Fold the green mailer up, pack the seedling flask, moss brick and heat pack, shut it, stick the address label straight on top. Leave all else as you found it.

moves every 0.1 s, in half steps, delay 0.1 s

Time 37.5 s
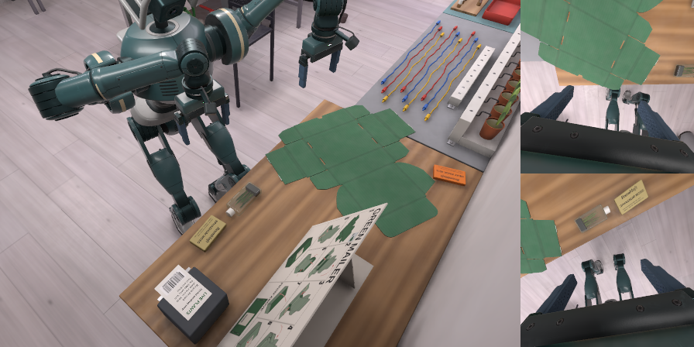C552 R465657408500600500420500440110e393615394 L542652459500600500420500440110e533606534

hold
B500501500
B500503499
B499506497
B499510496
B499513495
B499516493
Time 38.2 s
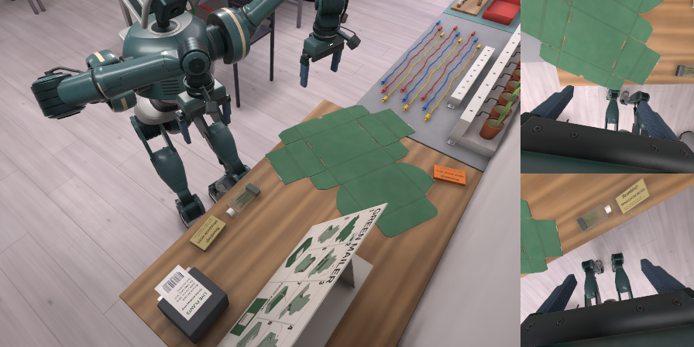C552 R465657409500600500420500440110e394615396 L543652460500600500420500440110e536606534

B499518492
B499521491
B498524490
B498526489
B498528488
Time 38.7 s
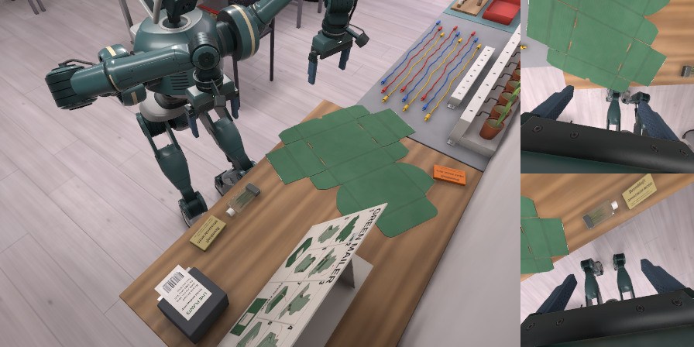C552 R471657415500600500418500443110e398615404 L550652463500600500418500443110e544606538

B498531487
B498533486
B498534485
B497536484
B497537484
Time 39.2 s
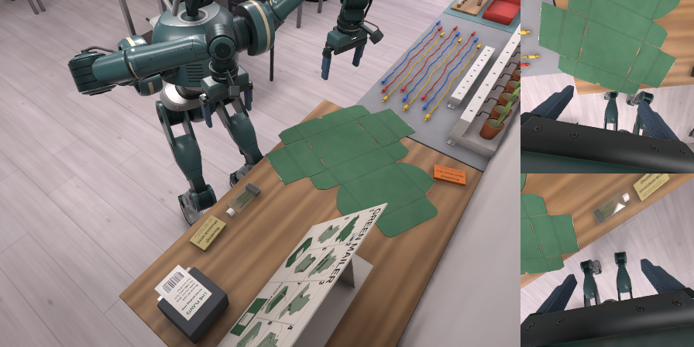C552 R479657424500600500415500447110e406615416 L560652468500600500415500447110e559606542

B497538484
B498539484
B498540483
B498539483
B497539483
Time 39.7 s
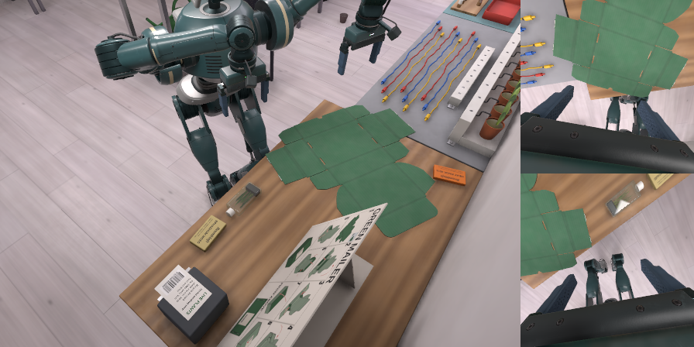C552 R490657434500600500412500453110e417615430 L574652473500600500412500452110e577606547

B497539483
B497539483
B498538484
B498537485
B498536485
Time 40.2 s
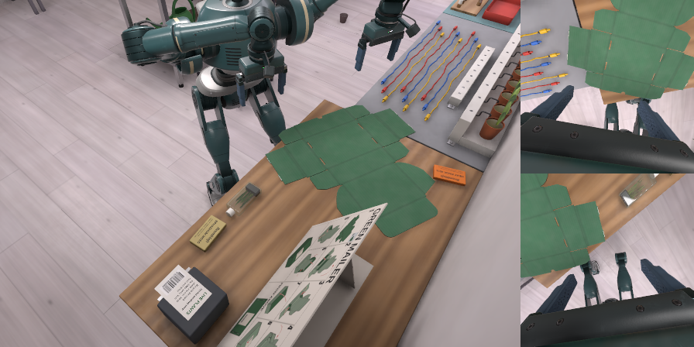C552 R502657443500600500409500458110e428615445 L588652477500600500409500458110e596606551

B497534485
B497532486
B498531487
B498529488
B498526489
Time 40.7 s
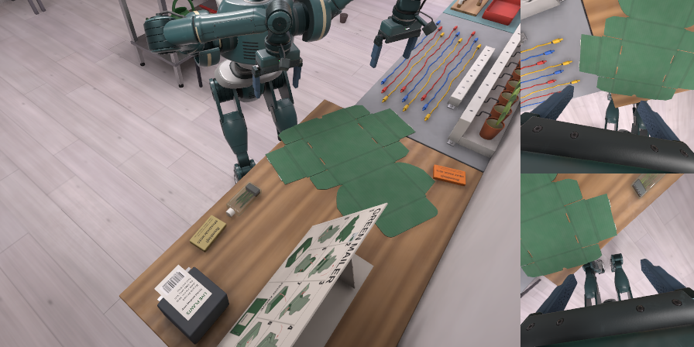C552 R512657451500600500407500463110e439615456 L600652480500600500407500463110e612606553

B498523490
B499521491
B499518492
B499515493
B499512495
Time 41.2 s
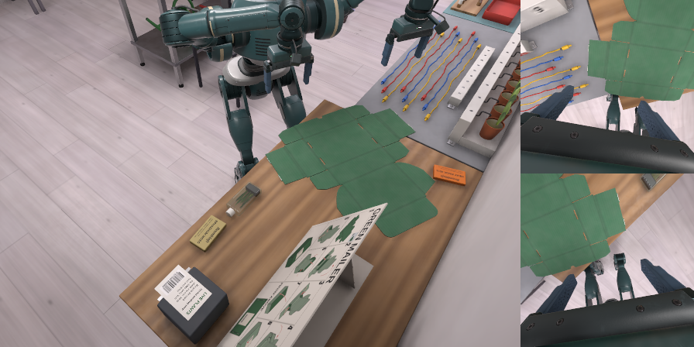C552 R520657456500600500406500467110e447615464 L609652481500600500406500466110e623606554

B499509496
B500506497
B500503499
hold
hold
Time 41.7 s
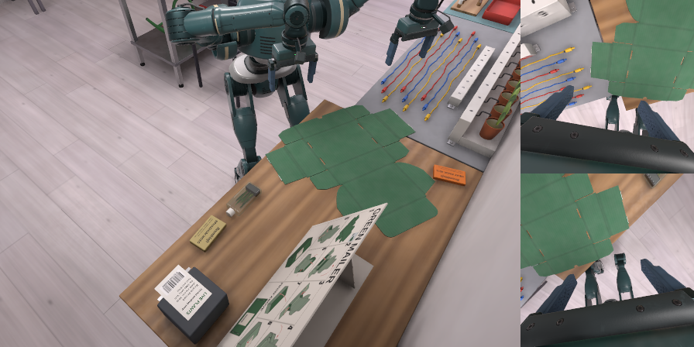C552 R523657457500600500405500468110e450615466 L611652481500600500405500468110e627606554

hold
hold
L504500500498500500500
L508498500496498500500
L512498501492496500500
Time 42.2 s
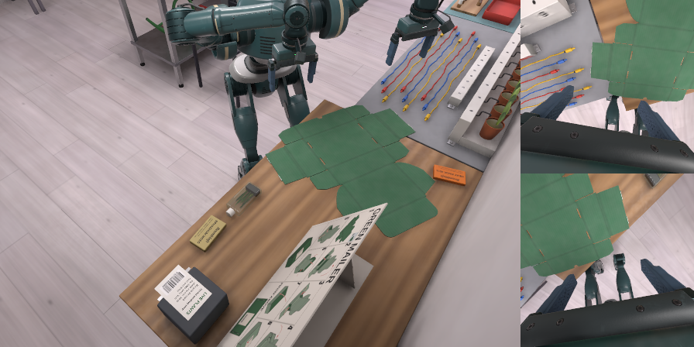C552 R523657457500600500405500468110e450615466 L612652481500600499405500468110e627606555

L516498499490496499500e503498522
L522498499488496499500e502498526
L526496500484494499500e506502532
L532496500482494501500e508506537
L534496500480494501500e510506541
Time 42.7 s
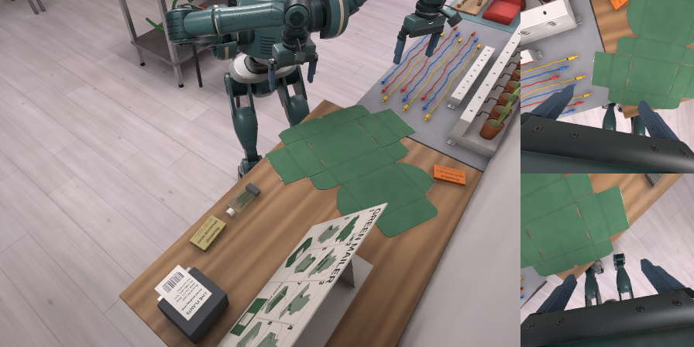C552 R523657457500600500405500468110e450615466 L618651481501599487407496463110e629606561

L536496500476492501500e511510545
L538496500474492500500e511514549
L538498500472494500500e511520551
L536498498470494500500e511524553
L536496496468494502500e513528553
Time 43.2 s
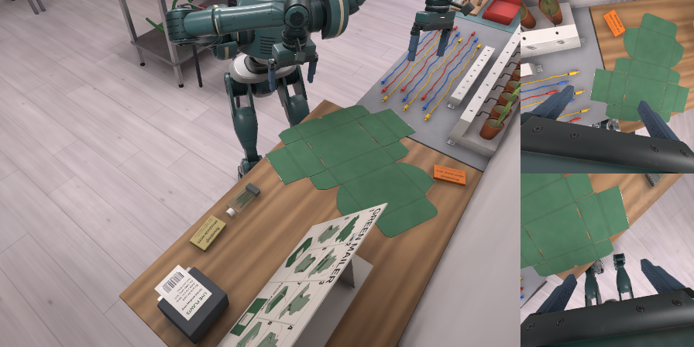C552 R523657457500600500405500468110e450615466 L627650481501594467409487460110e632610574

L534496494466496502500e515534553
L531494490462500502500e515540553
L527490484456502499500e513548549
L522484475452504497500e513552545
L514476471448506497500e516558539
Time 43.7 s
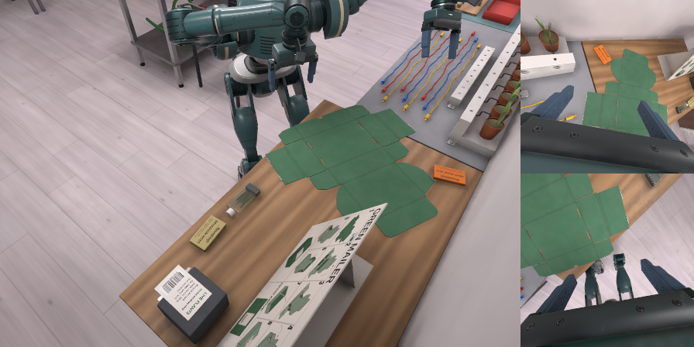C552 R523657457500600500405500468110e450615466 L635648479500577436410472466110e635620588

L504468466442510495500e516562533
L492460465440512490500e517566525
L482448465439514488500e515562515
L478436469435514482500
L483428475433512474500
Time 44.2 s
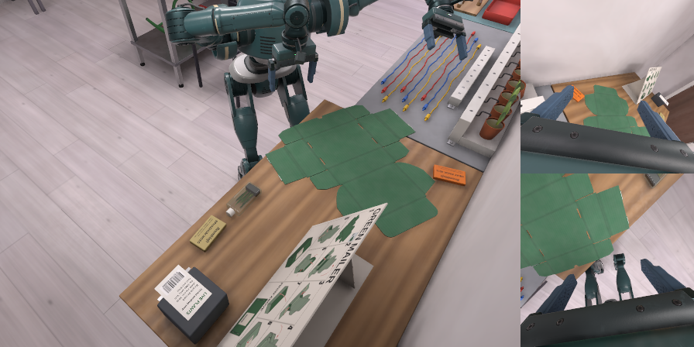C552 R523657457500600500405500468110e450615466 L635638470495534406406466492110e640636595

L487418483432510466500e515556491
L490416493432508460500e515550485
L488420503434508460500e513544481
L486430507440508462500e512544475
L477442509446510463500e512542467
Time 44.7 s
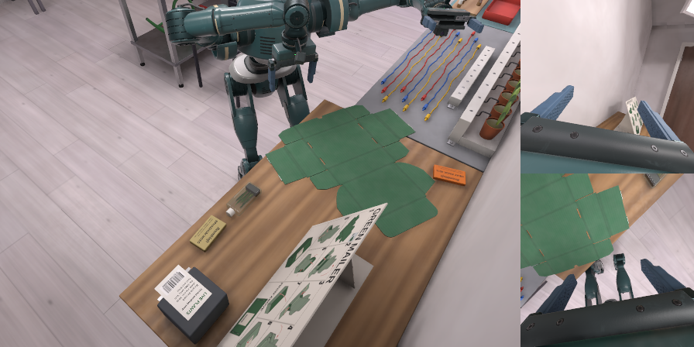C552 R523657457500600500405500468110e450615466 L630615467484470406401504515110e643650592

Re500500500 L467456508452512463500e510538461
L451468507456516461500e513532455
L434480506460520458500e509530448
L420500503467524454500e509520446
L410518503471526450500
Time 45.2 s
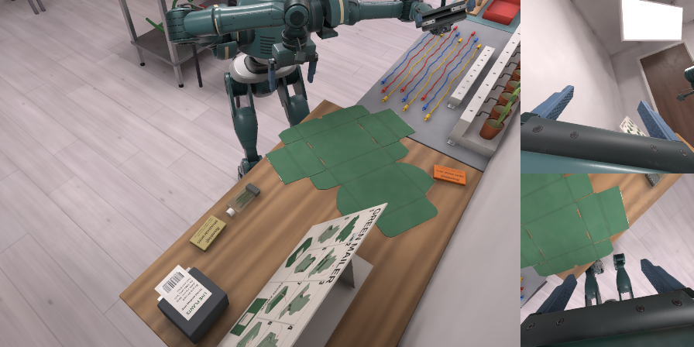C552 R523657457500600500405500468110e450615466 L617606469455445429413546519110e646660581

L404532502473528446500
L402548500479530443500
L406562500486530441500e501490446
L410576499490528439500
L420586497494528436500
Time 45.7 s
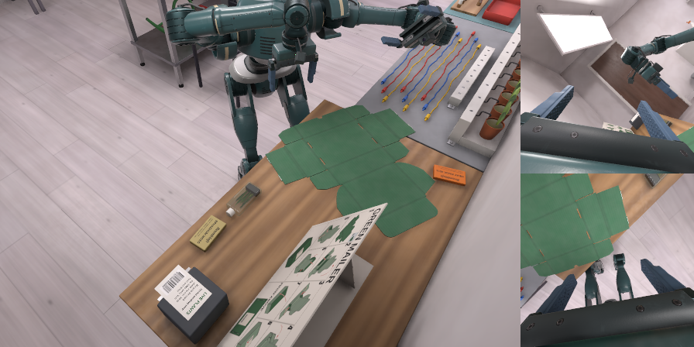C552 R523657457500600500405500468110e450615466 L592619470416468457455586524110e647662565

L436596496498526436500
L452600495502524434500e495474452
L468600494504522434500e491468453
L484596493506518434500e489466453
L500592492508514434500
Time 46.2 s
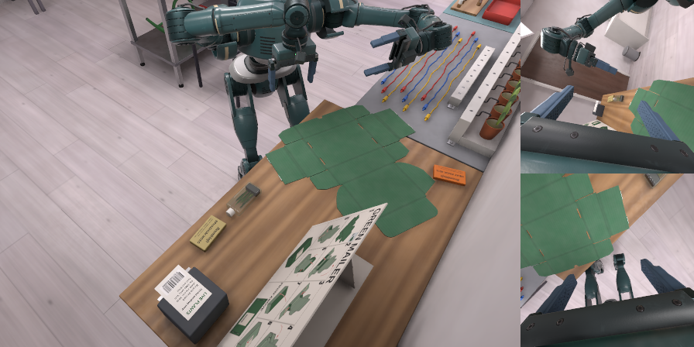C552 R523657457500600500405500468110e450615466 L578645469405524479518595527110e645656551

L517584491510510434500
L529572490510508438500
L539562490510504440500
L547550491511502443500
L553538491509500446500e485460477
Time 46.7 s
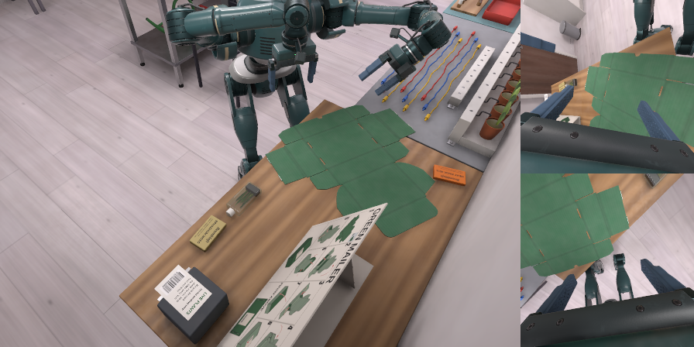C552 R523657457500600500405500468110e450615466 L585665466434574490569566531110e642648541

L553528493509498450500
L554518495509496454500
L550512495507494458500
L548504495504494462500
L542500497504494466500
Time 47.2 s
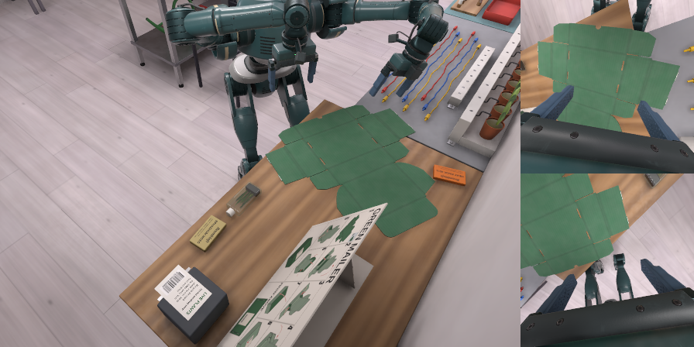C552 R523657457500600500405500468110e450615466 L598671464468595495587532537110e638639536

L536496498506494472500
L530494498503496478500
L524494499503496482500
L518496499501496488500
L508498498500498494500
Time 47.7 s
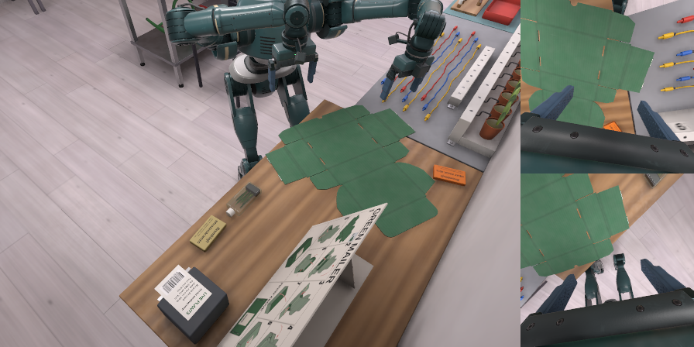C552 R523657457500600500405500468110e450615466 L608670464493600498590507542110e636635534

L504500500
hold
hold
hold
R472506506504526494496 L509536477500500500487
R449516511511554489492 L521572453500500500473
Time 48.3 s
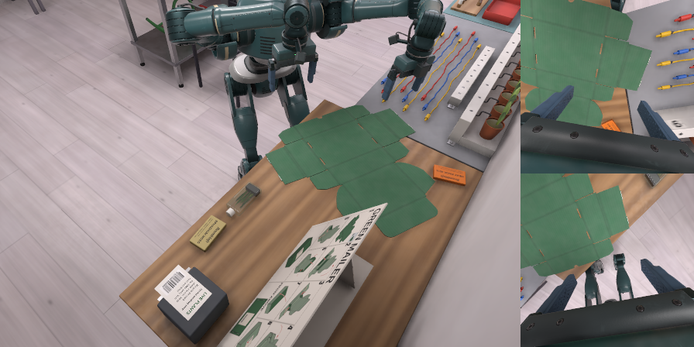C552 R522657457500600500405500470110e450615466 L609670463495600497590506543110e635634534

R458536491517564487500 L525586443
R486552469519564489495e462528496 L527584444500500498471
R503564454521562491500 L529586444
R511568447523562491496 L525580449
R513572443523562491500 L516550469
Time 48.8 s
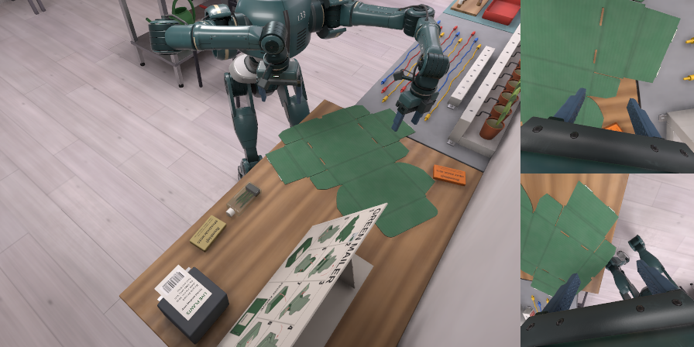C552 R516670451514598512405510529093e437622466 L616693448495600498590505543070e632643524

R516572441521562491496 L507518488
R515570443521562491500e501534486
R516570441523562491496
R516570439523562491500
R515568443518558493500
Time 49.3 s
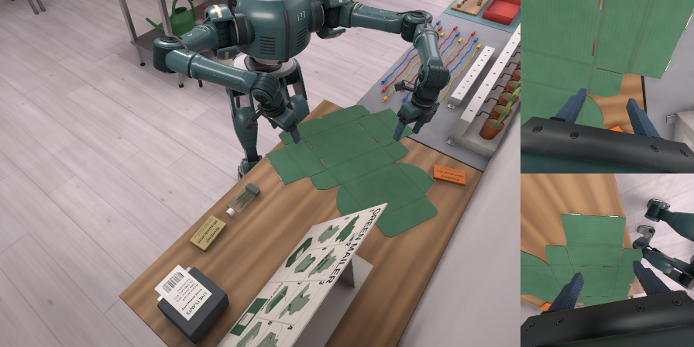C552 R520689435531593519439504579085e437632461 L617697446495600498590505543070e630646521

R510542465510536495500
R505514488
hold
R500498500
R500504500 L500506500
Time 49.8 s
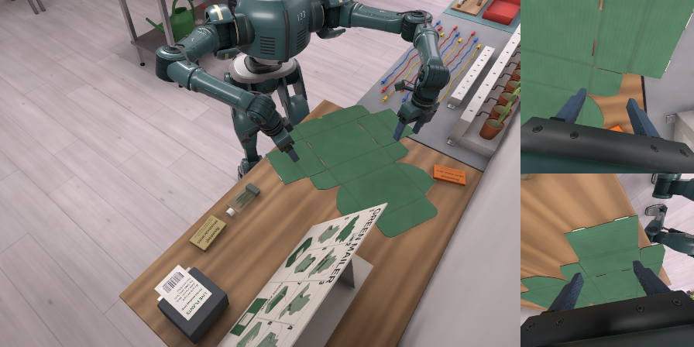C552 R521697429538591518457500591085e437638459 L617697446495600498590505543070e630646521

R500536502 L500536504
R500570504 L502570508
R500576504 L504574506e508522508
R500560502e506518494 L502558504
R500544502 L500542502
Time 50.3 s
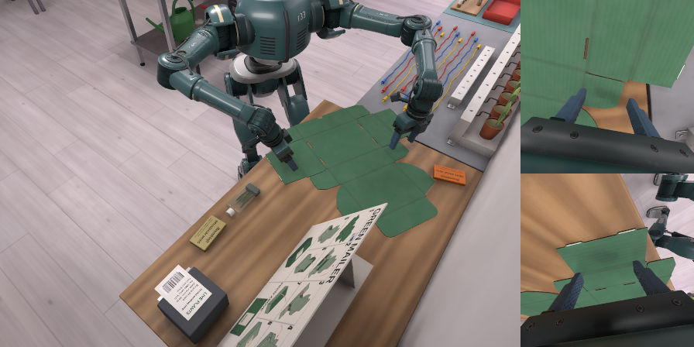C552 R521710430538591518457500590085e438643458 L618710447495600498590505543070e632650522

R500536500 L500534500
R500522500 L500520498
hold
hold
L494508496
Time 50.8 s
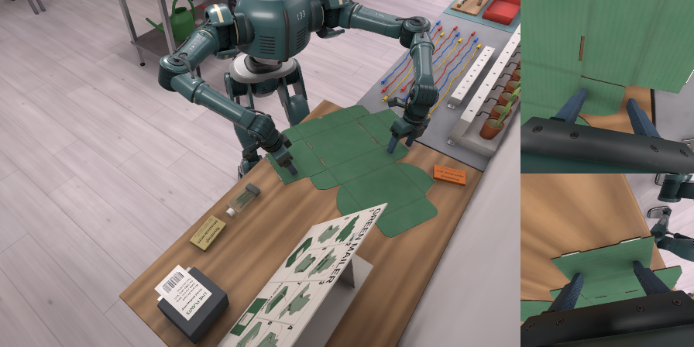C552 R521714430539590518457500590085e439645457 L618714447496600498590504543070e631652522

L486504493500502504500
L479502489
L477502487
L485500489498500502500
L488496493
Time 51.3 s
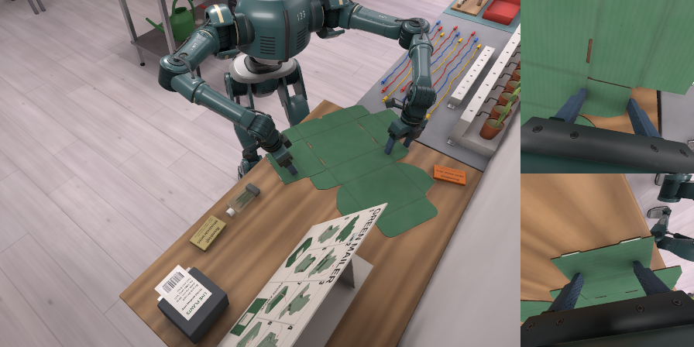C552 R521714430539590518457500590085e439645457 L615714446496600498590504543071e630652520

L486488493
L483480491
L479470491
L475460488
L467458486
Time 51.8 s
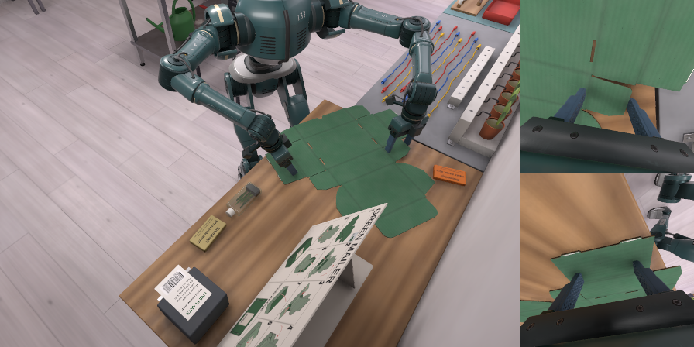C552 R521714430538591518457500590085e438645458 L614709445497600498590504543071e630650520

L463464484
L457470483
L461478484500502506497
L490484497497502510500
L525494510495500514486
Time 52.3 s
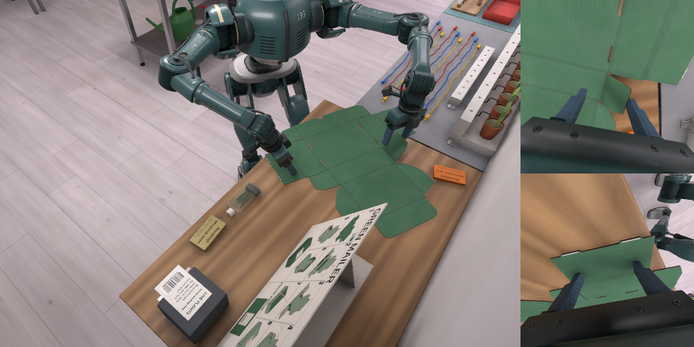C552 R521714430538591518457500590085e439645457 L608699442497600498591504542069e626646516

L549510513488498527500
L554524509481500541483
L556534505479500545500
L552534505479500547488
L536528502477500549500
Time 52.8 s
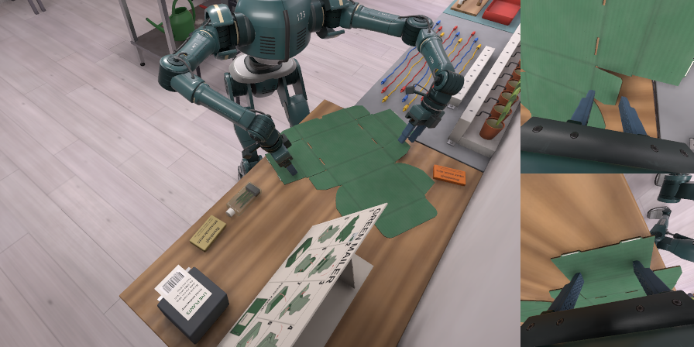C552 R521714430538591518457500590085e438645458 L620704445466593485584537539038e635653527

L518522501477500547496
L496518494479500541500
L479514487484500535497
L463510482497506524500
L455506479507512512489
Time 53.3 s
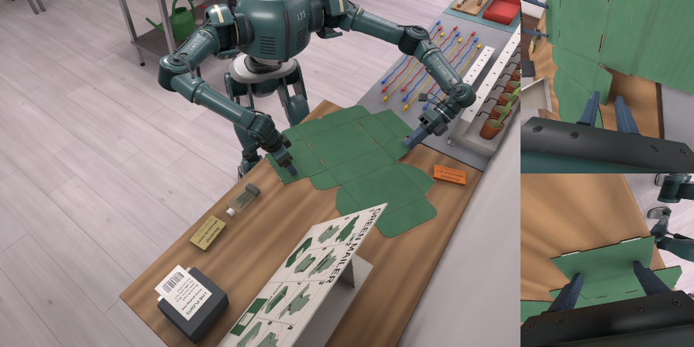C552 R521714430538591518457500590085e438645458 L621709444434569470563572529027e638665533

L459504479509516509500
L471504484506516506491
L483500491502512502500
L494498498498508498491
L500498500496504498500
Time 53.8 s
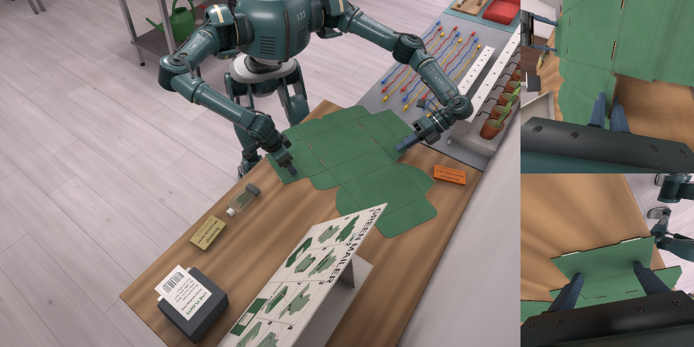C552 R521714430538591518457500590085e438645458 L613709440428566482562574525009e631667522

L500498500494504498500
hold
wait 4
L500504502
hold
hold
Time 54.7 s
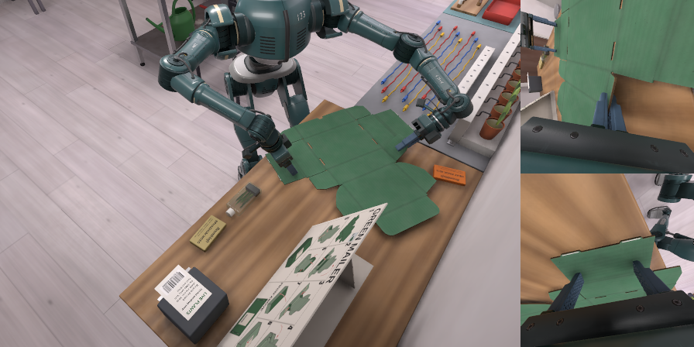C552 R521714430538590518457500590085e438645457 L613708440428567480563574522002e632667523

L498494508475510488500
L495484514449518477500
L493482518440522472500
L493484520440524472500
L493488520439524476500e526506570
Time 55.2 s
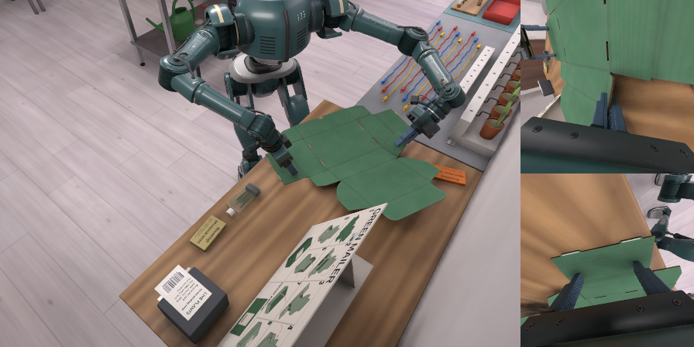C552 R521714430539590518457500590085e439645457 L612706442435567464573569497004e639667536

L495492520437526478500e518512563
L495496520437528478500e512518559
L497500518439530478500
L497502516441534478500
L497504514443536477500
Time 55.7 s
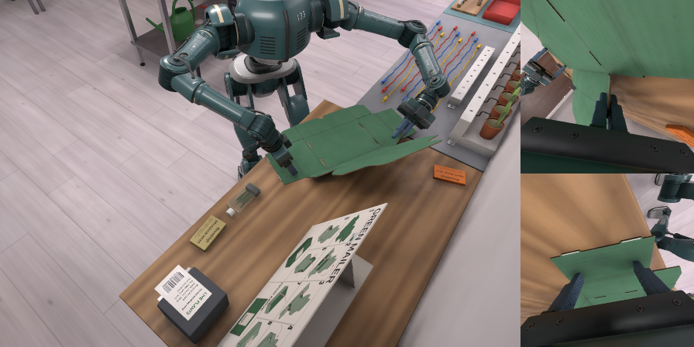C552 R521714430539590518457500590085e439645457 L610702447435549441576541450004e644672554

L499506512447540475500
L499506510451544475500
L497506510454544473500
L497506510454544469500
L495506512454538465500
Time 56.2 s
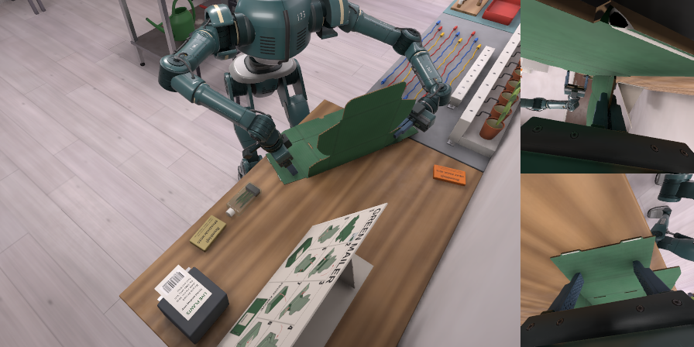C552 R521714430539590518457500590085e439645457 L610702451421532447554495416002e642680554

L493506514452534461500
L491506515453530457500
L489506513455526457500
L489510515455522455500
L489512515453518453500e510486531
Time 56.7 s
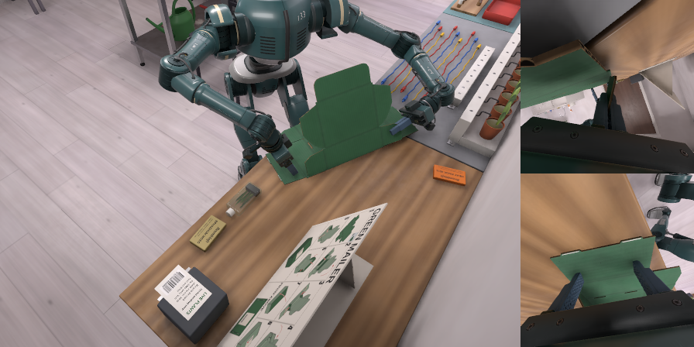C552 R521714430538590519456500590085e439645457 L608702455418537457517444419002e641682552

L489514515453514453500
L489514513453512453500
L485514511449510451500
L483514509449508451500
L486508503464504468500
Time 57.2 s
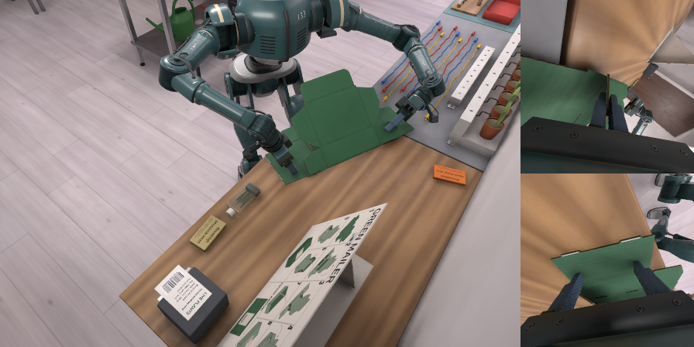C552 R521714430538590519456500590085e439645457 L606706460429549449478416450007e643679562

L490504497487502489500
L495500490511498511500
L497496486528494526500
L499490482536492536500
L501488482540492540500
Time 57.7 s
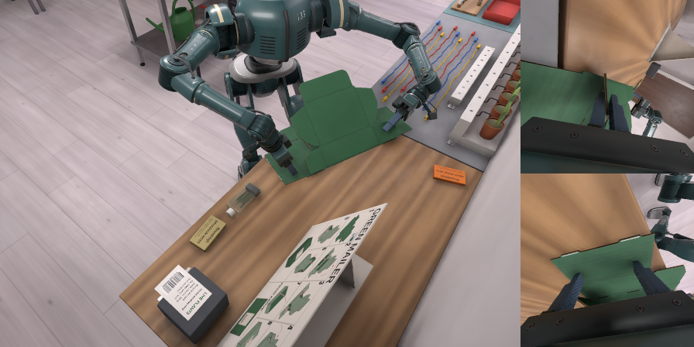C552 R521714430538590518457500590085e439645457 L606706460431551449476417449007e643678563

L503486484540492540500
L505488486540492538500
L505490486542488539500
L507492486542486539500
L507494486542484537500
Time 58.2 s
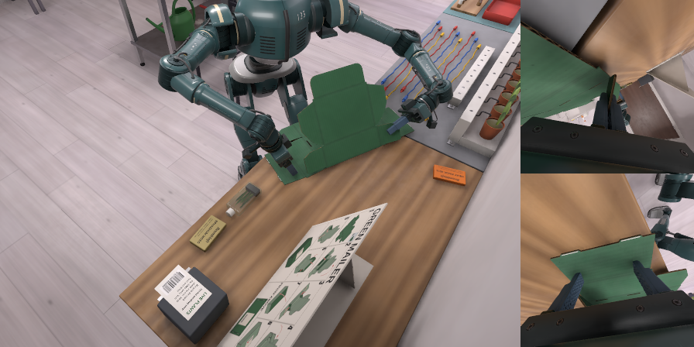C552 R521714430539590518457500591085e438645457 L607703456420544460509443419002e641680552

L507496484542480535500e497496482
L505496486544476533500
L505498486544474531500
L505498486542472527500
L505500486541472524510
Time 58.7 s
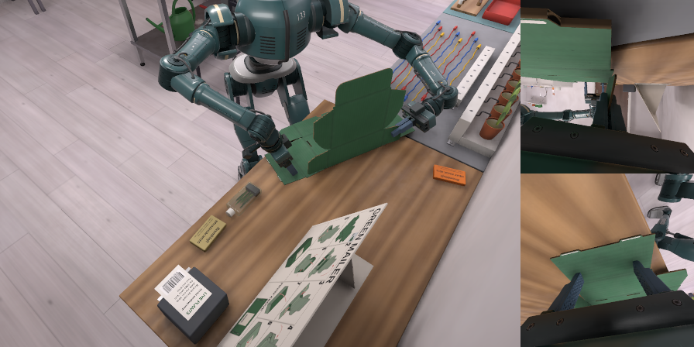C552 R521714430539591518457500590085e439645457 L609702453416537460536483408002e641679548

L503500490531478518509
L502502494519484511516
L502502496514486505500
L502502498512488503500
L502502498506494502500
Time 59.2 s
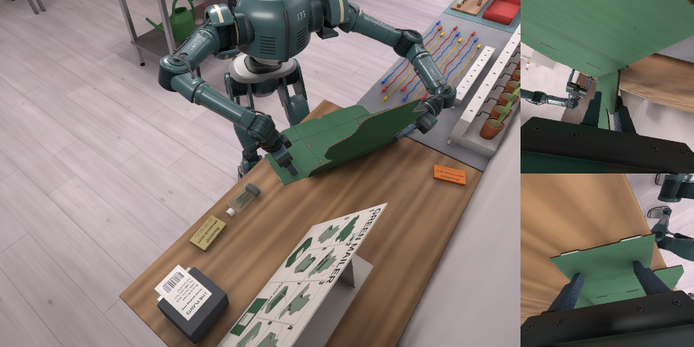C552 R521714430539590518457500590085e439645457 L610702451419536454555518418023e642678550

hold
hold
hold
L531486518
L562474536500500498495
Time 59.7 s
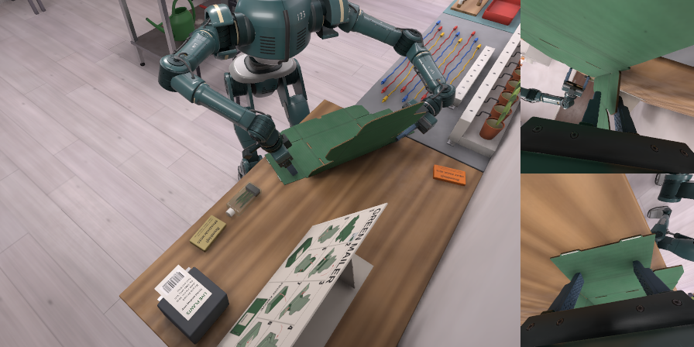C552 R521714430539590518457500590085e439645457 L610702451420537452557520420023e642678551

L570476538497504488500
L554490527494508474491
L535504514490512459500
L520518503489516449496
L512524497487518445500
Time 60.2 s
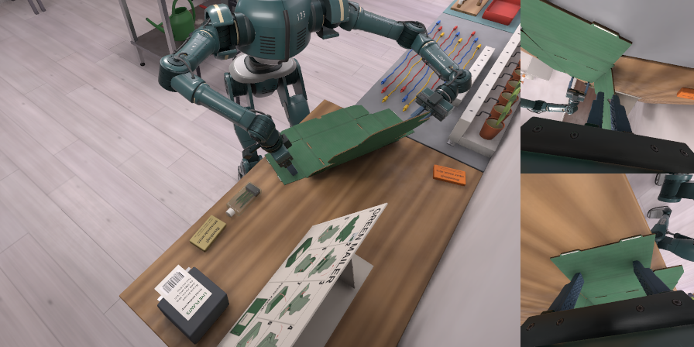C552 R521714430539590518457500590085e439645457 L624698458426549454555506417013e644672556

L512524495485516445500
L512524495485516445500
L513524491487516445492
L518526475489514453500
L516526461492510465500
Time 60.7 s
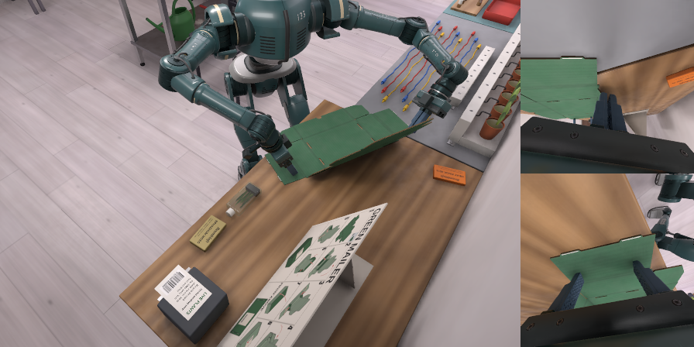C552 R521714430539590518457500590085e439645457 L627704458448573456538473411003e645669556

L503522452497506482500
L483514451
L462510460e490500463
L447502475
L451492509498498500500
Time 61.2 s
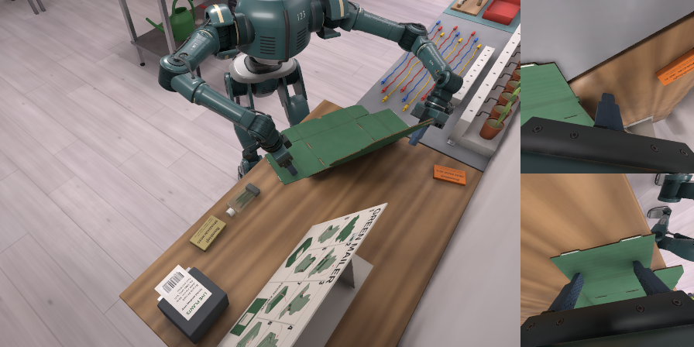C552 R521714430539590518457500590085e439645457 L625709446461581455525462411000e642670545

L461488544498496500500
L466488558500488502500
L463488556500482502500
L451492543500480502500
L442494531500478502500
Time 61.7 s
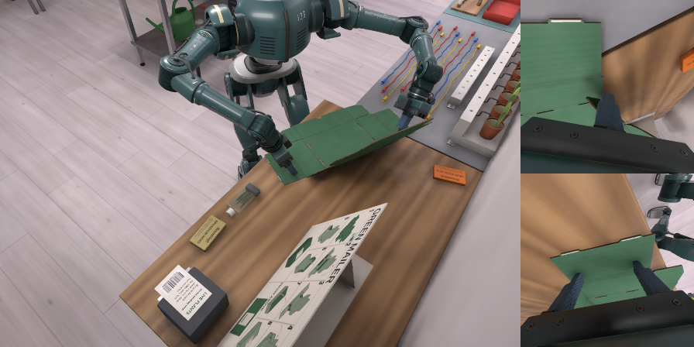C552 R521714430538590518457500590085e439645457 L615707454464580452531461413000e645667556

L435500512500478502500
L436502498500480502500
L458502493500488502500
hold
hold
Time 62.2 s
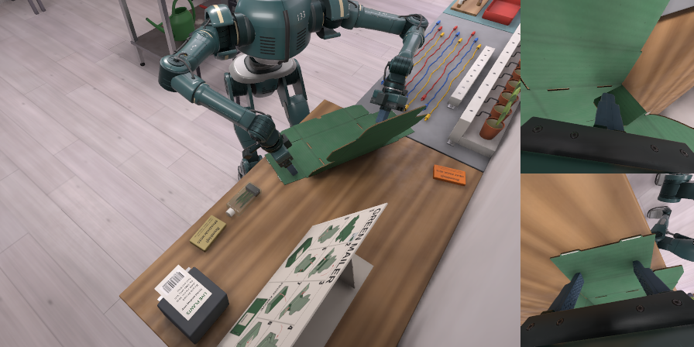C552 R521714430539590518457500590085e439645457 L599706459474579445547461421000e646667557

hold
hold
hold
L500502496
hold
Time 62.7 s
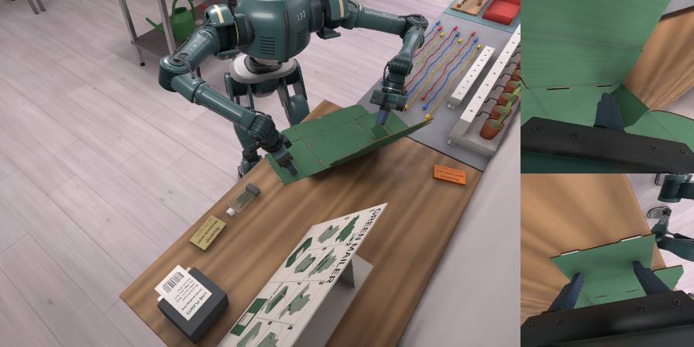C552 R521714430538590518457500590085e439645457 L599706459474579445548461421000e646667557

hold
hold
L477508481500494500500
L456516461500488500500
L457524447
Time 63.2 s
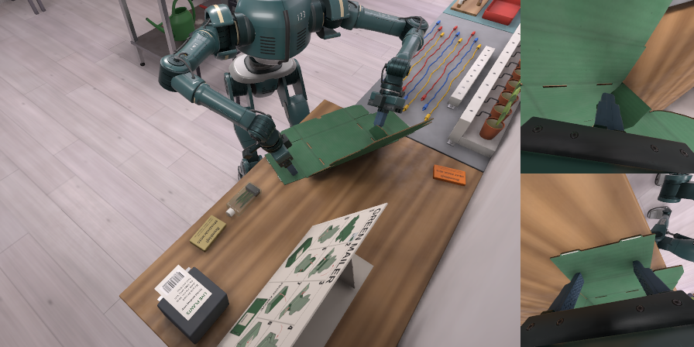C552 R521714430538591518457500590085e439645457 L598706458475579445549461422000e645668555

L473526446
L486518465
L493506490502500500500
L491488521510502497500
L483476547521508491500
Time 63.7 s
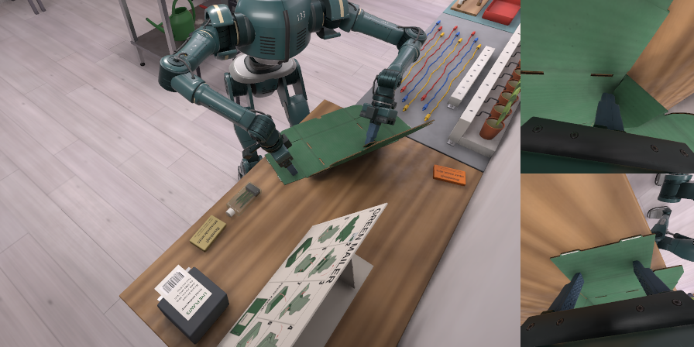C552 R521714430539590518457500590085e439645457 L591711448477580444552462424000e641672543

L481472557535514482500e498462474
L485476557543522477513
L502480562531538480500
L522488569513554487525
L532492572500560492500
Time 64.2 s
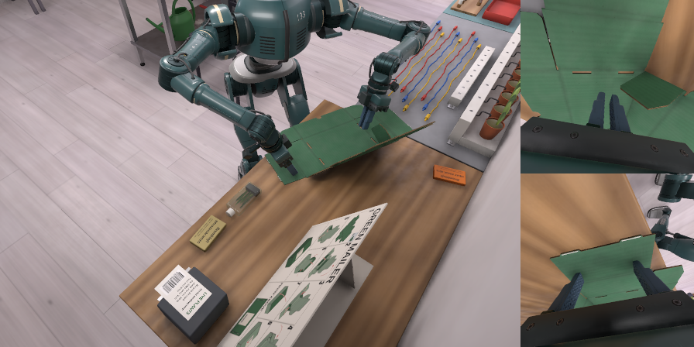C552 R521714430539590518457500590085e439645457 L588704463483594471531478408010e641664539

L528496568498562494517
L520498559499562490500
L513502553501562488512
L505506546503562486500
L504506540503560484511
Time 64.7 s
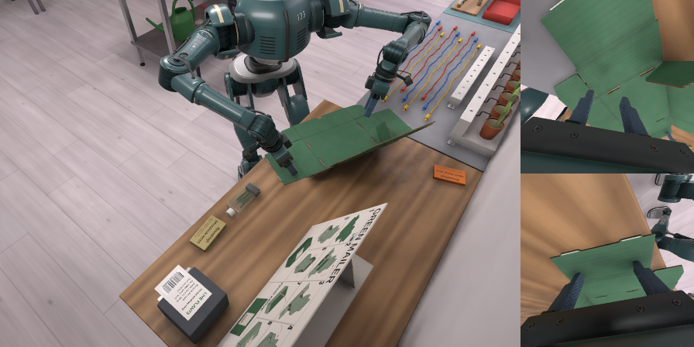C552 R521714430538590518457500590085e439645457 L594703482478596484468477408047e645662553

L500508538503560482500
L498508538503560480510
L498510536503560480500
L500512532503558482505e502494500
L500528526503546486500
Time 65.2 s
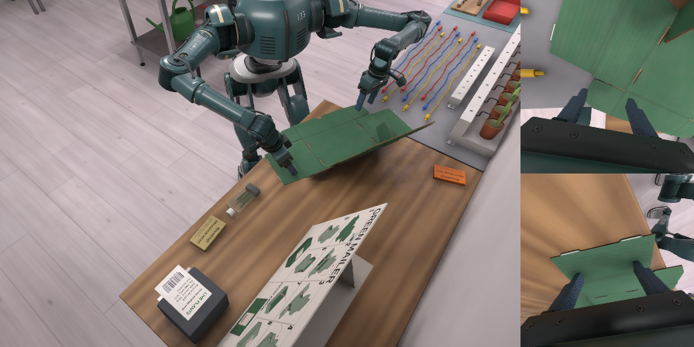C552 R521714430539590518457500590085e439645457 L594705492490599495421489440070e645662553

L503542520501532490500
L503548510500516496500
L502542502
L502524498
L500514498
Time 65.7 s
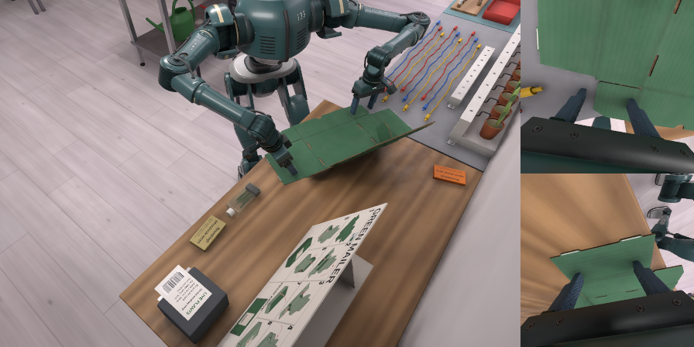C552 R521714430539590518457500590085e439645457 L595714496495600497410495457070e646664555

hold
L500512498500500502500
hold
L498512498
L490508495500498504500
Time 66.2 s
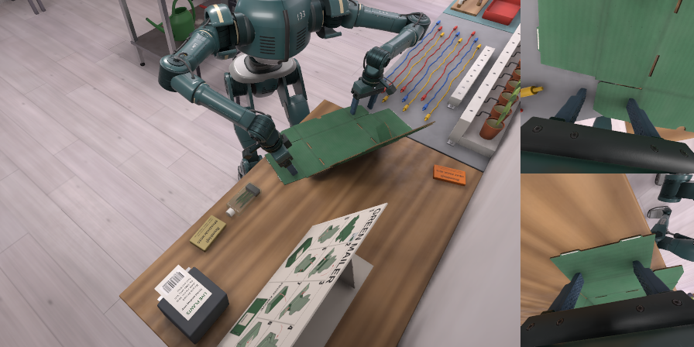C552 R521714430539590518457500590085e439645457 L595714496497600498410496457070e645664554

L483504491
L475504488
L475502488
L481500491
L490496493
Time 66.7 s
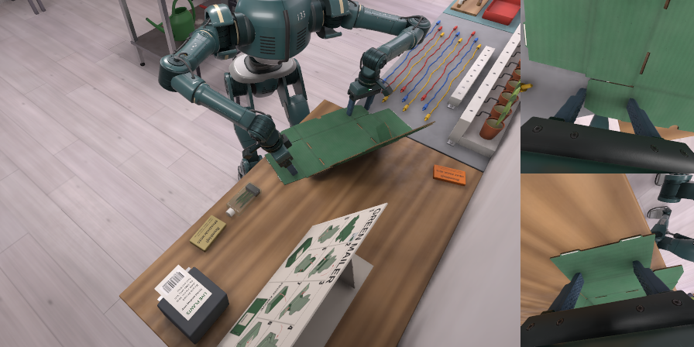C552 R521714430538591518457500590085e439645457 L591714494497600498410496456071e644665550

L488490493
L487482491
L483470489
L479460487
L473458482
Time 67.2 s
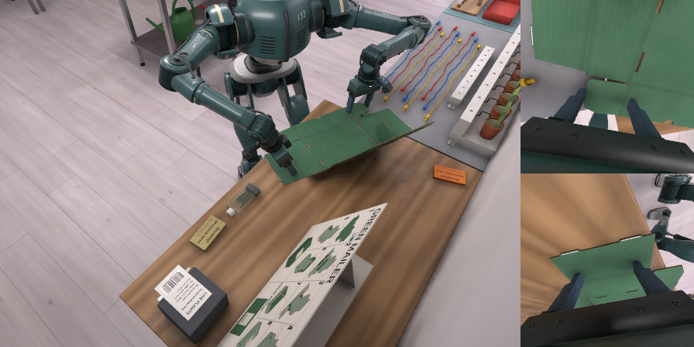C552 R521714429538591518457500590085e439645457 L590711494497600499410497456072e644664548

L469462480
L463468478
L465476480496500506496
L494484494495500510500
L525494512493502516486
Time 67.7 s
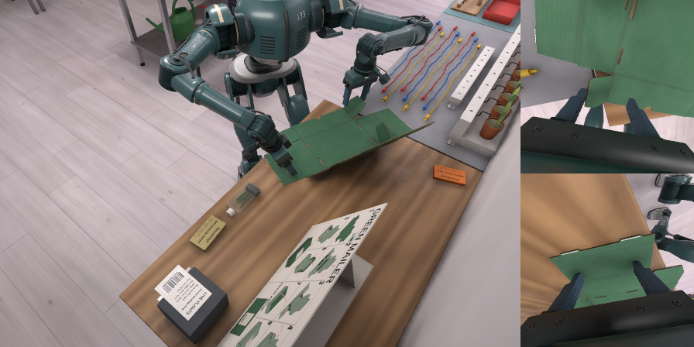C552 R521714429538591518457500590085e439645457 L584699491497600499411497455068e641660539

L542508529486500527500
L542522537480500539483
L542532539477500545500
L538532534477500547488
L527526522475500547500
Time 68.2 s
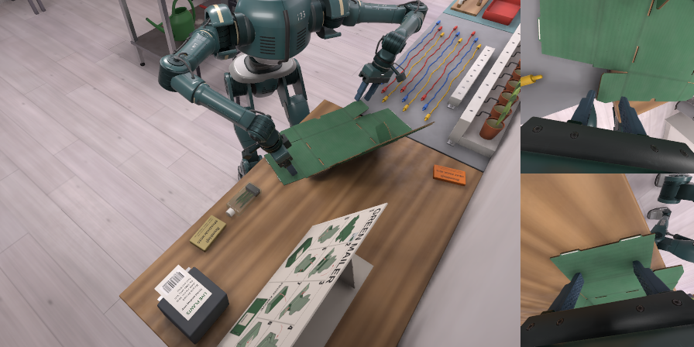C552 R521714429538591518457500590085e439645457 L594704500466593484417463459037e647661570

L513522509475500547496
L496518498477500543500
L483514487482498533497
L467510480485494517500
L457506477486488503489
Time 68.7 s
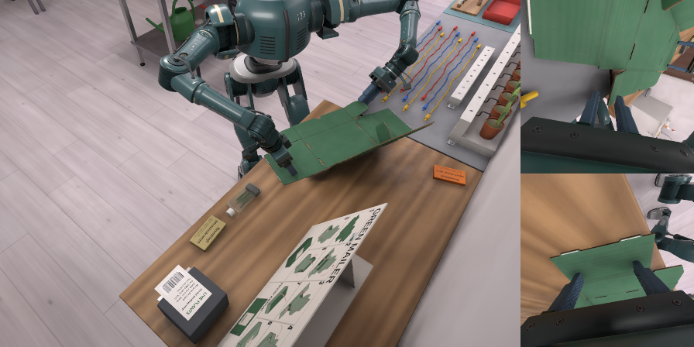C552 R521714429538591518457500590085e439645457 L594709500436570467438428469027e644656590

L461502480488484497500
L471500484490482499491
L485498489496486502500
L496498496504494502492
L500496496506496502500
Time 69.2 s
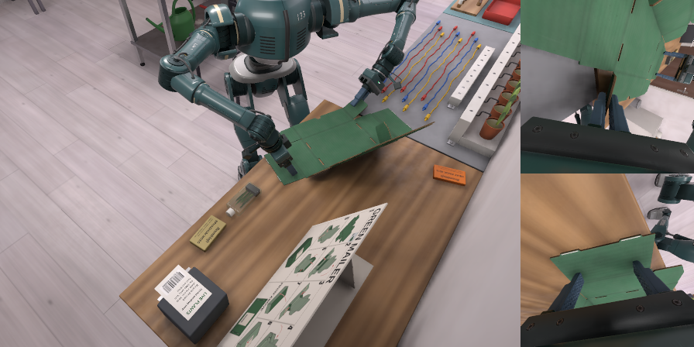C552 R521714429538591518457500590085e439645457 L586709496441566454442426467004e644656590

L502498498506496502500
hold
hold
L504502496502496500500
hold
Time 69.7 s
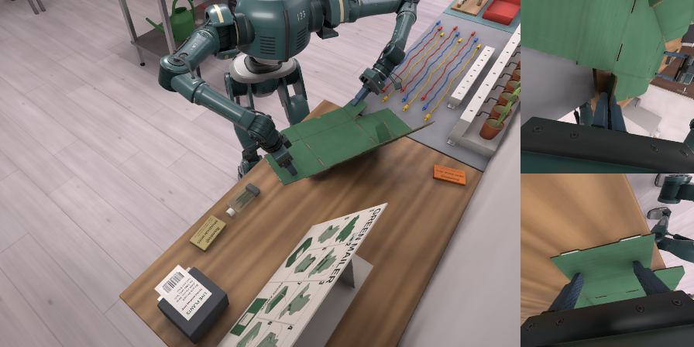C552 R521714429538591518456500590085e439645457 L586708496440567456443426465002e644657589

hold
L502502498
L502502496506494502500
L506494492525488514500
L509486487547482525500
L511484483558478532500
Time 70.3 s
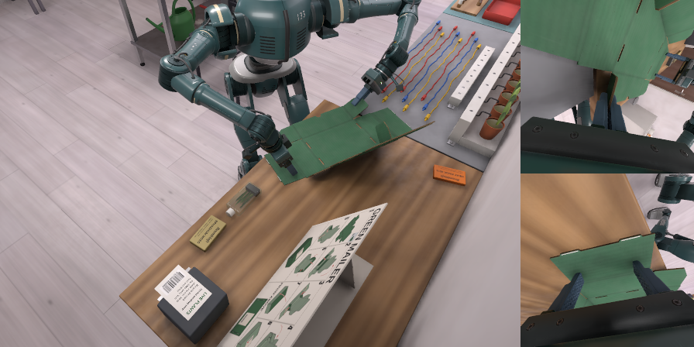C552 R521714430538591518456500590085e439645457 L586707496436567463449427455003e645658587

L513484481560476534500e509516448
L513488481558474536500
L513492481556474535500
L513498483556474537500
L511500483556472535500
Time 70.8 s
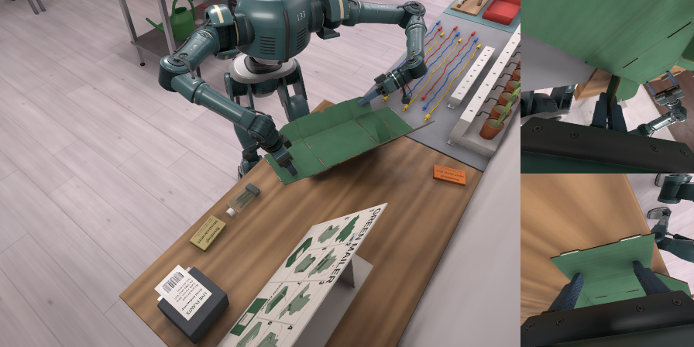C552 R521714430538591518456500590085e439645457 L589702491418556485480448417004e647663574

L511502487556466533500
L509504489556462531500
L509506491552458529500
L507506490553456525500
L507506490553456519500
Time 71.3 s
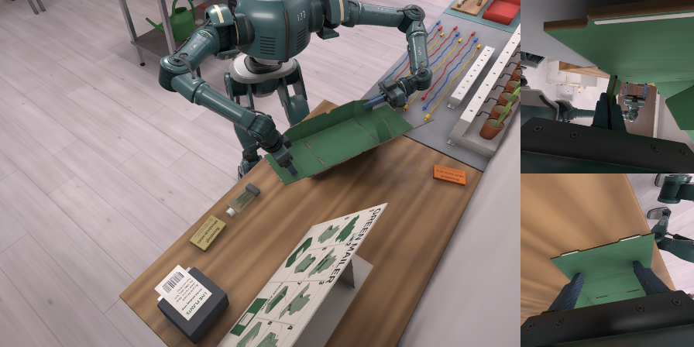C552 R521714430538591518456500590085e439645457 L592702488409534477521491403002e646666572

L507504488555458517500
L507504484557462515500
L507506482559466514500
L505506482561470512500
L505506480564474510500
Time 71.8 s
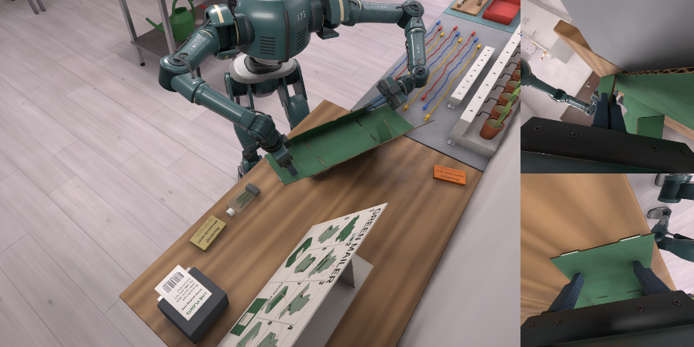C552 R521714430538591518457500590085e439645457 L593702485413533463548538421002e646664577

L505508480566480510500
L505510480566482510500e503498458
L503514480568486510500e503494450
L503514482564490510500e501500446
L499510488546494507500
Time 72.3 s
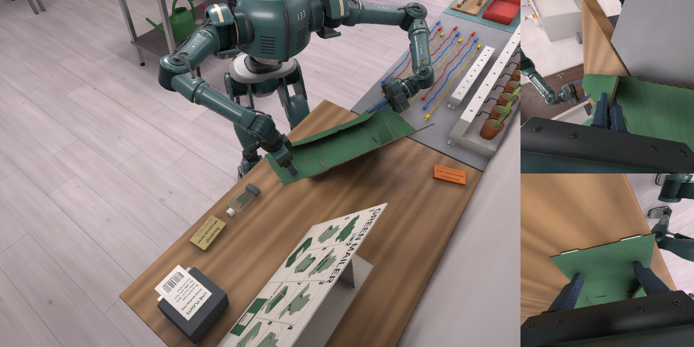C552 R521714430538591518457500590085e439645457 L596704480417546470554579471004e647663570

L494504496518500503500
L490500503486506497500
L489496509462510492500
L489490511451512489500
L491490511446512491500
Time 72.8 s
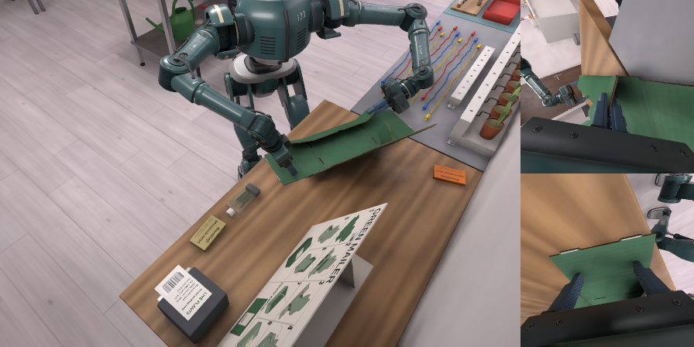C552 R521714430538591518457500590085e439645457 L596704480418547468557573463003e647663570

L491492511444516491500
L491492511445518489500
L491494511447518487500
L491496511447522487500
L491498511447524485500
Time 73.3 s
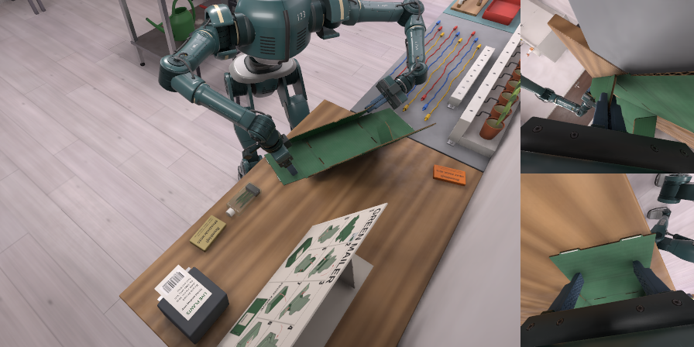C552 R521714430538591518456500590085e439645457 L594703484418539459555537425002e646662578

L489498511449526483500
L489498511451528481500
L491498509455530481510
L492500506467526486509
L494500502481518491518
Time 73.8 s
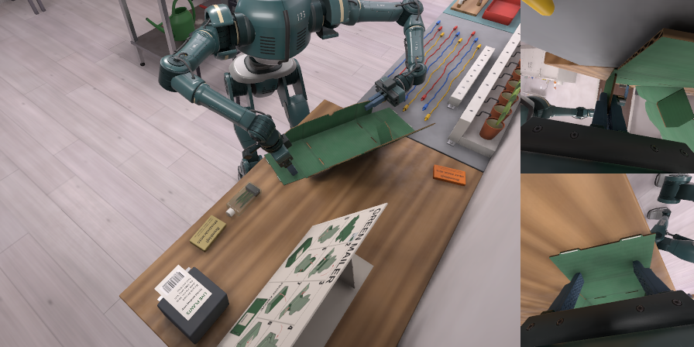C552 R521714430538591518456500590085e439645457 L593702487415536462539494408004e646663580

L498502502488514493500
L500500502490512493500
L500500500492506496500
hold
hold
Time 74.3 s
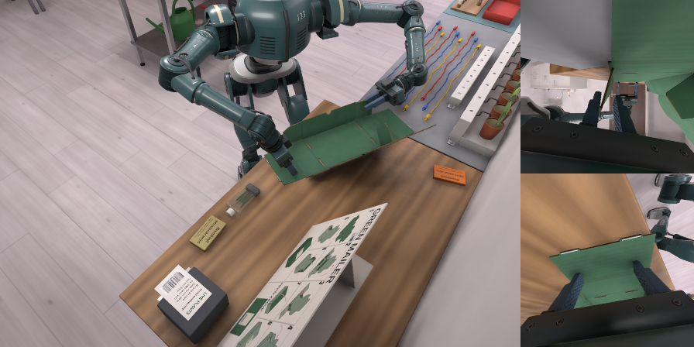C552 R521714430538591518456500590085e439645457 L592702488413537467527479406022e646664578

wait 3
L537486512
L571472526502500498496
L572476528509496487500
L553492521518492475494
L531506514524488463500
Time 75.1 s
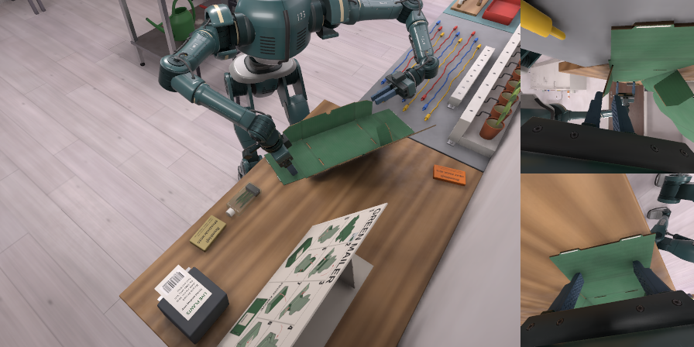C552 R521714430538591518456500590085e439645457 L603698492415541467527481406018e646660583

L513518511531486454497
L504524508533484450500
L502526508533484450500
L504524508533484450500
L501522512533484452492
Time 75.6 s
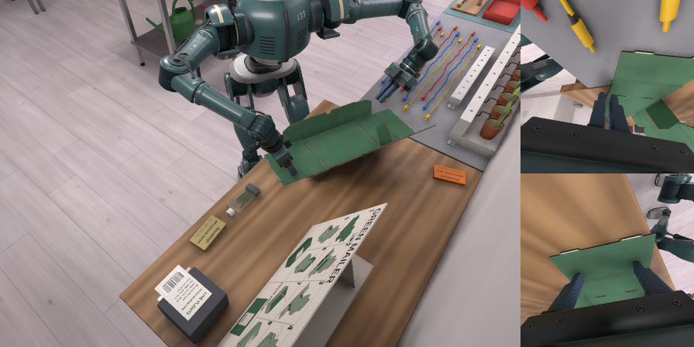C552 R521714430538591518456500590085e439645457 L607702495445579474534494406009e645658584

L493522524527486458500e508498466
L480524533520490469500e503496480
L461518518511494483500
L446512497
L452502473
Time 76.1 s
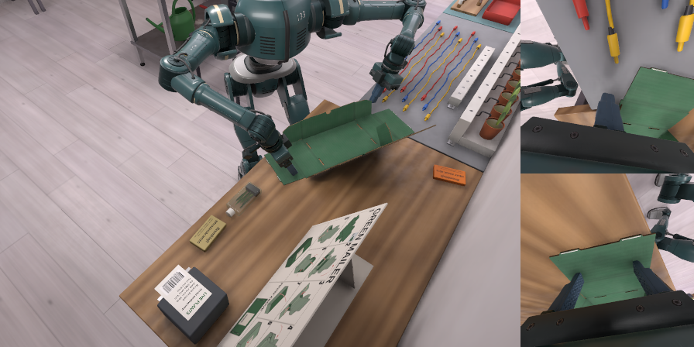C552 R521714430538591518456500590085e439645457 L603708501477597488543500410000e647659575

L469496456
L498492442
L518488433
L514488429
L498490426
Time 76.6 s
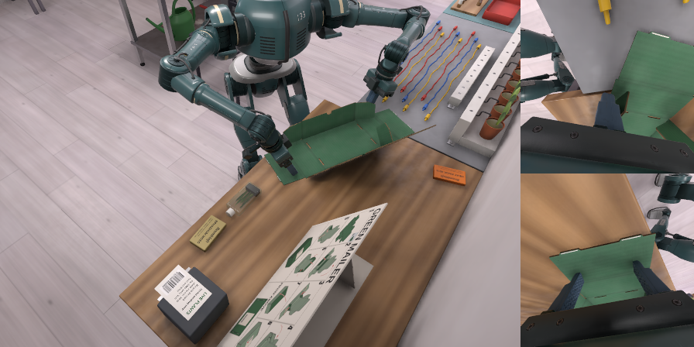C552 R521714430538591518457500590085e439645457 L598707489477597489543500410000e646662560

L476496432
L457502441
L443510456
L433516474
L432522496
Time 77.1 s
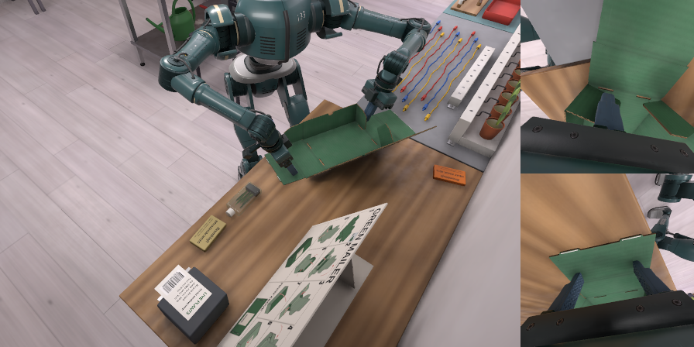C552 R521714430538590518457500590085e439645457 L592706474477597489543500410000e642664542

L437524510
L461518512
L488506501
L516488473
L533470448500502500510
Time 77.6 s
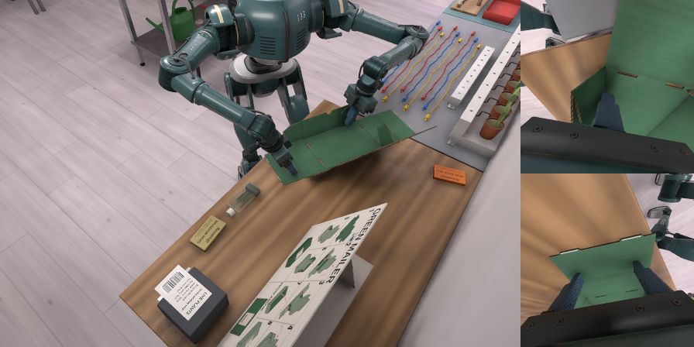C552 R521714430539590518457500590085e439645457 L578710474477597489543500410000e639667536

L539452444498512498507
L541436454496524494511
L539424480495540490500
L540424502493554488513
L553448519491560487500e513466521
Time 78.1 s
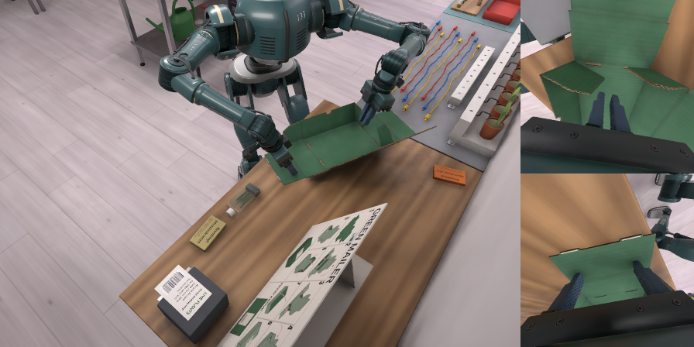C552 R521714430539590518457500590085e439645457 L587698463478597490531497405011e637660530

L566478528493562488516e520480537
L574502535495562488500
L574514535495562488515
L568522532495562488500
L560528528497562490513
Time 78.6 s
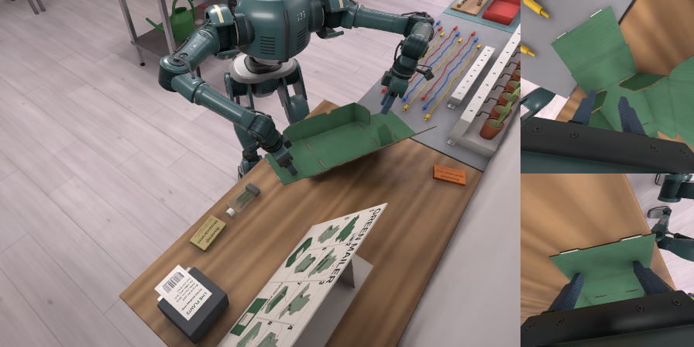C552 R521714430539590518457500590085e439645457 L603689469485599493475490404040e642657540

L555536525499562490500
L551540523499562490512
L547542521497562490500
L543548519497560490503
L533560514498542494500
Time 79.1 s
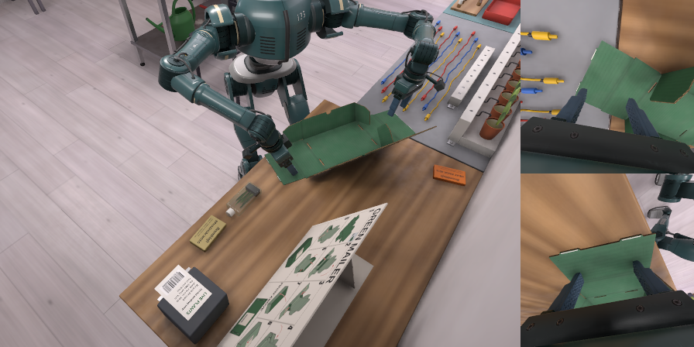C552 R521714430539590518457500590085e439645457 L618698477492600497425492434068e645660549

L520570507500522496500
L510562503500508498500
L502546500
L500524500
hold
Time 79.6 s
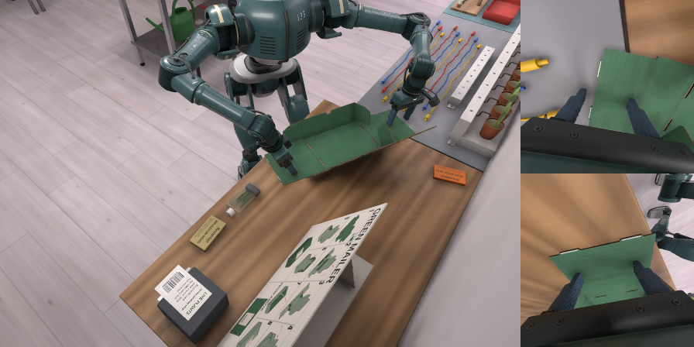C552 R521714430539590518457500590085e439645457 L625714480495600497410494457070e645664553

hold
L492508492500502502500
L487504485
L479504481500502504500
L479502483
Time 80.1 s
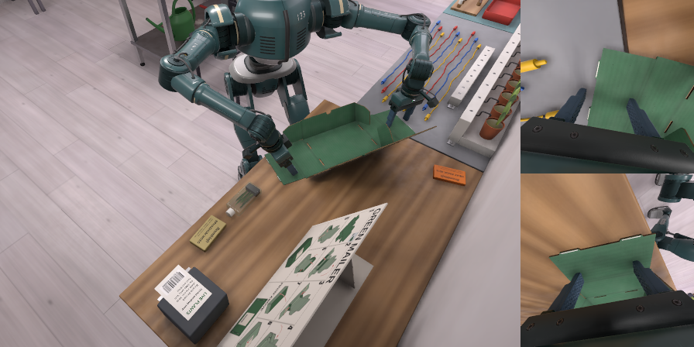C552 R521714430538590518457500590085e439645457 L624714479496600498410496457070e645664552

L483500487
L488496493
L488488493
L485480491
L479468489
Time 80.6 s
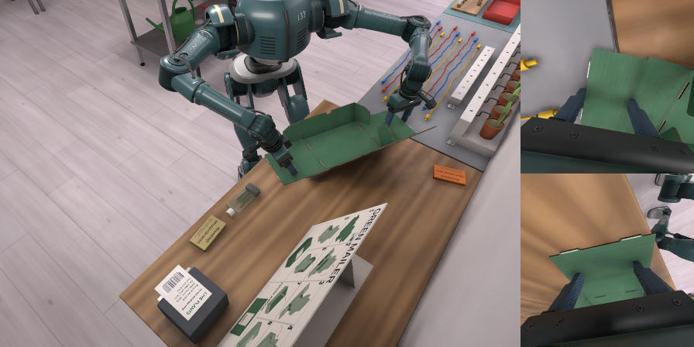C552 R521714430538591518457500590085e439645457 L622713477496600499410496457071e644664549

L473456486
L465454484498502504500
L459460479
L453468477e492482469
L455474477498502506497e492488473
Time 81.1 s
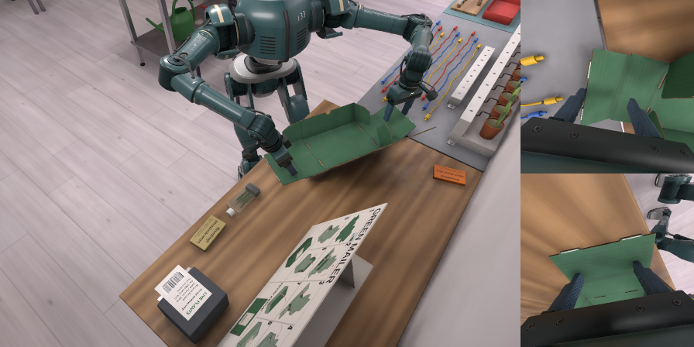C552 R521714429538591518457500590085e439645457 L617703475497600499410497457072e643661545

L488484493496502508500e500496500
L529494514493500512486
L551510525482498525500
L552524527472498536482
L552534529469498542500
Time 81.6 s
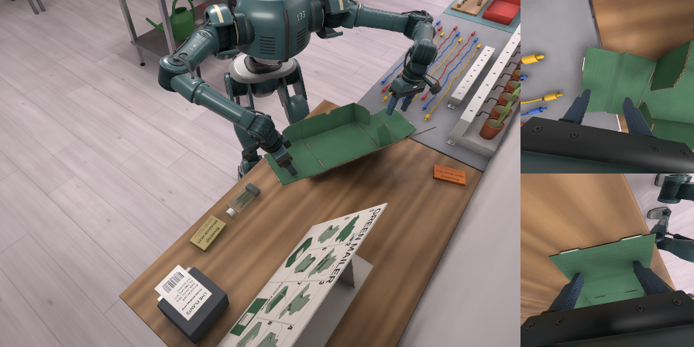C552 R521714429538591518457500590085e438645457 L619699476488599493410486458055e645660551

L548534527467496542488
L533532518467494544500
L516526507467494544496
L496520496472494538500
L481514489478494531497
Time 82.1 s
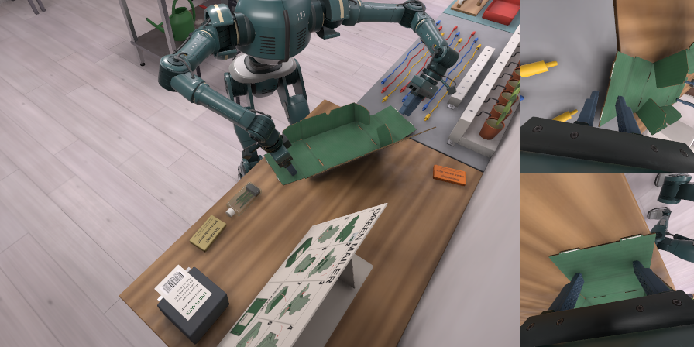C552 R521714429538591518457500590085e439645457 L628707482452580464427441466030e646662576

L463510482487498519500
L453506477496500508489
L457506477498498504500
L469506484498498502490
L483504491
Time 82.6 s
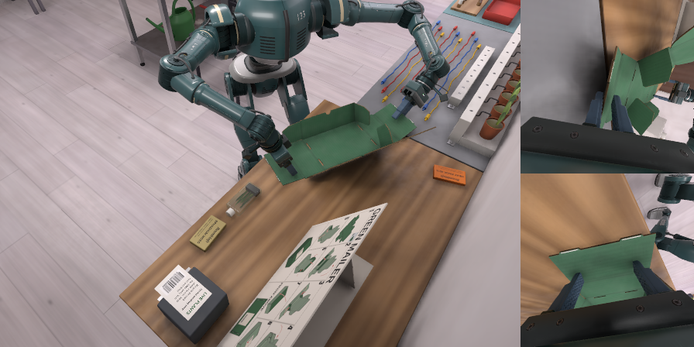C552 R521714429538591518457500590085e439645457 L620709478441567455438427472017e646664577

L492502496500500502492
hold
hold
hold
hold
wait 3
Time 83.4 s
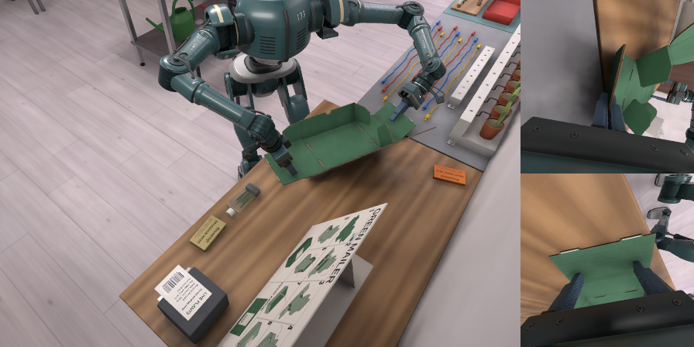C552 R521714430538591518457500590085e439645457 L617709476441565453440425472002e646664576

R502502502500500500486
R504488502500500500472
R506476494500500496500 L502502500500500498500
R507472484501500490469
R512482471501500484500
R518492463503500478473
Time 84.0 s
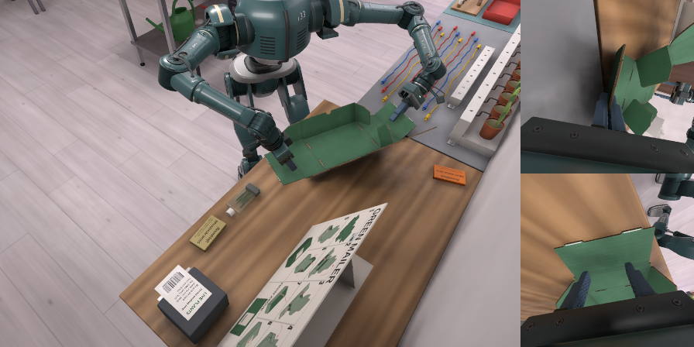C552 R522710428541589519457501590055e438644458 L617710476441566453440425472002e646664576

R523494455504500474500
R523496451504500472477
R523498451504500472500
R523500451504502472480
R525500449504502470500
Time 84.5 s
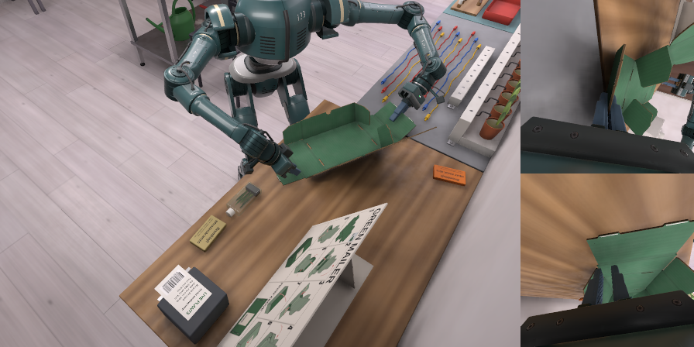C552 R527709416560577522458508590014e441654456 L617710476441566453440425472002e646664576

R525500447504500474500
R529508446501500484500
R537514448500500492500
R548514473
R556510499
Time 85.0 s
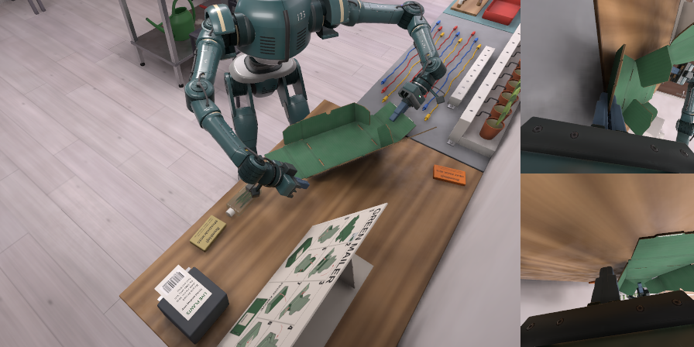C552 R534710404573564523460513591000e458663454 L617710476441566453440425472002e646664576

R549502523
R534498538
R505490548496504502500e430474498
R483484555492506506500
R476480561485510509500
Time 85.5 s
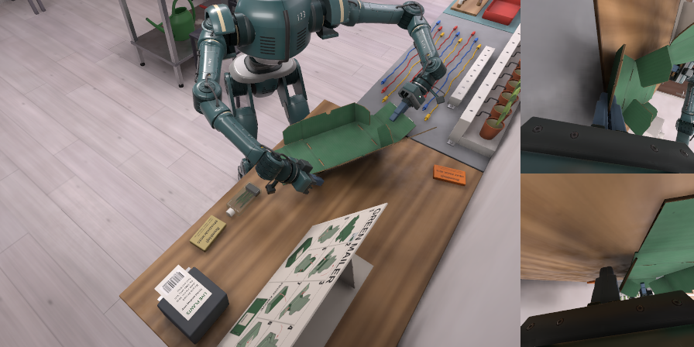C552 R545711407573564523460514591000e458662454 L617710476441566453440425472002e646664576

R484478561479512513500
R500480562477512515500
R516484561479514515500
R533492556479514513500
R543500549479512513500
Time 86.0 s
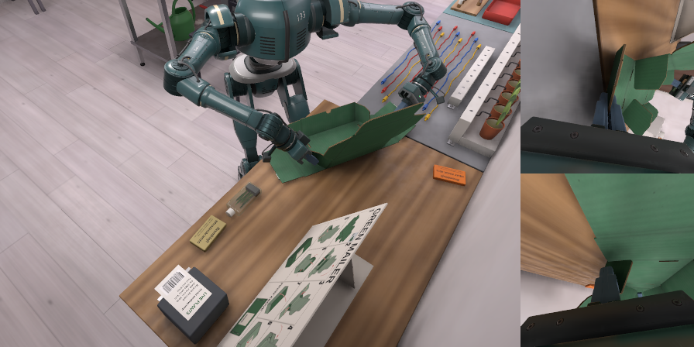C552 R543705423568574503468526591000e442645457 L617710476440566454439425472002e646664576

R554510537481512513500
R559518522485510511500
R562528506492506506500e578494497
R557532493e561528490
R535524492
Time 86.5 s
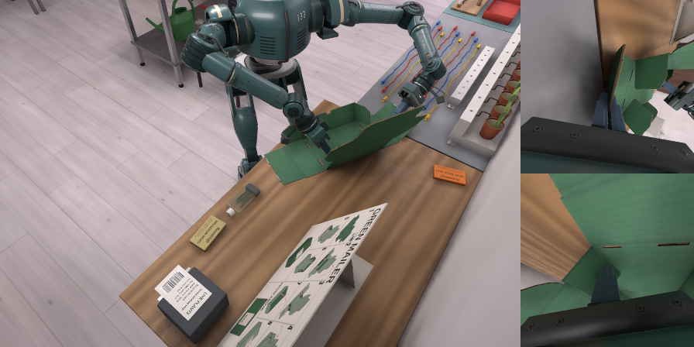C552 R556707432559579483474538588000e460630458 L617710477441566453440425472002e646664576

R510504499500500502500
R487482519501496510500
R476466537505492522500
R473462542510488539500
R467466542515486547500
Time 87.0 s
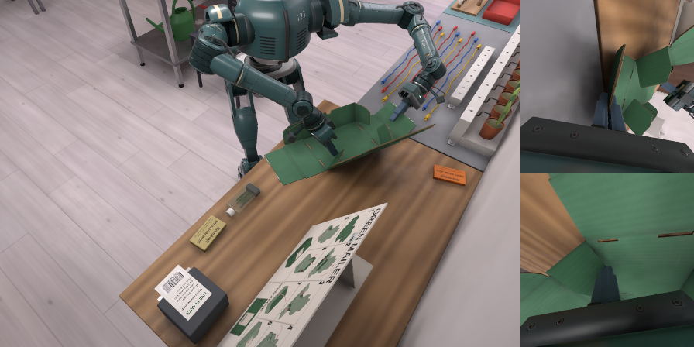C552 R560708434555582484471536588000e464630458 L617710476441566453440425472002e646664576

R443480543526488536500
R414496537535496518500
R396506524532502508500
R401508516522502505500e416508503
R437506508512502503500
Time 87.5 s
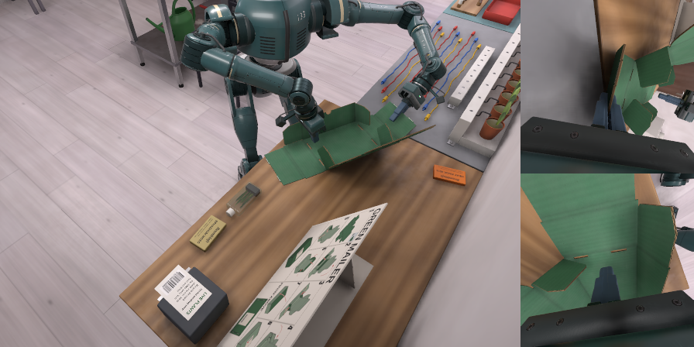C552 R542703445530595509457505590000e456629458 L617710476441566453440425472002e646664576

R476504503
hold
hold
R454502495498500506500
R410506493495500510500
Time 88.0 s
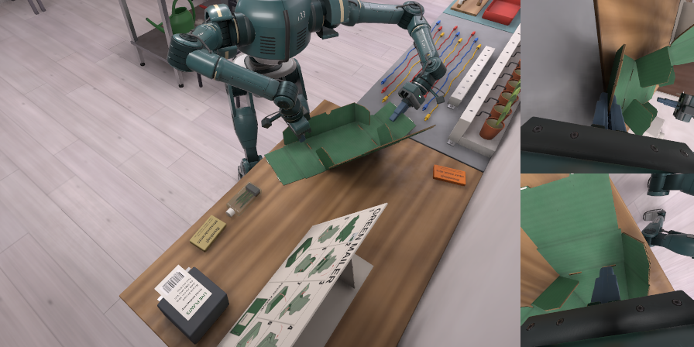C552 R533704446529595513458500591000e449629459 L617710476441566453440425472002e646664576

R399512506496500508500
R414520527498500506500
R441524545e447496523
R469526556e467508512
R507520555e496514496
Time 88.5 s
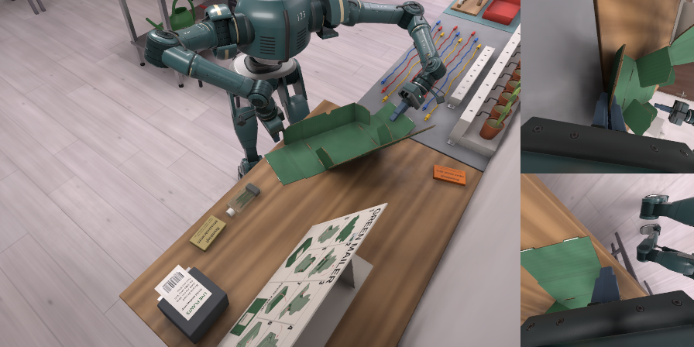C552 R512708451524597511458500591000e431629465 L617710476441566453440425472002e646664576

R536510542
R551500521
R554494495
R546488467
R539484446
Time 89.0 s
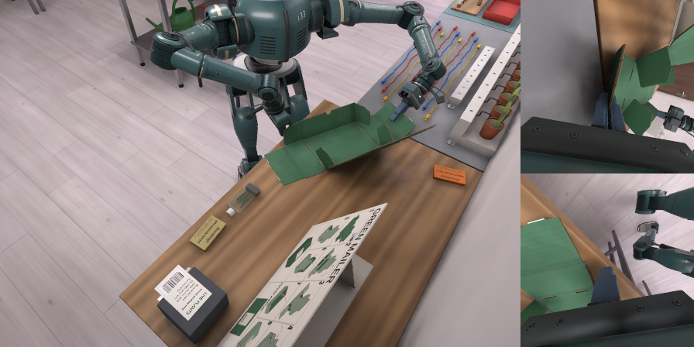C552 R520710459523597511458500591000e438630462 L617710476441566453440425472002e646664576

R545484447
R559486457
R569492478
R572498498e571498492
R569508520e568498496
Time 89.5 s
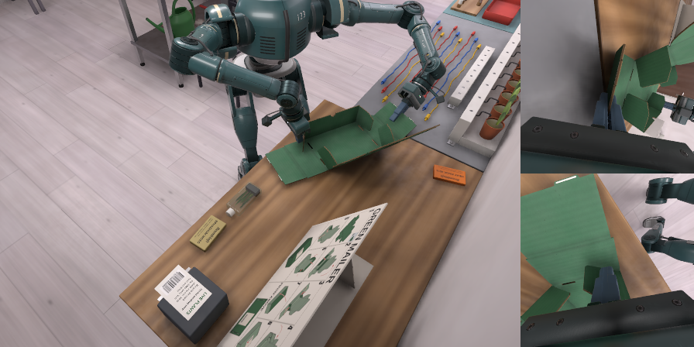C552 R534706448523597511458500591000e451632458 L617710476441566452440425471002e646664577

R560516536e558498500
R545522551
R531526556
R514518537
R506504508
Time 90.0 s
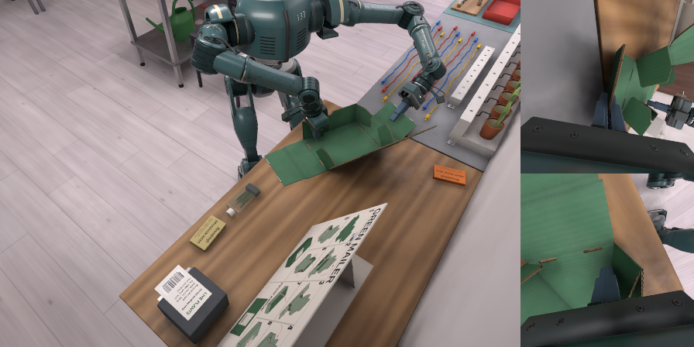C552 R548710456523597511458500591000e466631458 L617710476441566453440425472002e646664576

R512484471
R519466443500500500510
R522446437498500506508
R517432447495498512522
R510422467493498516500
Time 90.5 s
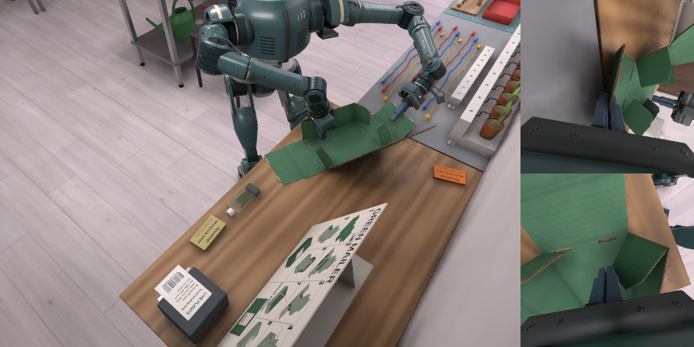C552 R551706451523597510458500591002e469631458 L617710476441566453440425472002e646664576

R499426480491500517529
R491450487491500515500
R485476489493500512526
R483494487494500508500
R483498487496502506523e496488506
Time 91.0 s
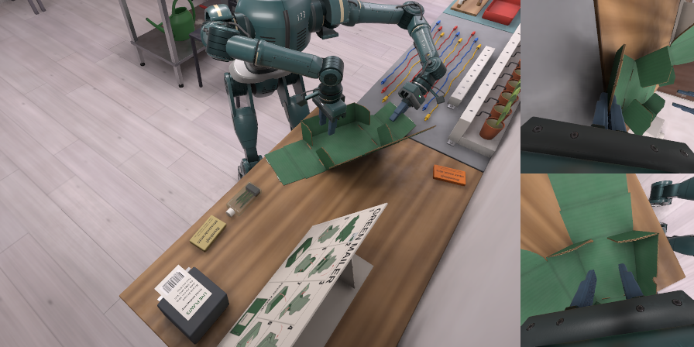C552 R551689444508600504457500590044e475624462 L617710476441566453440425472002e646664576

R483500487496502504500
R483502489496500504521
R481504489496500504500
R483504489496500504521
R483504487496500504500
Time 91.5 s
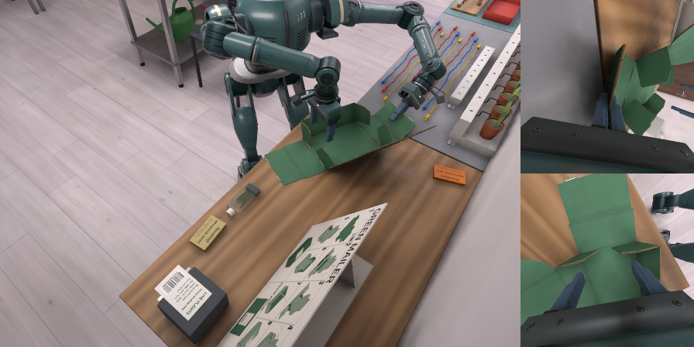C552 R547689441504600500458502591080e473622462 L617710476441566453440425472002e646664576

R483504489496500504500
R490502493498500504500
hold
R500500500
hold
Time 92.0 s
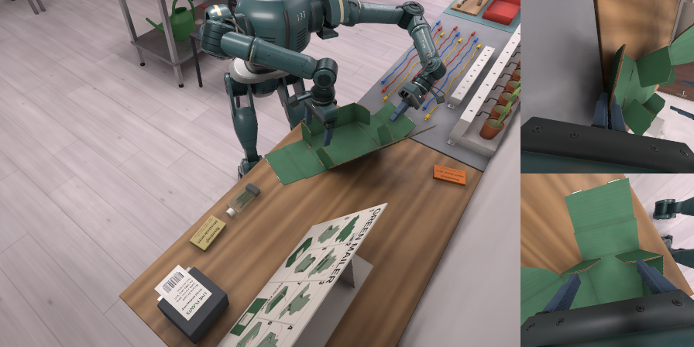C552 R543690438501600497458504591096e472621462 L617710476441566453440425472002e646664576

R500504498
R502518498500502500500
R502532496500506498500
R500534498
R500526498500502500492
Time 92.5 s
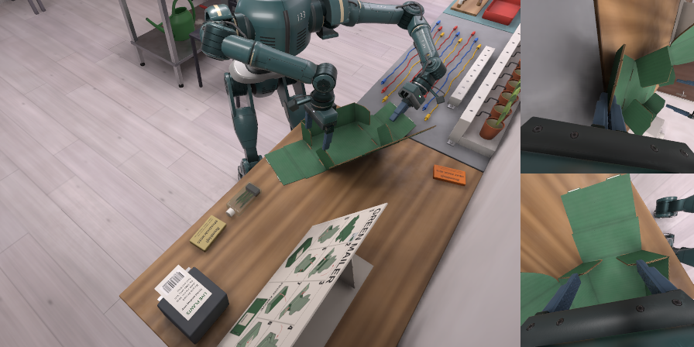C552 R543694438502600497460504592096e473623462 L617710476441566453440425472002e646664576

R500518500
R500520502498500500480
R498522504
R498522504500500500485
R498522504
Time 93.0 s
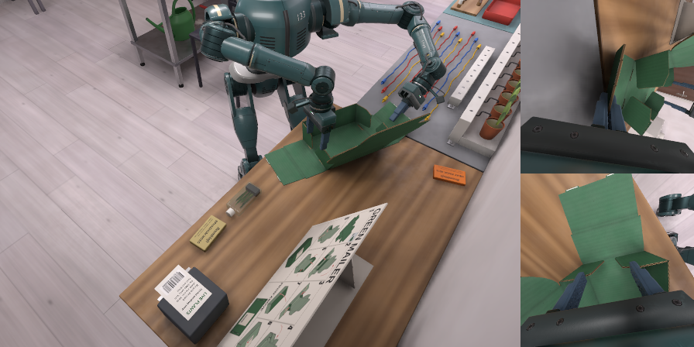C552 R543696438503600495461506592075e472624461 L617710476441566453440425472002e646664576

R498522504502502502486
R498524504
R498524504504502502486 L498498498502500498500
R498528504508502504500 L492478496507500488500
R498526504510504505486 L485456491511502477500
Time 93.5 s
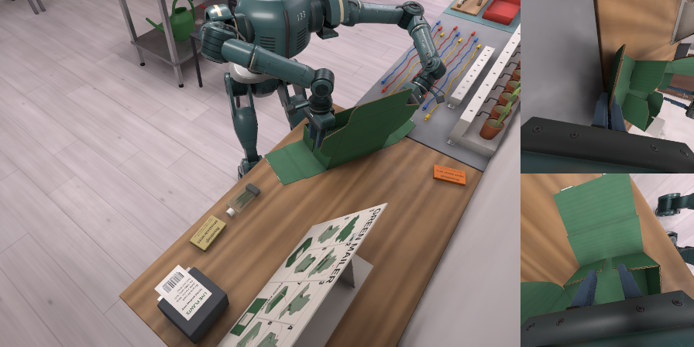C552 R543698439502600496462504592035e472625461 L617709476442567454438427471002e646664576

R498530504510504505500 L477446489514502473500
R498526500508504504500 L469446484514502475500e504486460
R498526502506502502500 L461448480512502475500
L453454477512502475500
L445460475511502477500
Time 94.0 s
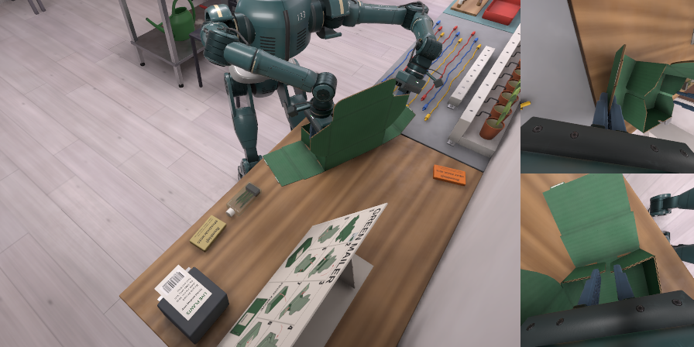C552 R543699439499600501465498594024e474627460 L613697475462585463422449463002e647661568

R500530504 L442466470511504477500
L440474468511504477500
L448482473511502477500
L465490482509500485500
L488496493502502496511
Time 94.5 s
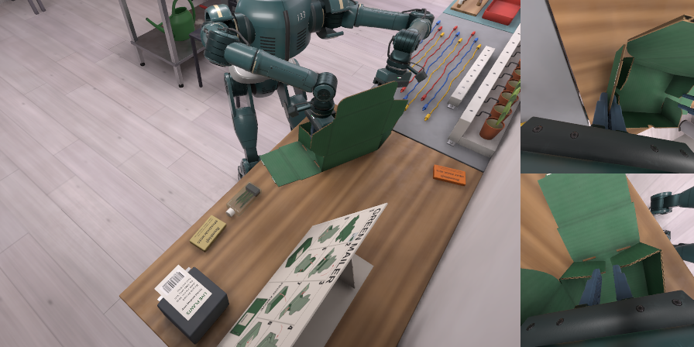C552 R544700440500600501464499593021e474627460 L599689468486596474412476459002e644657546

L514498505498502508500
L531496512493500518516
L547494519491500523500
L553492523488500527507
L559490524486500529500
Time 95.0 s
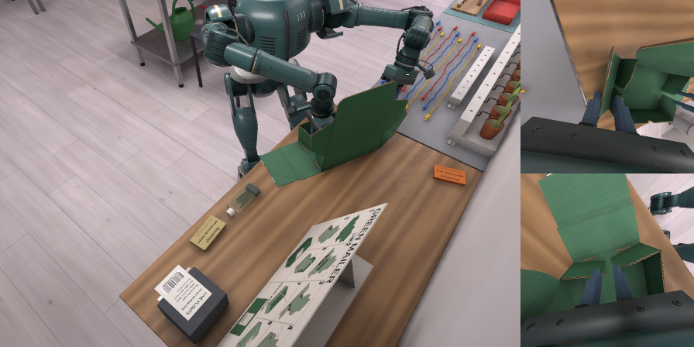C552 R544700440500600502464498593021e474627460 L605688471477593470414467461023e646658553

L563490526486500533496
L568494530488496533500
L570504534494490532483
L556530535506482530500
L534556530514476531491
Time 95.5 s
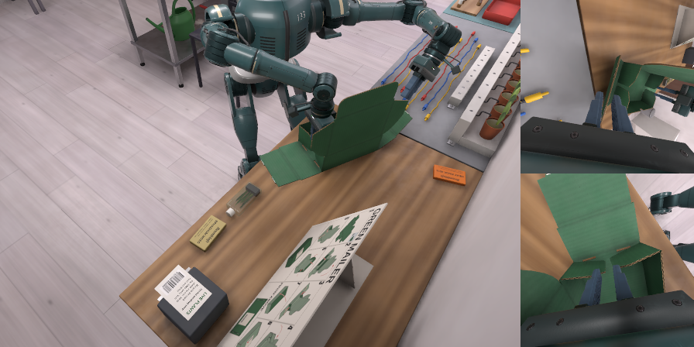C552 R544700440500600502464498593021e474627460 L622686479453578460430439463016e647659574

L499564510512480529500
L471560490505488524495
L449554477499494522500
L446544473495498518500
L465526482495500510500
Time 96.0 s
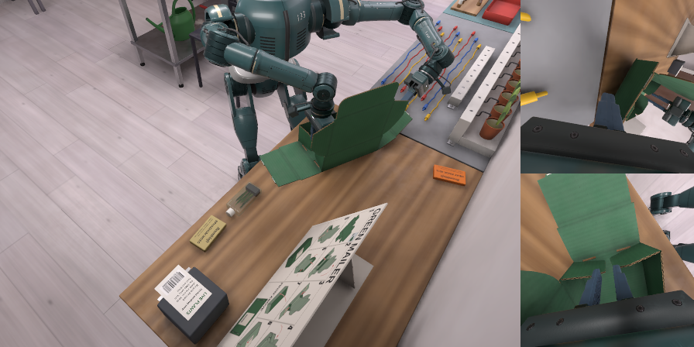C552 R544700440500600502464499593021e474627460 L618702480439566456455426451000e646661579

L489510491
hold
hold
L475492490504500494510
L451482483507500488518e503492480
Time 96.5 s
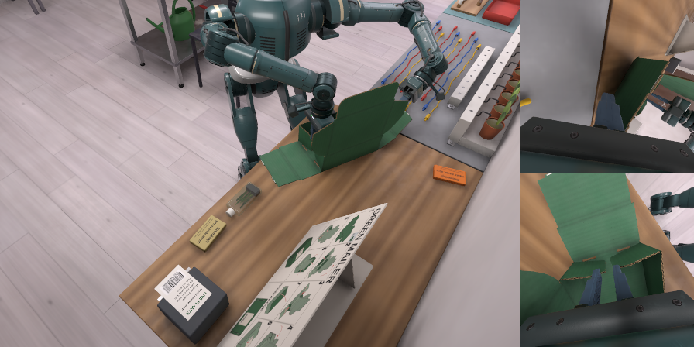C552 R544700440500600502464498593021e474627460 L615704479438564456457424451000e646663578

L451478481505502486500e503492478
L465482484503504490526
L475488486500508496500
L479490487498510498522
L481494485496512500500
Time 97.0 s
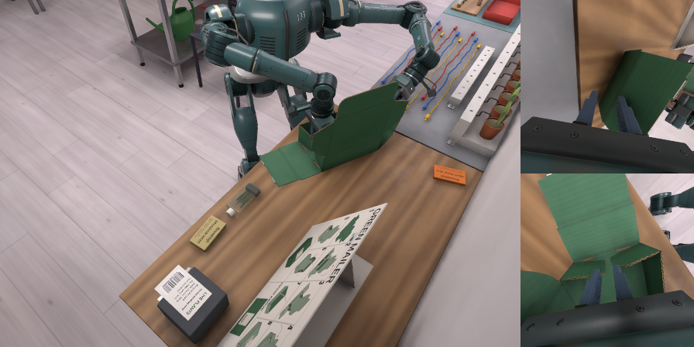C552 R544700440500600502464498593021e474627460 L605699475441570460448429452037e647662572

L477494481496514500520
L470492474496516498500
L462488466494520498510
L454488459494520500500
L451490457494516498500
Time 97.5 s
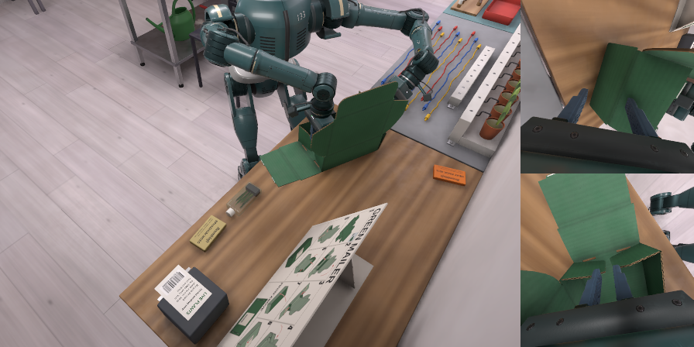C552 R543700439500600502464498593021e474627460 L597696469436569466441428464065e646664562

L461498456495508490500
L473506456495498482500
L484516465498490472500
L494520474500486462496
L499524480501486456500
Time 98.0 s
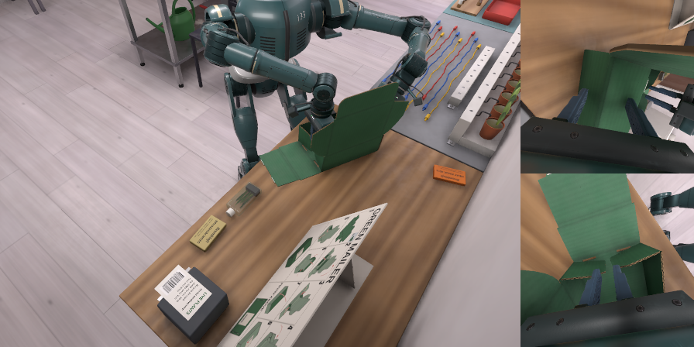C552 R544700439500600502464498593021e474627460 L589697459448578464429438467065e644665549

L505524484499486454492
L507524486499488454500
L511522487499490454489
L513522487495492454500
L515520487491492455482
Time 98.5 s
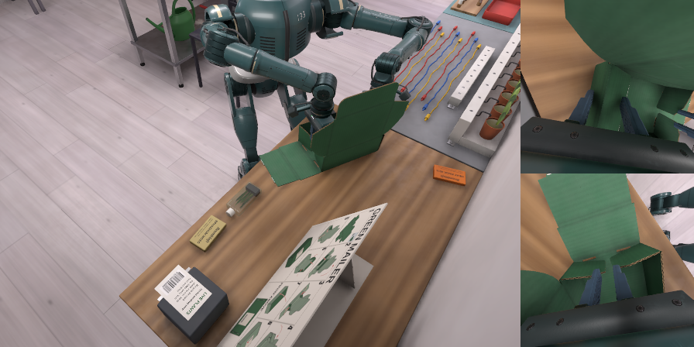C552 R543700439500600502464499593021e474627460 L590702455489590459413471460043e641660539

L519520489486494459500
L519516491484496463490
L514514499491498475492
L510516505501498486487
L509520511507498490500
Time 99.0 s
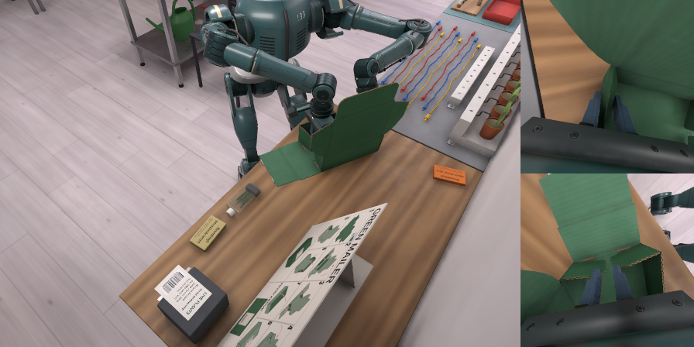C552 R543700439500600502464499593021e474627460 L593705454518584449409494458020e638659533

L503518512507500490500
L503518510
hold
hold
hold
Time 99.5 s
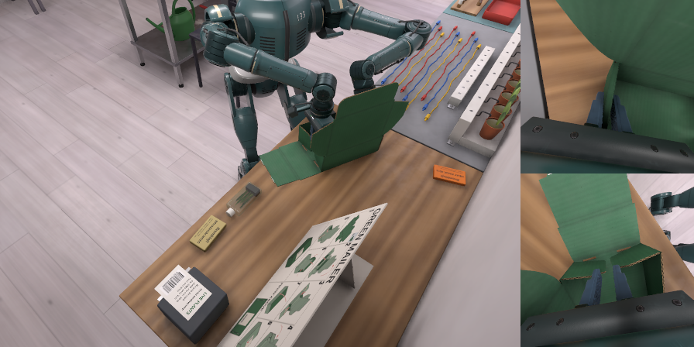C552 R543700439500600501464499593021e474627460 L593707455522584450409499458014e638659531

hold
hold
L506508502504500500509
L506516502504500498500
L508524502504502496500
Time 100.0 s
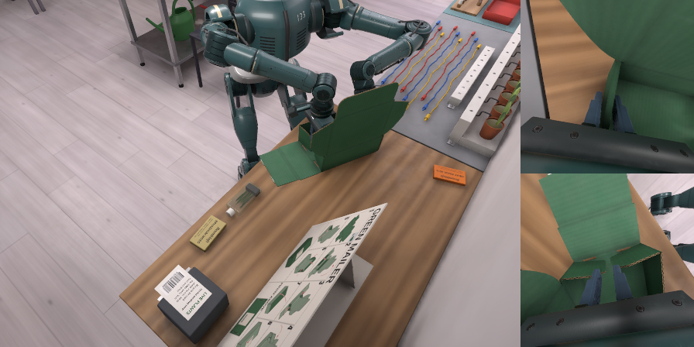C552 R543700439500600502464499593021e474627460 L594707456522584451409500458022e638660532

L506526500504504496500
L508524500504502496500
L512522503506500492500
L516520505509498487500
L518518505509498485500
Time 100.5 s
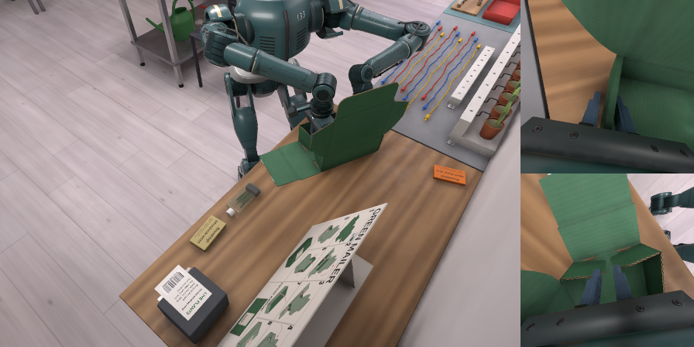C552 R543700439500600501464499593021e474627460 L594710456526585453409505460023e637660531

L520516505507500484500
R494524500504500504500 L520516505507500484500
L520518505507500486500
L518524505505498490500
R494522502 L518532505
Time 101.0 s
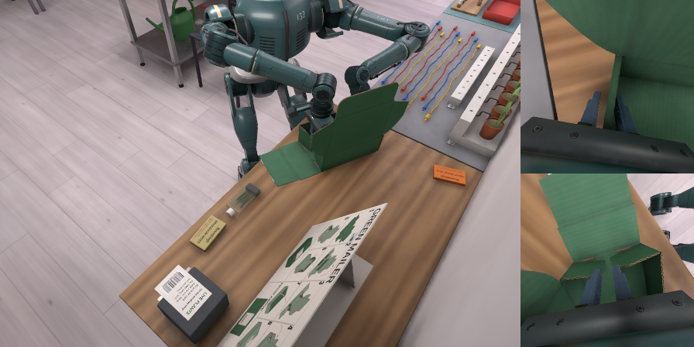C552 R543700439500600502464498593020e474627460 L595710456533584457409516461025e635659527

R494512502 L514542503500496500500
R496504500 L510548501498496506500
R498504500e502494502 L510544501
R500506502 L510540501498498500489
R500506502 L508530496496498504500
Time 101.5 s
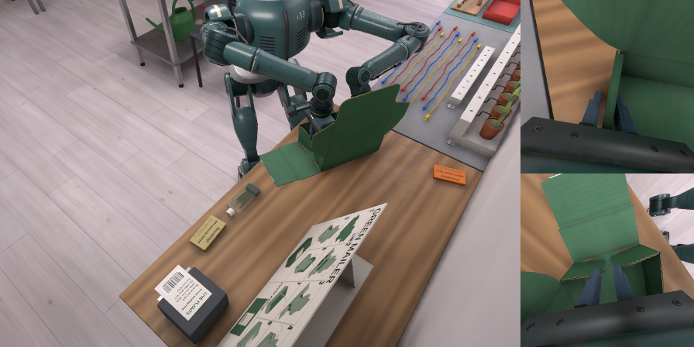C552 R543699439499600502465498593022e474627460 L595711456530585457409512460022e636660528

L504520492492500508480
L507510490490498507500
R498502502502498502506 L505502488490498507500
R492482500500490500500 L504500492
R482462497500478500517 L504500494
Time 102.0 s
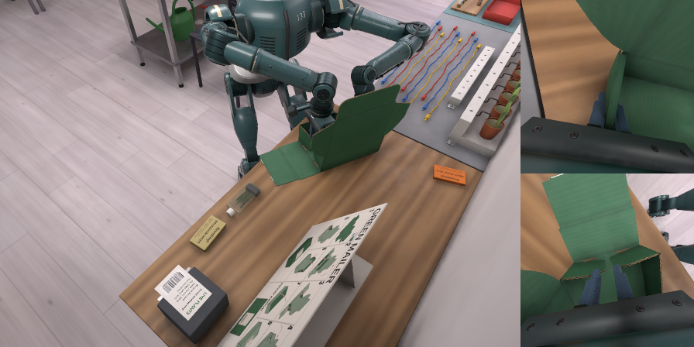C552 R542698439499600503463497593028e474626461 L594711455520586453409499459009e638661531

R469464490500464498500
R457482487498450498514
R453492485498442498500
R453496485498440500510
R457500485498442500500e456506497
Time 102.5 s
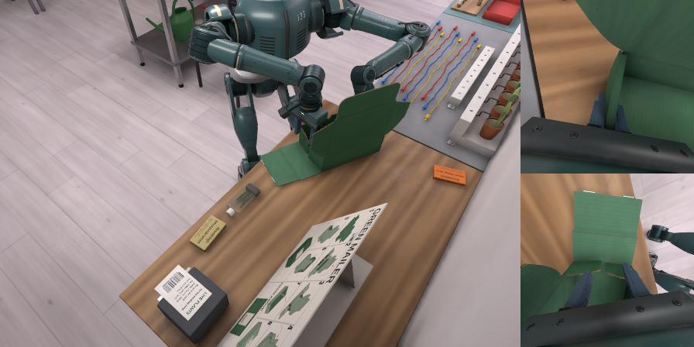C552 R534692437500600501433499574051e464624460 L594711455522585452409500459009e638661531

R459506483498442498504e458508497
R461512480500442496500e460516496
R463518480500442496500e464520496
R465524478498442498500
R467526478498442498505
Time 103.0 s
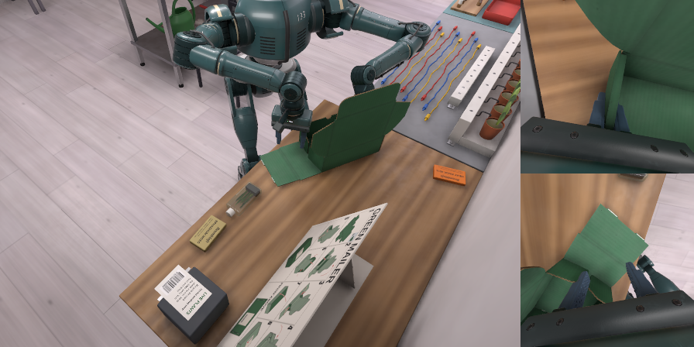C552 R521695432502600500403502523063e452628459 L594711455522585453409500459009e638661531

R469526478500442498500
R467528478500442496500
R467534476500442496500
R469544478500446498500
R479556485500466498500e488526495 L502504498498500500500
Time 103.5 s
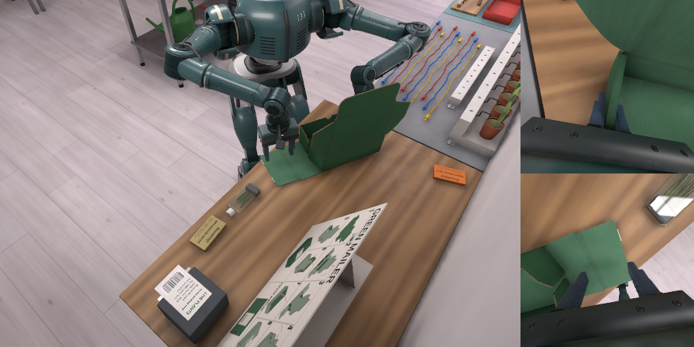C552 R513702427505600502404505474068e444636458 L594711455522585452409500459009e638661531

R490562493500486498503
R496554498
R500542500
R500524500
hold
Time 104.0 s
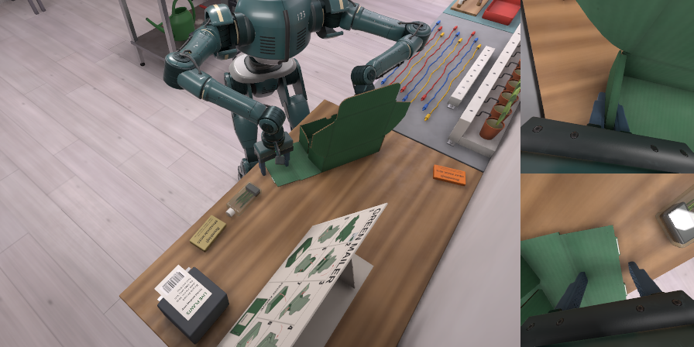C552 R510715425505600503409506459071e443642457 L594711455521585452409500459009e638661531

hold
R500512500
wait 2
R506508504500502498500
R511504509500504498500
R519502513
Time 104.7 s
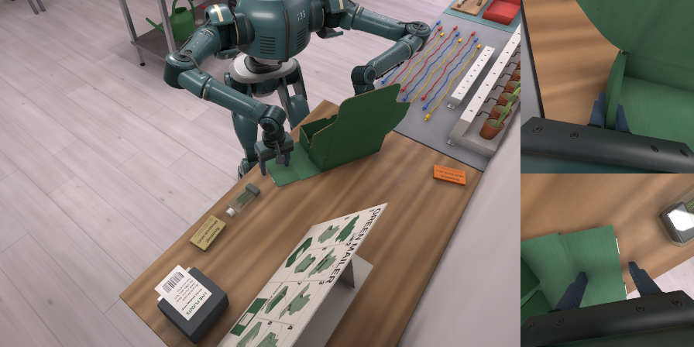C552 R510715425504600501409504460071e443642457 L594711455521586453409500459009e638661531

R523502513
R517500509
R512496505502500498500
R510488505
R512480507
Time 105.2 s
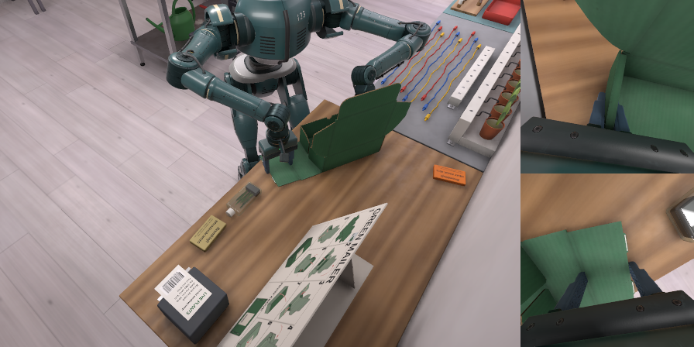C552 R514715426504600502408505460072e445642456 L594711455522586453409500459009e638661532

R515466509
R521456511502500498497
R531454514
R539458518
R545466521e528478502
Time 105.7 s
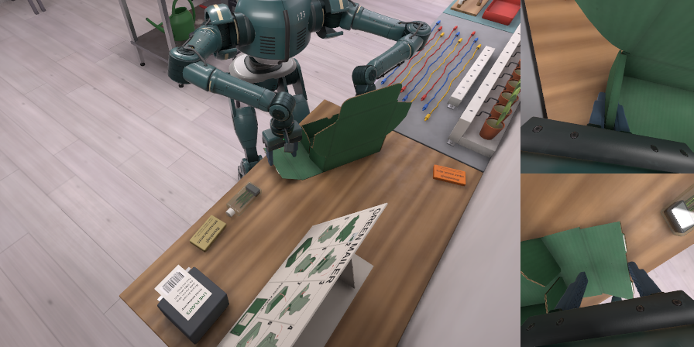C552 R517705428503600501408504461070e447638457 L595711455521586453409500459009e638661532

R539474518
R502476502502500496500
R465482486503500490486
R445504479506502474500
R443524479509504456478
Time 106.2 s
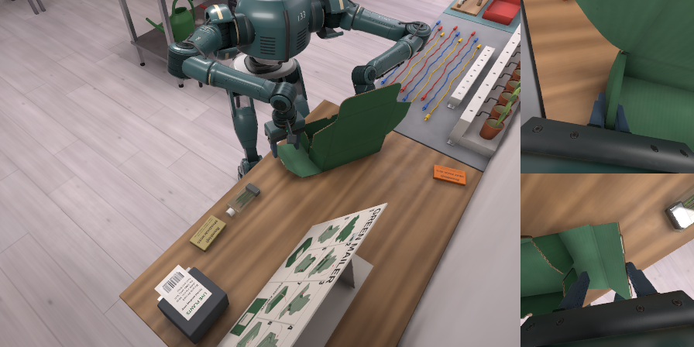C552 R517699428509600503409510461059e447635458 L595711455521585452409500459009e638661532

R445534479511504449500
R449534481511502447488
R467530488511504447500
R484526495513506447496
R506520502511506453500e463542522
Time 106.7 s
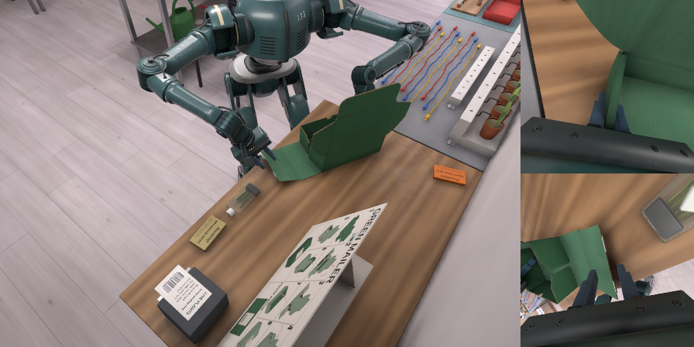C552 R505707424555583511423555467030e420651465 L594711455521585452409500459009e638661532

R522514507508506462497
R539508516505502478500
R547506521502500492489
R543504519502502496500
R533504514502502496490
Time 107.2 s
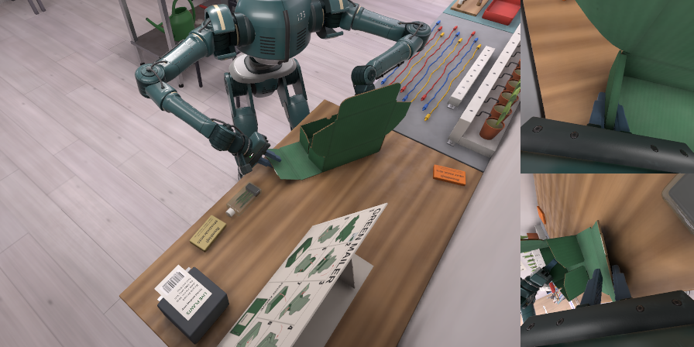C552 R513710428573567513437573473016e416659467 L594711455521585453409500459009e638661532

R518502507
R506502502500500500492
hold
hold
hold
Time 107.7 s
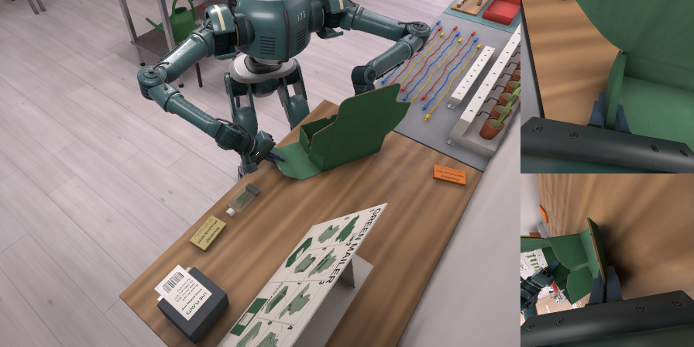C552 R517710429574566514439574473002e418659466 L594711455521585453409500459009e638661531

R498500500500502500500
hold
hold
R500502498
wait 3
R504478500493502514500
R510454505488502527500
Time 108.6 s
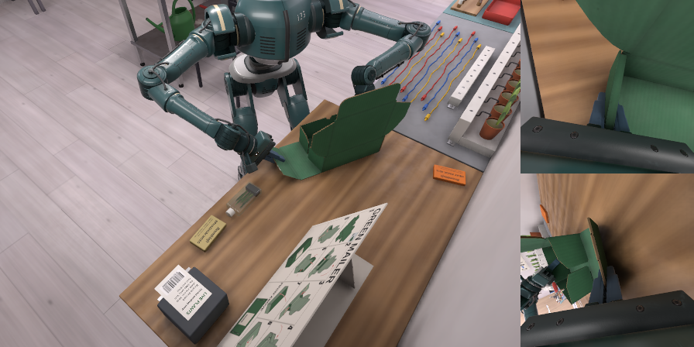C552 R517711429574565514439575473002e418660467 L594711455521586453409500459009e638661532

R520442507486502531500
R525448512488502529500
R531454514488502527500e543436485
R537458518488500527500
R543462521488500529500
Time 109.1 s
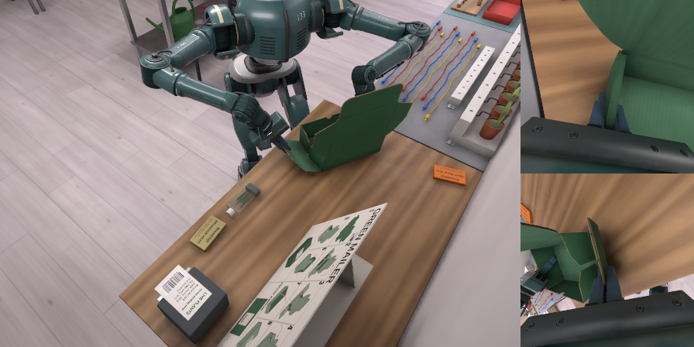C552 R520699431556582505423555467002e425644463 L594711455521585452409499459009e638661532

R549468523488500529500
R551478523488500527500
R551484523490500525500
R533490516495500516500
R512498507500500504511
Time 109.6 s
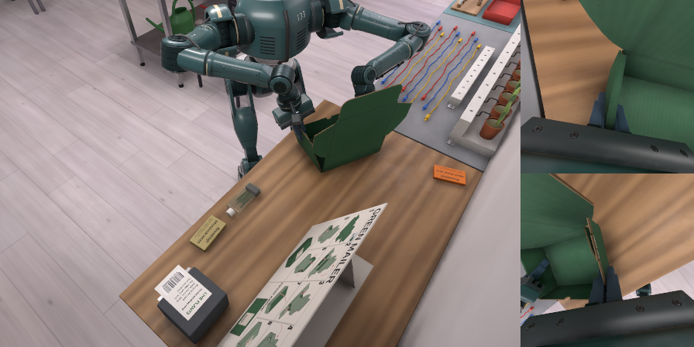C552 R532690435532595494412528462002e445630460 L594711455521585453409500459009e638661531

R486500495504500492500
R469496488507500482514
R455492481511500477500
R447492477514500473508
R442490472514500469500e421538521
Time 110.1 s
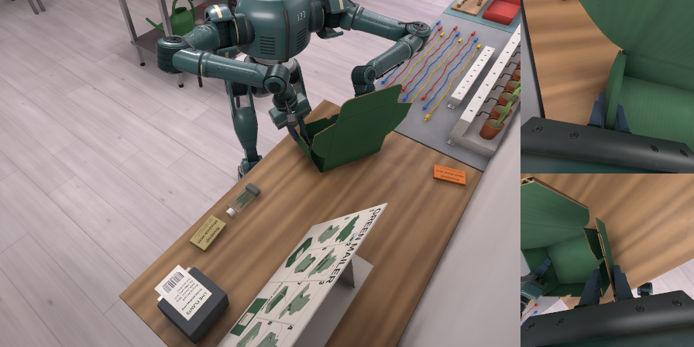C552 R529688434537593497413533463022e438633461 L594711455521585452409500459009e638661532

R438488472514500467495
R432494472518504469500
R430504472522508475483
R439530480527518484500
R456554493533524490491
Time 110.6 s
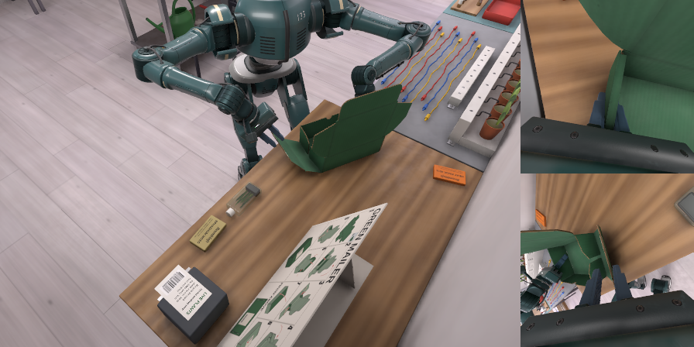C552 R511687427561579508426561473016e418645468 L594711455521585453409500459009e638661532

R492562508529520490500
R527558518521512487495
R549552523515504485500e513526489
R553542523509502485500e521520485
R535526514505500490500
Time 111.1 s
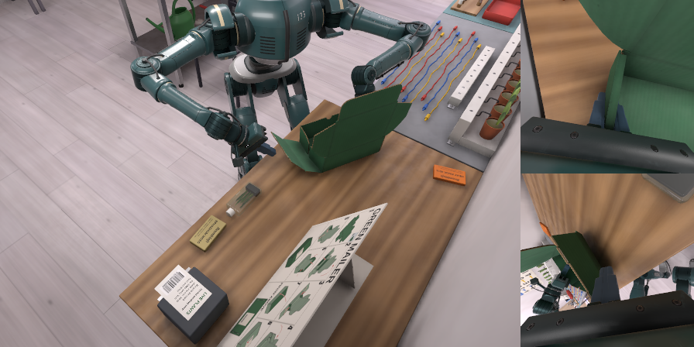C552 R511702430572568516432573498000e415654469 L594711455521585453409500459009e638661532

R512510505502500496500
R502498500
hold
R504498500498500502510
R519488511496500508509
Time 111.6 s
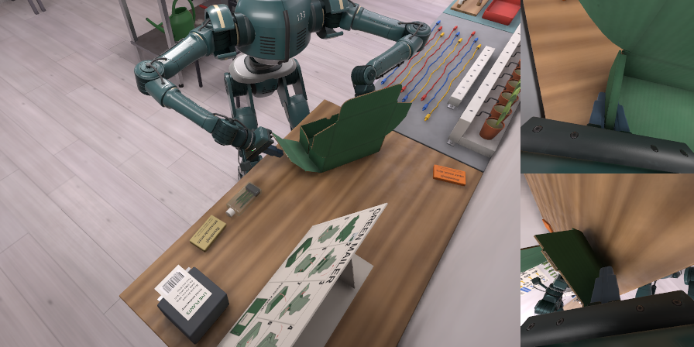C552 R516705432575564517435576500000e417656467 L594711455521585452409500459009e638661532

R537478522493500516518
R535478518493496512500
R523484509496492504528
R518490505498490500500
R520490505496490500540
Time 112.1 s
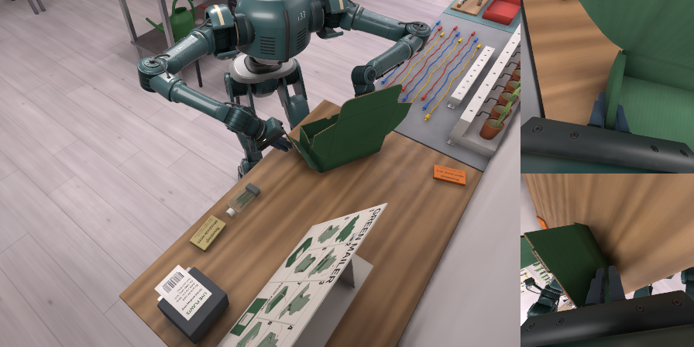C552 R522701435570570516430571495008e421651465 L594711455521586453409500459009e638661531

R524492505496488498538
R528494506496486496540
R540492506496484498535
R554486507494480498500
R562486510494480496500e555494477
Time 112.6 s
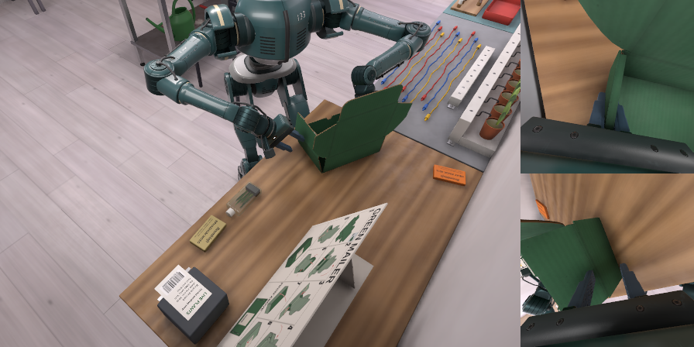C552 R528699436569569521432572485044e428651461 L594711455522586453409500458009e638661531

R563488512494484496506
R554498501488496503500
R545510489481508511500
R529518486475514521500
R517522487470516526497
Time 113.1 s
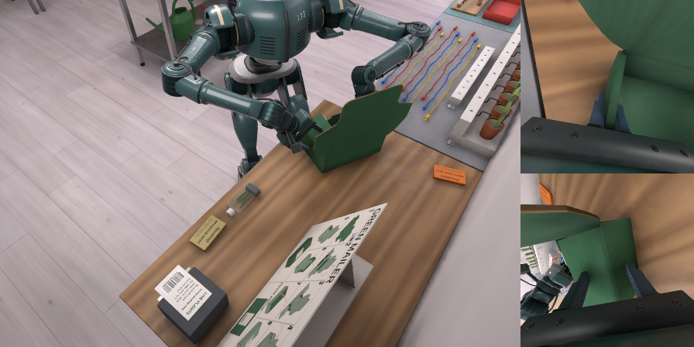C552 R544696437565573521433568471063e441648456 L595711455522586453409500458009e638661531

R511522489466514528500
R507524488466512528493
R503522488466512528500
R501522486464510528490e561436516
R499520482462508526489e563442518
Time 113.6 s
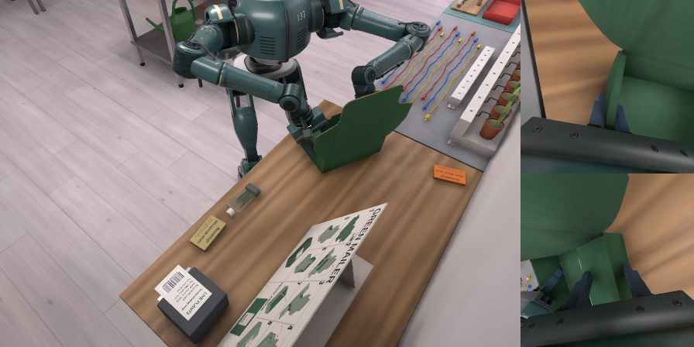C552 R547701434548588493417542464053e453632457 L595711455522586453409500458009e638661531

R497518480461508522490
R495518480461506518485e549472513
R493516482463504512490e532496504
R493514490475502509490e518506499
R490516499489502509487
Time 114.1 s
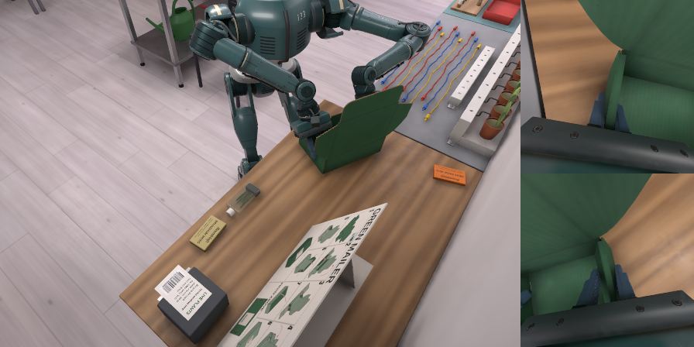C552 R546705430528587459409511460026e466622461 L595711455522586454409500458009e638661531

R490516505495502510500
R488520507497502512500
R488520505
hold
hold
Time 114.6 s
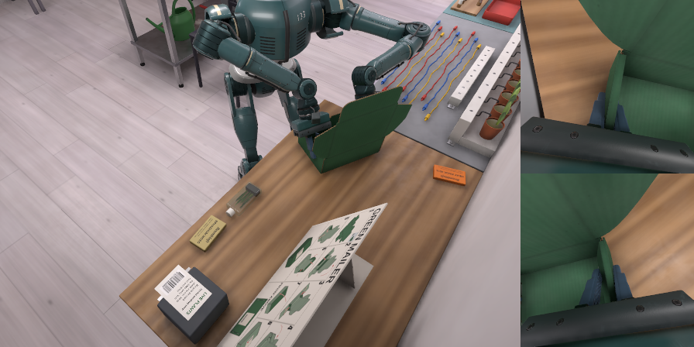C552 R545706430524584450408503460021e468622462 L594711455520586454409500459009e638661531

R492520502502502508490
R490522501502502508510 L502500498
R486530501501500510500
R484530499499500510500e503522490 L502500498
R484530499499502510500e501528486
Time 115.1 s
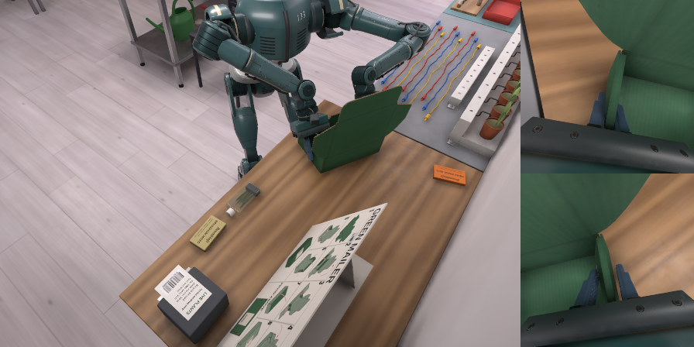C552 R544708431523584451408502460031e468623461 L594711455520586454409500459009e638661531

R484532495499502510500e503526488
R481524491497502514490e510514495
R475520490497504520500
R471518486495504522500
R471518486495504524500
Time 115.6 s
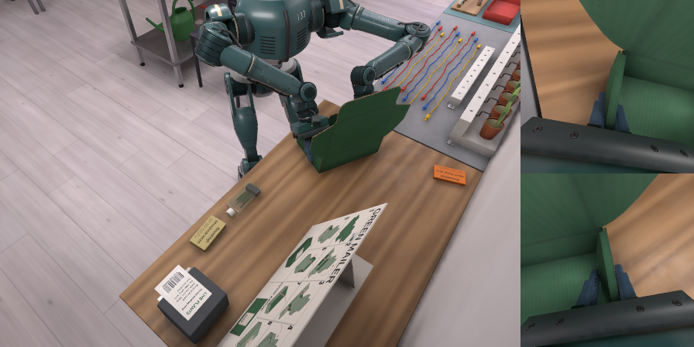C552 R544711431519584449409496459025e469626460 L593711455520586454408500460009e637661531

R471518486495504524500
R473520486495504520497
R475526488495504516500
R479534489
R485542491504506502500
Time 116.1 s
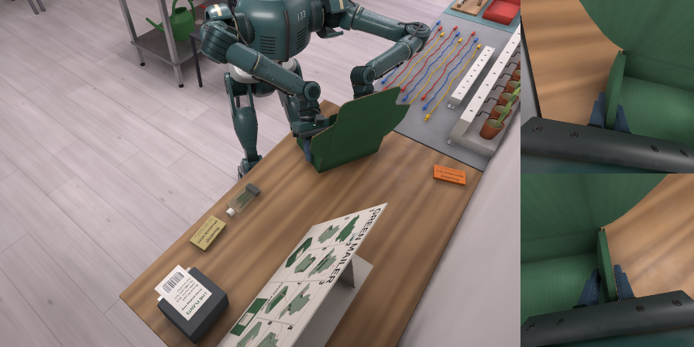C552 R542711430511583445410485459024e473625461 L593711455520586454408500460009e637661530

R488550493506506496500
R488548493504504498500
hold
R487544491
hold
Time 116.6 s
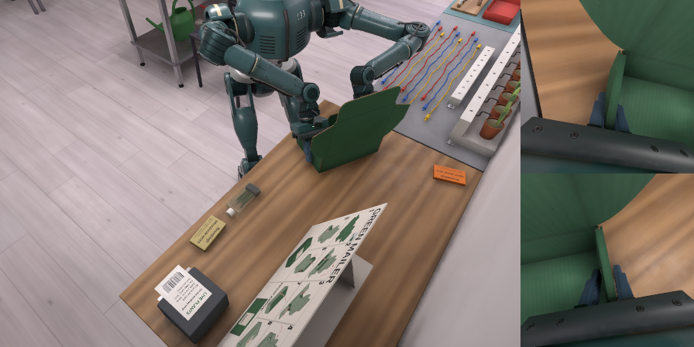C552 R542712431513585449409489460023e472626460 L593711455520586454409500459009e637661530

R489540491
R494522496498502494500
R500504500501502486500
R496502498499500488500
R492506496496498496500
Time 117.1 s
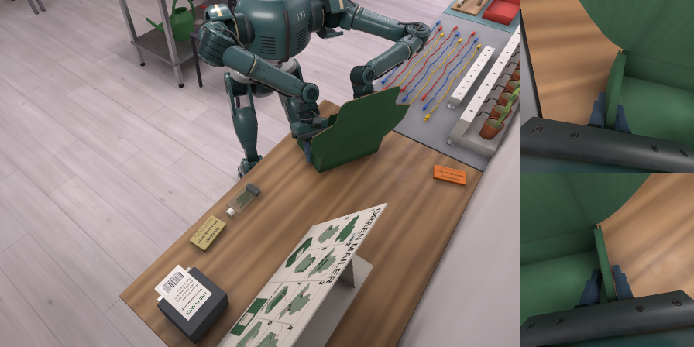C552 R542712431515586451408494461022e470626460 L593711455520586453409500459009e637661531

R488510493494498504500
hold
hold
R500502498500500500500 L500502500500500500500
hold
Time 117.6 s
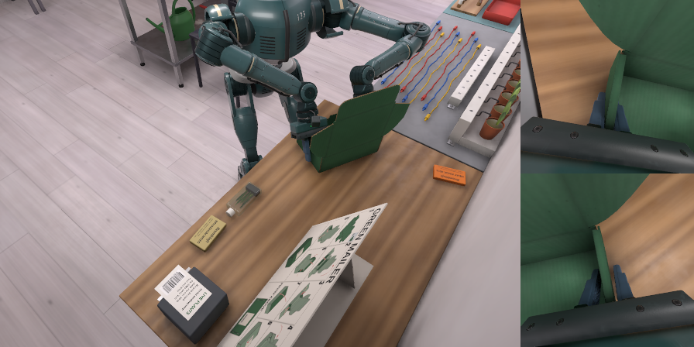C552 R542711431516585450408493460022e469626460 L593711455521586453409500460009e637661531

L500500500
R498502500
hold
hold
R492510496498500504500 L506500498498500498500
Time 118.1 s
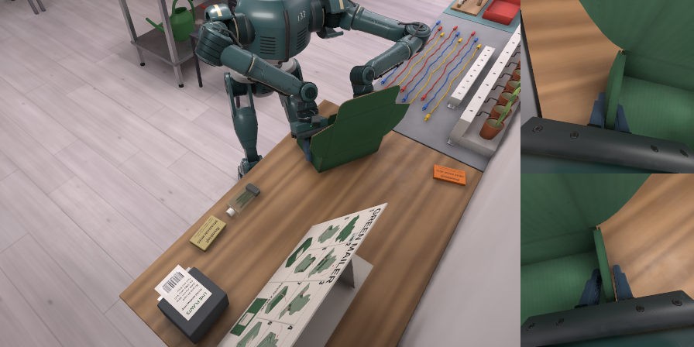C552 R542711431515585450408493461022e469626460 L593711455520586453409500460009e637661531

R484516493496500506500 L510502499496500498500
R481516491493500510500
R475516490493502516500
R473518488493504518500 L512502501
R473518488493504516500
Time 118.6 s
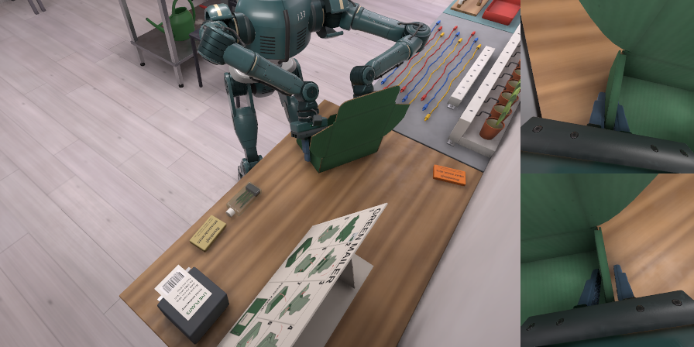C552 R541711431511584447409486460023e471625460 L593711455520586453408500460009e637661531

R475518488495502514500 L512500501494498496500
hold
hold
R481524491498504504500
R483532491500504502500 L514500501494498496510
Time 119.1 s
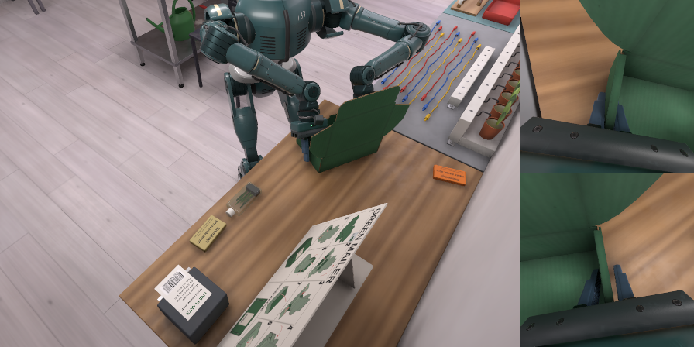C552 R540711430508583445410482460024e473625461 L592711455520586453408500460009e637661530

R488540493502504498500 L514502501496498494500
R494544496504504492500 L512506501498500492505
R494544496 L510506501500500492500
L510508501503500490500
R492540494496500500500 L512516501505500486500
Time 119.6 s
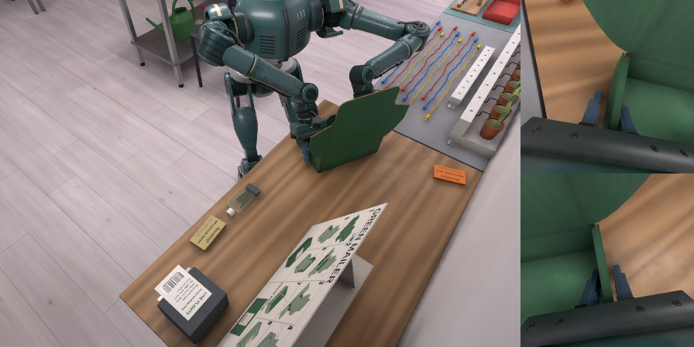C552 R540712431511585449409488461022e471626460 L594711455524585453408503460023e637661530

L514524501507498484500
L514534501505498486500
L514542503
L514544503
hold
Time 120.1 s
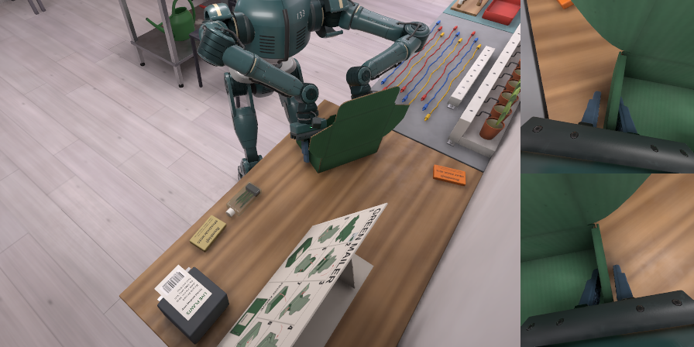C552 R540712431511586450409488461022e471627460 L594711455528584453408509461023e636660528

hold
R498522492496500492503 L510524497500496498503
R502506494499502486506 L504508492498498504505
R504490492499502482500 L497490486492498508500
R508472494499500482500 L493470484489500509500
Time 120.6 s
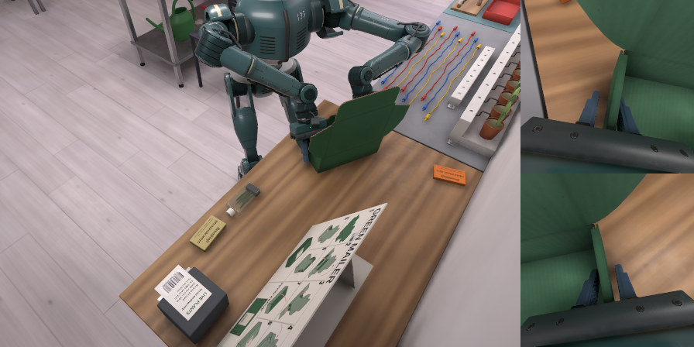C552 R541712431514586452408494462028e469627459 L594711455524586454408505461028e636661529

R508442498 L493442490494500506500
R504420500e481456517 L496420498
R500414500e481454521 L498414500498500500500
R492420502502504498509e475462521 L502420506500500502503
R449450509512520495500e445478515 L513446543509492513500
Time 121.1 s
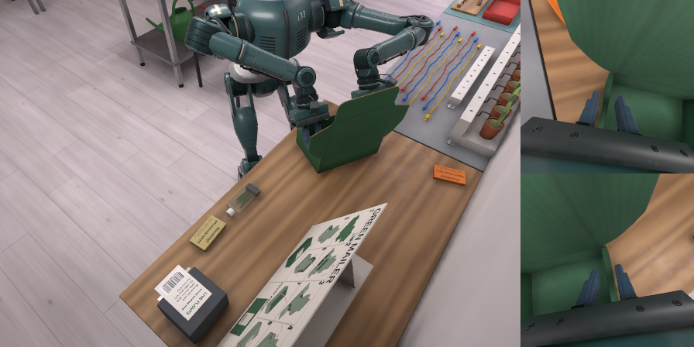C552 R542697430520585451408500461028e462619462 L593695453521584451408500461028e637654530

R407484514525536491514e415494509 L523474582519484523504
R386502503531546490500e403508508 L528488600520480527500
R387506483533550492509e411516511 L530490604522480527503
R396506456530550494500 L530492606525480526500
R410506432528550498508 L530492604525478526500
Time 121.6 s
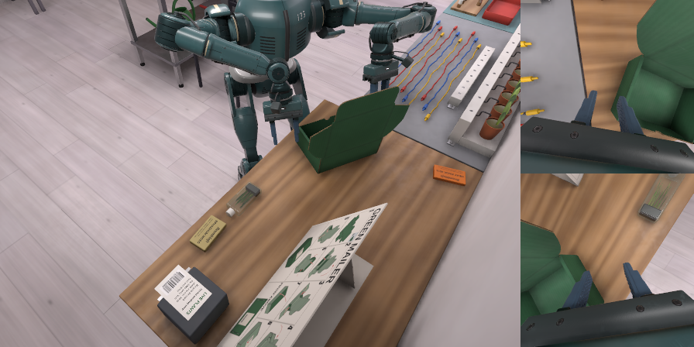C552 R516690430512593466401512499054e442618466 L599686476508594468416489447036e643651545

R419508419528548500500 L530490604525478526500
R427508413526546502507 L530490604527478526505
R429508412524546501500 L530490606529478524500
R431508412522546501508e527524480 L526490598527480522500
R435516416522544501500e540528476 L516494561517486513500
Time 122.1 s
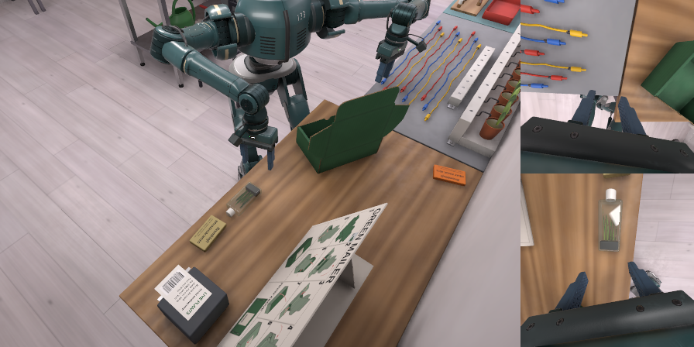C552 R495692408502599488411507545074e437626463 L607683504491599490432487428041e647652569

R443528422520540501500
R463556448512526501500
R483574475504512500500
R494554492 L500500502
hold
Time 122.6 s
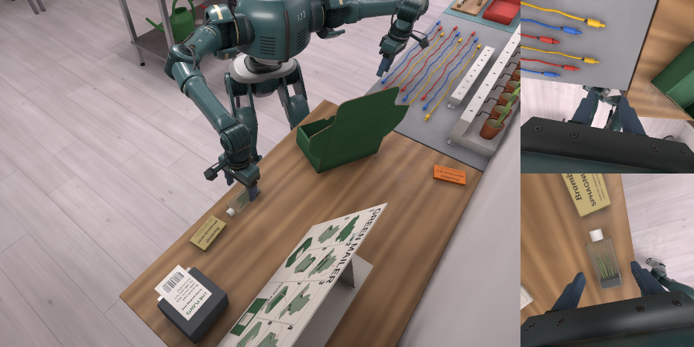C552 R484705394500600501425500566078e446637457 L609682509487599495435488425041e647653575

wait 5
L500500502
hold
hold
hold
R500522494500496500500
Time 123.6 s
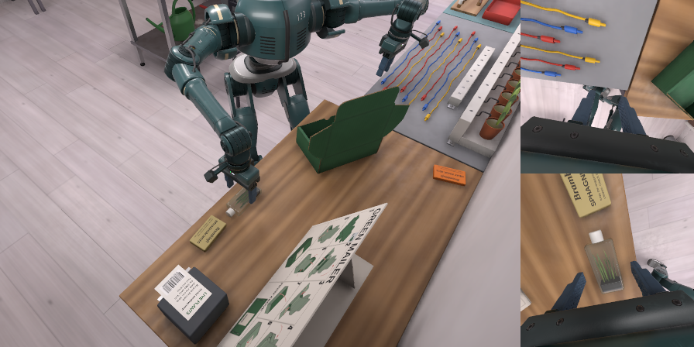C552 R484705394500600500425500566078e446638457 L609682509487599495435488425041e647653575

R501542490500492500500
R500548492
R500540496500498500500
R500524500
hold
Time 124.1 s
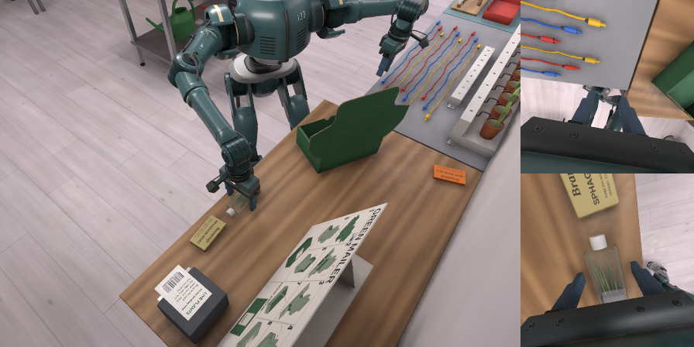C552 R484714392500600500422500563078e447643456 L609682509487599495435488425041e647653575

hold
R500500500500500500488
hold
hold
hold
R500500500500500500475
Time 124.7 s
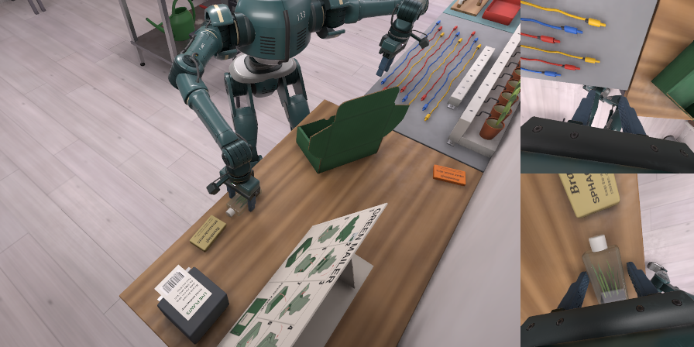C552 R484715392500600500422500563066e447643456 L609682509487599495435488425041e647653575

hold
hold
hold
hold
hold
R500456502
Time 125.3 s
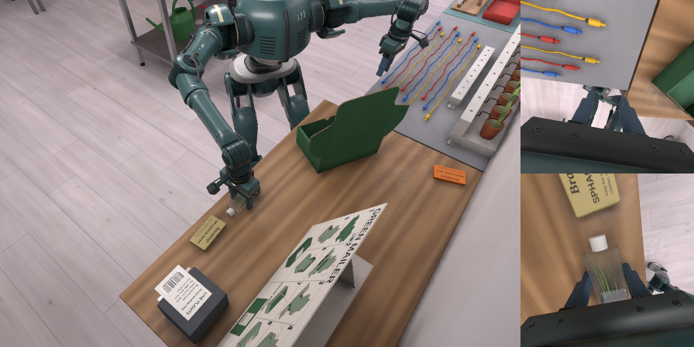C552 R484715392500600500422500563051e447643456 L609682509487599495435488425041e647653575

R502412502
R506390506500498500500e501446512
R513400519502494500500e501448514
R535430546500484500500e489452517
R558464574500476500500
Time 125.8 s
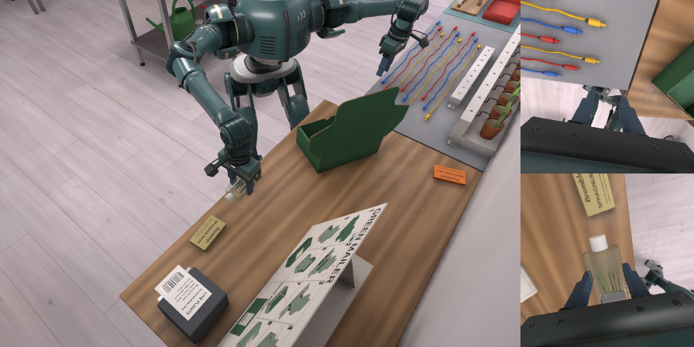C552 R485697393500600500422500562051e447633458 L609682509487599495435488425041e647652575

R569486588500472500500
R574496595502470500500
R574502597502470500500
R574500595500470500500e516478505
R573500593500470500500e524478503
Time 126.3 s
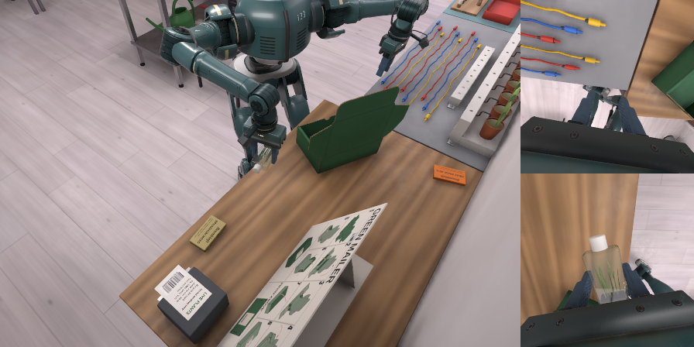C552 R504690417500600500408500539051e444626461 L609682509487599495435488425041e647653575

R573500593502470500500e532482502
R575502593502470500500e538486500
R577502593502468500500e548486501
R583500585502468498500e564490500
R592500572500468498500e576494501
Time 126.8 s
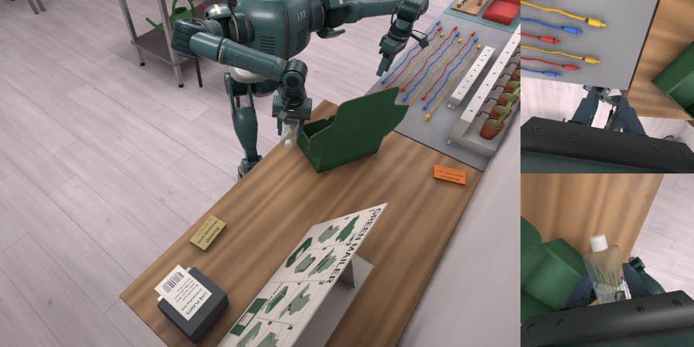C552 R524690442499600500401499511051e454620462 L609682509487599495435488425041e647652575

R603500552500468500500e592504502
R612500533500468500500e604514504
R615500513500468498500e610522511
R618500499500468498500
R619500493500470498500
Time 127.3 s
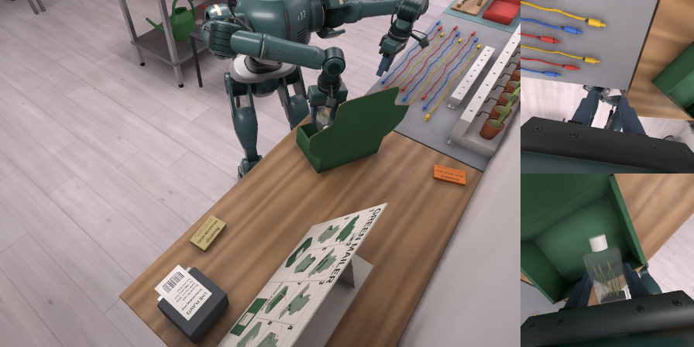C552 R553690454500600500402500481051e480622463 L609682509487599495435488425041e647652575

R611502493500472498500
R568502494498482500500
L500500500
R500498496
R498498498500500498500
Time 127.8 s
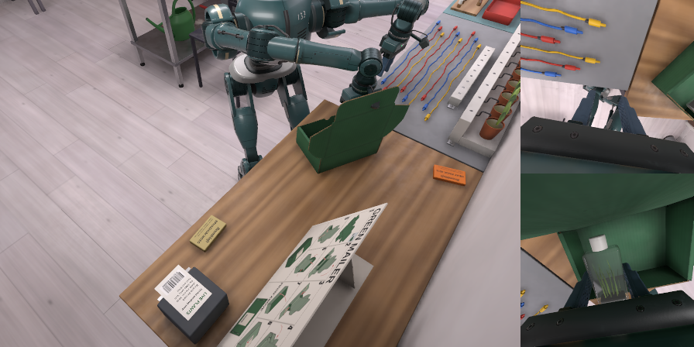C552 R574690453499600500407499462051e502631470 L609682509487599495435488425041e647652575

hold
R500508498
R500546496
R498582494
R498592494500498500500
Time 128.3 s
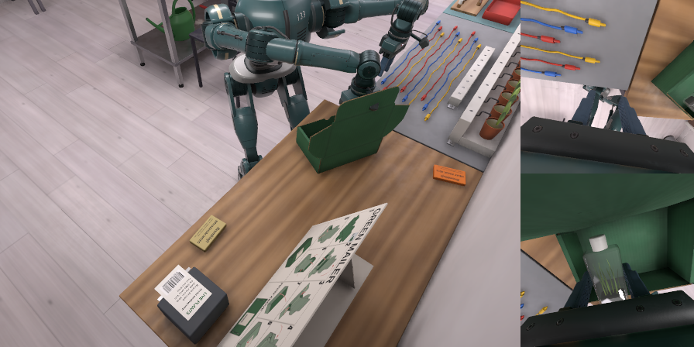C552 R574694452500600500407500462051e502633469 L609682509487599495435488425041e647652575

R500582496
R500560498e506528496
R500538498500500500510e504514500
R500518500
R500510502500500500513
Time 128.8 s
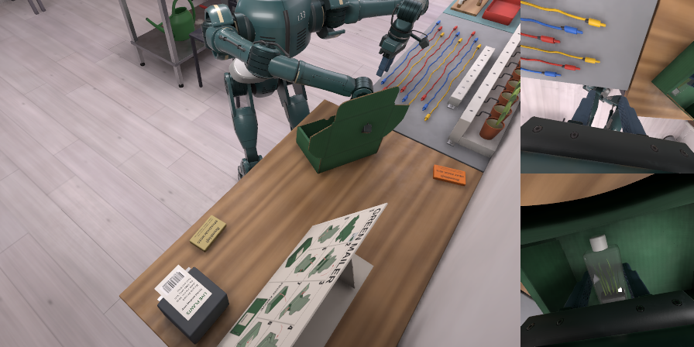C552 R574713451500600500408500461051e503641467 L609682509487599495435488425041e647653575

hold
R500488500
R500450498
R498412498
R494394498
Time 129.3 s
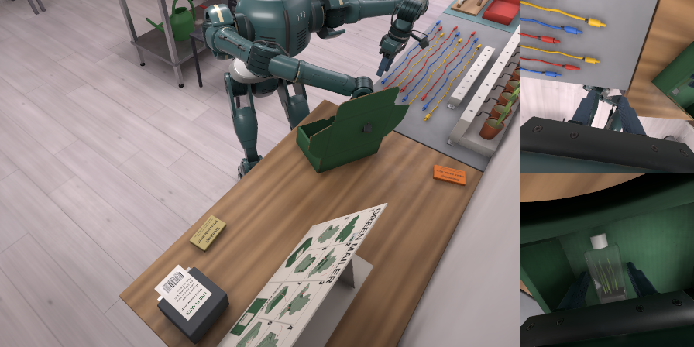C552 R574710451500600500408500461064e503640467 L609682509487599495435488425041e647653575

R480402495498504500500
R443432483496512502500
R408466470494518504503e417450477
R390488461492522504500
R386498461490524505500
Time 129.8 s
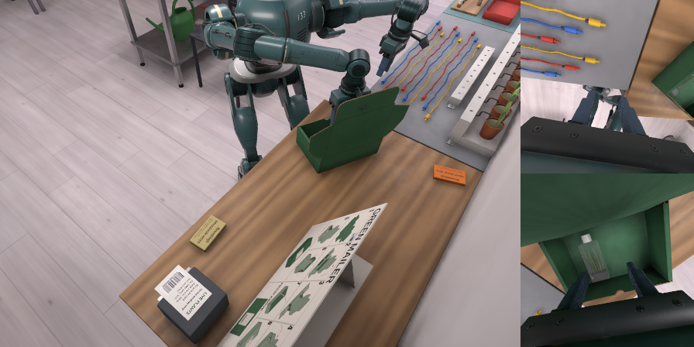C552 R563689448499600497405498469067e490626465 L609682509487599495435488425041e647652575

R384502461492524506500
R384500459492522506503
R387500455492524504500e410482501
R391500449490524503500e418484505
R395502440490524503500e426494506
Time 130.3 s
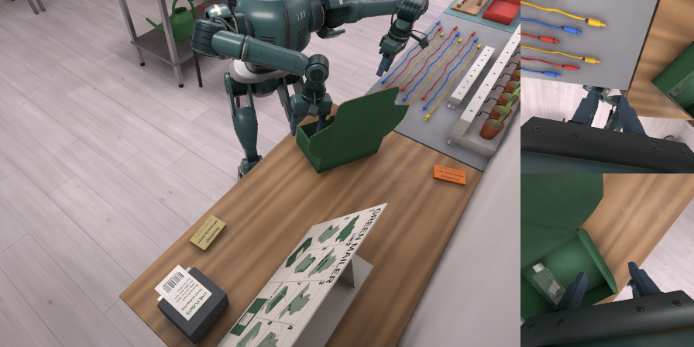C552 R535689438495599490401493488070e464620462 L609682509487599495435488425041e647653576

R402502430490524503504
R411504420490522501500
R417504413488522501500
R421504407488524501500
R424504405488524501503
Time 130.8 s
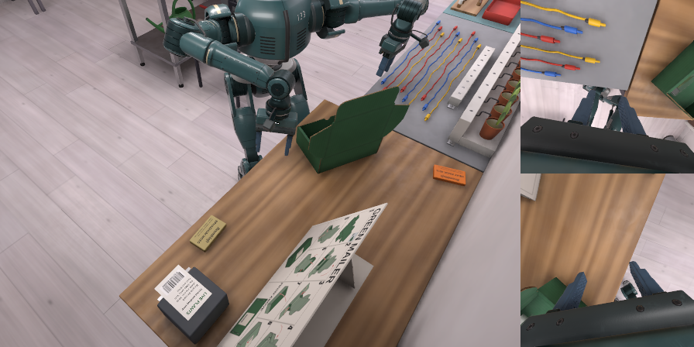C552 R508689420490598482401492511074e447621463 L609682509487599495435488425041e647653575

R424504405488522499500
R424504405488522499500e483530491
R424504405488522499500
R424504405486522501503
R424504405486522501500
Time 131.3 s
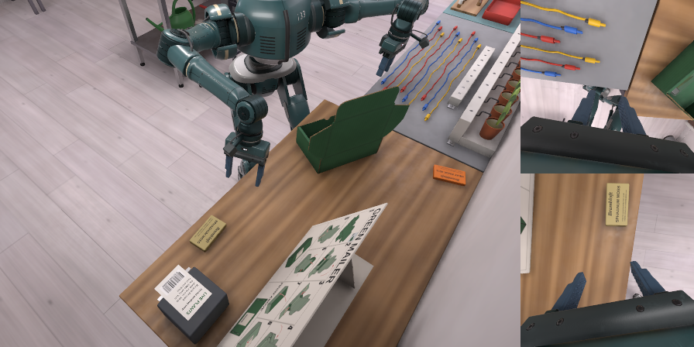C552 R484691392485595474406495535077e442628461 L609682509487599495435488425041e647652576

R425504407488522499500
R429512410488520499500
R439528418488518499500
R461558448492512500500
R483574475496506500503
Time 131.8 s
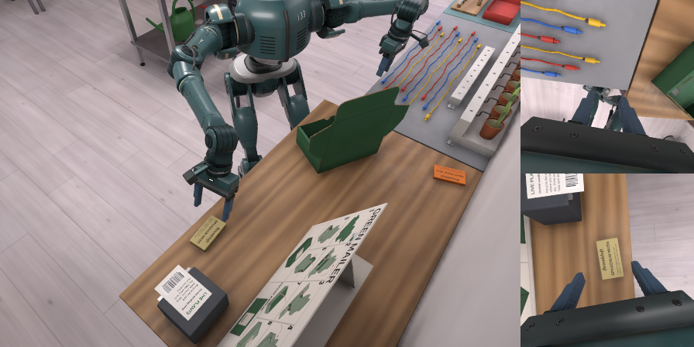C552 R464694368479592468415499553080e449639456 L609682509487599495435488425041e647652576

R498550492
R502516498
hold
hold
hold
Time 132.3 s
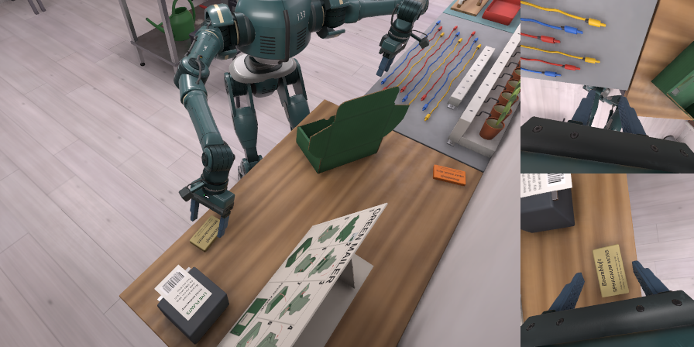C552 R461704365478592467417500555083e451645455 L609682509487599495435488425041e647652576

hold
R500520504
R500542508498502500500
R498550508
R500538502
R500522500
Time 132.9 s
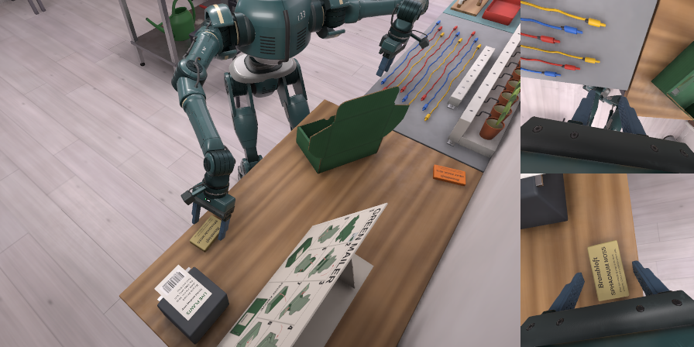C552 R461711367478591466417500556083e449647455 L609682509487599495435488425041e647652576

hold
hold
R500500500500500500487
hold
hold
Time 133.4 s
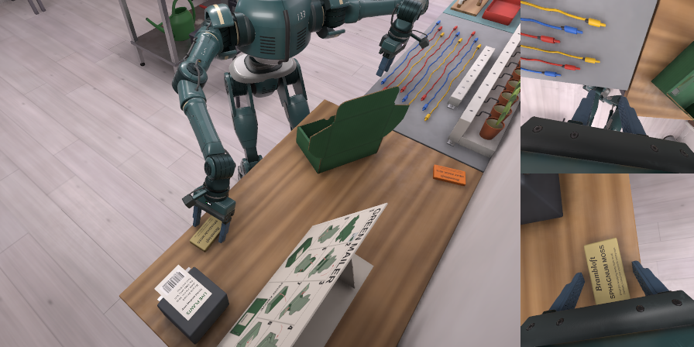C552 R461714367478591466417500556078e449649455 L609682509487599495435488425041e647652576

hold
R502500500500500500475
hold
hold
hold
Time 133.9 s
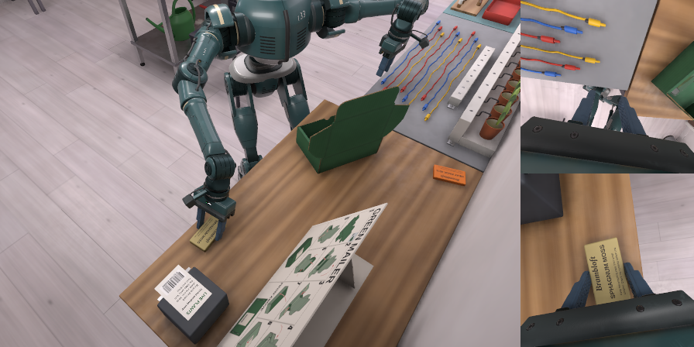C552 R461714366478591466417501556057e449649455 L609682509487599495435488425041e647652576

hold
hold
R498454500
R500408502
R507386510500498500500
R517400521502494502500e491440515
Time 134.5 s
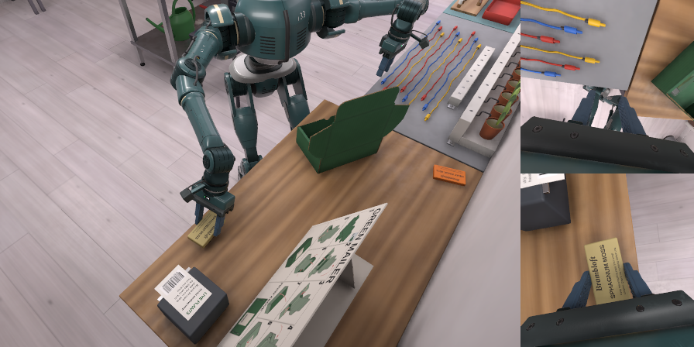C552 R461708366478591466417501556055e448644455 L609682509487599495435488425041e647652575

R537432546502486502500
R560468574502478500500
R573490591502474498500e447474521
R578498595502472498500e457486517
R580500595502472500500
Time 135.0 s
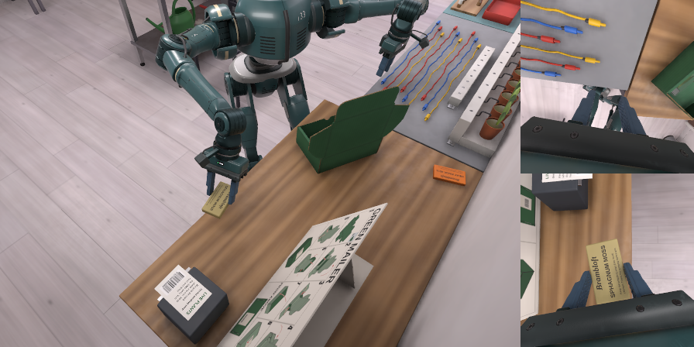C552 R474689381483592464410500543055e439631461 L609682509487599495435488425041e647653575

R580500595504472500500
R582502595504472498500
R582504597504472498500
R580502597502472498500e512482503
R582500595502470498500e522480501
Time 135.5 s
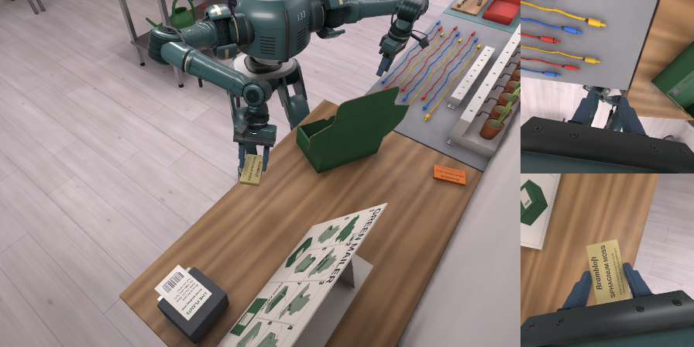C552 R493689404492592462402500520055e435627464 L609682509487599495435488425041e647653575

R587502593502470500500e534482496
R589504588502470500500e545486493
R597504578502470498500e559486492
R604504568500470498500
R613502555498470500500
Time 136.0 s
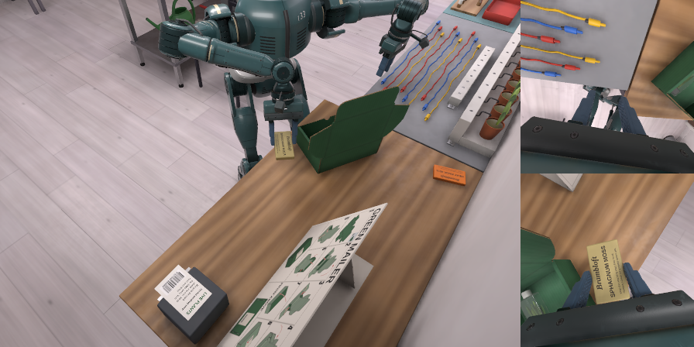C552 R517689428503593462400500493055e445622463 L609682509487599495435488425041e647653575

R617504545498472500500
R620506537496472498500
R614504533496472498500e592504504
R575500521498482498500
R528500508
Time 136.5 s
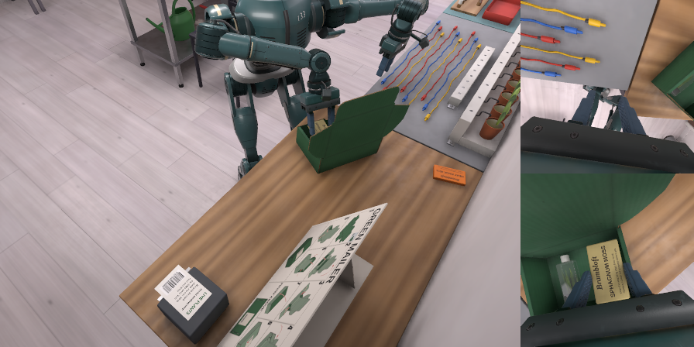C552 R551690442514592463407500464055e470622462 L609682509487599495435488425041e647652575

hold
hold
hold
hold
R500540498
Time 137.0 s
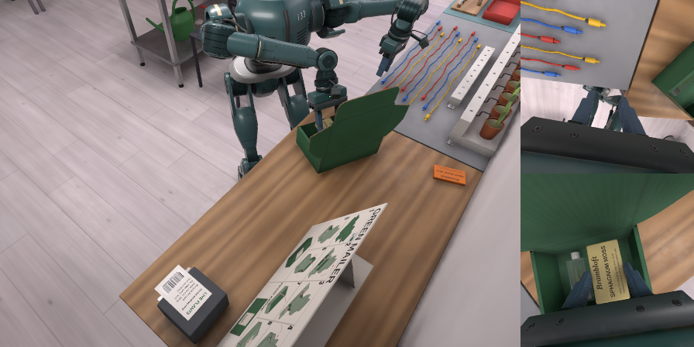C552 R554690443516592463408500462055e473622462 L609682509487599495435488425041e647652576

R500580498
R498592500
R498580500
R500560500
R500540500500500500510
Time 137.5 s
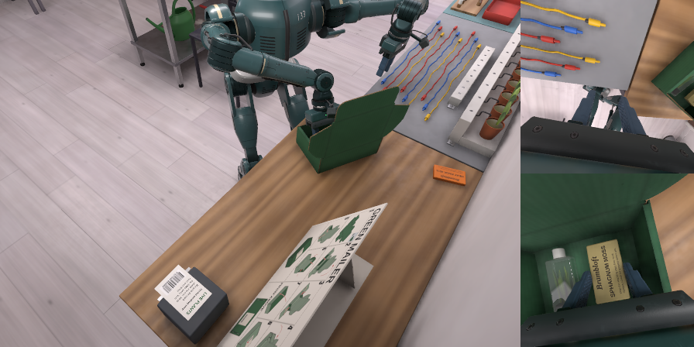C552 R554709443516592463408500462055e476630459 L609682509487599495435488425041e647652576

R500520500
R500510500500500500512
R500500500
R500492502
R500456500
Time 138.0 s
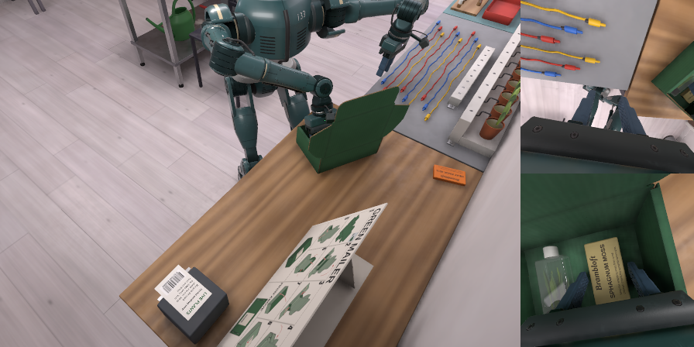C552 R554713443516591462408500462068e477633458 L609682509487599495435488425041e647652576

R498418500
R494398502
R482402503504502500500e469450516
R447430509510510499500
R413458515514516497500
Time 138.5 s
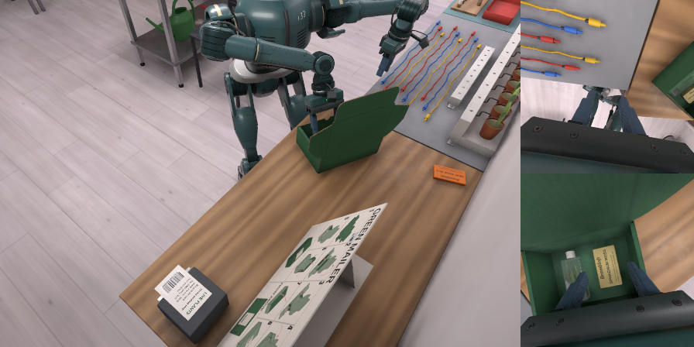C552 R551691444516592464407501463068e471623461 L609682509487599495435488425041e647652576

R393478520518518495500
R387488521520520495500
R385494521520520497500e385508517
R385494519520520497500e386512527
R385494521520520499500e388520533
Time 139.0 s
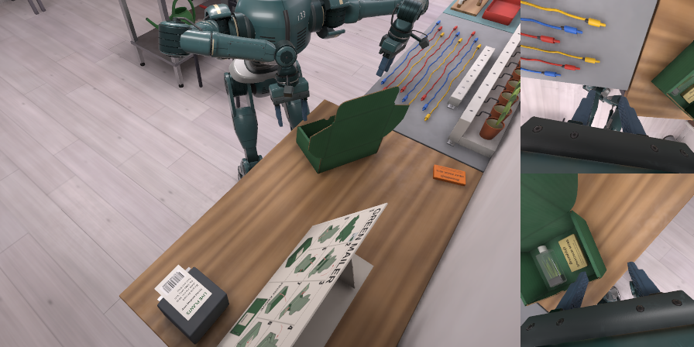C552 R522686449515596477402510481068e443622464 L609682509487599495435488425041e647652576

R383492521520522499500e389528539
R383492521520522499500e393534548
R385494521520522499500e401542554
R385494521520520501500e406546560
R385494521520520501500
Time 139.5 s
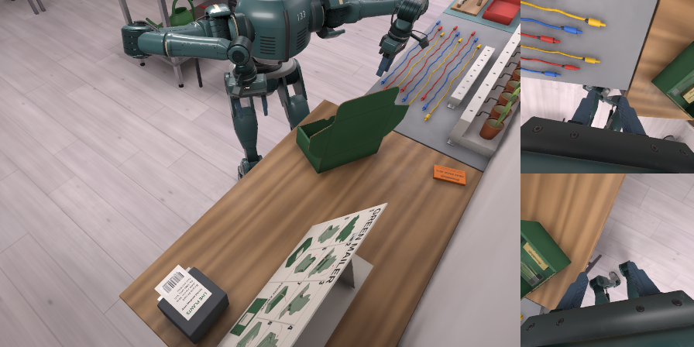C552 R494684455514599490401514500068e413630476 L609682509487599495435488425041e647652576

R385494521522522501500
R391494519520520501500
R431496512512512503500
hold
hold
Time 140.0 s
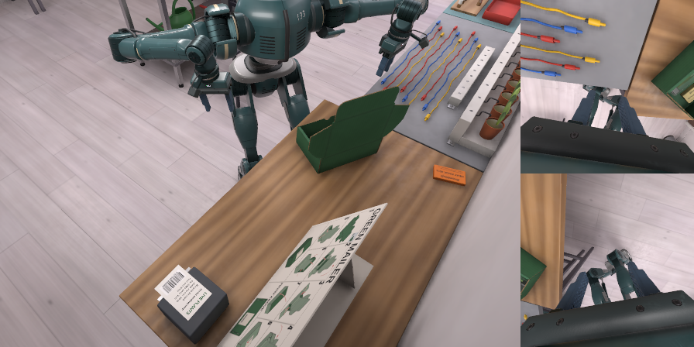C552 R467682460514599504403513519068e395644492 L608682509487599495435488425041e647652576

hold
hold
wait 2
B500502498
B501505496
R500500500 B501507494
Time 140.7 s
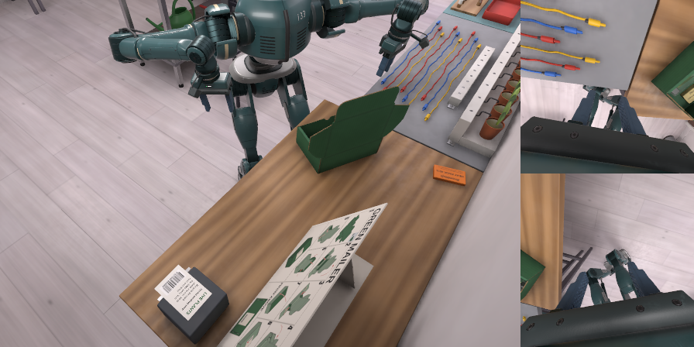C552 R467682460513599504403512519068e395644492 L609682509487599495435488425041e647652575

B501508493
B501509492
B501509492
B501509493
B501508493
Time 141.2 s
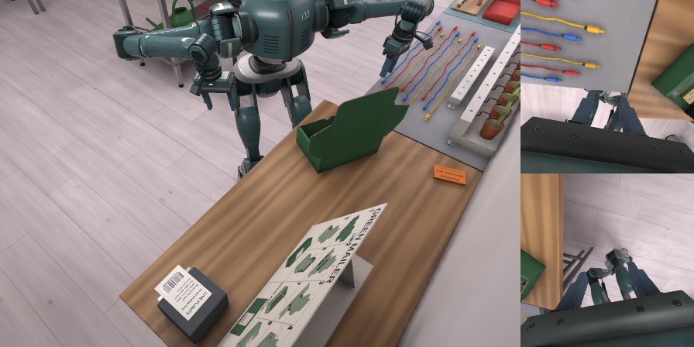C552 R468682462513599504403512521068e398644496 L611682508487599496433488426041e652652573

B501507494
B501505496
hold
hold
hold
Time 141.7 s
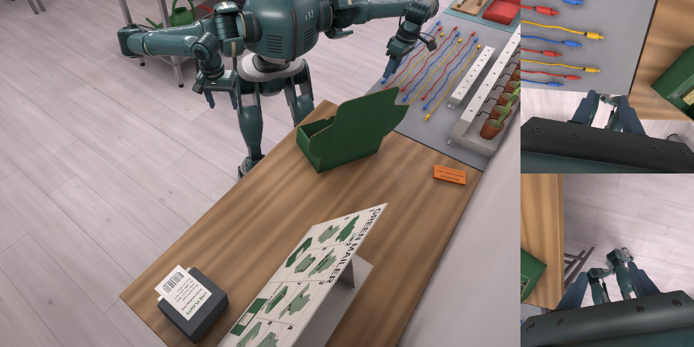C552 R470682463513599504404512523068e400644498 L614682506487599496432488428041e655652571

hold
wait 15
L502500492500500500505
L519504457500494496500
L535510420498488492508
L542512400499486490500
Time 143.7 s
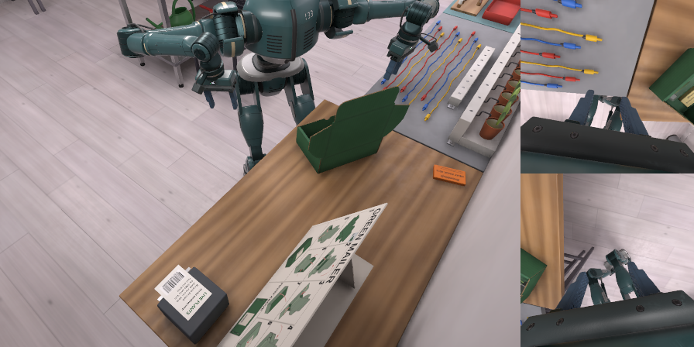C552 R470682464513599504404512523068e400644498 L615682502488599495433489427046e655652568

L542512396499486490506
L540512394499486488500
L538512394499486488505e481490419
L538512394497486488500
L540508394497486488505
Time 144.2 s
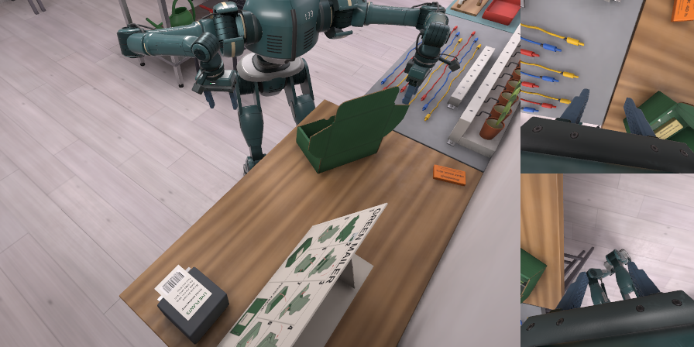C552 R470682463513599504404512523068e400644498 L625685478497600494441494419060e652652545

L540510394497486490500
L540510394497486490506
L540510396497486488500
L540510396497486488505
L536508408497486490500
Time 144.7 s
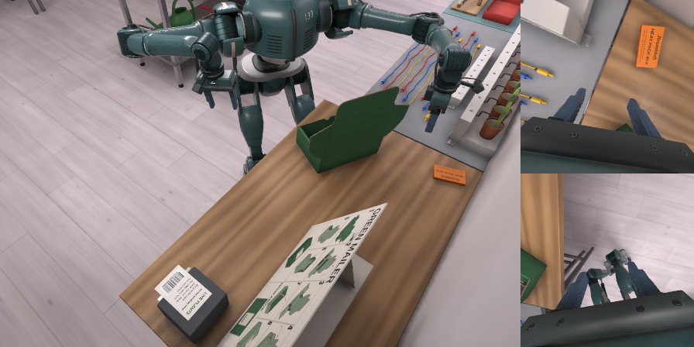C552 R470682463513599504404512523068e400644498 L637688447508599493453498412072e641650523

L529506424497488490500
L526504431497492490505
L521506447498494492500
L514508461498496494500
L512508473498496496500
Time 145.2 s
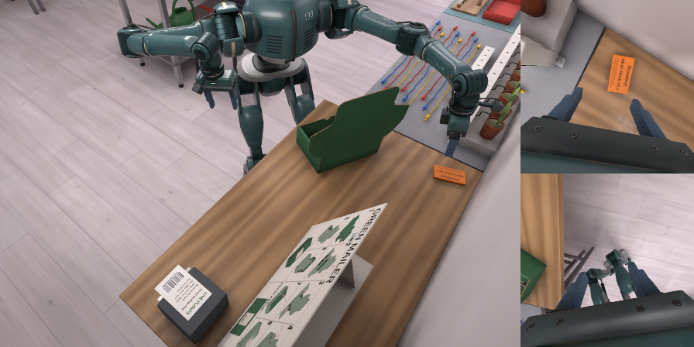C552 R470682463513599504404512523068e400644498 L644690427515599494462500408082e621647503

L507506484
hold
hold
hold
hold
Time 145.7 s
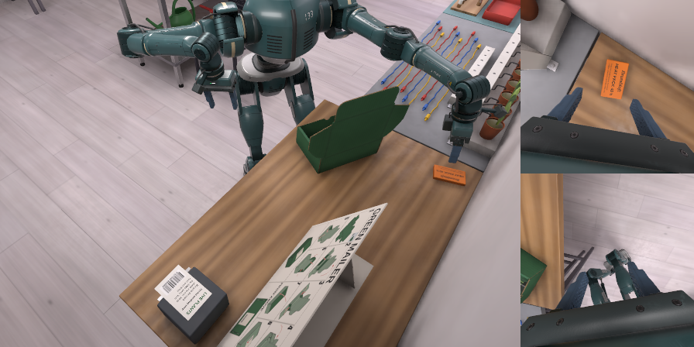C552 R470682463513599504404512523068e400644498 L645692423517598493463500407082e608647496

L502500500
L504500502e510502505 B500500499
L506500504500498500500e525502512 B500500498
L510500507 B500499496
L513502511500498500500 B499499494
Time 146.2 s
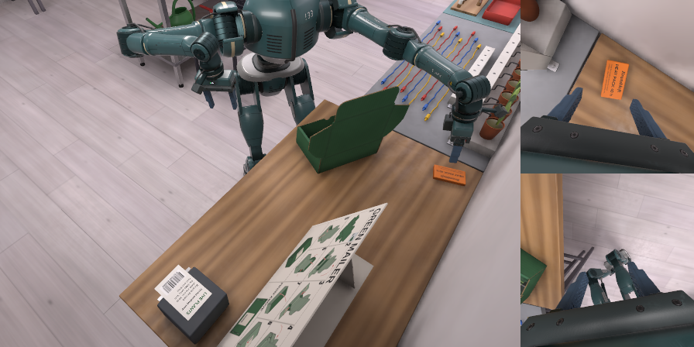C552 R470682464513599504404512524068e400644499 L646692423518598493464500407082e610647497

L515500513500496500500 B499499492
L521500517500496500500 B499499490
L525500520500496500500 B500499489
L529502522500494500500 B500499487
L533500524500494500500 B499499486
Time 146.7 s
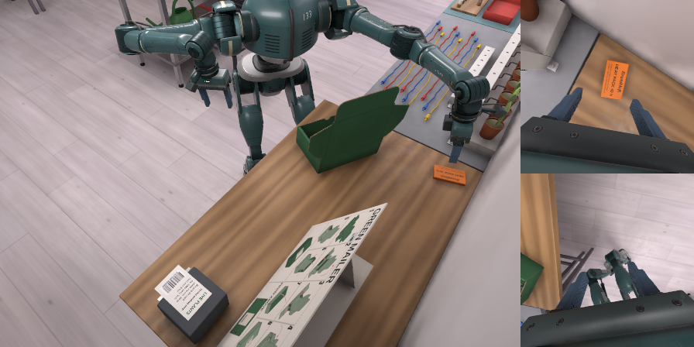C552 R465682466513599503405512527068e397644503 L646692423518598493463500407082e617648499

L534500528500494500500 B499498484
L536498530500494500500 B499498483
L538500530500492502500 B499498482
L542500535500492502500 B498498481
L546500537500492500500 B498497479
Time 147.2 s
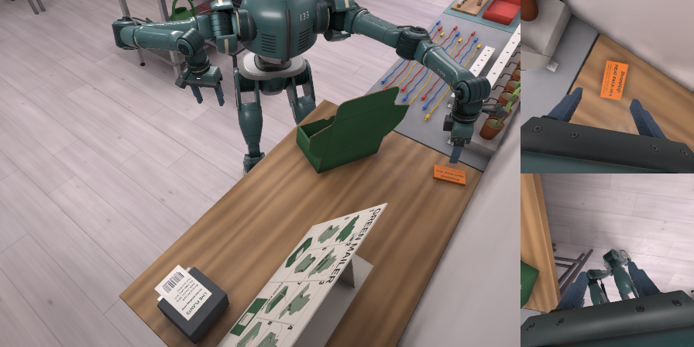C552 R459682469514599503406512533068e393644510 L646692423517598493464500407082e622649500

L546500537500492500500 B498497478
L546500539500492500500 B499498478
L550500541500490500500 B499498478
L552502541500490500500 B499498477
L550500541500490500500 B498497476
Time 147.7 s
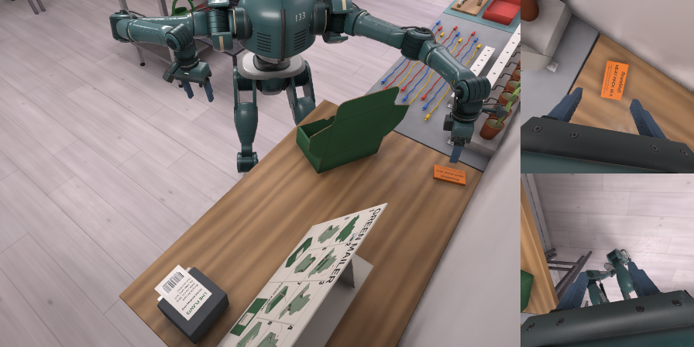C552 R449682475514599501410512541068e387644521 L646692423517598493464499407082e627650501

L552500541500490500500 B498497475
L553500543500490500500 B498497475
L551500543500492500500 B499497476
L551500543502492500500 B499497476
L552500541502490500500 B498498476
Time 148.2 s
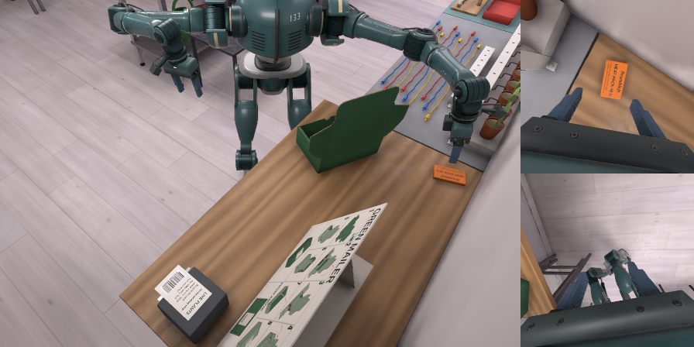C552 R440682483514599500414512549068e382644534 L645692423517598492463499407082e629651501

L552500541500490500500 B498498476
L552500541500490500500 B498497477
L548500539500490500500 B499497478
L544500537500492500500 B499498478
L546500537500492500500 B499498479
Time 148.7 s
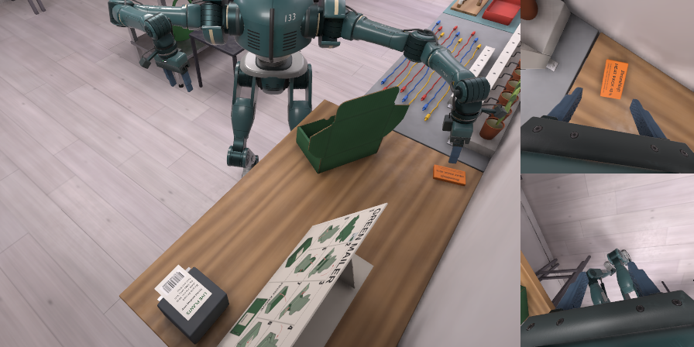C552 R431682490514599499418512556068e379644547 L645692423517598493464499407082e629651500

L544500535500492500500 B498498480
L540500532500492500500 B498498481
L538500530500494500500 B499498482
L536500528500494500500 B499498483
L532500526500494500500 B499498485
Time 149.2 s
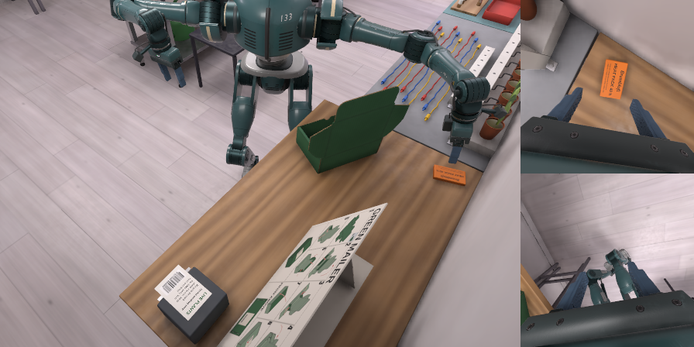C552 R425682497514599498423512562068e377644558 L645692422517598492463499407082e630652500

L529500524500494500500 B499498487
L527500520 B499499488
L523502517500496500500 B499499489
L519500515500496500500 B500499491
L513500511 B500499493
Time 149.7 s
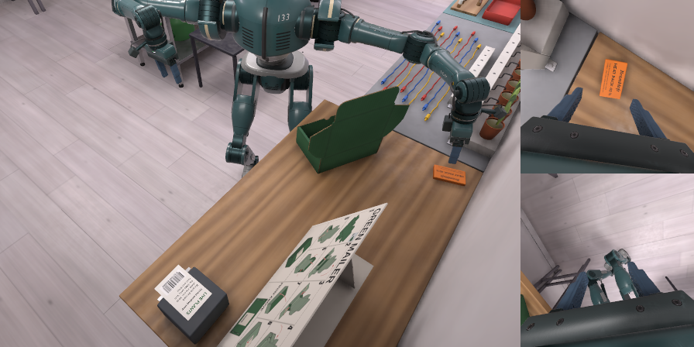C552 R422682502514599497426512566068e376644565 L645692422517598492463499407082e629652500

L511500509500498500500 B500499495
L508500506 B500500496
L504500504
hold
hold
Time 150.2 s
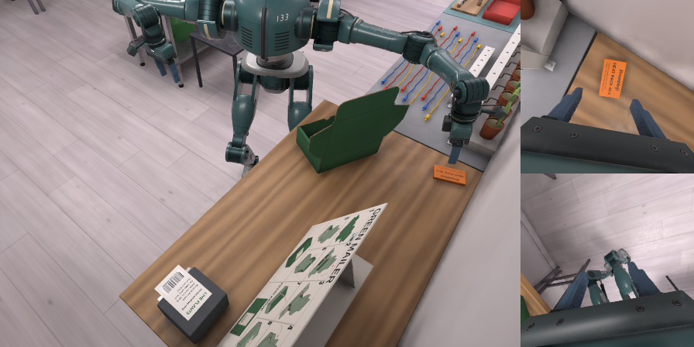C552 R420682503513599497427512567068e375644568 L645692422517598492463499407082e629653500

hold
L502504498
L509522491500498498500
L515544481500494498500
L519554477500494498500
L519550477500494498500
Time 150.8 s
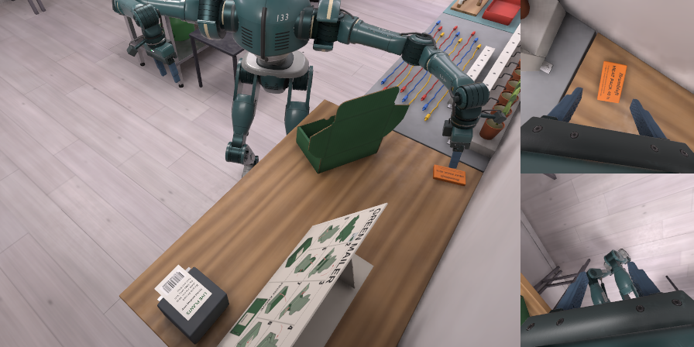C552 R420682503513599497427512567068e375644568 L647696420518598493464500407082e628654498

L511530487
hold
hold
hold
L500500498
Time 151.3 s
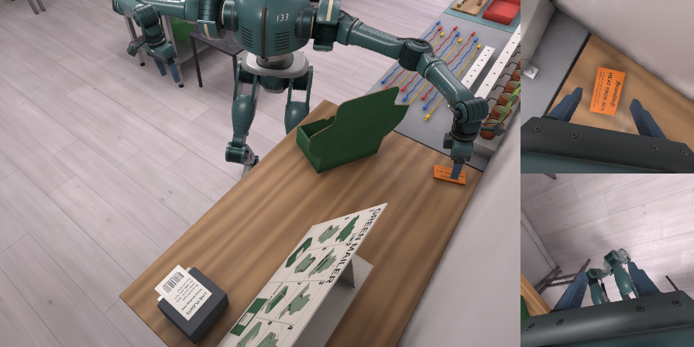C552 R420682503513599497427512567068e375644568 L649703417519598493467500406082e625655494

hold
L500512500500500498500
L500532500
L500546498
L500544498
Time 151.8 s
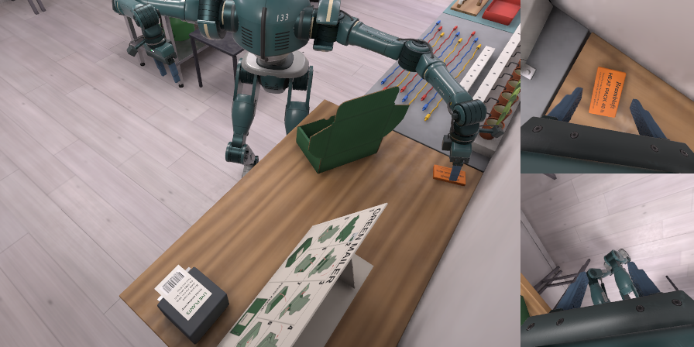C552 R420682503513599497427512567068e375644568 L649707417520598493467500406082e625656494

L500532500
hold
hold
L500500500
L500500500500500500488
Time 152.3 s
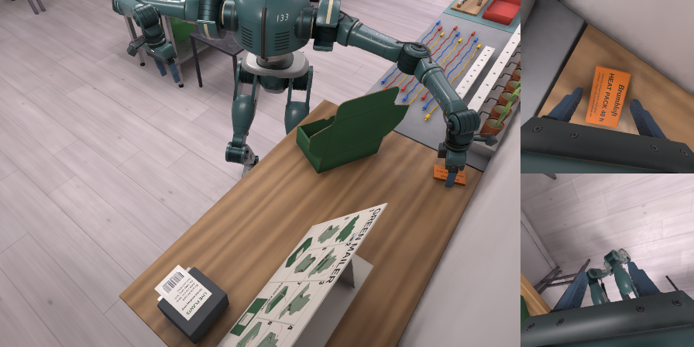C552 R420682503513599497427512567068e375644568 L649713417520598493467500406082e625659494

hold
hold
hold
L500500500500500500475
hold
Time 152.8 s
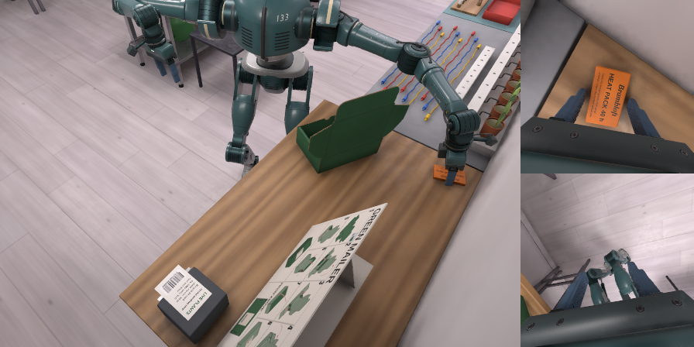C552 R420682503513599497427512567068e375644568 L649713417520598493467500406066e625659494

hold
hold
hold
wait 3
L500454500
L498408502
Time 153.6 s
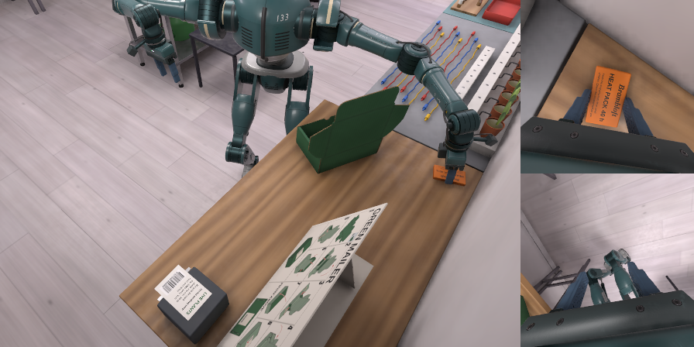C552 R420682503513599497427512567068e375644568 L649713417520598493467500406055e625659494

L497390510500504500500
L496400526500508500500
L493434558500518502500
L487468589500528502500
L483490609502534502500
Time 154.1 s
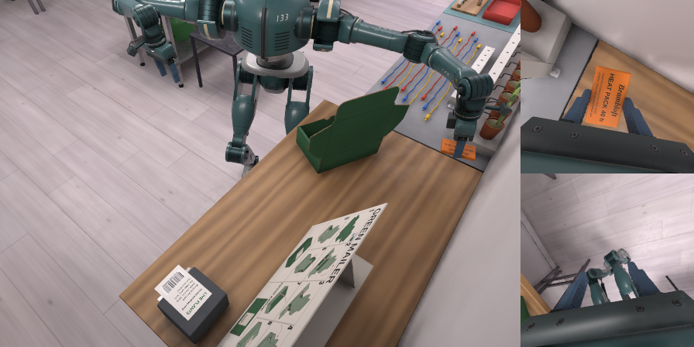C552 R420682503514599497427512567068e375644568 L648689426519598491458500409055e630652501

L479498617504538502500
L463502614504538502500
L445502607502536502500
L422502591502534502500e513510585
Re500504498 L405502576502532502500e504514560
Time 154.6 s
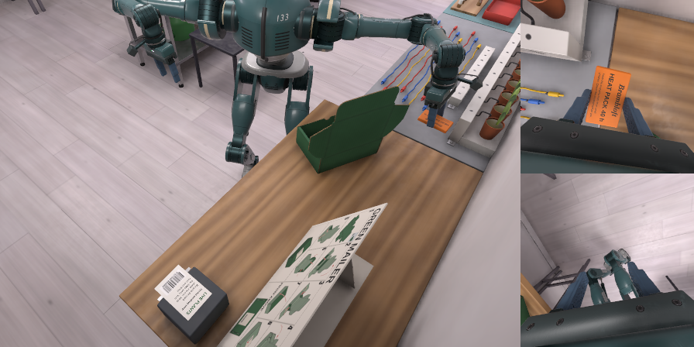C552 R420682503513599497427512567068e375644568 L640688453516598486432500426055e641655532

L392502562502528502500
L387502553502524502500
L381502541502524502500
L378502527500522502500
L378502503500518502500
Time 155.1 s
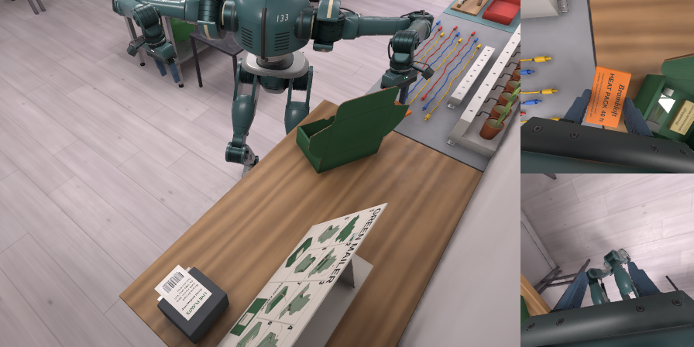C552 R420682503513599497427512567068e375644568 L609688470511598483415501448055e642656541

L379502479500516502500
L382504457502512502500
L389504441500508500500e458486367
L394502433500506500500e444482370
L396500432500506502500e435482382
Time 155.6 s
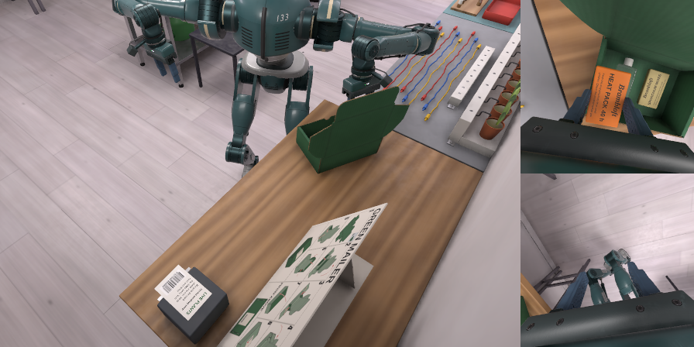C552 R420682503513599497427512567068e375644568 L578689461510598482410501457055e636653513

L396502432498506502500
L398502434498506500500
L431502456
L473500482
L498500498
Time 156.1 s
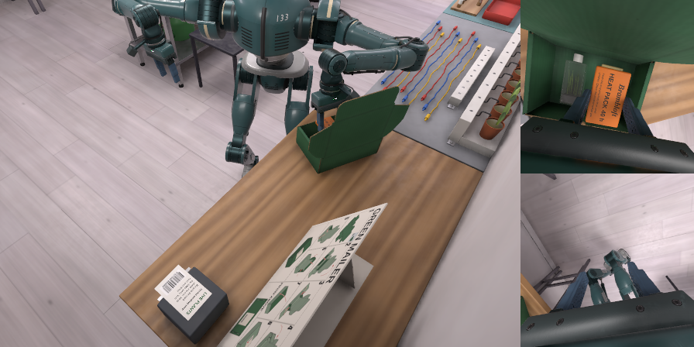C552 R420682503513599497427512567068e375644568 L555689446509598481408501461055e618650486

hold
L500504500
L500530496
L502564494
L502576494
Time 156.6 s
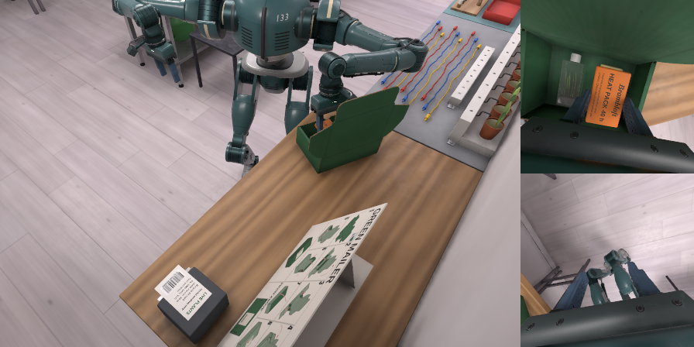C552 R420682503513599497427512567068e375644568 L555692446509598481408501461055e618651486

L500568496
L500552496
L500538498500500502510
L502520500
L500506502500500500508
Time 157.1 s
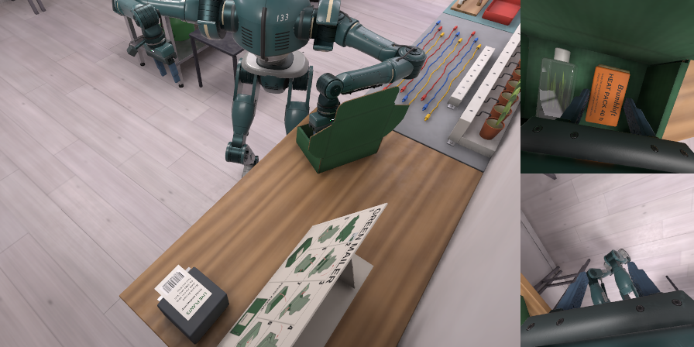C552 R420682503513599497427512567068e375644568 L555709444508598481408500461064e618657487

L500500500
L500496500
L500464500
L500422502e498468500
L505400514502502502500e506462506
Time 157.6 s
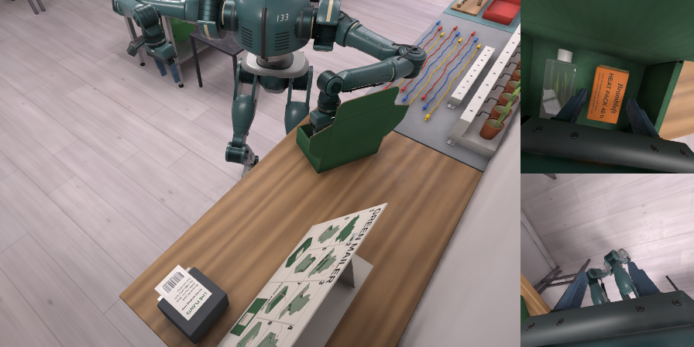C552 R420682503513599497427512567068e375644568 L555704445508598481408500461068e618657487

L512404531508504506500e515468517
L526430562515506513500e538480542
L538456592521510519500
L546474609525512524500
L546480609525510524500
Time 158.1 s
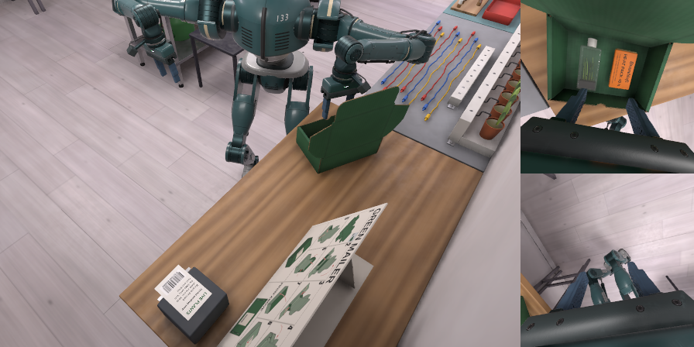C552 R420682503514599497427512567068e375644568 L562684460496600492406494467068e626650496

L531488576517508517500
L512496533
L502500506504500500500
hold
hold
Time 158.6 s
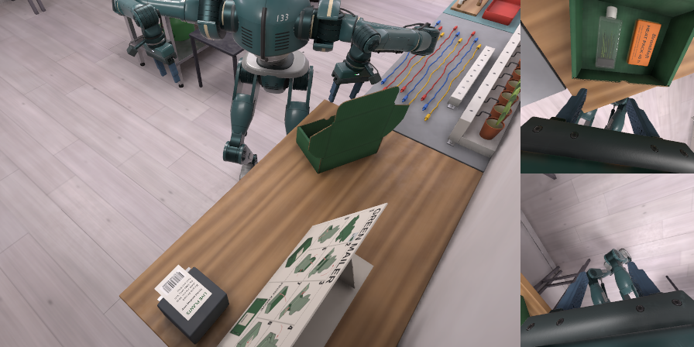C552 R420682503514599497427512567068e375644568 L567682473486599502405488470068e635652510

B501499504
B504496514
B507492526
B510488537
B513485546
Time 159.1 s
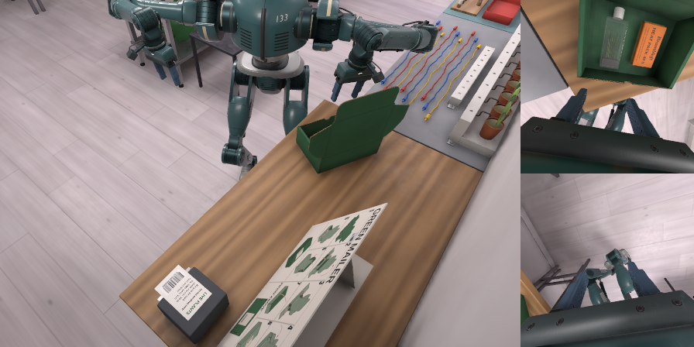C552 R421682497514599498423512563068e374644561 L570682475487599502407488464068e635652514

B516482555
B519480564
B521478570
B522477574
B522477577
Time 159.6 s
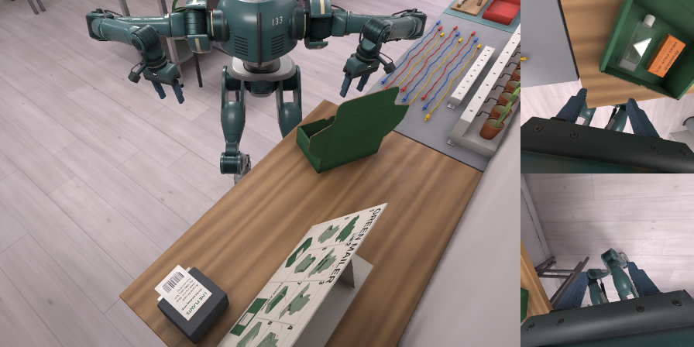C552 R426682474514599501412512546068e367644524 L576682482486599499416488446068e632652534

B523477579
B523476578
B522477575
B520478571
B519480566
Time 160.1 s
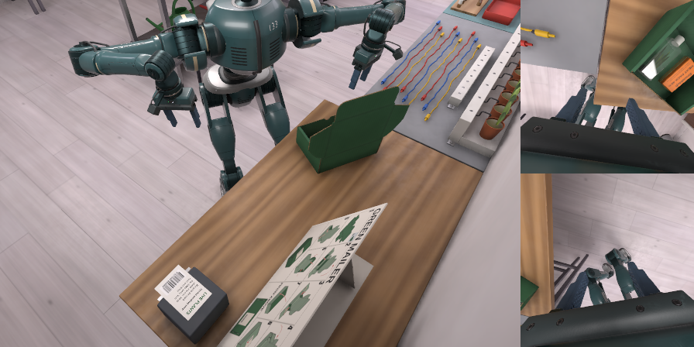C552 R442682443513599505403512519068e371644474 L584682494487599495435488425068e622652560

B517482558
B514485549
B511488539
B508491529
B505494518
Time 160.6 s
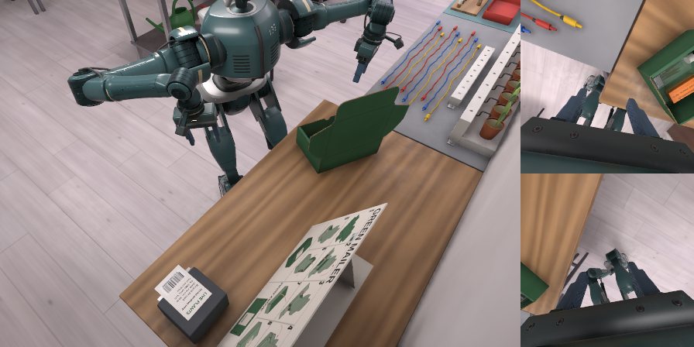C552 R459682425512599507401512498068e383644441 L587682504488599493452488413068e611652577

hold
hold
R508498500500504500494 L500494496500498500496 B500500500
R551488493506526498500 L498464468502488500500
R597478486514550495490 L498430438504476498494
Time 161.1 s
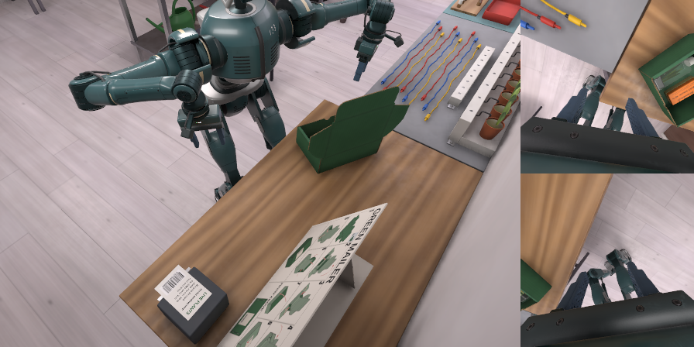C552 R464682422512599508401512499063e385644435 L587681504489599492457488411064e609652578

R621474483516560493500 L499416424506470498500
R623472483516562493495e591442459 L497414424506468498496e508450396
R623472485518562495500e594446468 L496414426504468496500e495428412
R623472483520562495495e596454474 L496414426504470496496e480408427
R623472483520562495500 L497416424504470498500e466396436
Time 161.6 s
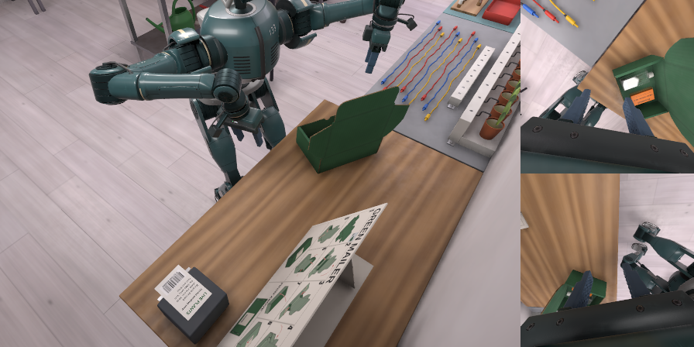C552 R496674417522597514416511553047e408629424 L586658484493600495483494402053e612639553

R623472483522562495494 L497416422504468498496e452392439
R623474483522560495500 L495424418504468496500e440398436
R617480485520556495500 L493436409502468496496e432412426
R591510493514540497500 L490452399502466496500e431440412
R560540504508522496500 L486470393502468496497e430468396
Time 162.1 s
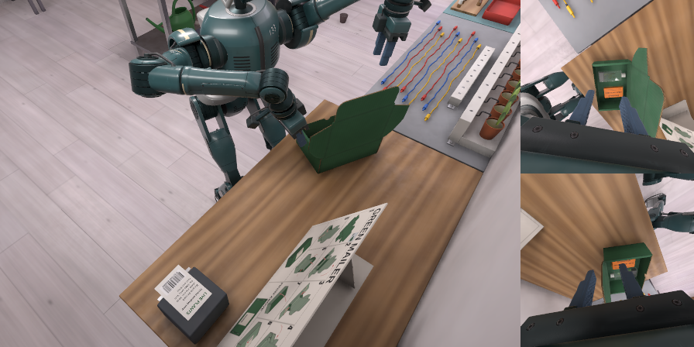C552 R528668413533593517455499589041e435621420 L585638461496600498513498401045e598612534

R538558508504510498500 L483490389502468496500e429488387
R525558510 L484506393502470496500
R514536507 L489530419502480496500
L493554449500488498500
R500500500 L497566478
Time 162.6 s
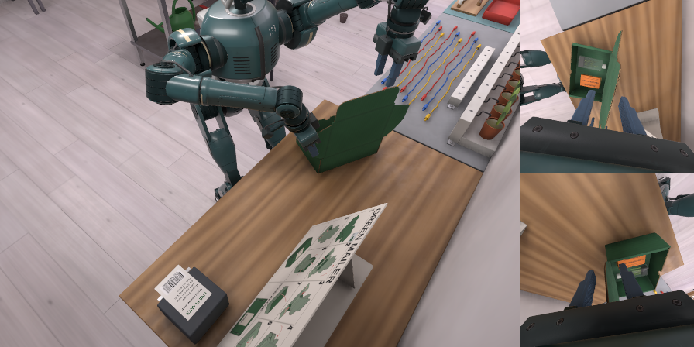C552 R536680415535592518461497592041e443625419 L581638436500600500538500407042e579609507

L500562494
L500540500500500500500
hold
hold
hold
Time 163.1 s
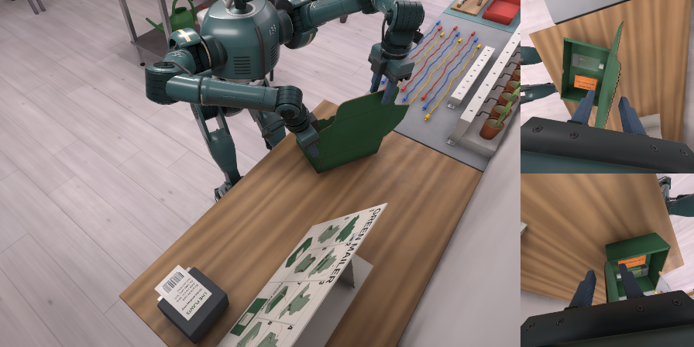C552 R536680415535592517461497592041e443625418 L580649434500600500539500408042e583614507

R502500500500500500486 L502500498500500500485
R502500500500500500473 L502500498500502500472
hold
R502500500502500500471 L500500498500500500468
L502500498500500500500
L502500498498500498500
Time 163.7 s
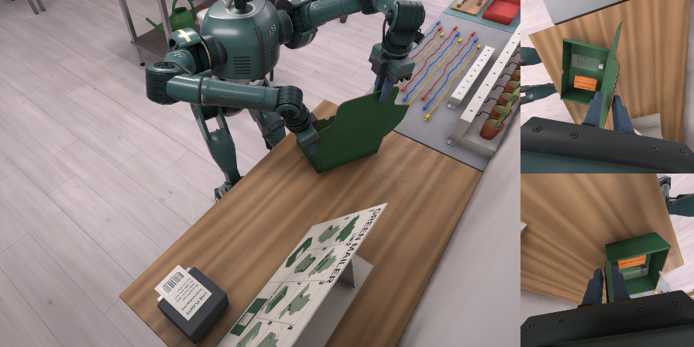C552 R536680415535592517461497592016e443625418 L581649434500600500539500408018e583614506

L498502506483500491500
L495502514465500484500
L493504520455500481500
L493506520449500479500e546486603
L493508520447500477500
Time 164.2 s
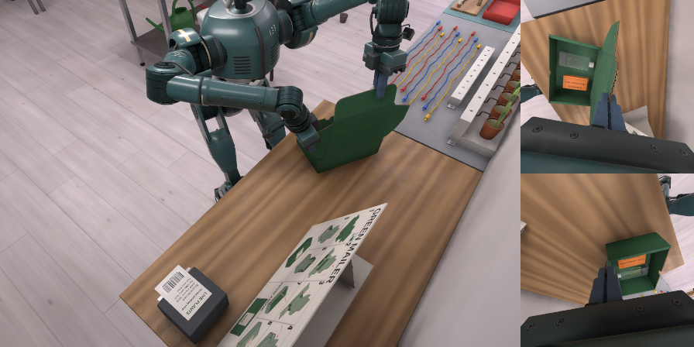C552 R536680415535592517461497592002e443625418 L580649436509597478538476410002e591611520

L495510520445500477500
L495512516445500477500
L497514514447500477500
L497516514447500477500
R500502502 L497516514447500477500
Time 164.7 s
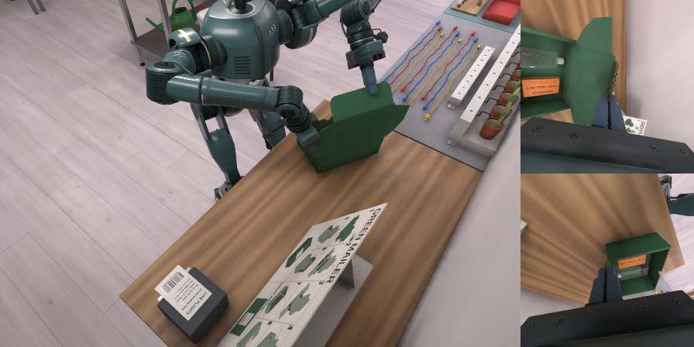C552 R536680415535592517461498592002e443625418 L578651440526573437528432432002e600612543

L495520514461500482513
L495524512483500491500
R498502500504502502500 L495532510498500498521
L495536510
L498542508502500500516e504510492
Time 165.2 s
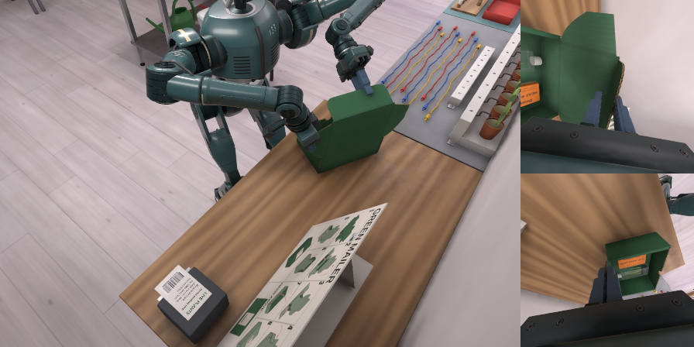C552 R536680415535592517462498592002e443625418 L577657444534543416517410460026e604620547

L498552504e505512486
L502556496504500500509
L507558488
L507544486
L505526490
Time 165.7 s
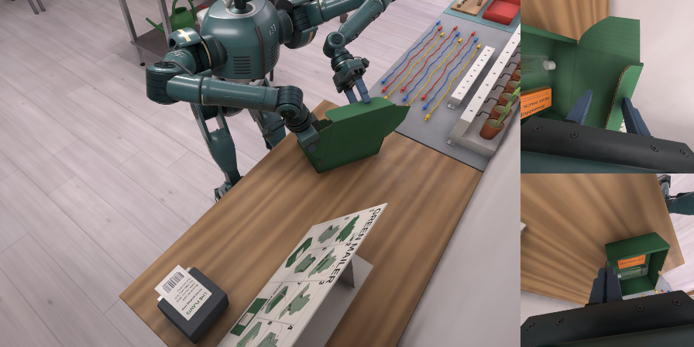C552 R536680415535592518462497593002e443625418 L576668445534542416516409461051e606624544

L502502500508498502495
L497478510514498505500
R500502500 L497460512514500505493
L500454506512500505500e483464521
L502452498512498505497
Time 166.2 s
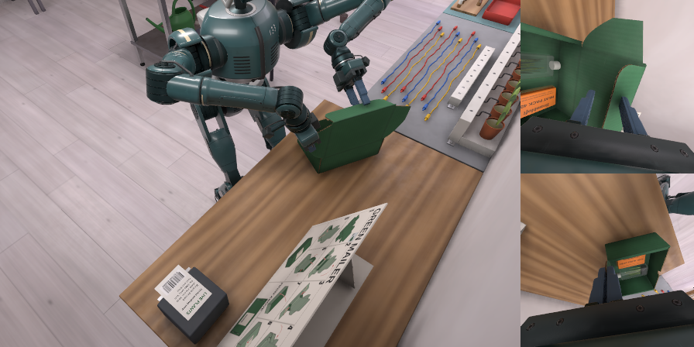C552 R536680415535592518462496593002e443625418 L576668445534548419519412456043e605622545

L502450494512500505500
L502462494
L500482496502500500500
L500496498
hold
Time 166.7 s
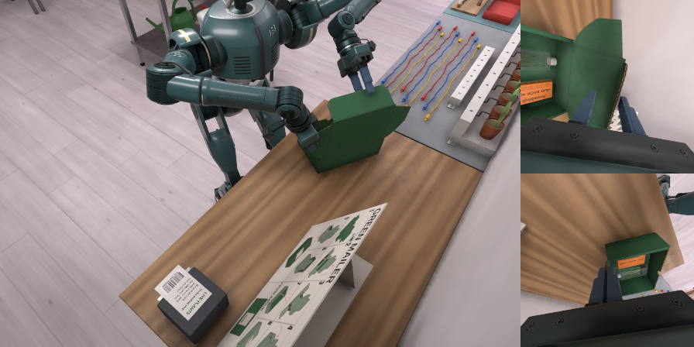C552 R536680415535592518462496592002e443625418 L576657445532556423522417449040e602616547

hold
L490478535502502502500
L488460567506504508500
L522474565517508523500
L563504544530514538500
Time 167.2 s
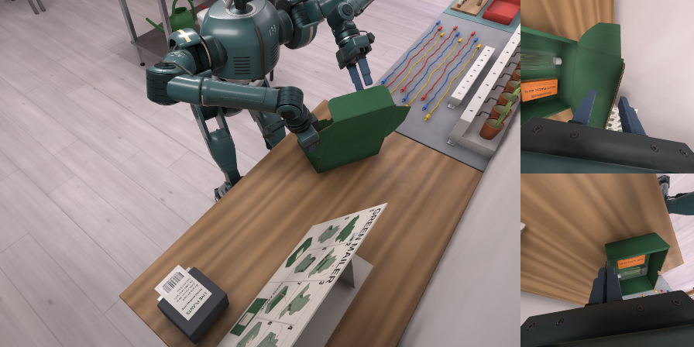C552 R536680415535592518462496592002e443625418 L575653450530557424522418448040e603616555

L584522531533518546500
L585524525533518548500e515542521
L582526509537516544500
L581530489542516539500
L572532468542514531500
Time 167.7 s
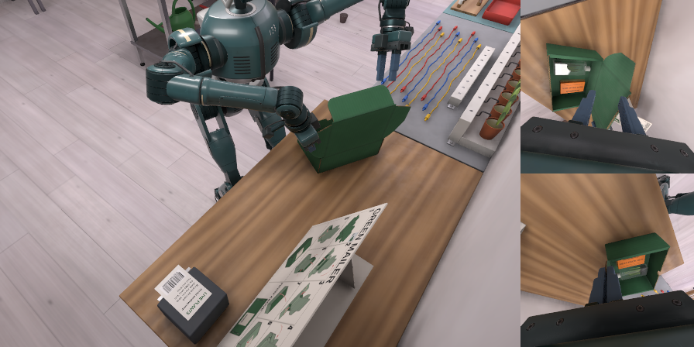C552 R536680415535592518462496592002e443625418 L595656460491583444540451422040e607628563

L561528456539510522500
L551526453535508518500
L543528458531506514500
L536532462527504512500
L518542469520504507500
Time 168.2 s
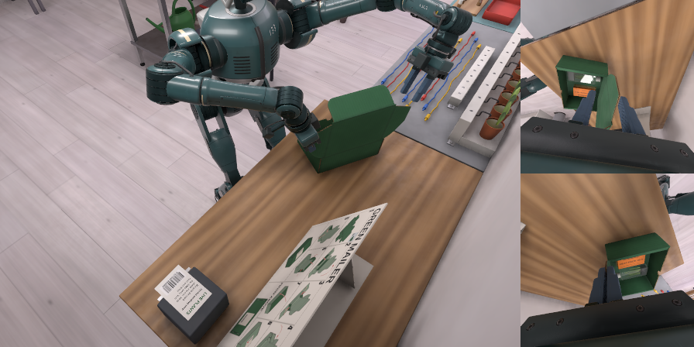C552 R536680415535592518462496592002e443625418 L610663450467592478538491408040e605626532

L495556478510502503500
L483562485504500500500
L481558491500498500487e508510504
L486538493e506504504
L494516498500500498500
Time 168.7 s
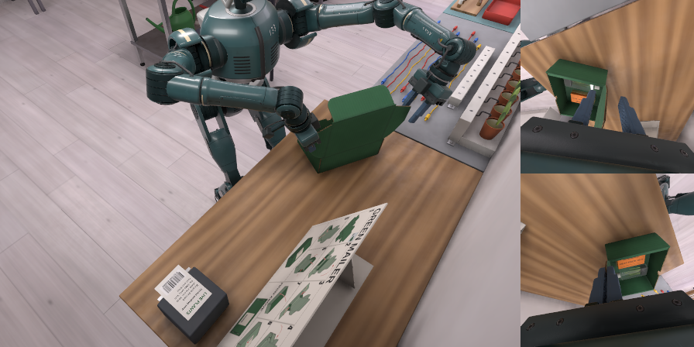C552 R536680415535592518462496592002e443625418 L610678444462592487536502407037e603632521

hold
L500500500500500500486
hold
hold
hold
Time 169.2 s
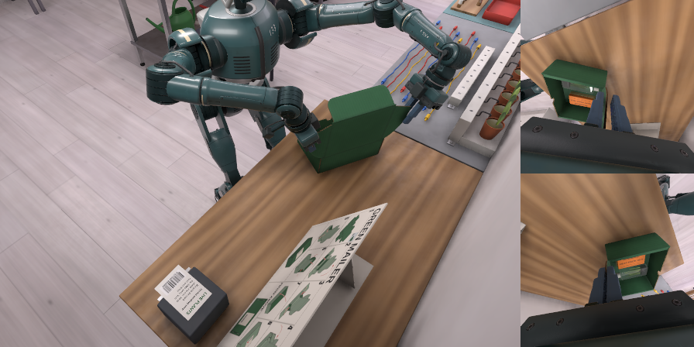C552 R536680415535592518462496592002e443625418 L609679444463592487536502407013e603632522

L502500500500500500487
hold
hold
hold
hold
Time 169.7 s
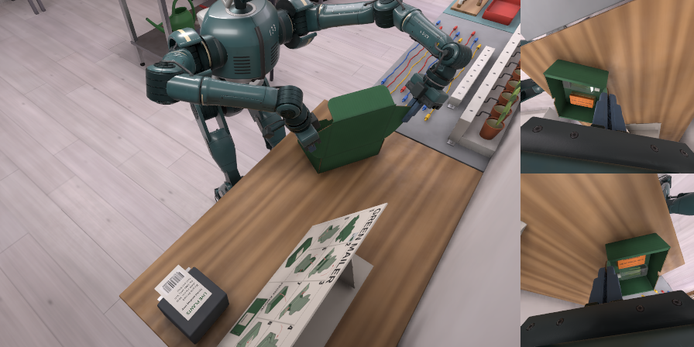C552 R536680415535592517462497592002e443625418 L609679444462592488536502407002e603632521

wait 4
L500500496
hold
hold
hold
R499502510500518502500 L496500506498480498500
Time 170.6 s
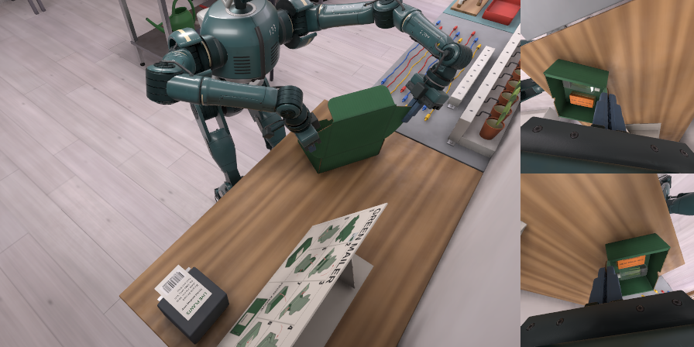C552 R536680415535592517462497592002e443625418 L609679444462592488536503407002e603632521

R497502518500538502500 L491500513498462498500
R497502524500546502500 L487500517498456498500
R499502524500546502500 L487500515500456500500
R501502522500546502500 L485500513500454500500
R503504520500546502500 L485500511500454500500
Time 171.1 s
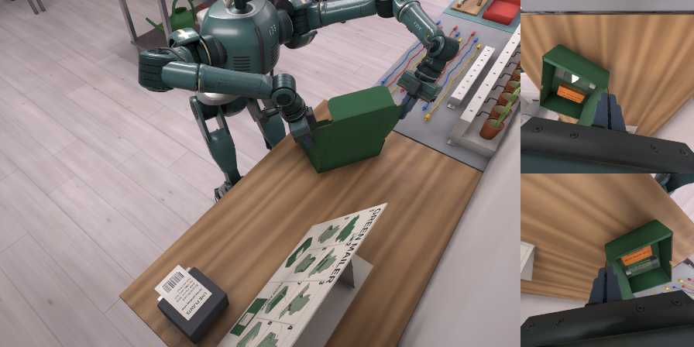C552 R535680419539592503496499600002e440618422 L607679448470592476565501424002e607630533

R505504518500546502500e522454531 L484500507500456500500e498478536
R509504515502546502500e530454534 L484498505500456500500
R511504513502546502500 L484500503500454500500
R511504511500546504500 L484500501500454500500e501496520
R513504509500546504500 L484500497500456500500e501498514
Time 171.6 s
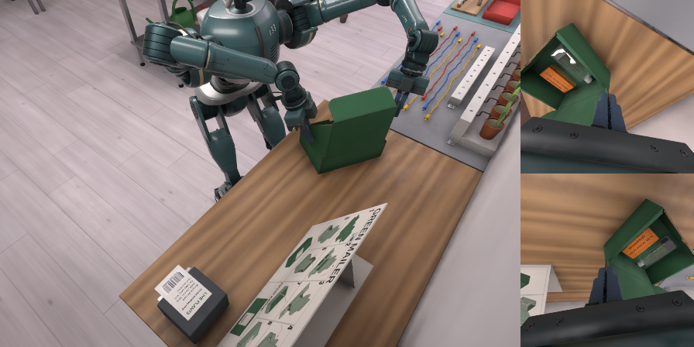C552 R537680424537592487537499593002e445607430 L603679450483592466591501458002e606625542

R518504505500548502500 L484500493500456500500e496488504
R518506503500548502500 L483500491500454500500e496490500
R518506503500548502500 L483500491500454500500e494492494
R520506501500546502500 L485500487498456500500
R522506497498546502500e554496527 L485500485498458500500e491486485
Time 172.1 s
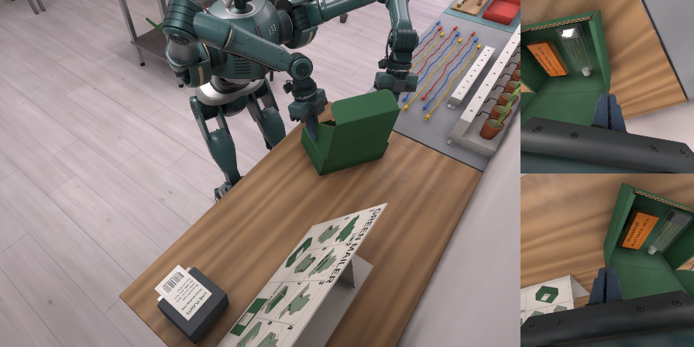C552 R541680426527592472572499569002e457598440 L598679448499593462600501500002e606623543

R522508497498548500500e553506519 L485500483496456498500e493490480
R522508497496546500500e551506521 L485502483494456498500
R518512497490538495500e545506521 L489506485488464497500
R514518493484528493500e537506518 L495512486480474493500e502504500
R511524491475516488500e531506516 L501518488471486490500e515526517
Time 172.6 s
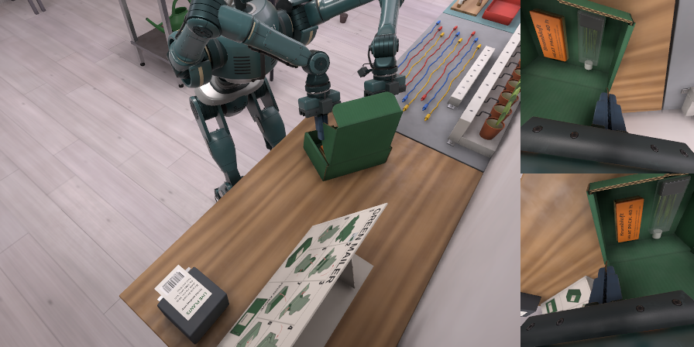C552 R546681425517589458593500537002e469598447 L595680444516589458593500536002e603619539

R507530488465506486500e527508514 L505524488463496486500e524542528
R503534486461502484500e534514508 L507528488461498484500e526552528
R503536484461502484500e540526500 L507530488461498484500
R507538480461502484500e547540491 L509532485461498482500
R507536480463502484500e545548483 L509530483465498484500
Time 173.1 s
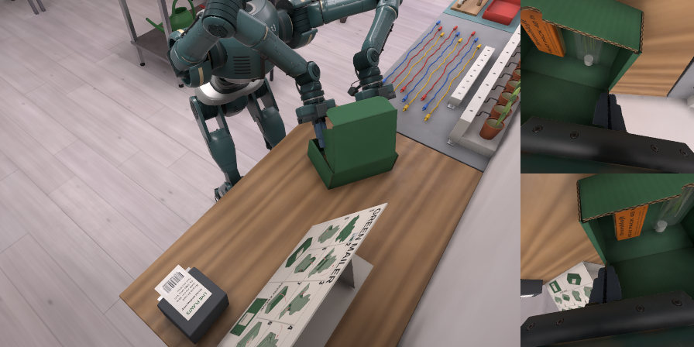C552 R548686422525568431594499534002e478600451 L595686441527568432592502539002e609630545

R505524488479502489500e529536486 L507518488481498491500
L504506496496498496500
hold
L502502498
R502508498502500500500 L504502498502498500512
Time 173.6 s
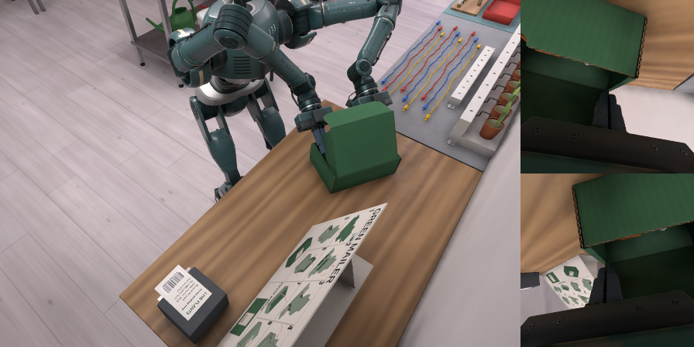C552 R549690420529552420594499533002e484607449 L596690439531552421592502538002e611638546

hold
L500502498
R500506498
L498500504
L488494525
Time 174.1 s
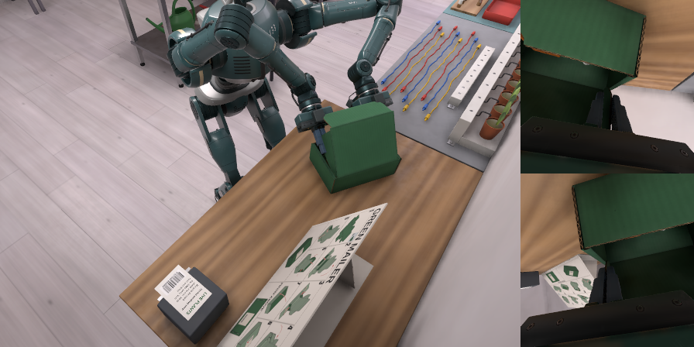C552 R549690420529552419594499533002e485607450 L597690438532553421592502539014e611638545

L485486547502502500500
L505482556508508496503e504510574
L533482554516516493507
L554482541525526491500
L564480528529532490508e487480551
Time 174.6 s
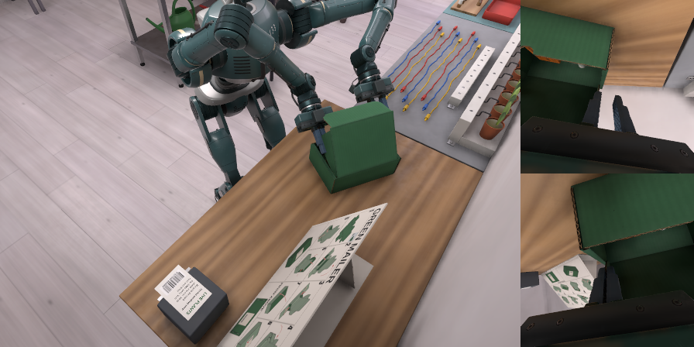C552 R549690420529552420594499534002e485607449 L599686451527558424595496531021e611639560

L553468515533538488500
L524452501537542486500
L498440492541548484509e495460458
L483432489545552483500
L475430488547554483508
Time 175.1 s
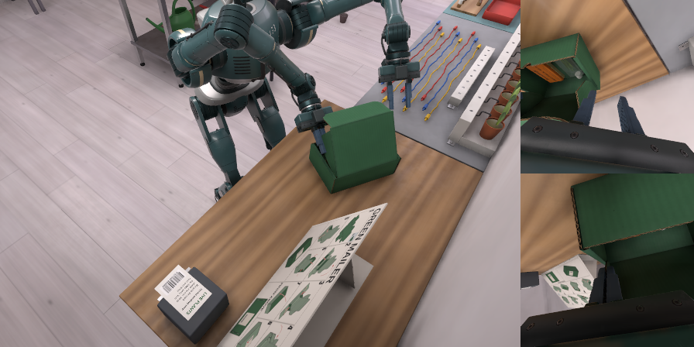C552 R549690420529552420594499534002e484607449 L607674453509579440597480488038e609631562

L471430484547554485500
L465442478545554487508
L456460471541554490500
L446476465539552492506
L437496456536550496500
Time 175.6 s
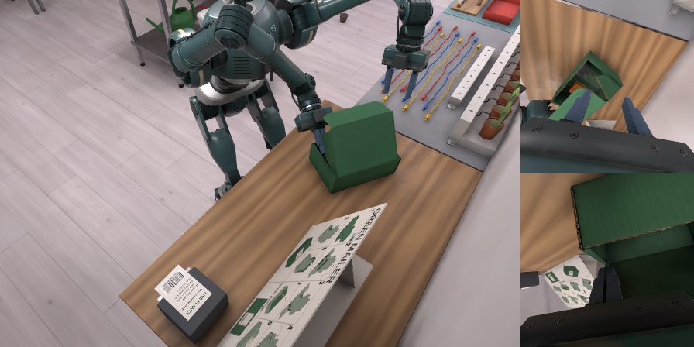C552 R549690420529552420594499534002e484607449 L599659449499596472578483440054e602617538

L427508449534548498506
L423516445532548498500
L431522452528542500497e434510396
L450536467520530501500e454516429
L471546484512518501492e480518463
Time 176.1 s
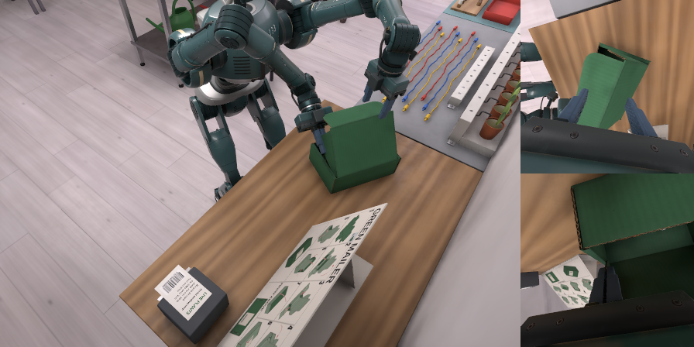C552 R549690420529552420594499534002e484607449 L579662435495600506541508409063e586617508

L490550497
L498540502
L500522500
hold
hold
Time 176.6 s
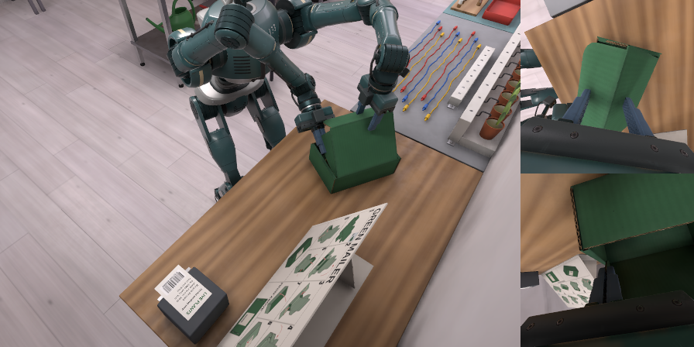C552 R549691420529551419594499534002e485607450 L576671434496599510536511407057e585620503

R500504498504500500510
R500504498504500500506
R502502498504500500507
L500500500
hold
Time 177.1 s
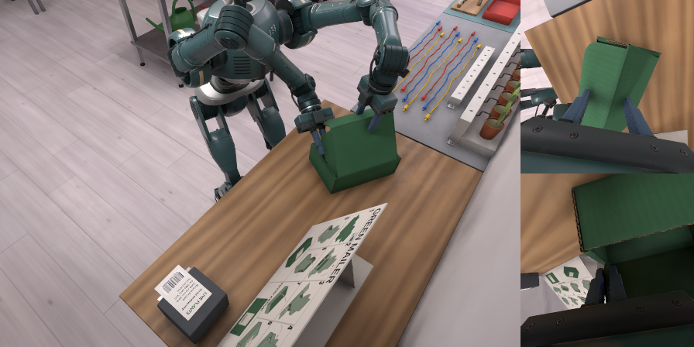C552 R549691420529553420594499534010e484607449 L576671434496599510536511407056e585621503

R500500500
R500500502
R491494521e493502490
R479486547e487498489
R459482542504492506503
R439480516507482516505
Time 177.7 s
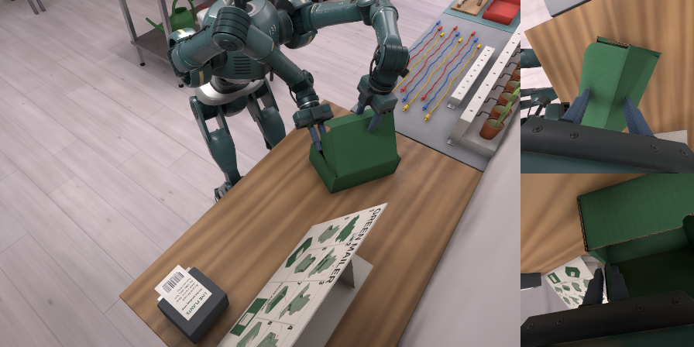C552 R547690425529553421594498534014e483607448 L576671434496599510536511407057e585621503

R421480487511474525500
R412482465512468531500e370464462 L500502500500500498496
R413482449510460535500e349488449 L500512504486500493500
R420482439504456536500e340522436 L497522510471500488495
R422486429496456534500e338556432 L495528514461500484500
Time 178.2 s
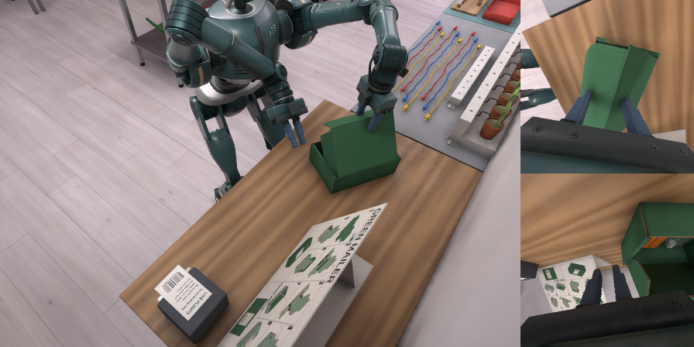C552 R529685422534565432583513554019e454599438 L576671434497600509536510407053e587620505

R423492421490456529500e341582442 L495528514459500483495
R421498415483460523500e344604457 L495528514459500483500
R419504411477462519503e351622477 L495530514459500483497
R419506409475464515500e362628500 L497530512459500483500
R419506409475466513500e379626521 L497530510461500486497
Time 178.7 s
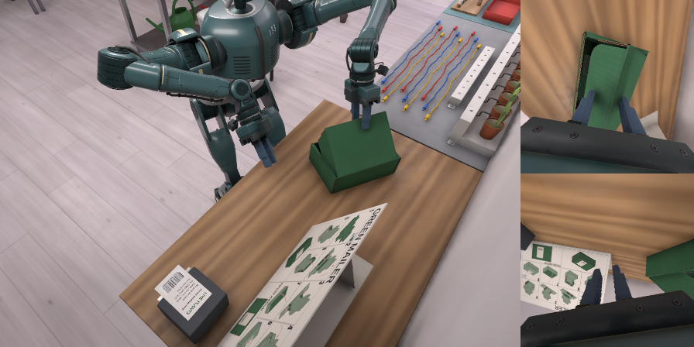C552 R505683400541570441546539579020e411622426 L575679438513594468534466412041e597616524

R417508409475466515500e396608538 L497530510463500486500
R417508409475466515500e419578547 L497532510469500488503
R419506409475466515500e435556548 L495532510475500490500
R421506411473466514500 L495534510480500493512
R421506411471468514500 L495528514496500498500
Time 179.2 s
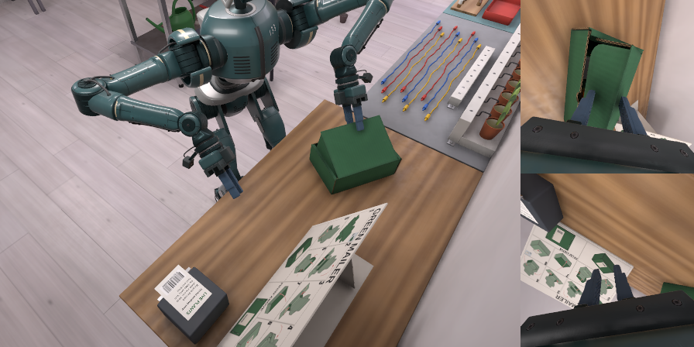C552 R482685376552563442514561578022e385648435 L574687441523576440528435429042e601618532

R419508411469470514503 L495520516516500505509
R423508417469472512500 L495522516522500507500
R430506424471474510500 L495520512516500505500
R436504430473476512500 L495524512510500505500
R438504432475478513500 L497526510
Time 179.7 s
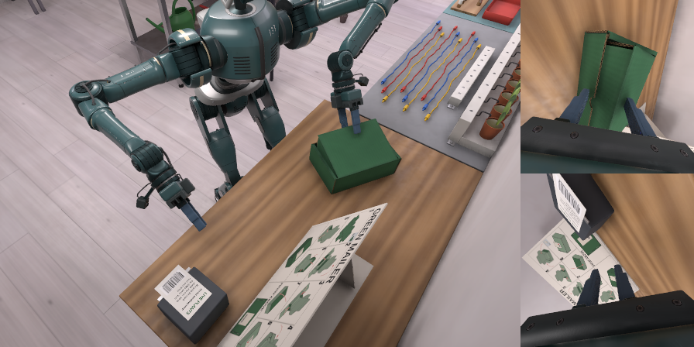C552 R463687355560555442489578562025e379654441 L572692445522580444529440425061e601619531

R440506432475478511500 L498528508
R438508430473476510500e522502475 L500530504e504508494
R436508428473476510500e530510468 L500530502e505518488
R446508439477480509500e530510466 L500526500
R472502466486488505500e519504481 L500514500
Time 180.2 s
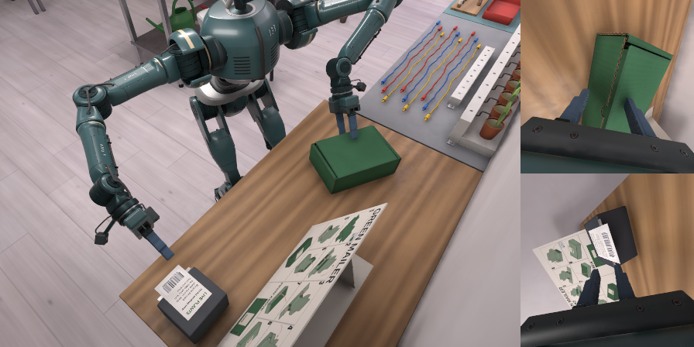C552 R444689334568547444468588536025e384655436 L571700447521582446530442424061e602623529

Re504502494 L504490498504500500497
L516454493508500504500
L535430484515500511488
L558440475529502522500
L572460466536504528488
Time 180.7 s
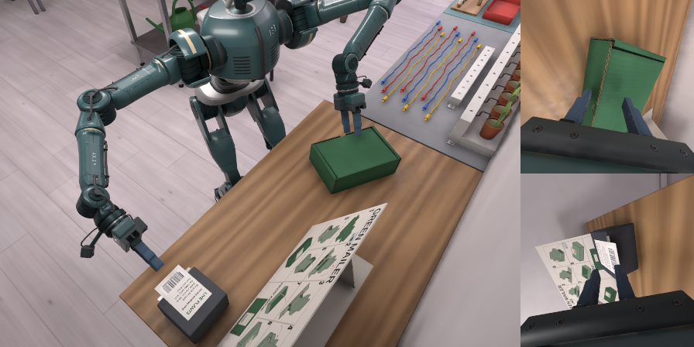C552 R440689330570546445464589528025e386655433 L575693445518586452532449420049e602620532

L576470467536504528500
L570472470534506526487
L562472474531504524500
L554476475527502522500
L547478479523502517500
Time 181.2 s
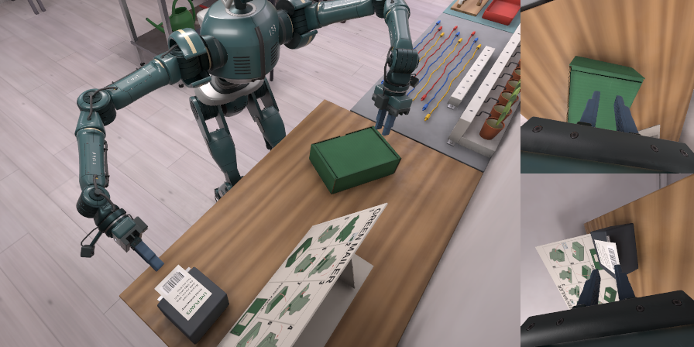C552 R440689330570546445464589528025e386655433 L594684437493598482537486408026e601626521

L529488488515502511500
L512496497
hold
hold
hold
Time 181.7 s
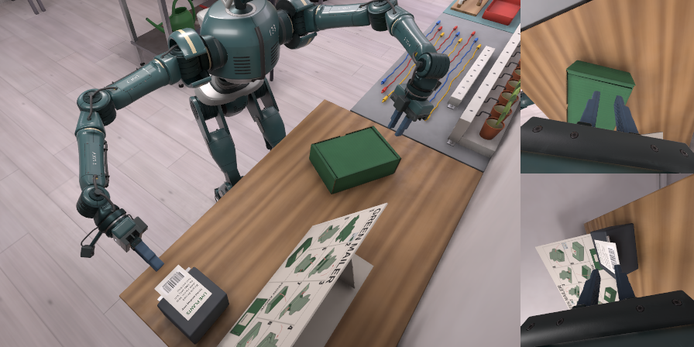C552 R440689330570546445464589528025e386655433 L600681434483598494536501407026e596629511

hold
R500524498500502500500
R502544496
R513540489 L500500498
R523522481
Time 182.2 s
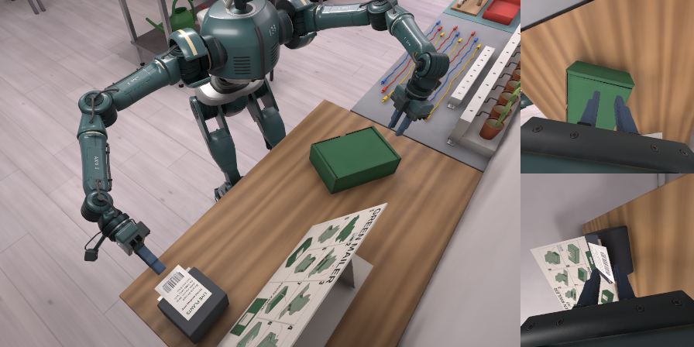C552 R440695330569546444464589529025e387656433 L600681434484599494536500407026e596629511

R529510478
R527504478500502500492
R517500487
R504502496500500500485
R500500500
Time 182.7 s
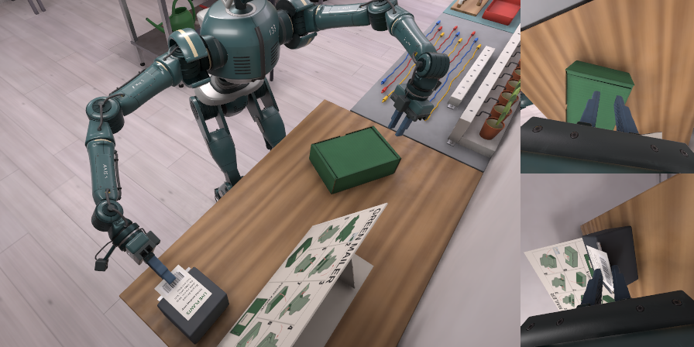C552 R446697325569546444465589529013e393658428 L600681434484599494536500407026e596629511

R498502502500500500490
R496502502
R494512504
R492518506
R492516506
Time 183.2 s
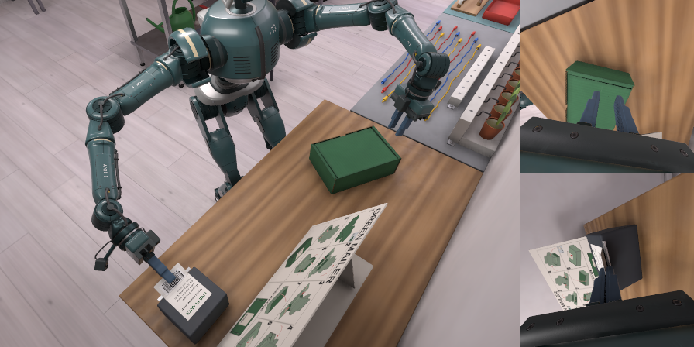C552 R447696325570543443466590527000e393658428 L601681434484599494536500407026e596629511

R494506506
R494494504
R496482504
R498470500
R506466496
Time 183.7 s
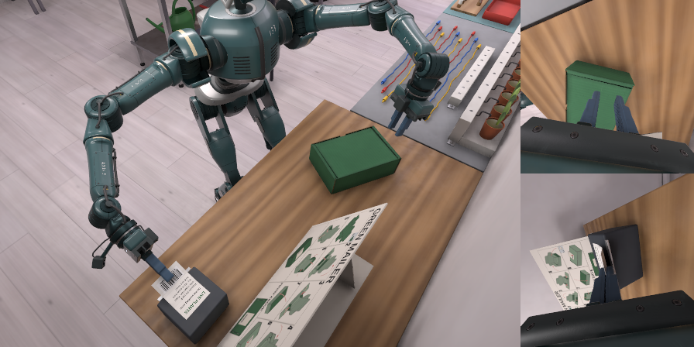C552 R446694325569545444465589528000e392657428 L600681434484599494536500407026e596629511

R508464494
R506458496
R504454496
R502448498
R500450500
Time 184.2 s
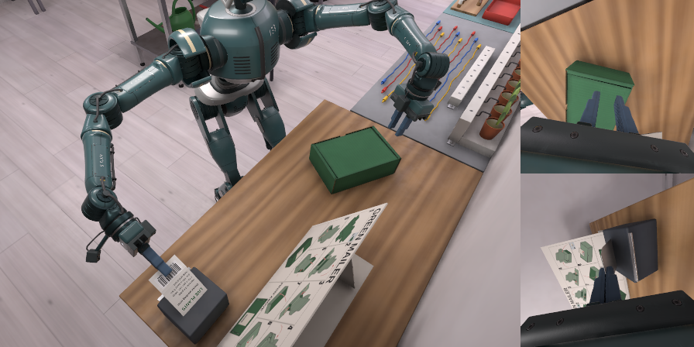C552 R448682324569546444465589529000e393654428 L600681434484599494536500407026e596629511

R500468500
R500488500
hold
hold
R536500532500504500500
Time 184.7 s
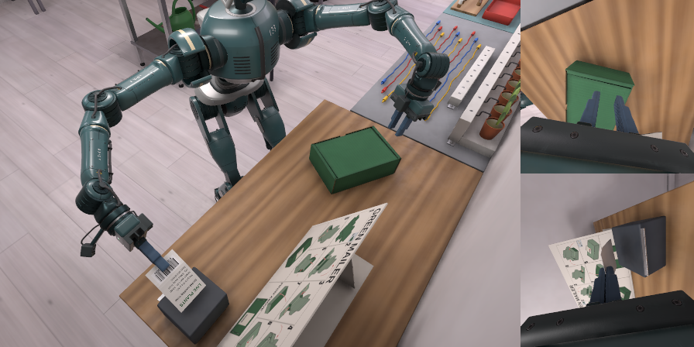C552 R448676324569546444465589529000e393652428 L600681434484599494536500407026e596629511

R570500562500508502500
R585498577500510502500e466488532
R583500577502512500500e479486521
R583502577502510500500
R583502577502510500500
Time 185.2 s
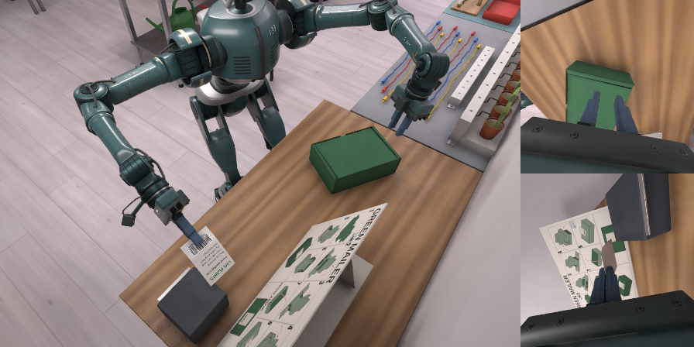C552 R466676341564546439466589532000e386650433 L600681434484599494536500407026e596629511

R585500577502510500500
R586500575502512502500
R584502575502512502500
R584500575502510500500
R584500575502510500500e552476465
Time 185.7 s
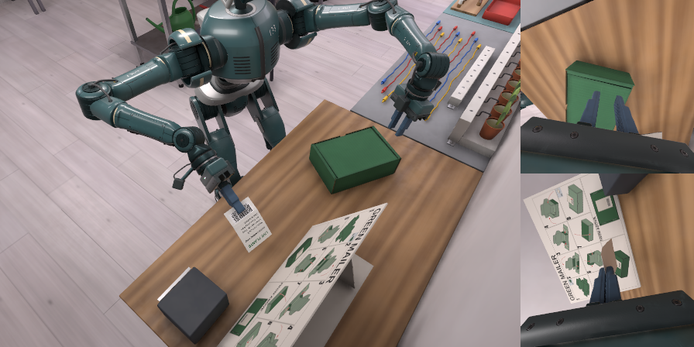C552 R487676359557548434468588536000e390647431 L600681434484599494536500407026e596629511

R584500575502510500500e564470462
R584500575500512500500e579470459
R584502575500512500500e589470459
R584500575500510498500
R584500575500510500500
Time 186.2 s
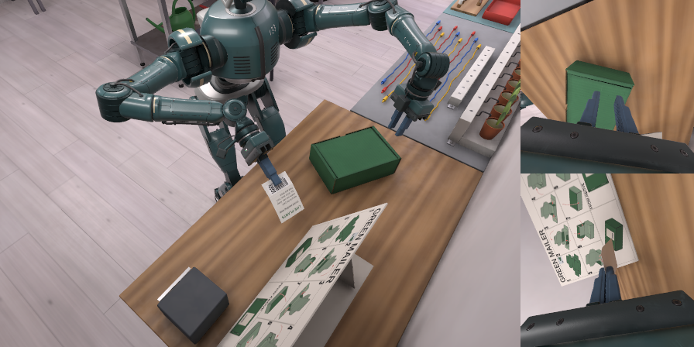C552 R513676382550548428472588539000e409640420 L600681434484599494536500407026e596629511

R585500577500510500500
R585502577500510500500e631476488
R584500575500512500500e636478500
R584498575498512498500e632484510
R583502577498510498500
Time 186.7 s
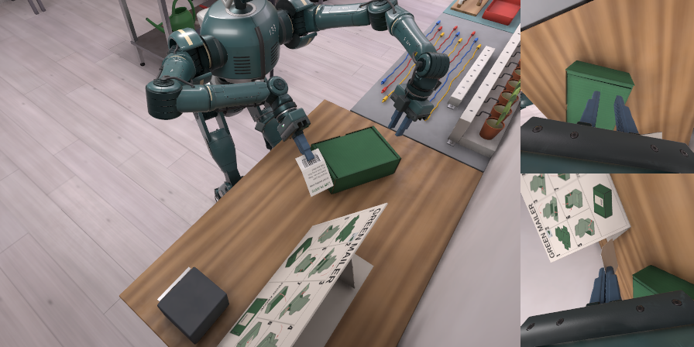C552 R536675402542547423477588541000e442634415 L600681434484599494536500407026e596629511

R583502577498510500500
R583500577498510500500
R583500577498510500500
R584500575500510500500
R578498571500508498500
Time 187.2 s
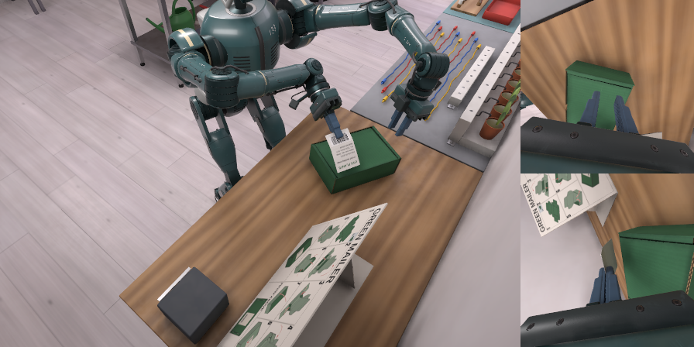C552 R559676422534546418482589542000e476634425 L600681434484599494536500407026e596629511

R547500545
R517500517498502500500
hold
hold
R501518490
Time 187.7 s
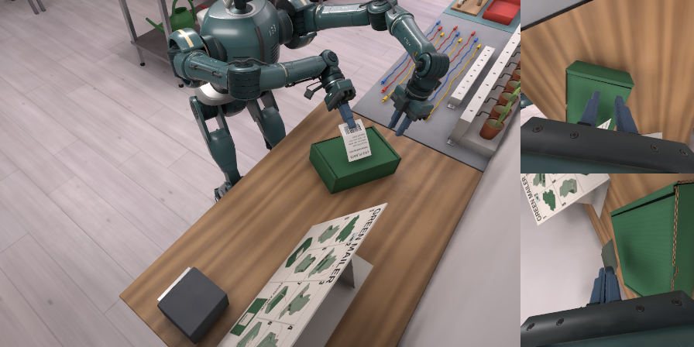C552 R567676430531545416484589542000e490635435 L600681434484599494536500407026e596629511

R503536484
R501540488502502500500
R500532500 L494502498
R497528510 L465508486498500500500
R495526512 L434516470
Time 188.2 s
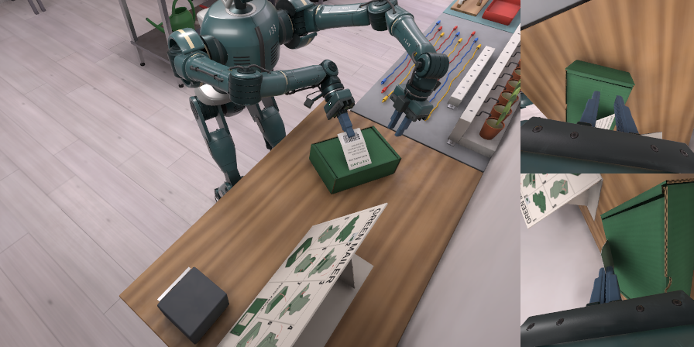C552 R568684429531546417484589543000e491639434 L599681433484599494537500407026e596629511

R493526514 L418520463498500500500
R493526514 L416522461
R495526512 L418522463496500500500e474496470
R497526510 L424526465
R497526510 L445540477498502498500
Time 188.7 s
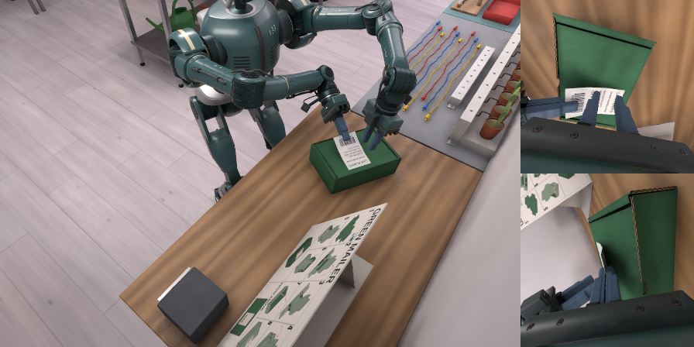C552 R566691432531546417484589543000e492643434 L578687424485598491536498407026e591629504

R497526510 L471554486
R498516506 L490550495
R498506504500500500510 L498536498
R500500502500500500508 L500522500
hold
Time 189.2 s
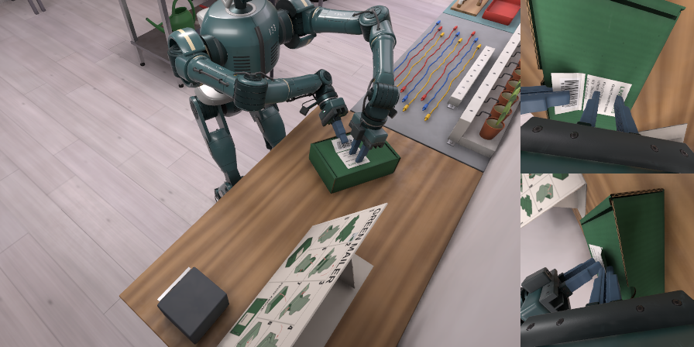C552 R566694433531545416485589542005e494645435 L572696421485599491536497407026e589632500

L502520500
R498506504502500500507
hold
hold
hold
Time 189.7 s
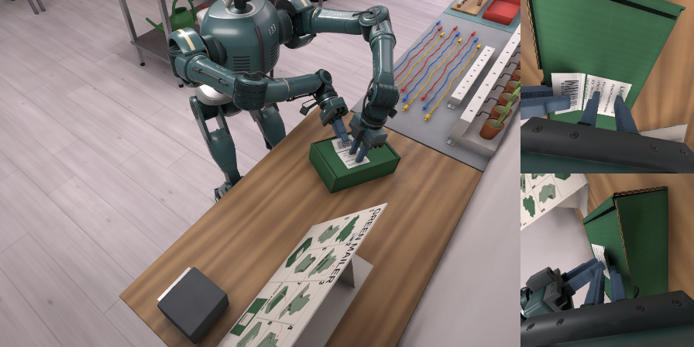C552 R566694433531544416486590541011e494645435 L572696421485599491536497407026e589632500

R498508508
R493504522504498504500e506486508
R486500537e511468519
R483498543
R486492537
R493494522
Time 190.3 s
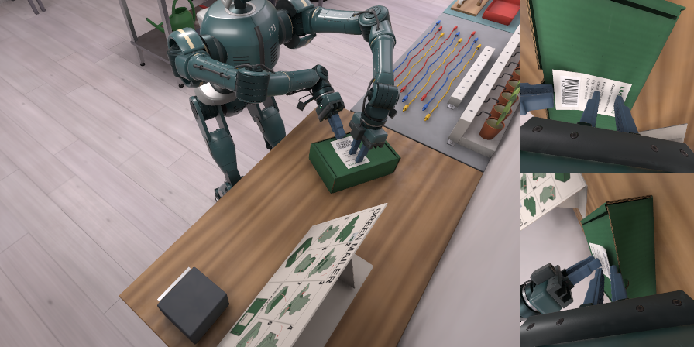C552 R563693440532545416484589542012e495641438 L572696421485599491536497407026e589633500

hold
hold
hold
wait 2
R502502496
hold
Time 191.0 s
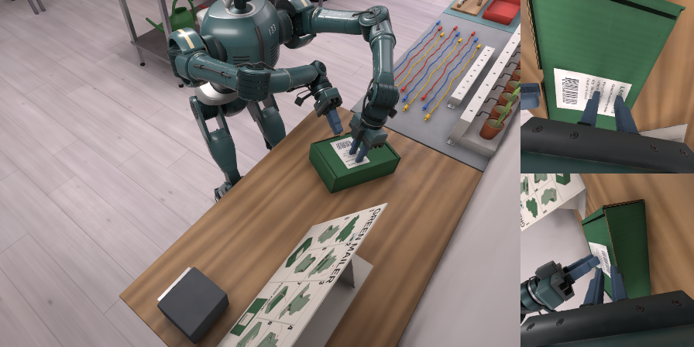C552 R562692442532545417484589542012e496640439 L572696421485599491536497407026e589633500

hold
R502502498
hold
R496498498502500500507
R472476492514498503500e465464476 L502518500
R445454485528494506514e429436454 L502516500
R429450474531488510500e400442438
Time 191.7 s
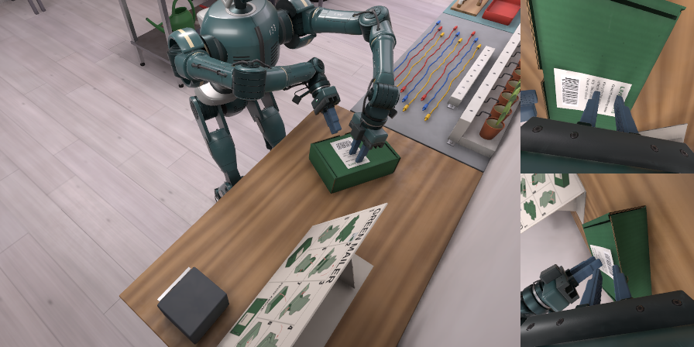C552 R558689441532551420482586548023e493638437 L572696421485598491536497407026e589633500

R426458465531482516508 L502512500
R424466457529480520500 L500496500
R425468453529480522507 L498478506
R425468453527478522500 L488474535
R423466455527478522508 L476486565
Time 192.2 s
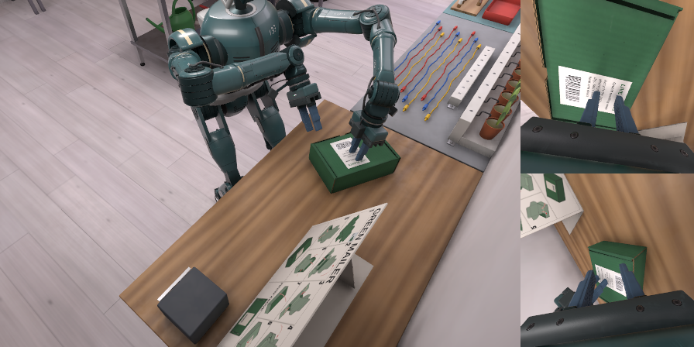C552 R538678431533576444461565565042e462628421 L571693422485599491536497407026e589631500

R423466455527478522500 L476506567e529474552
R428470458525480520500 L481520551e520486535
R456482473515488513500 L490528527e511500515
R485494491 L500528508
R500500500 L502520500
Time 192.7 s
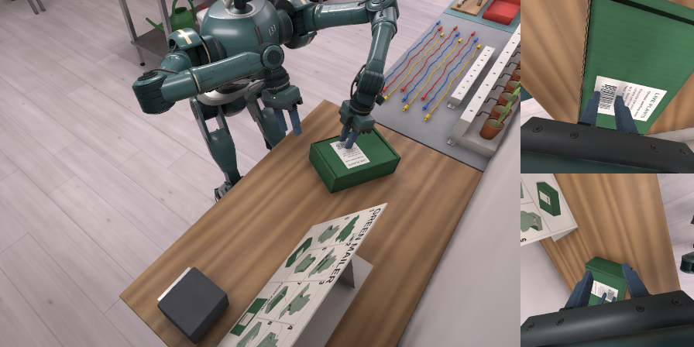C552 R522671422528590465441544568050e436630416 L566696435486599491536496407026e595627511

hold
hold
hold
hold
L506478502
L516442507500502500505
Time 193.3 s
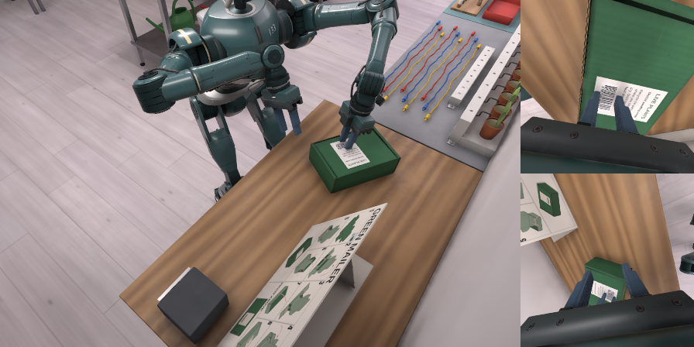C552 R521671422528589465442545568050e436630416 L566696435485598491536497407026e595627510

L539426516498508500500
L562442530500514498508
L576460537500518498500
L580468537500518498504e521496545
L582470539500518498500e518496541
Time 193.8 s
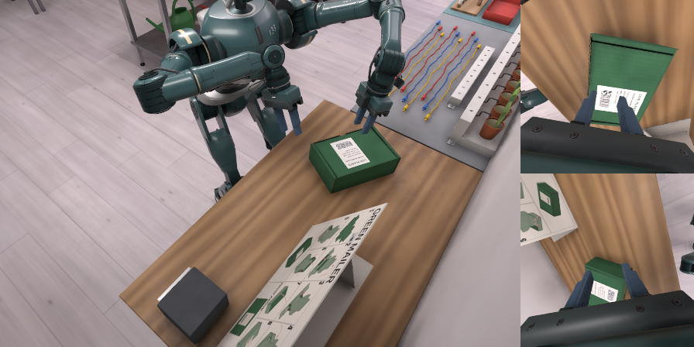C552 R522671422528590465442545568050e437630416 L579682441485599492527496404036e599624519

L582470539500518498505
L582470539500518496500
L582470539500518496505
L582470539500518498500
L576472537500516498500
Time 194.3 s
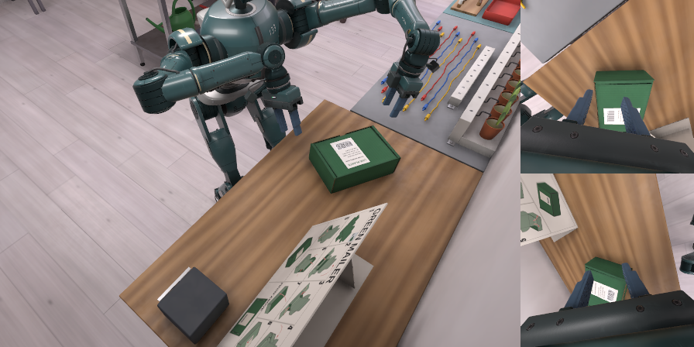C552 R522671422528590465442545568050e436630416 L599675450486599494511496401049e603624529

L547484523500510498500
L516494507
hold
hold
hold
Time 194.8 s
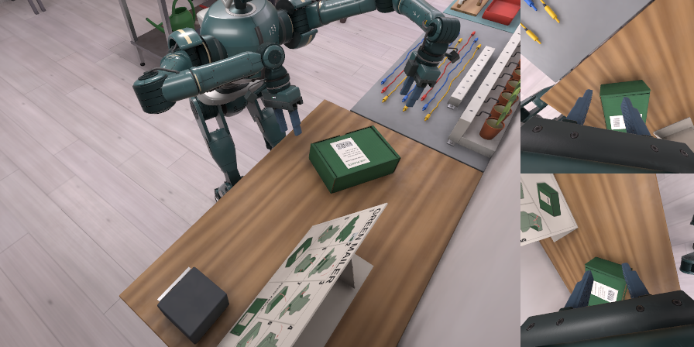C552 R522671422528590465442545568050e436630416 L611670456487599495502495400050e604625532

hold
hold
L498502502
hold
hold
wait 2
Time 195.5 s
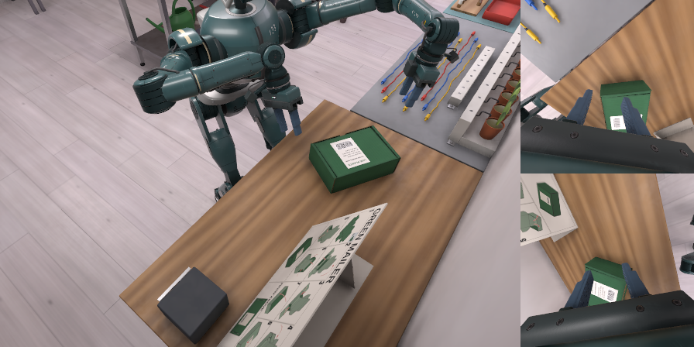C552 R522671422528590465442545568050e437630416 L611670456487599495502495400050e605625532

hold
hold
hold
hold
hold
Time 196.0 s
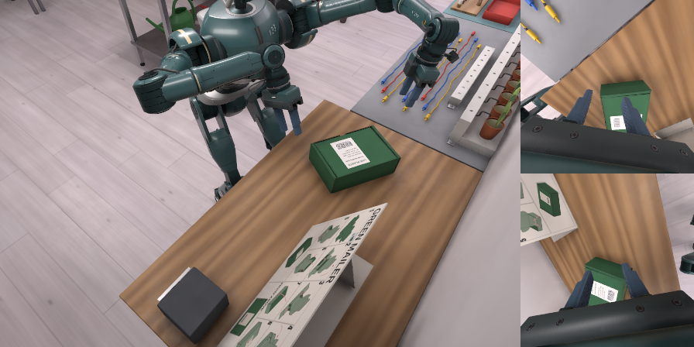C552 R522671422528590465442545568050e437630416 L611670456487599495502495400050e605625532

hold
hold
hold
hold
hold
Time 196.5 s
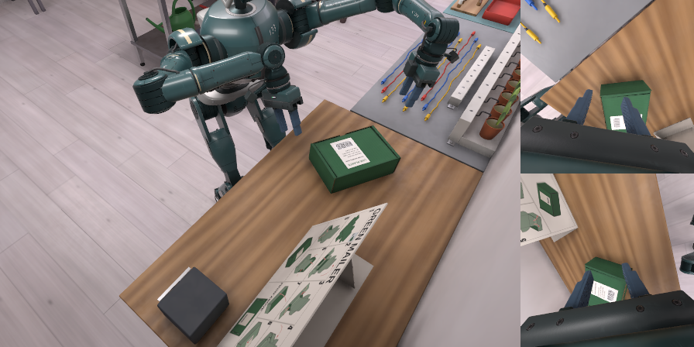C552 R522671422528590465442545568050e437630416 L611670456487599495502495400050e605625532

done
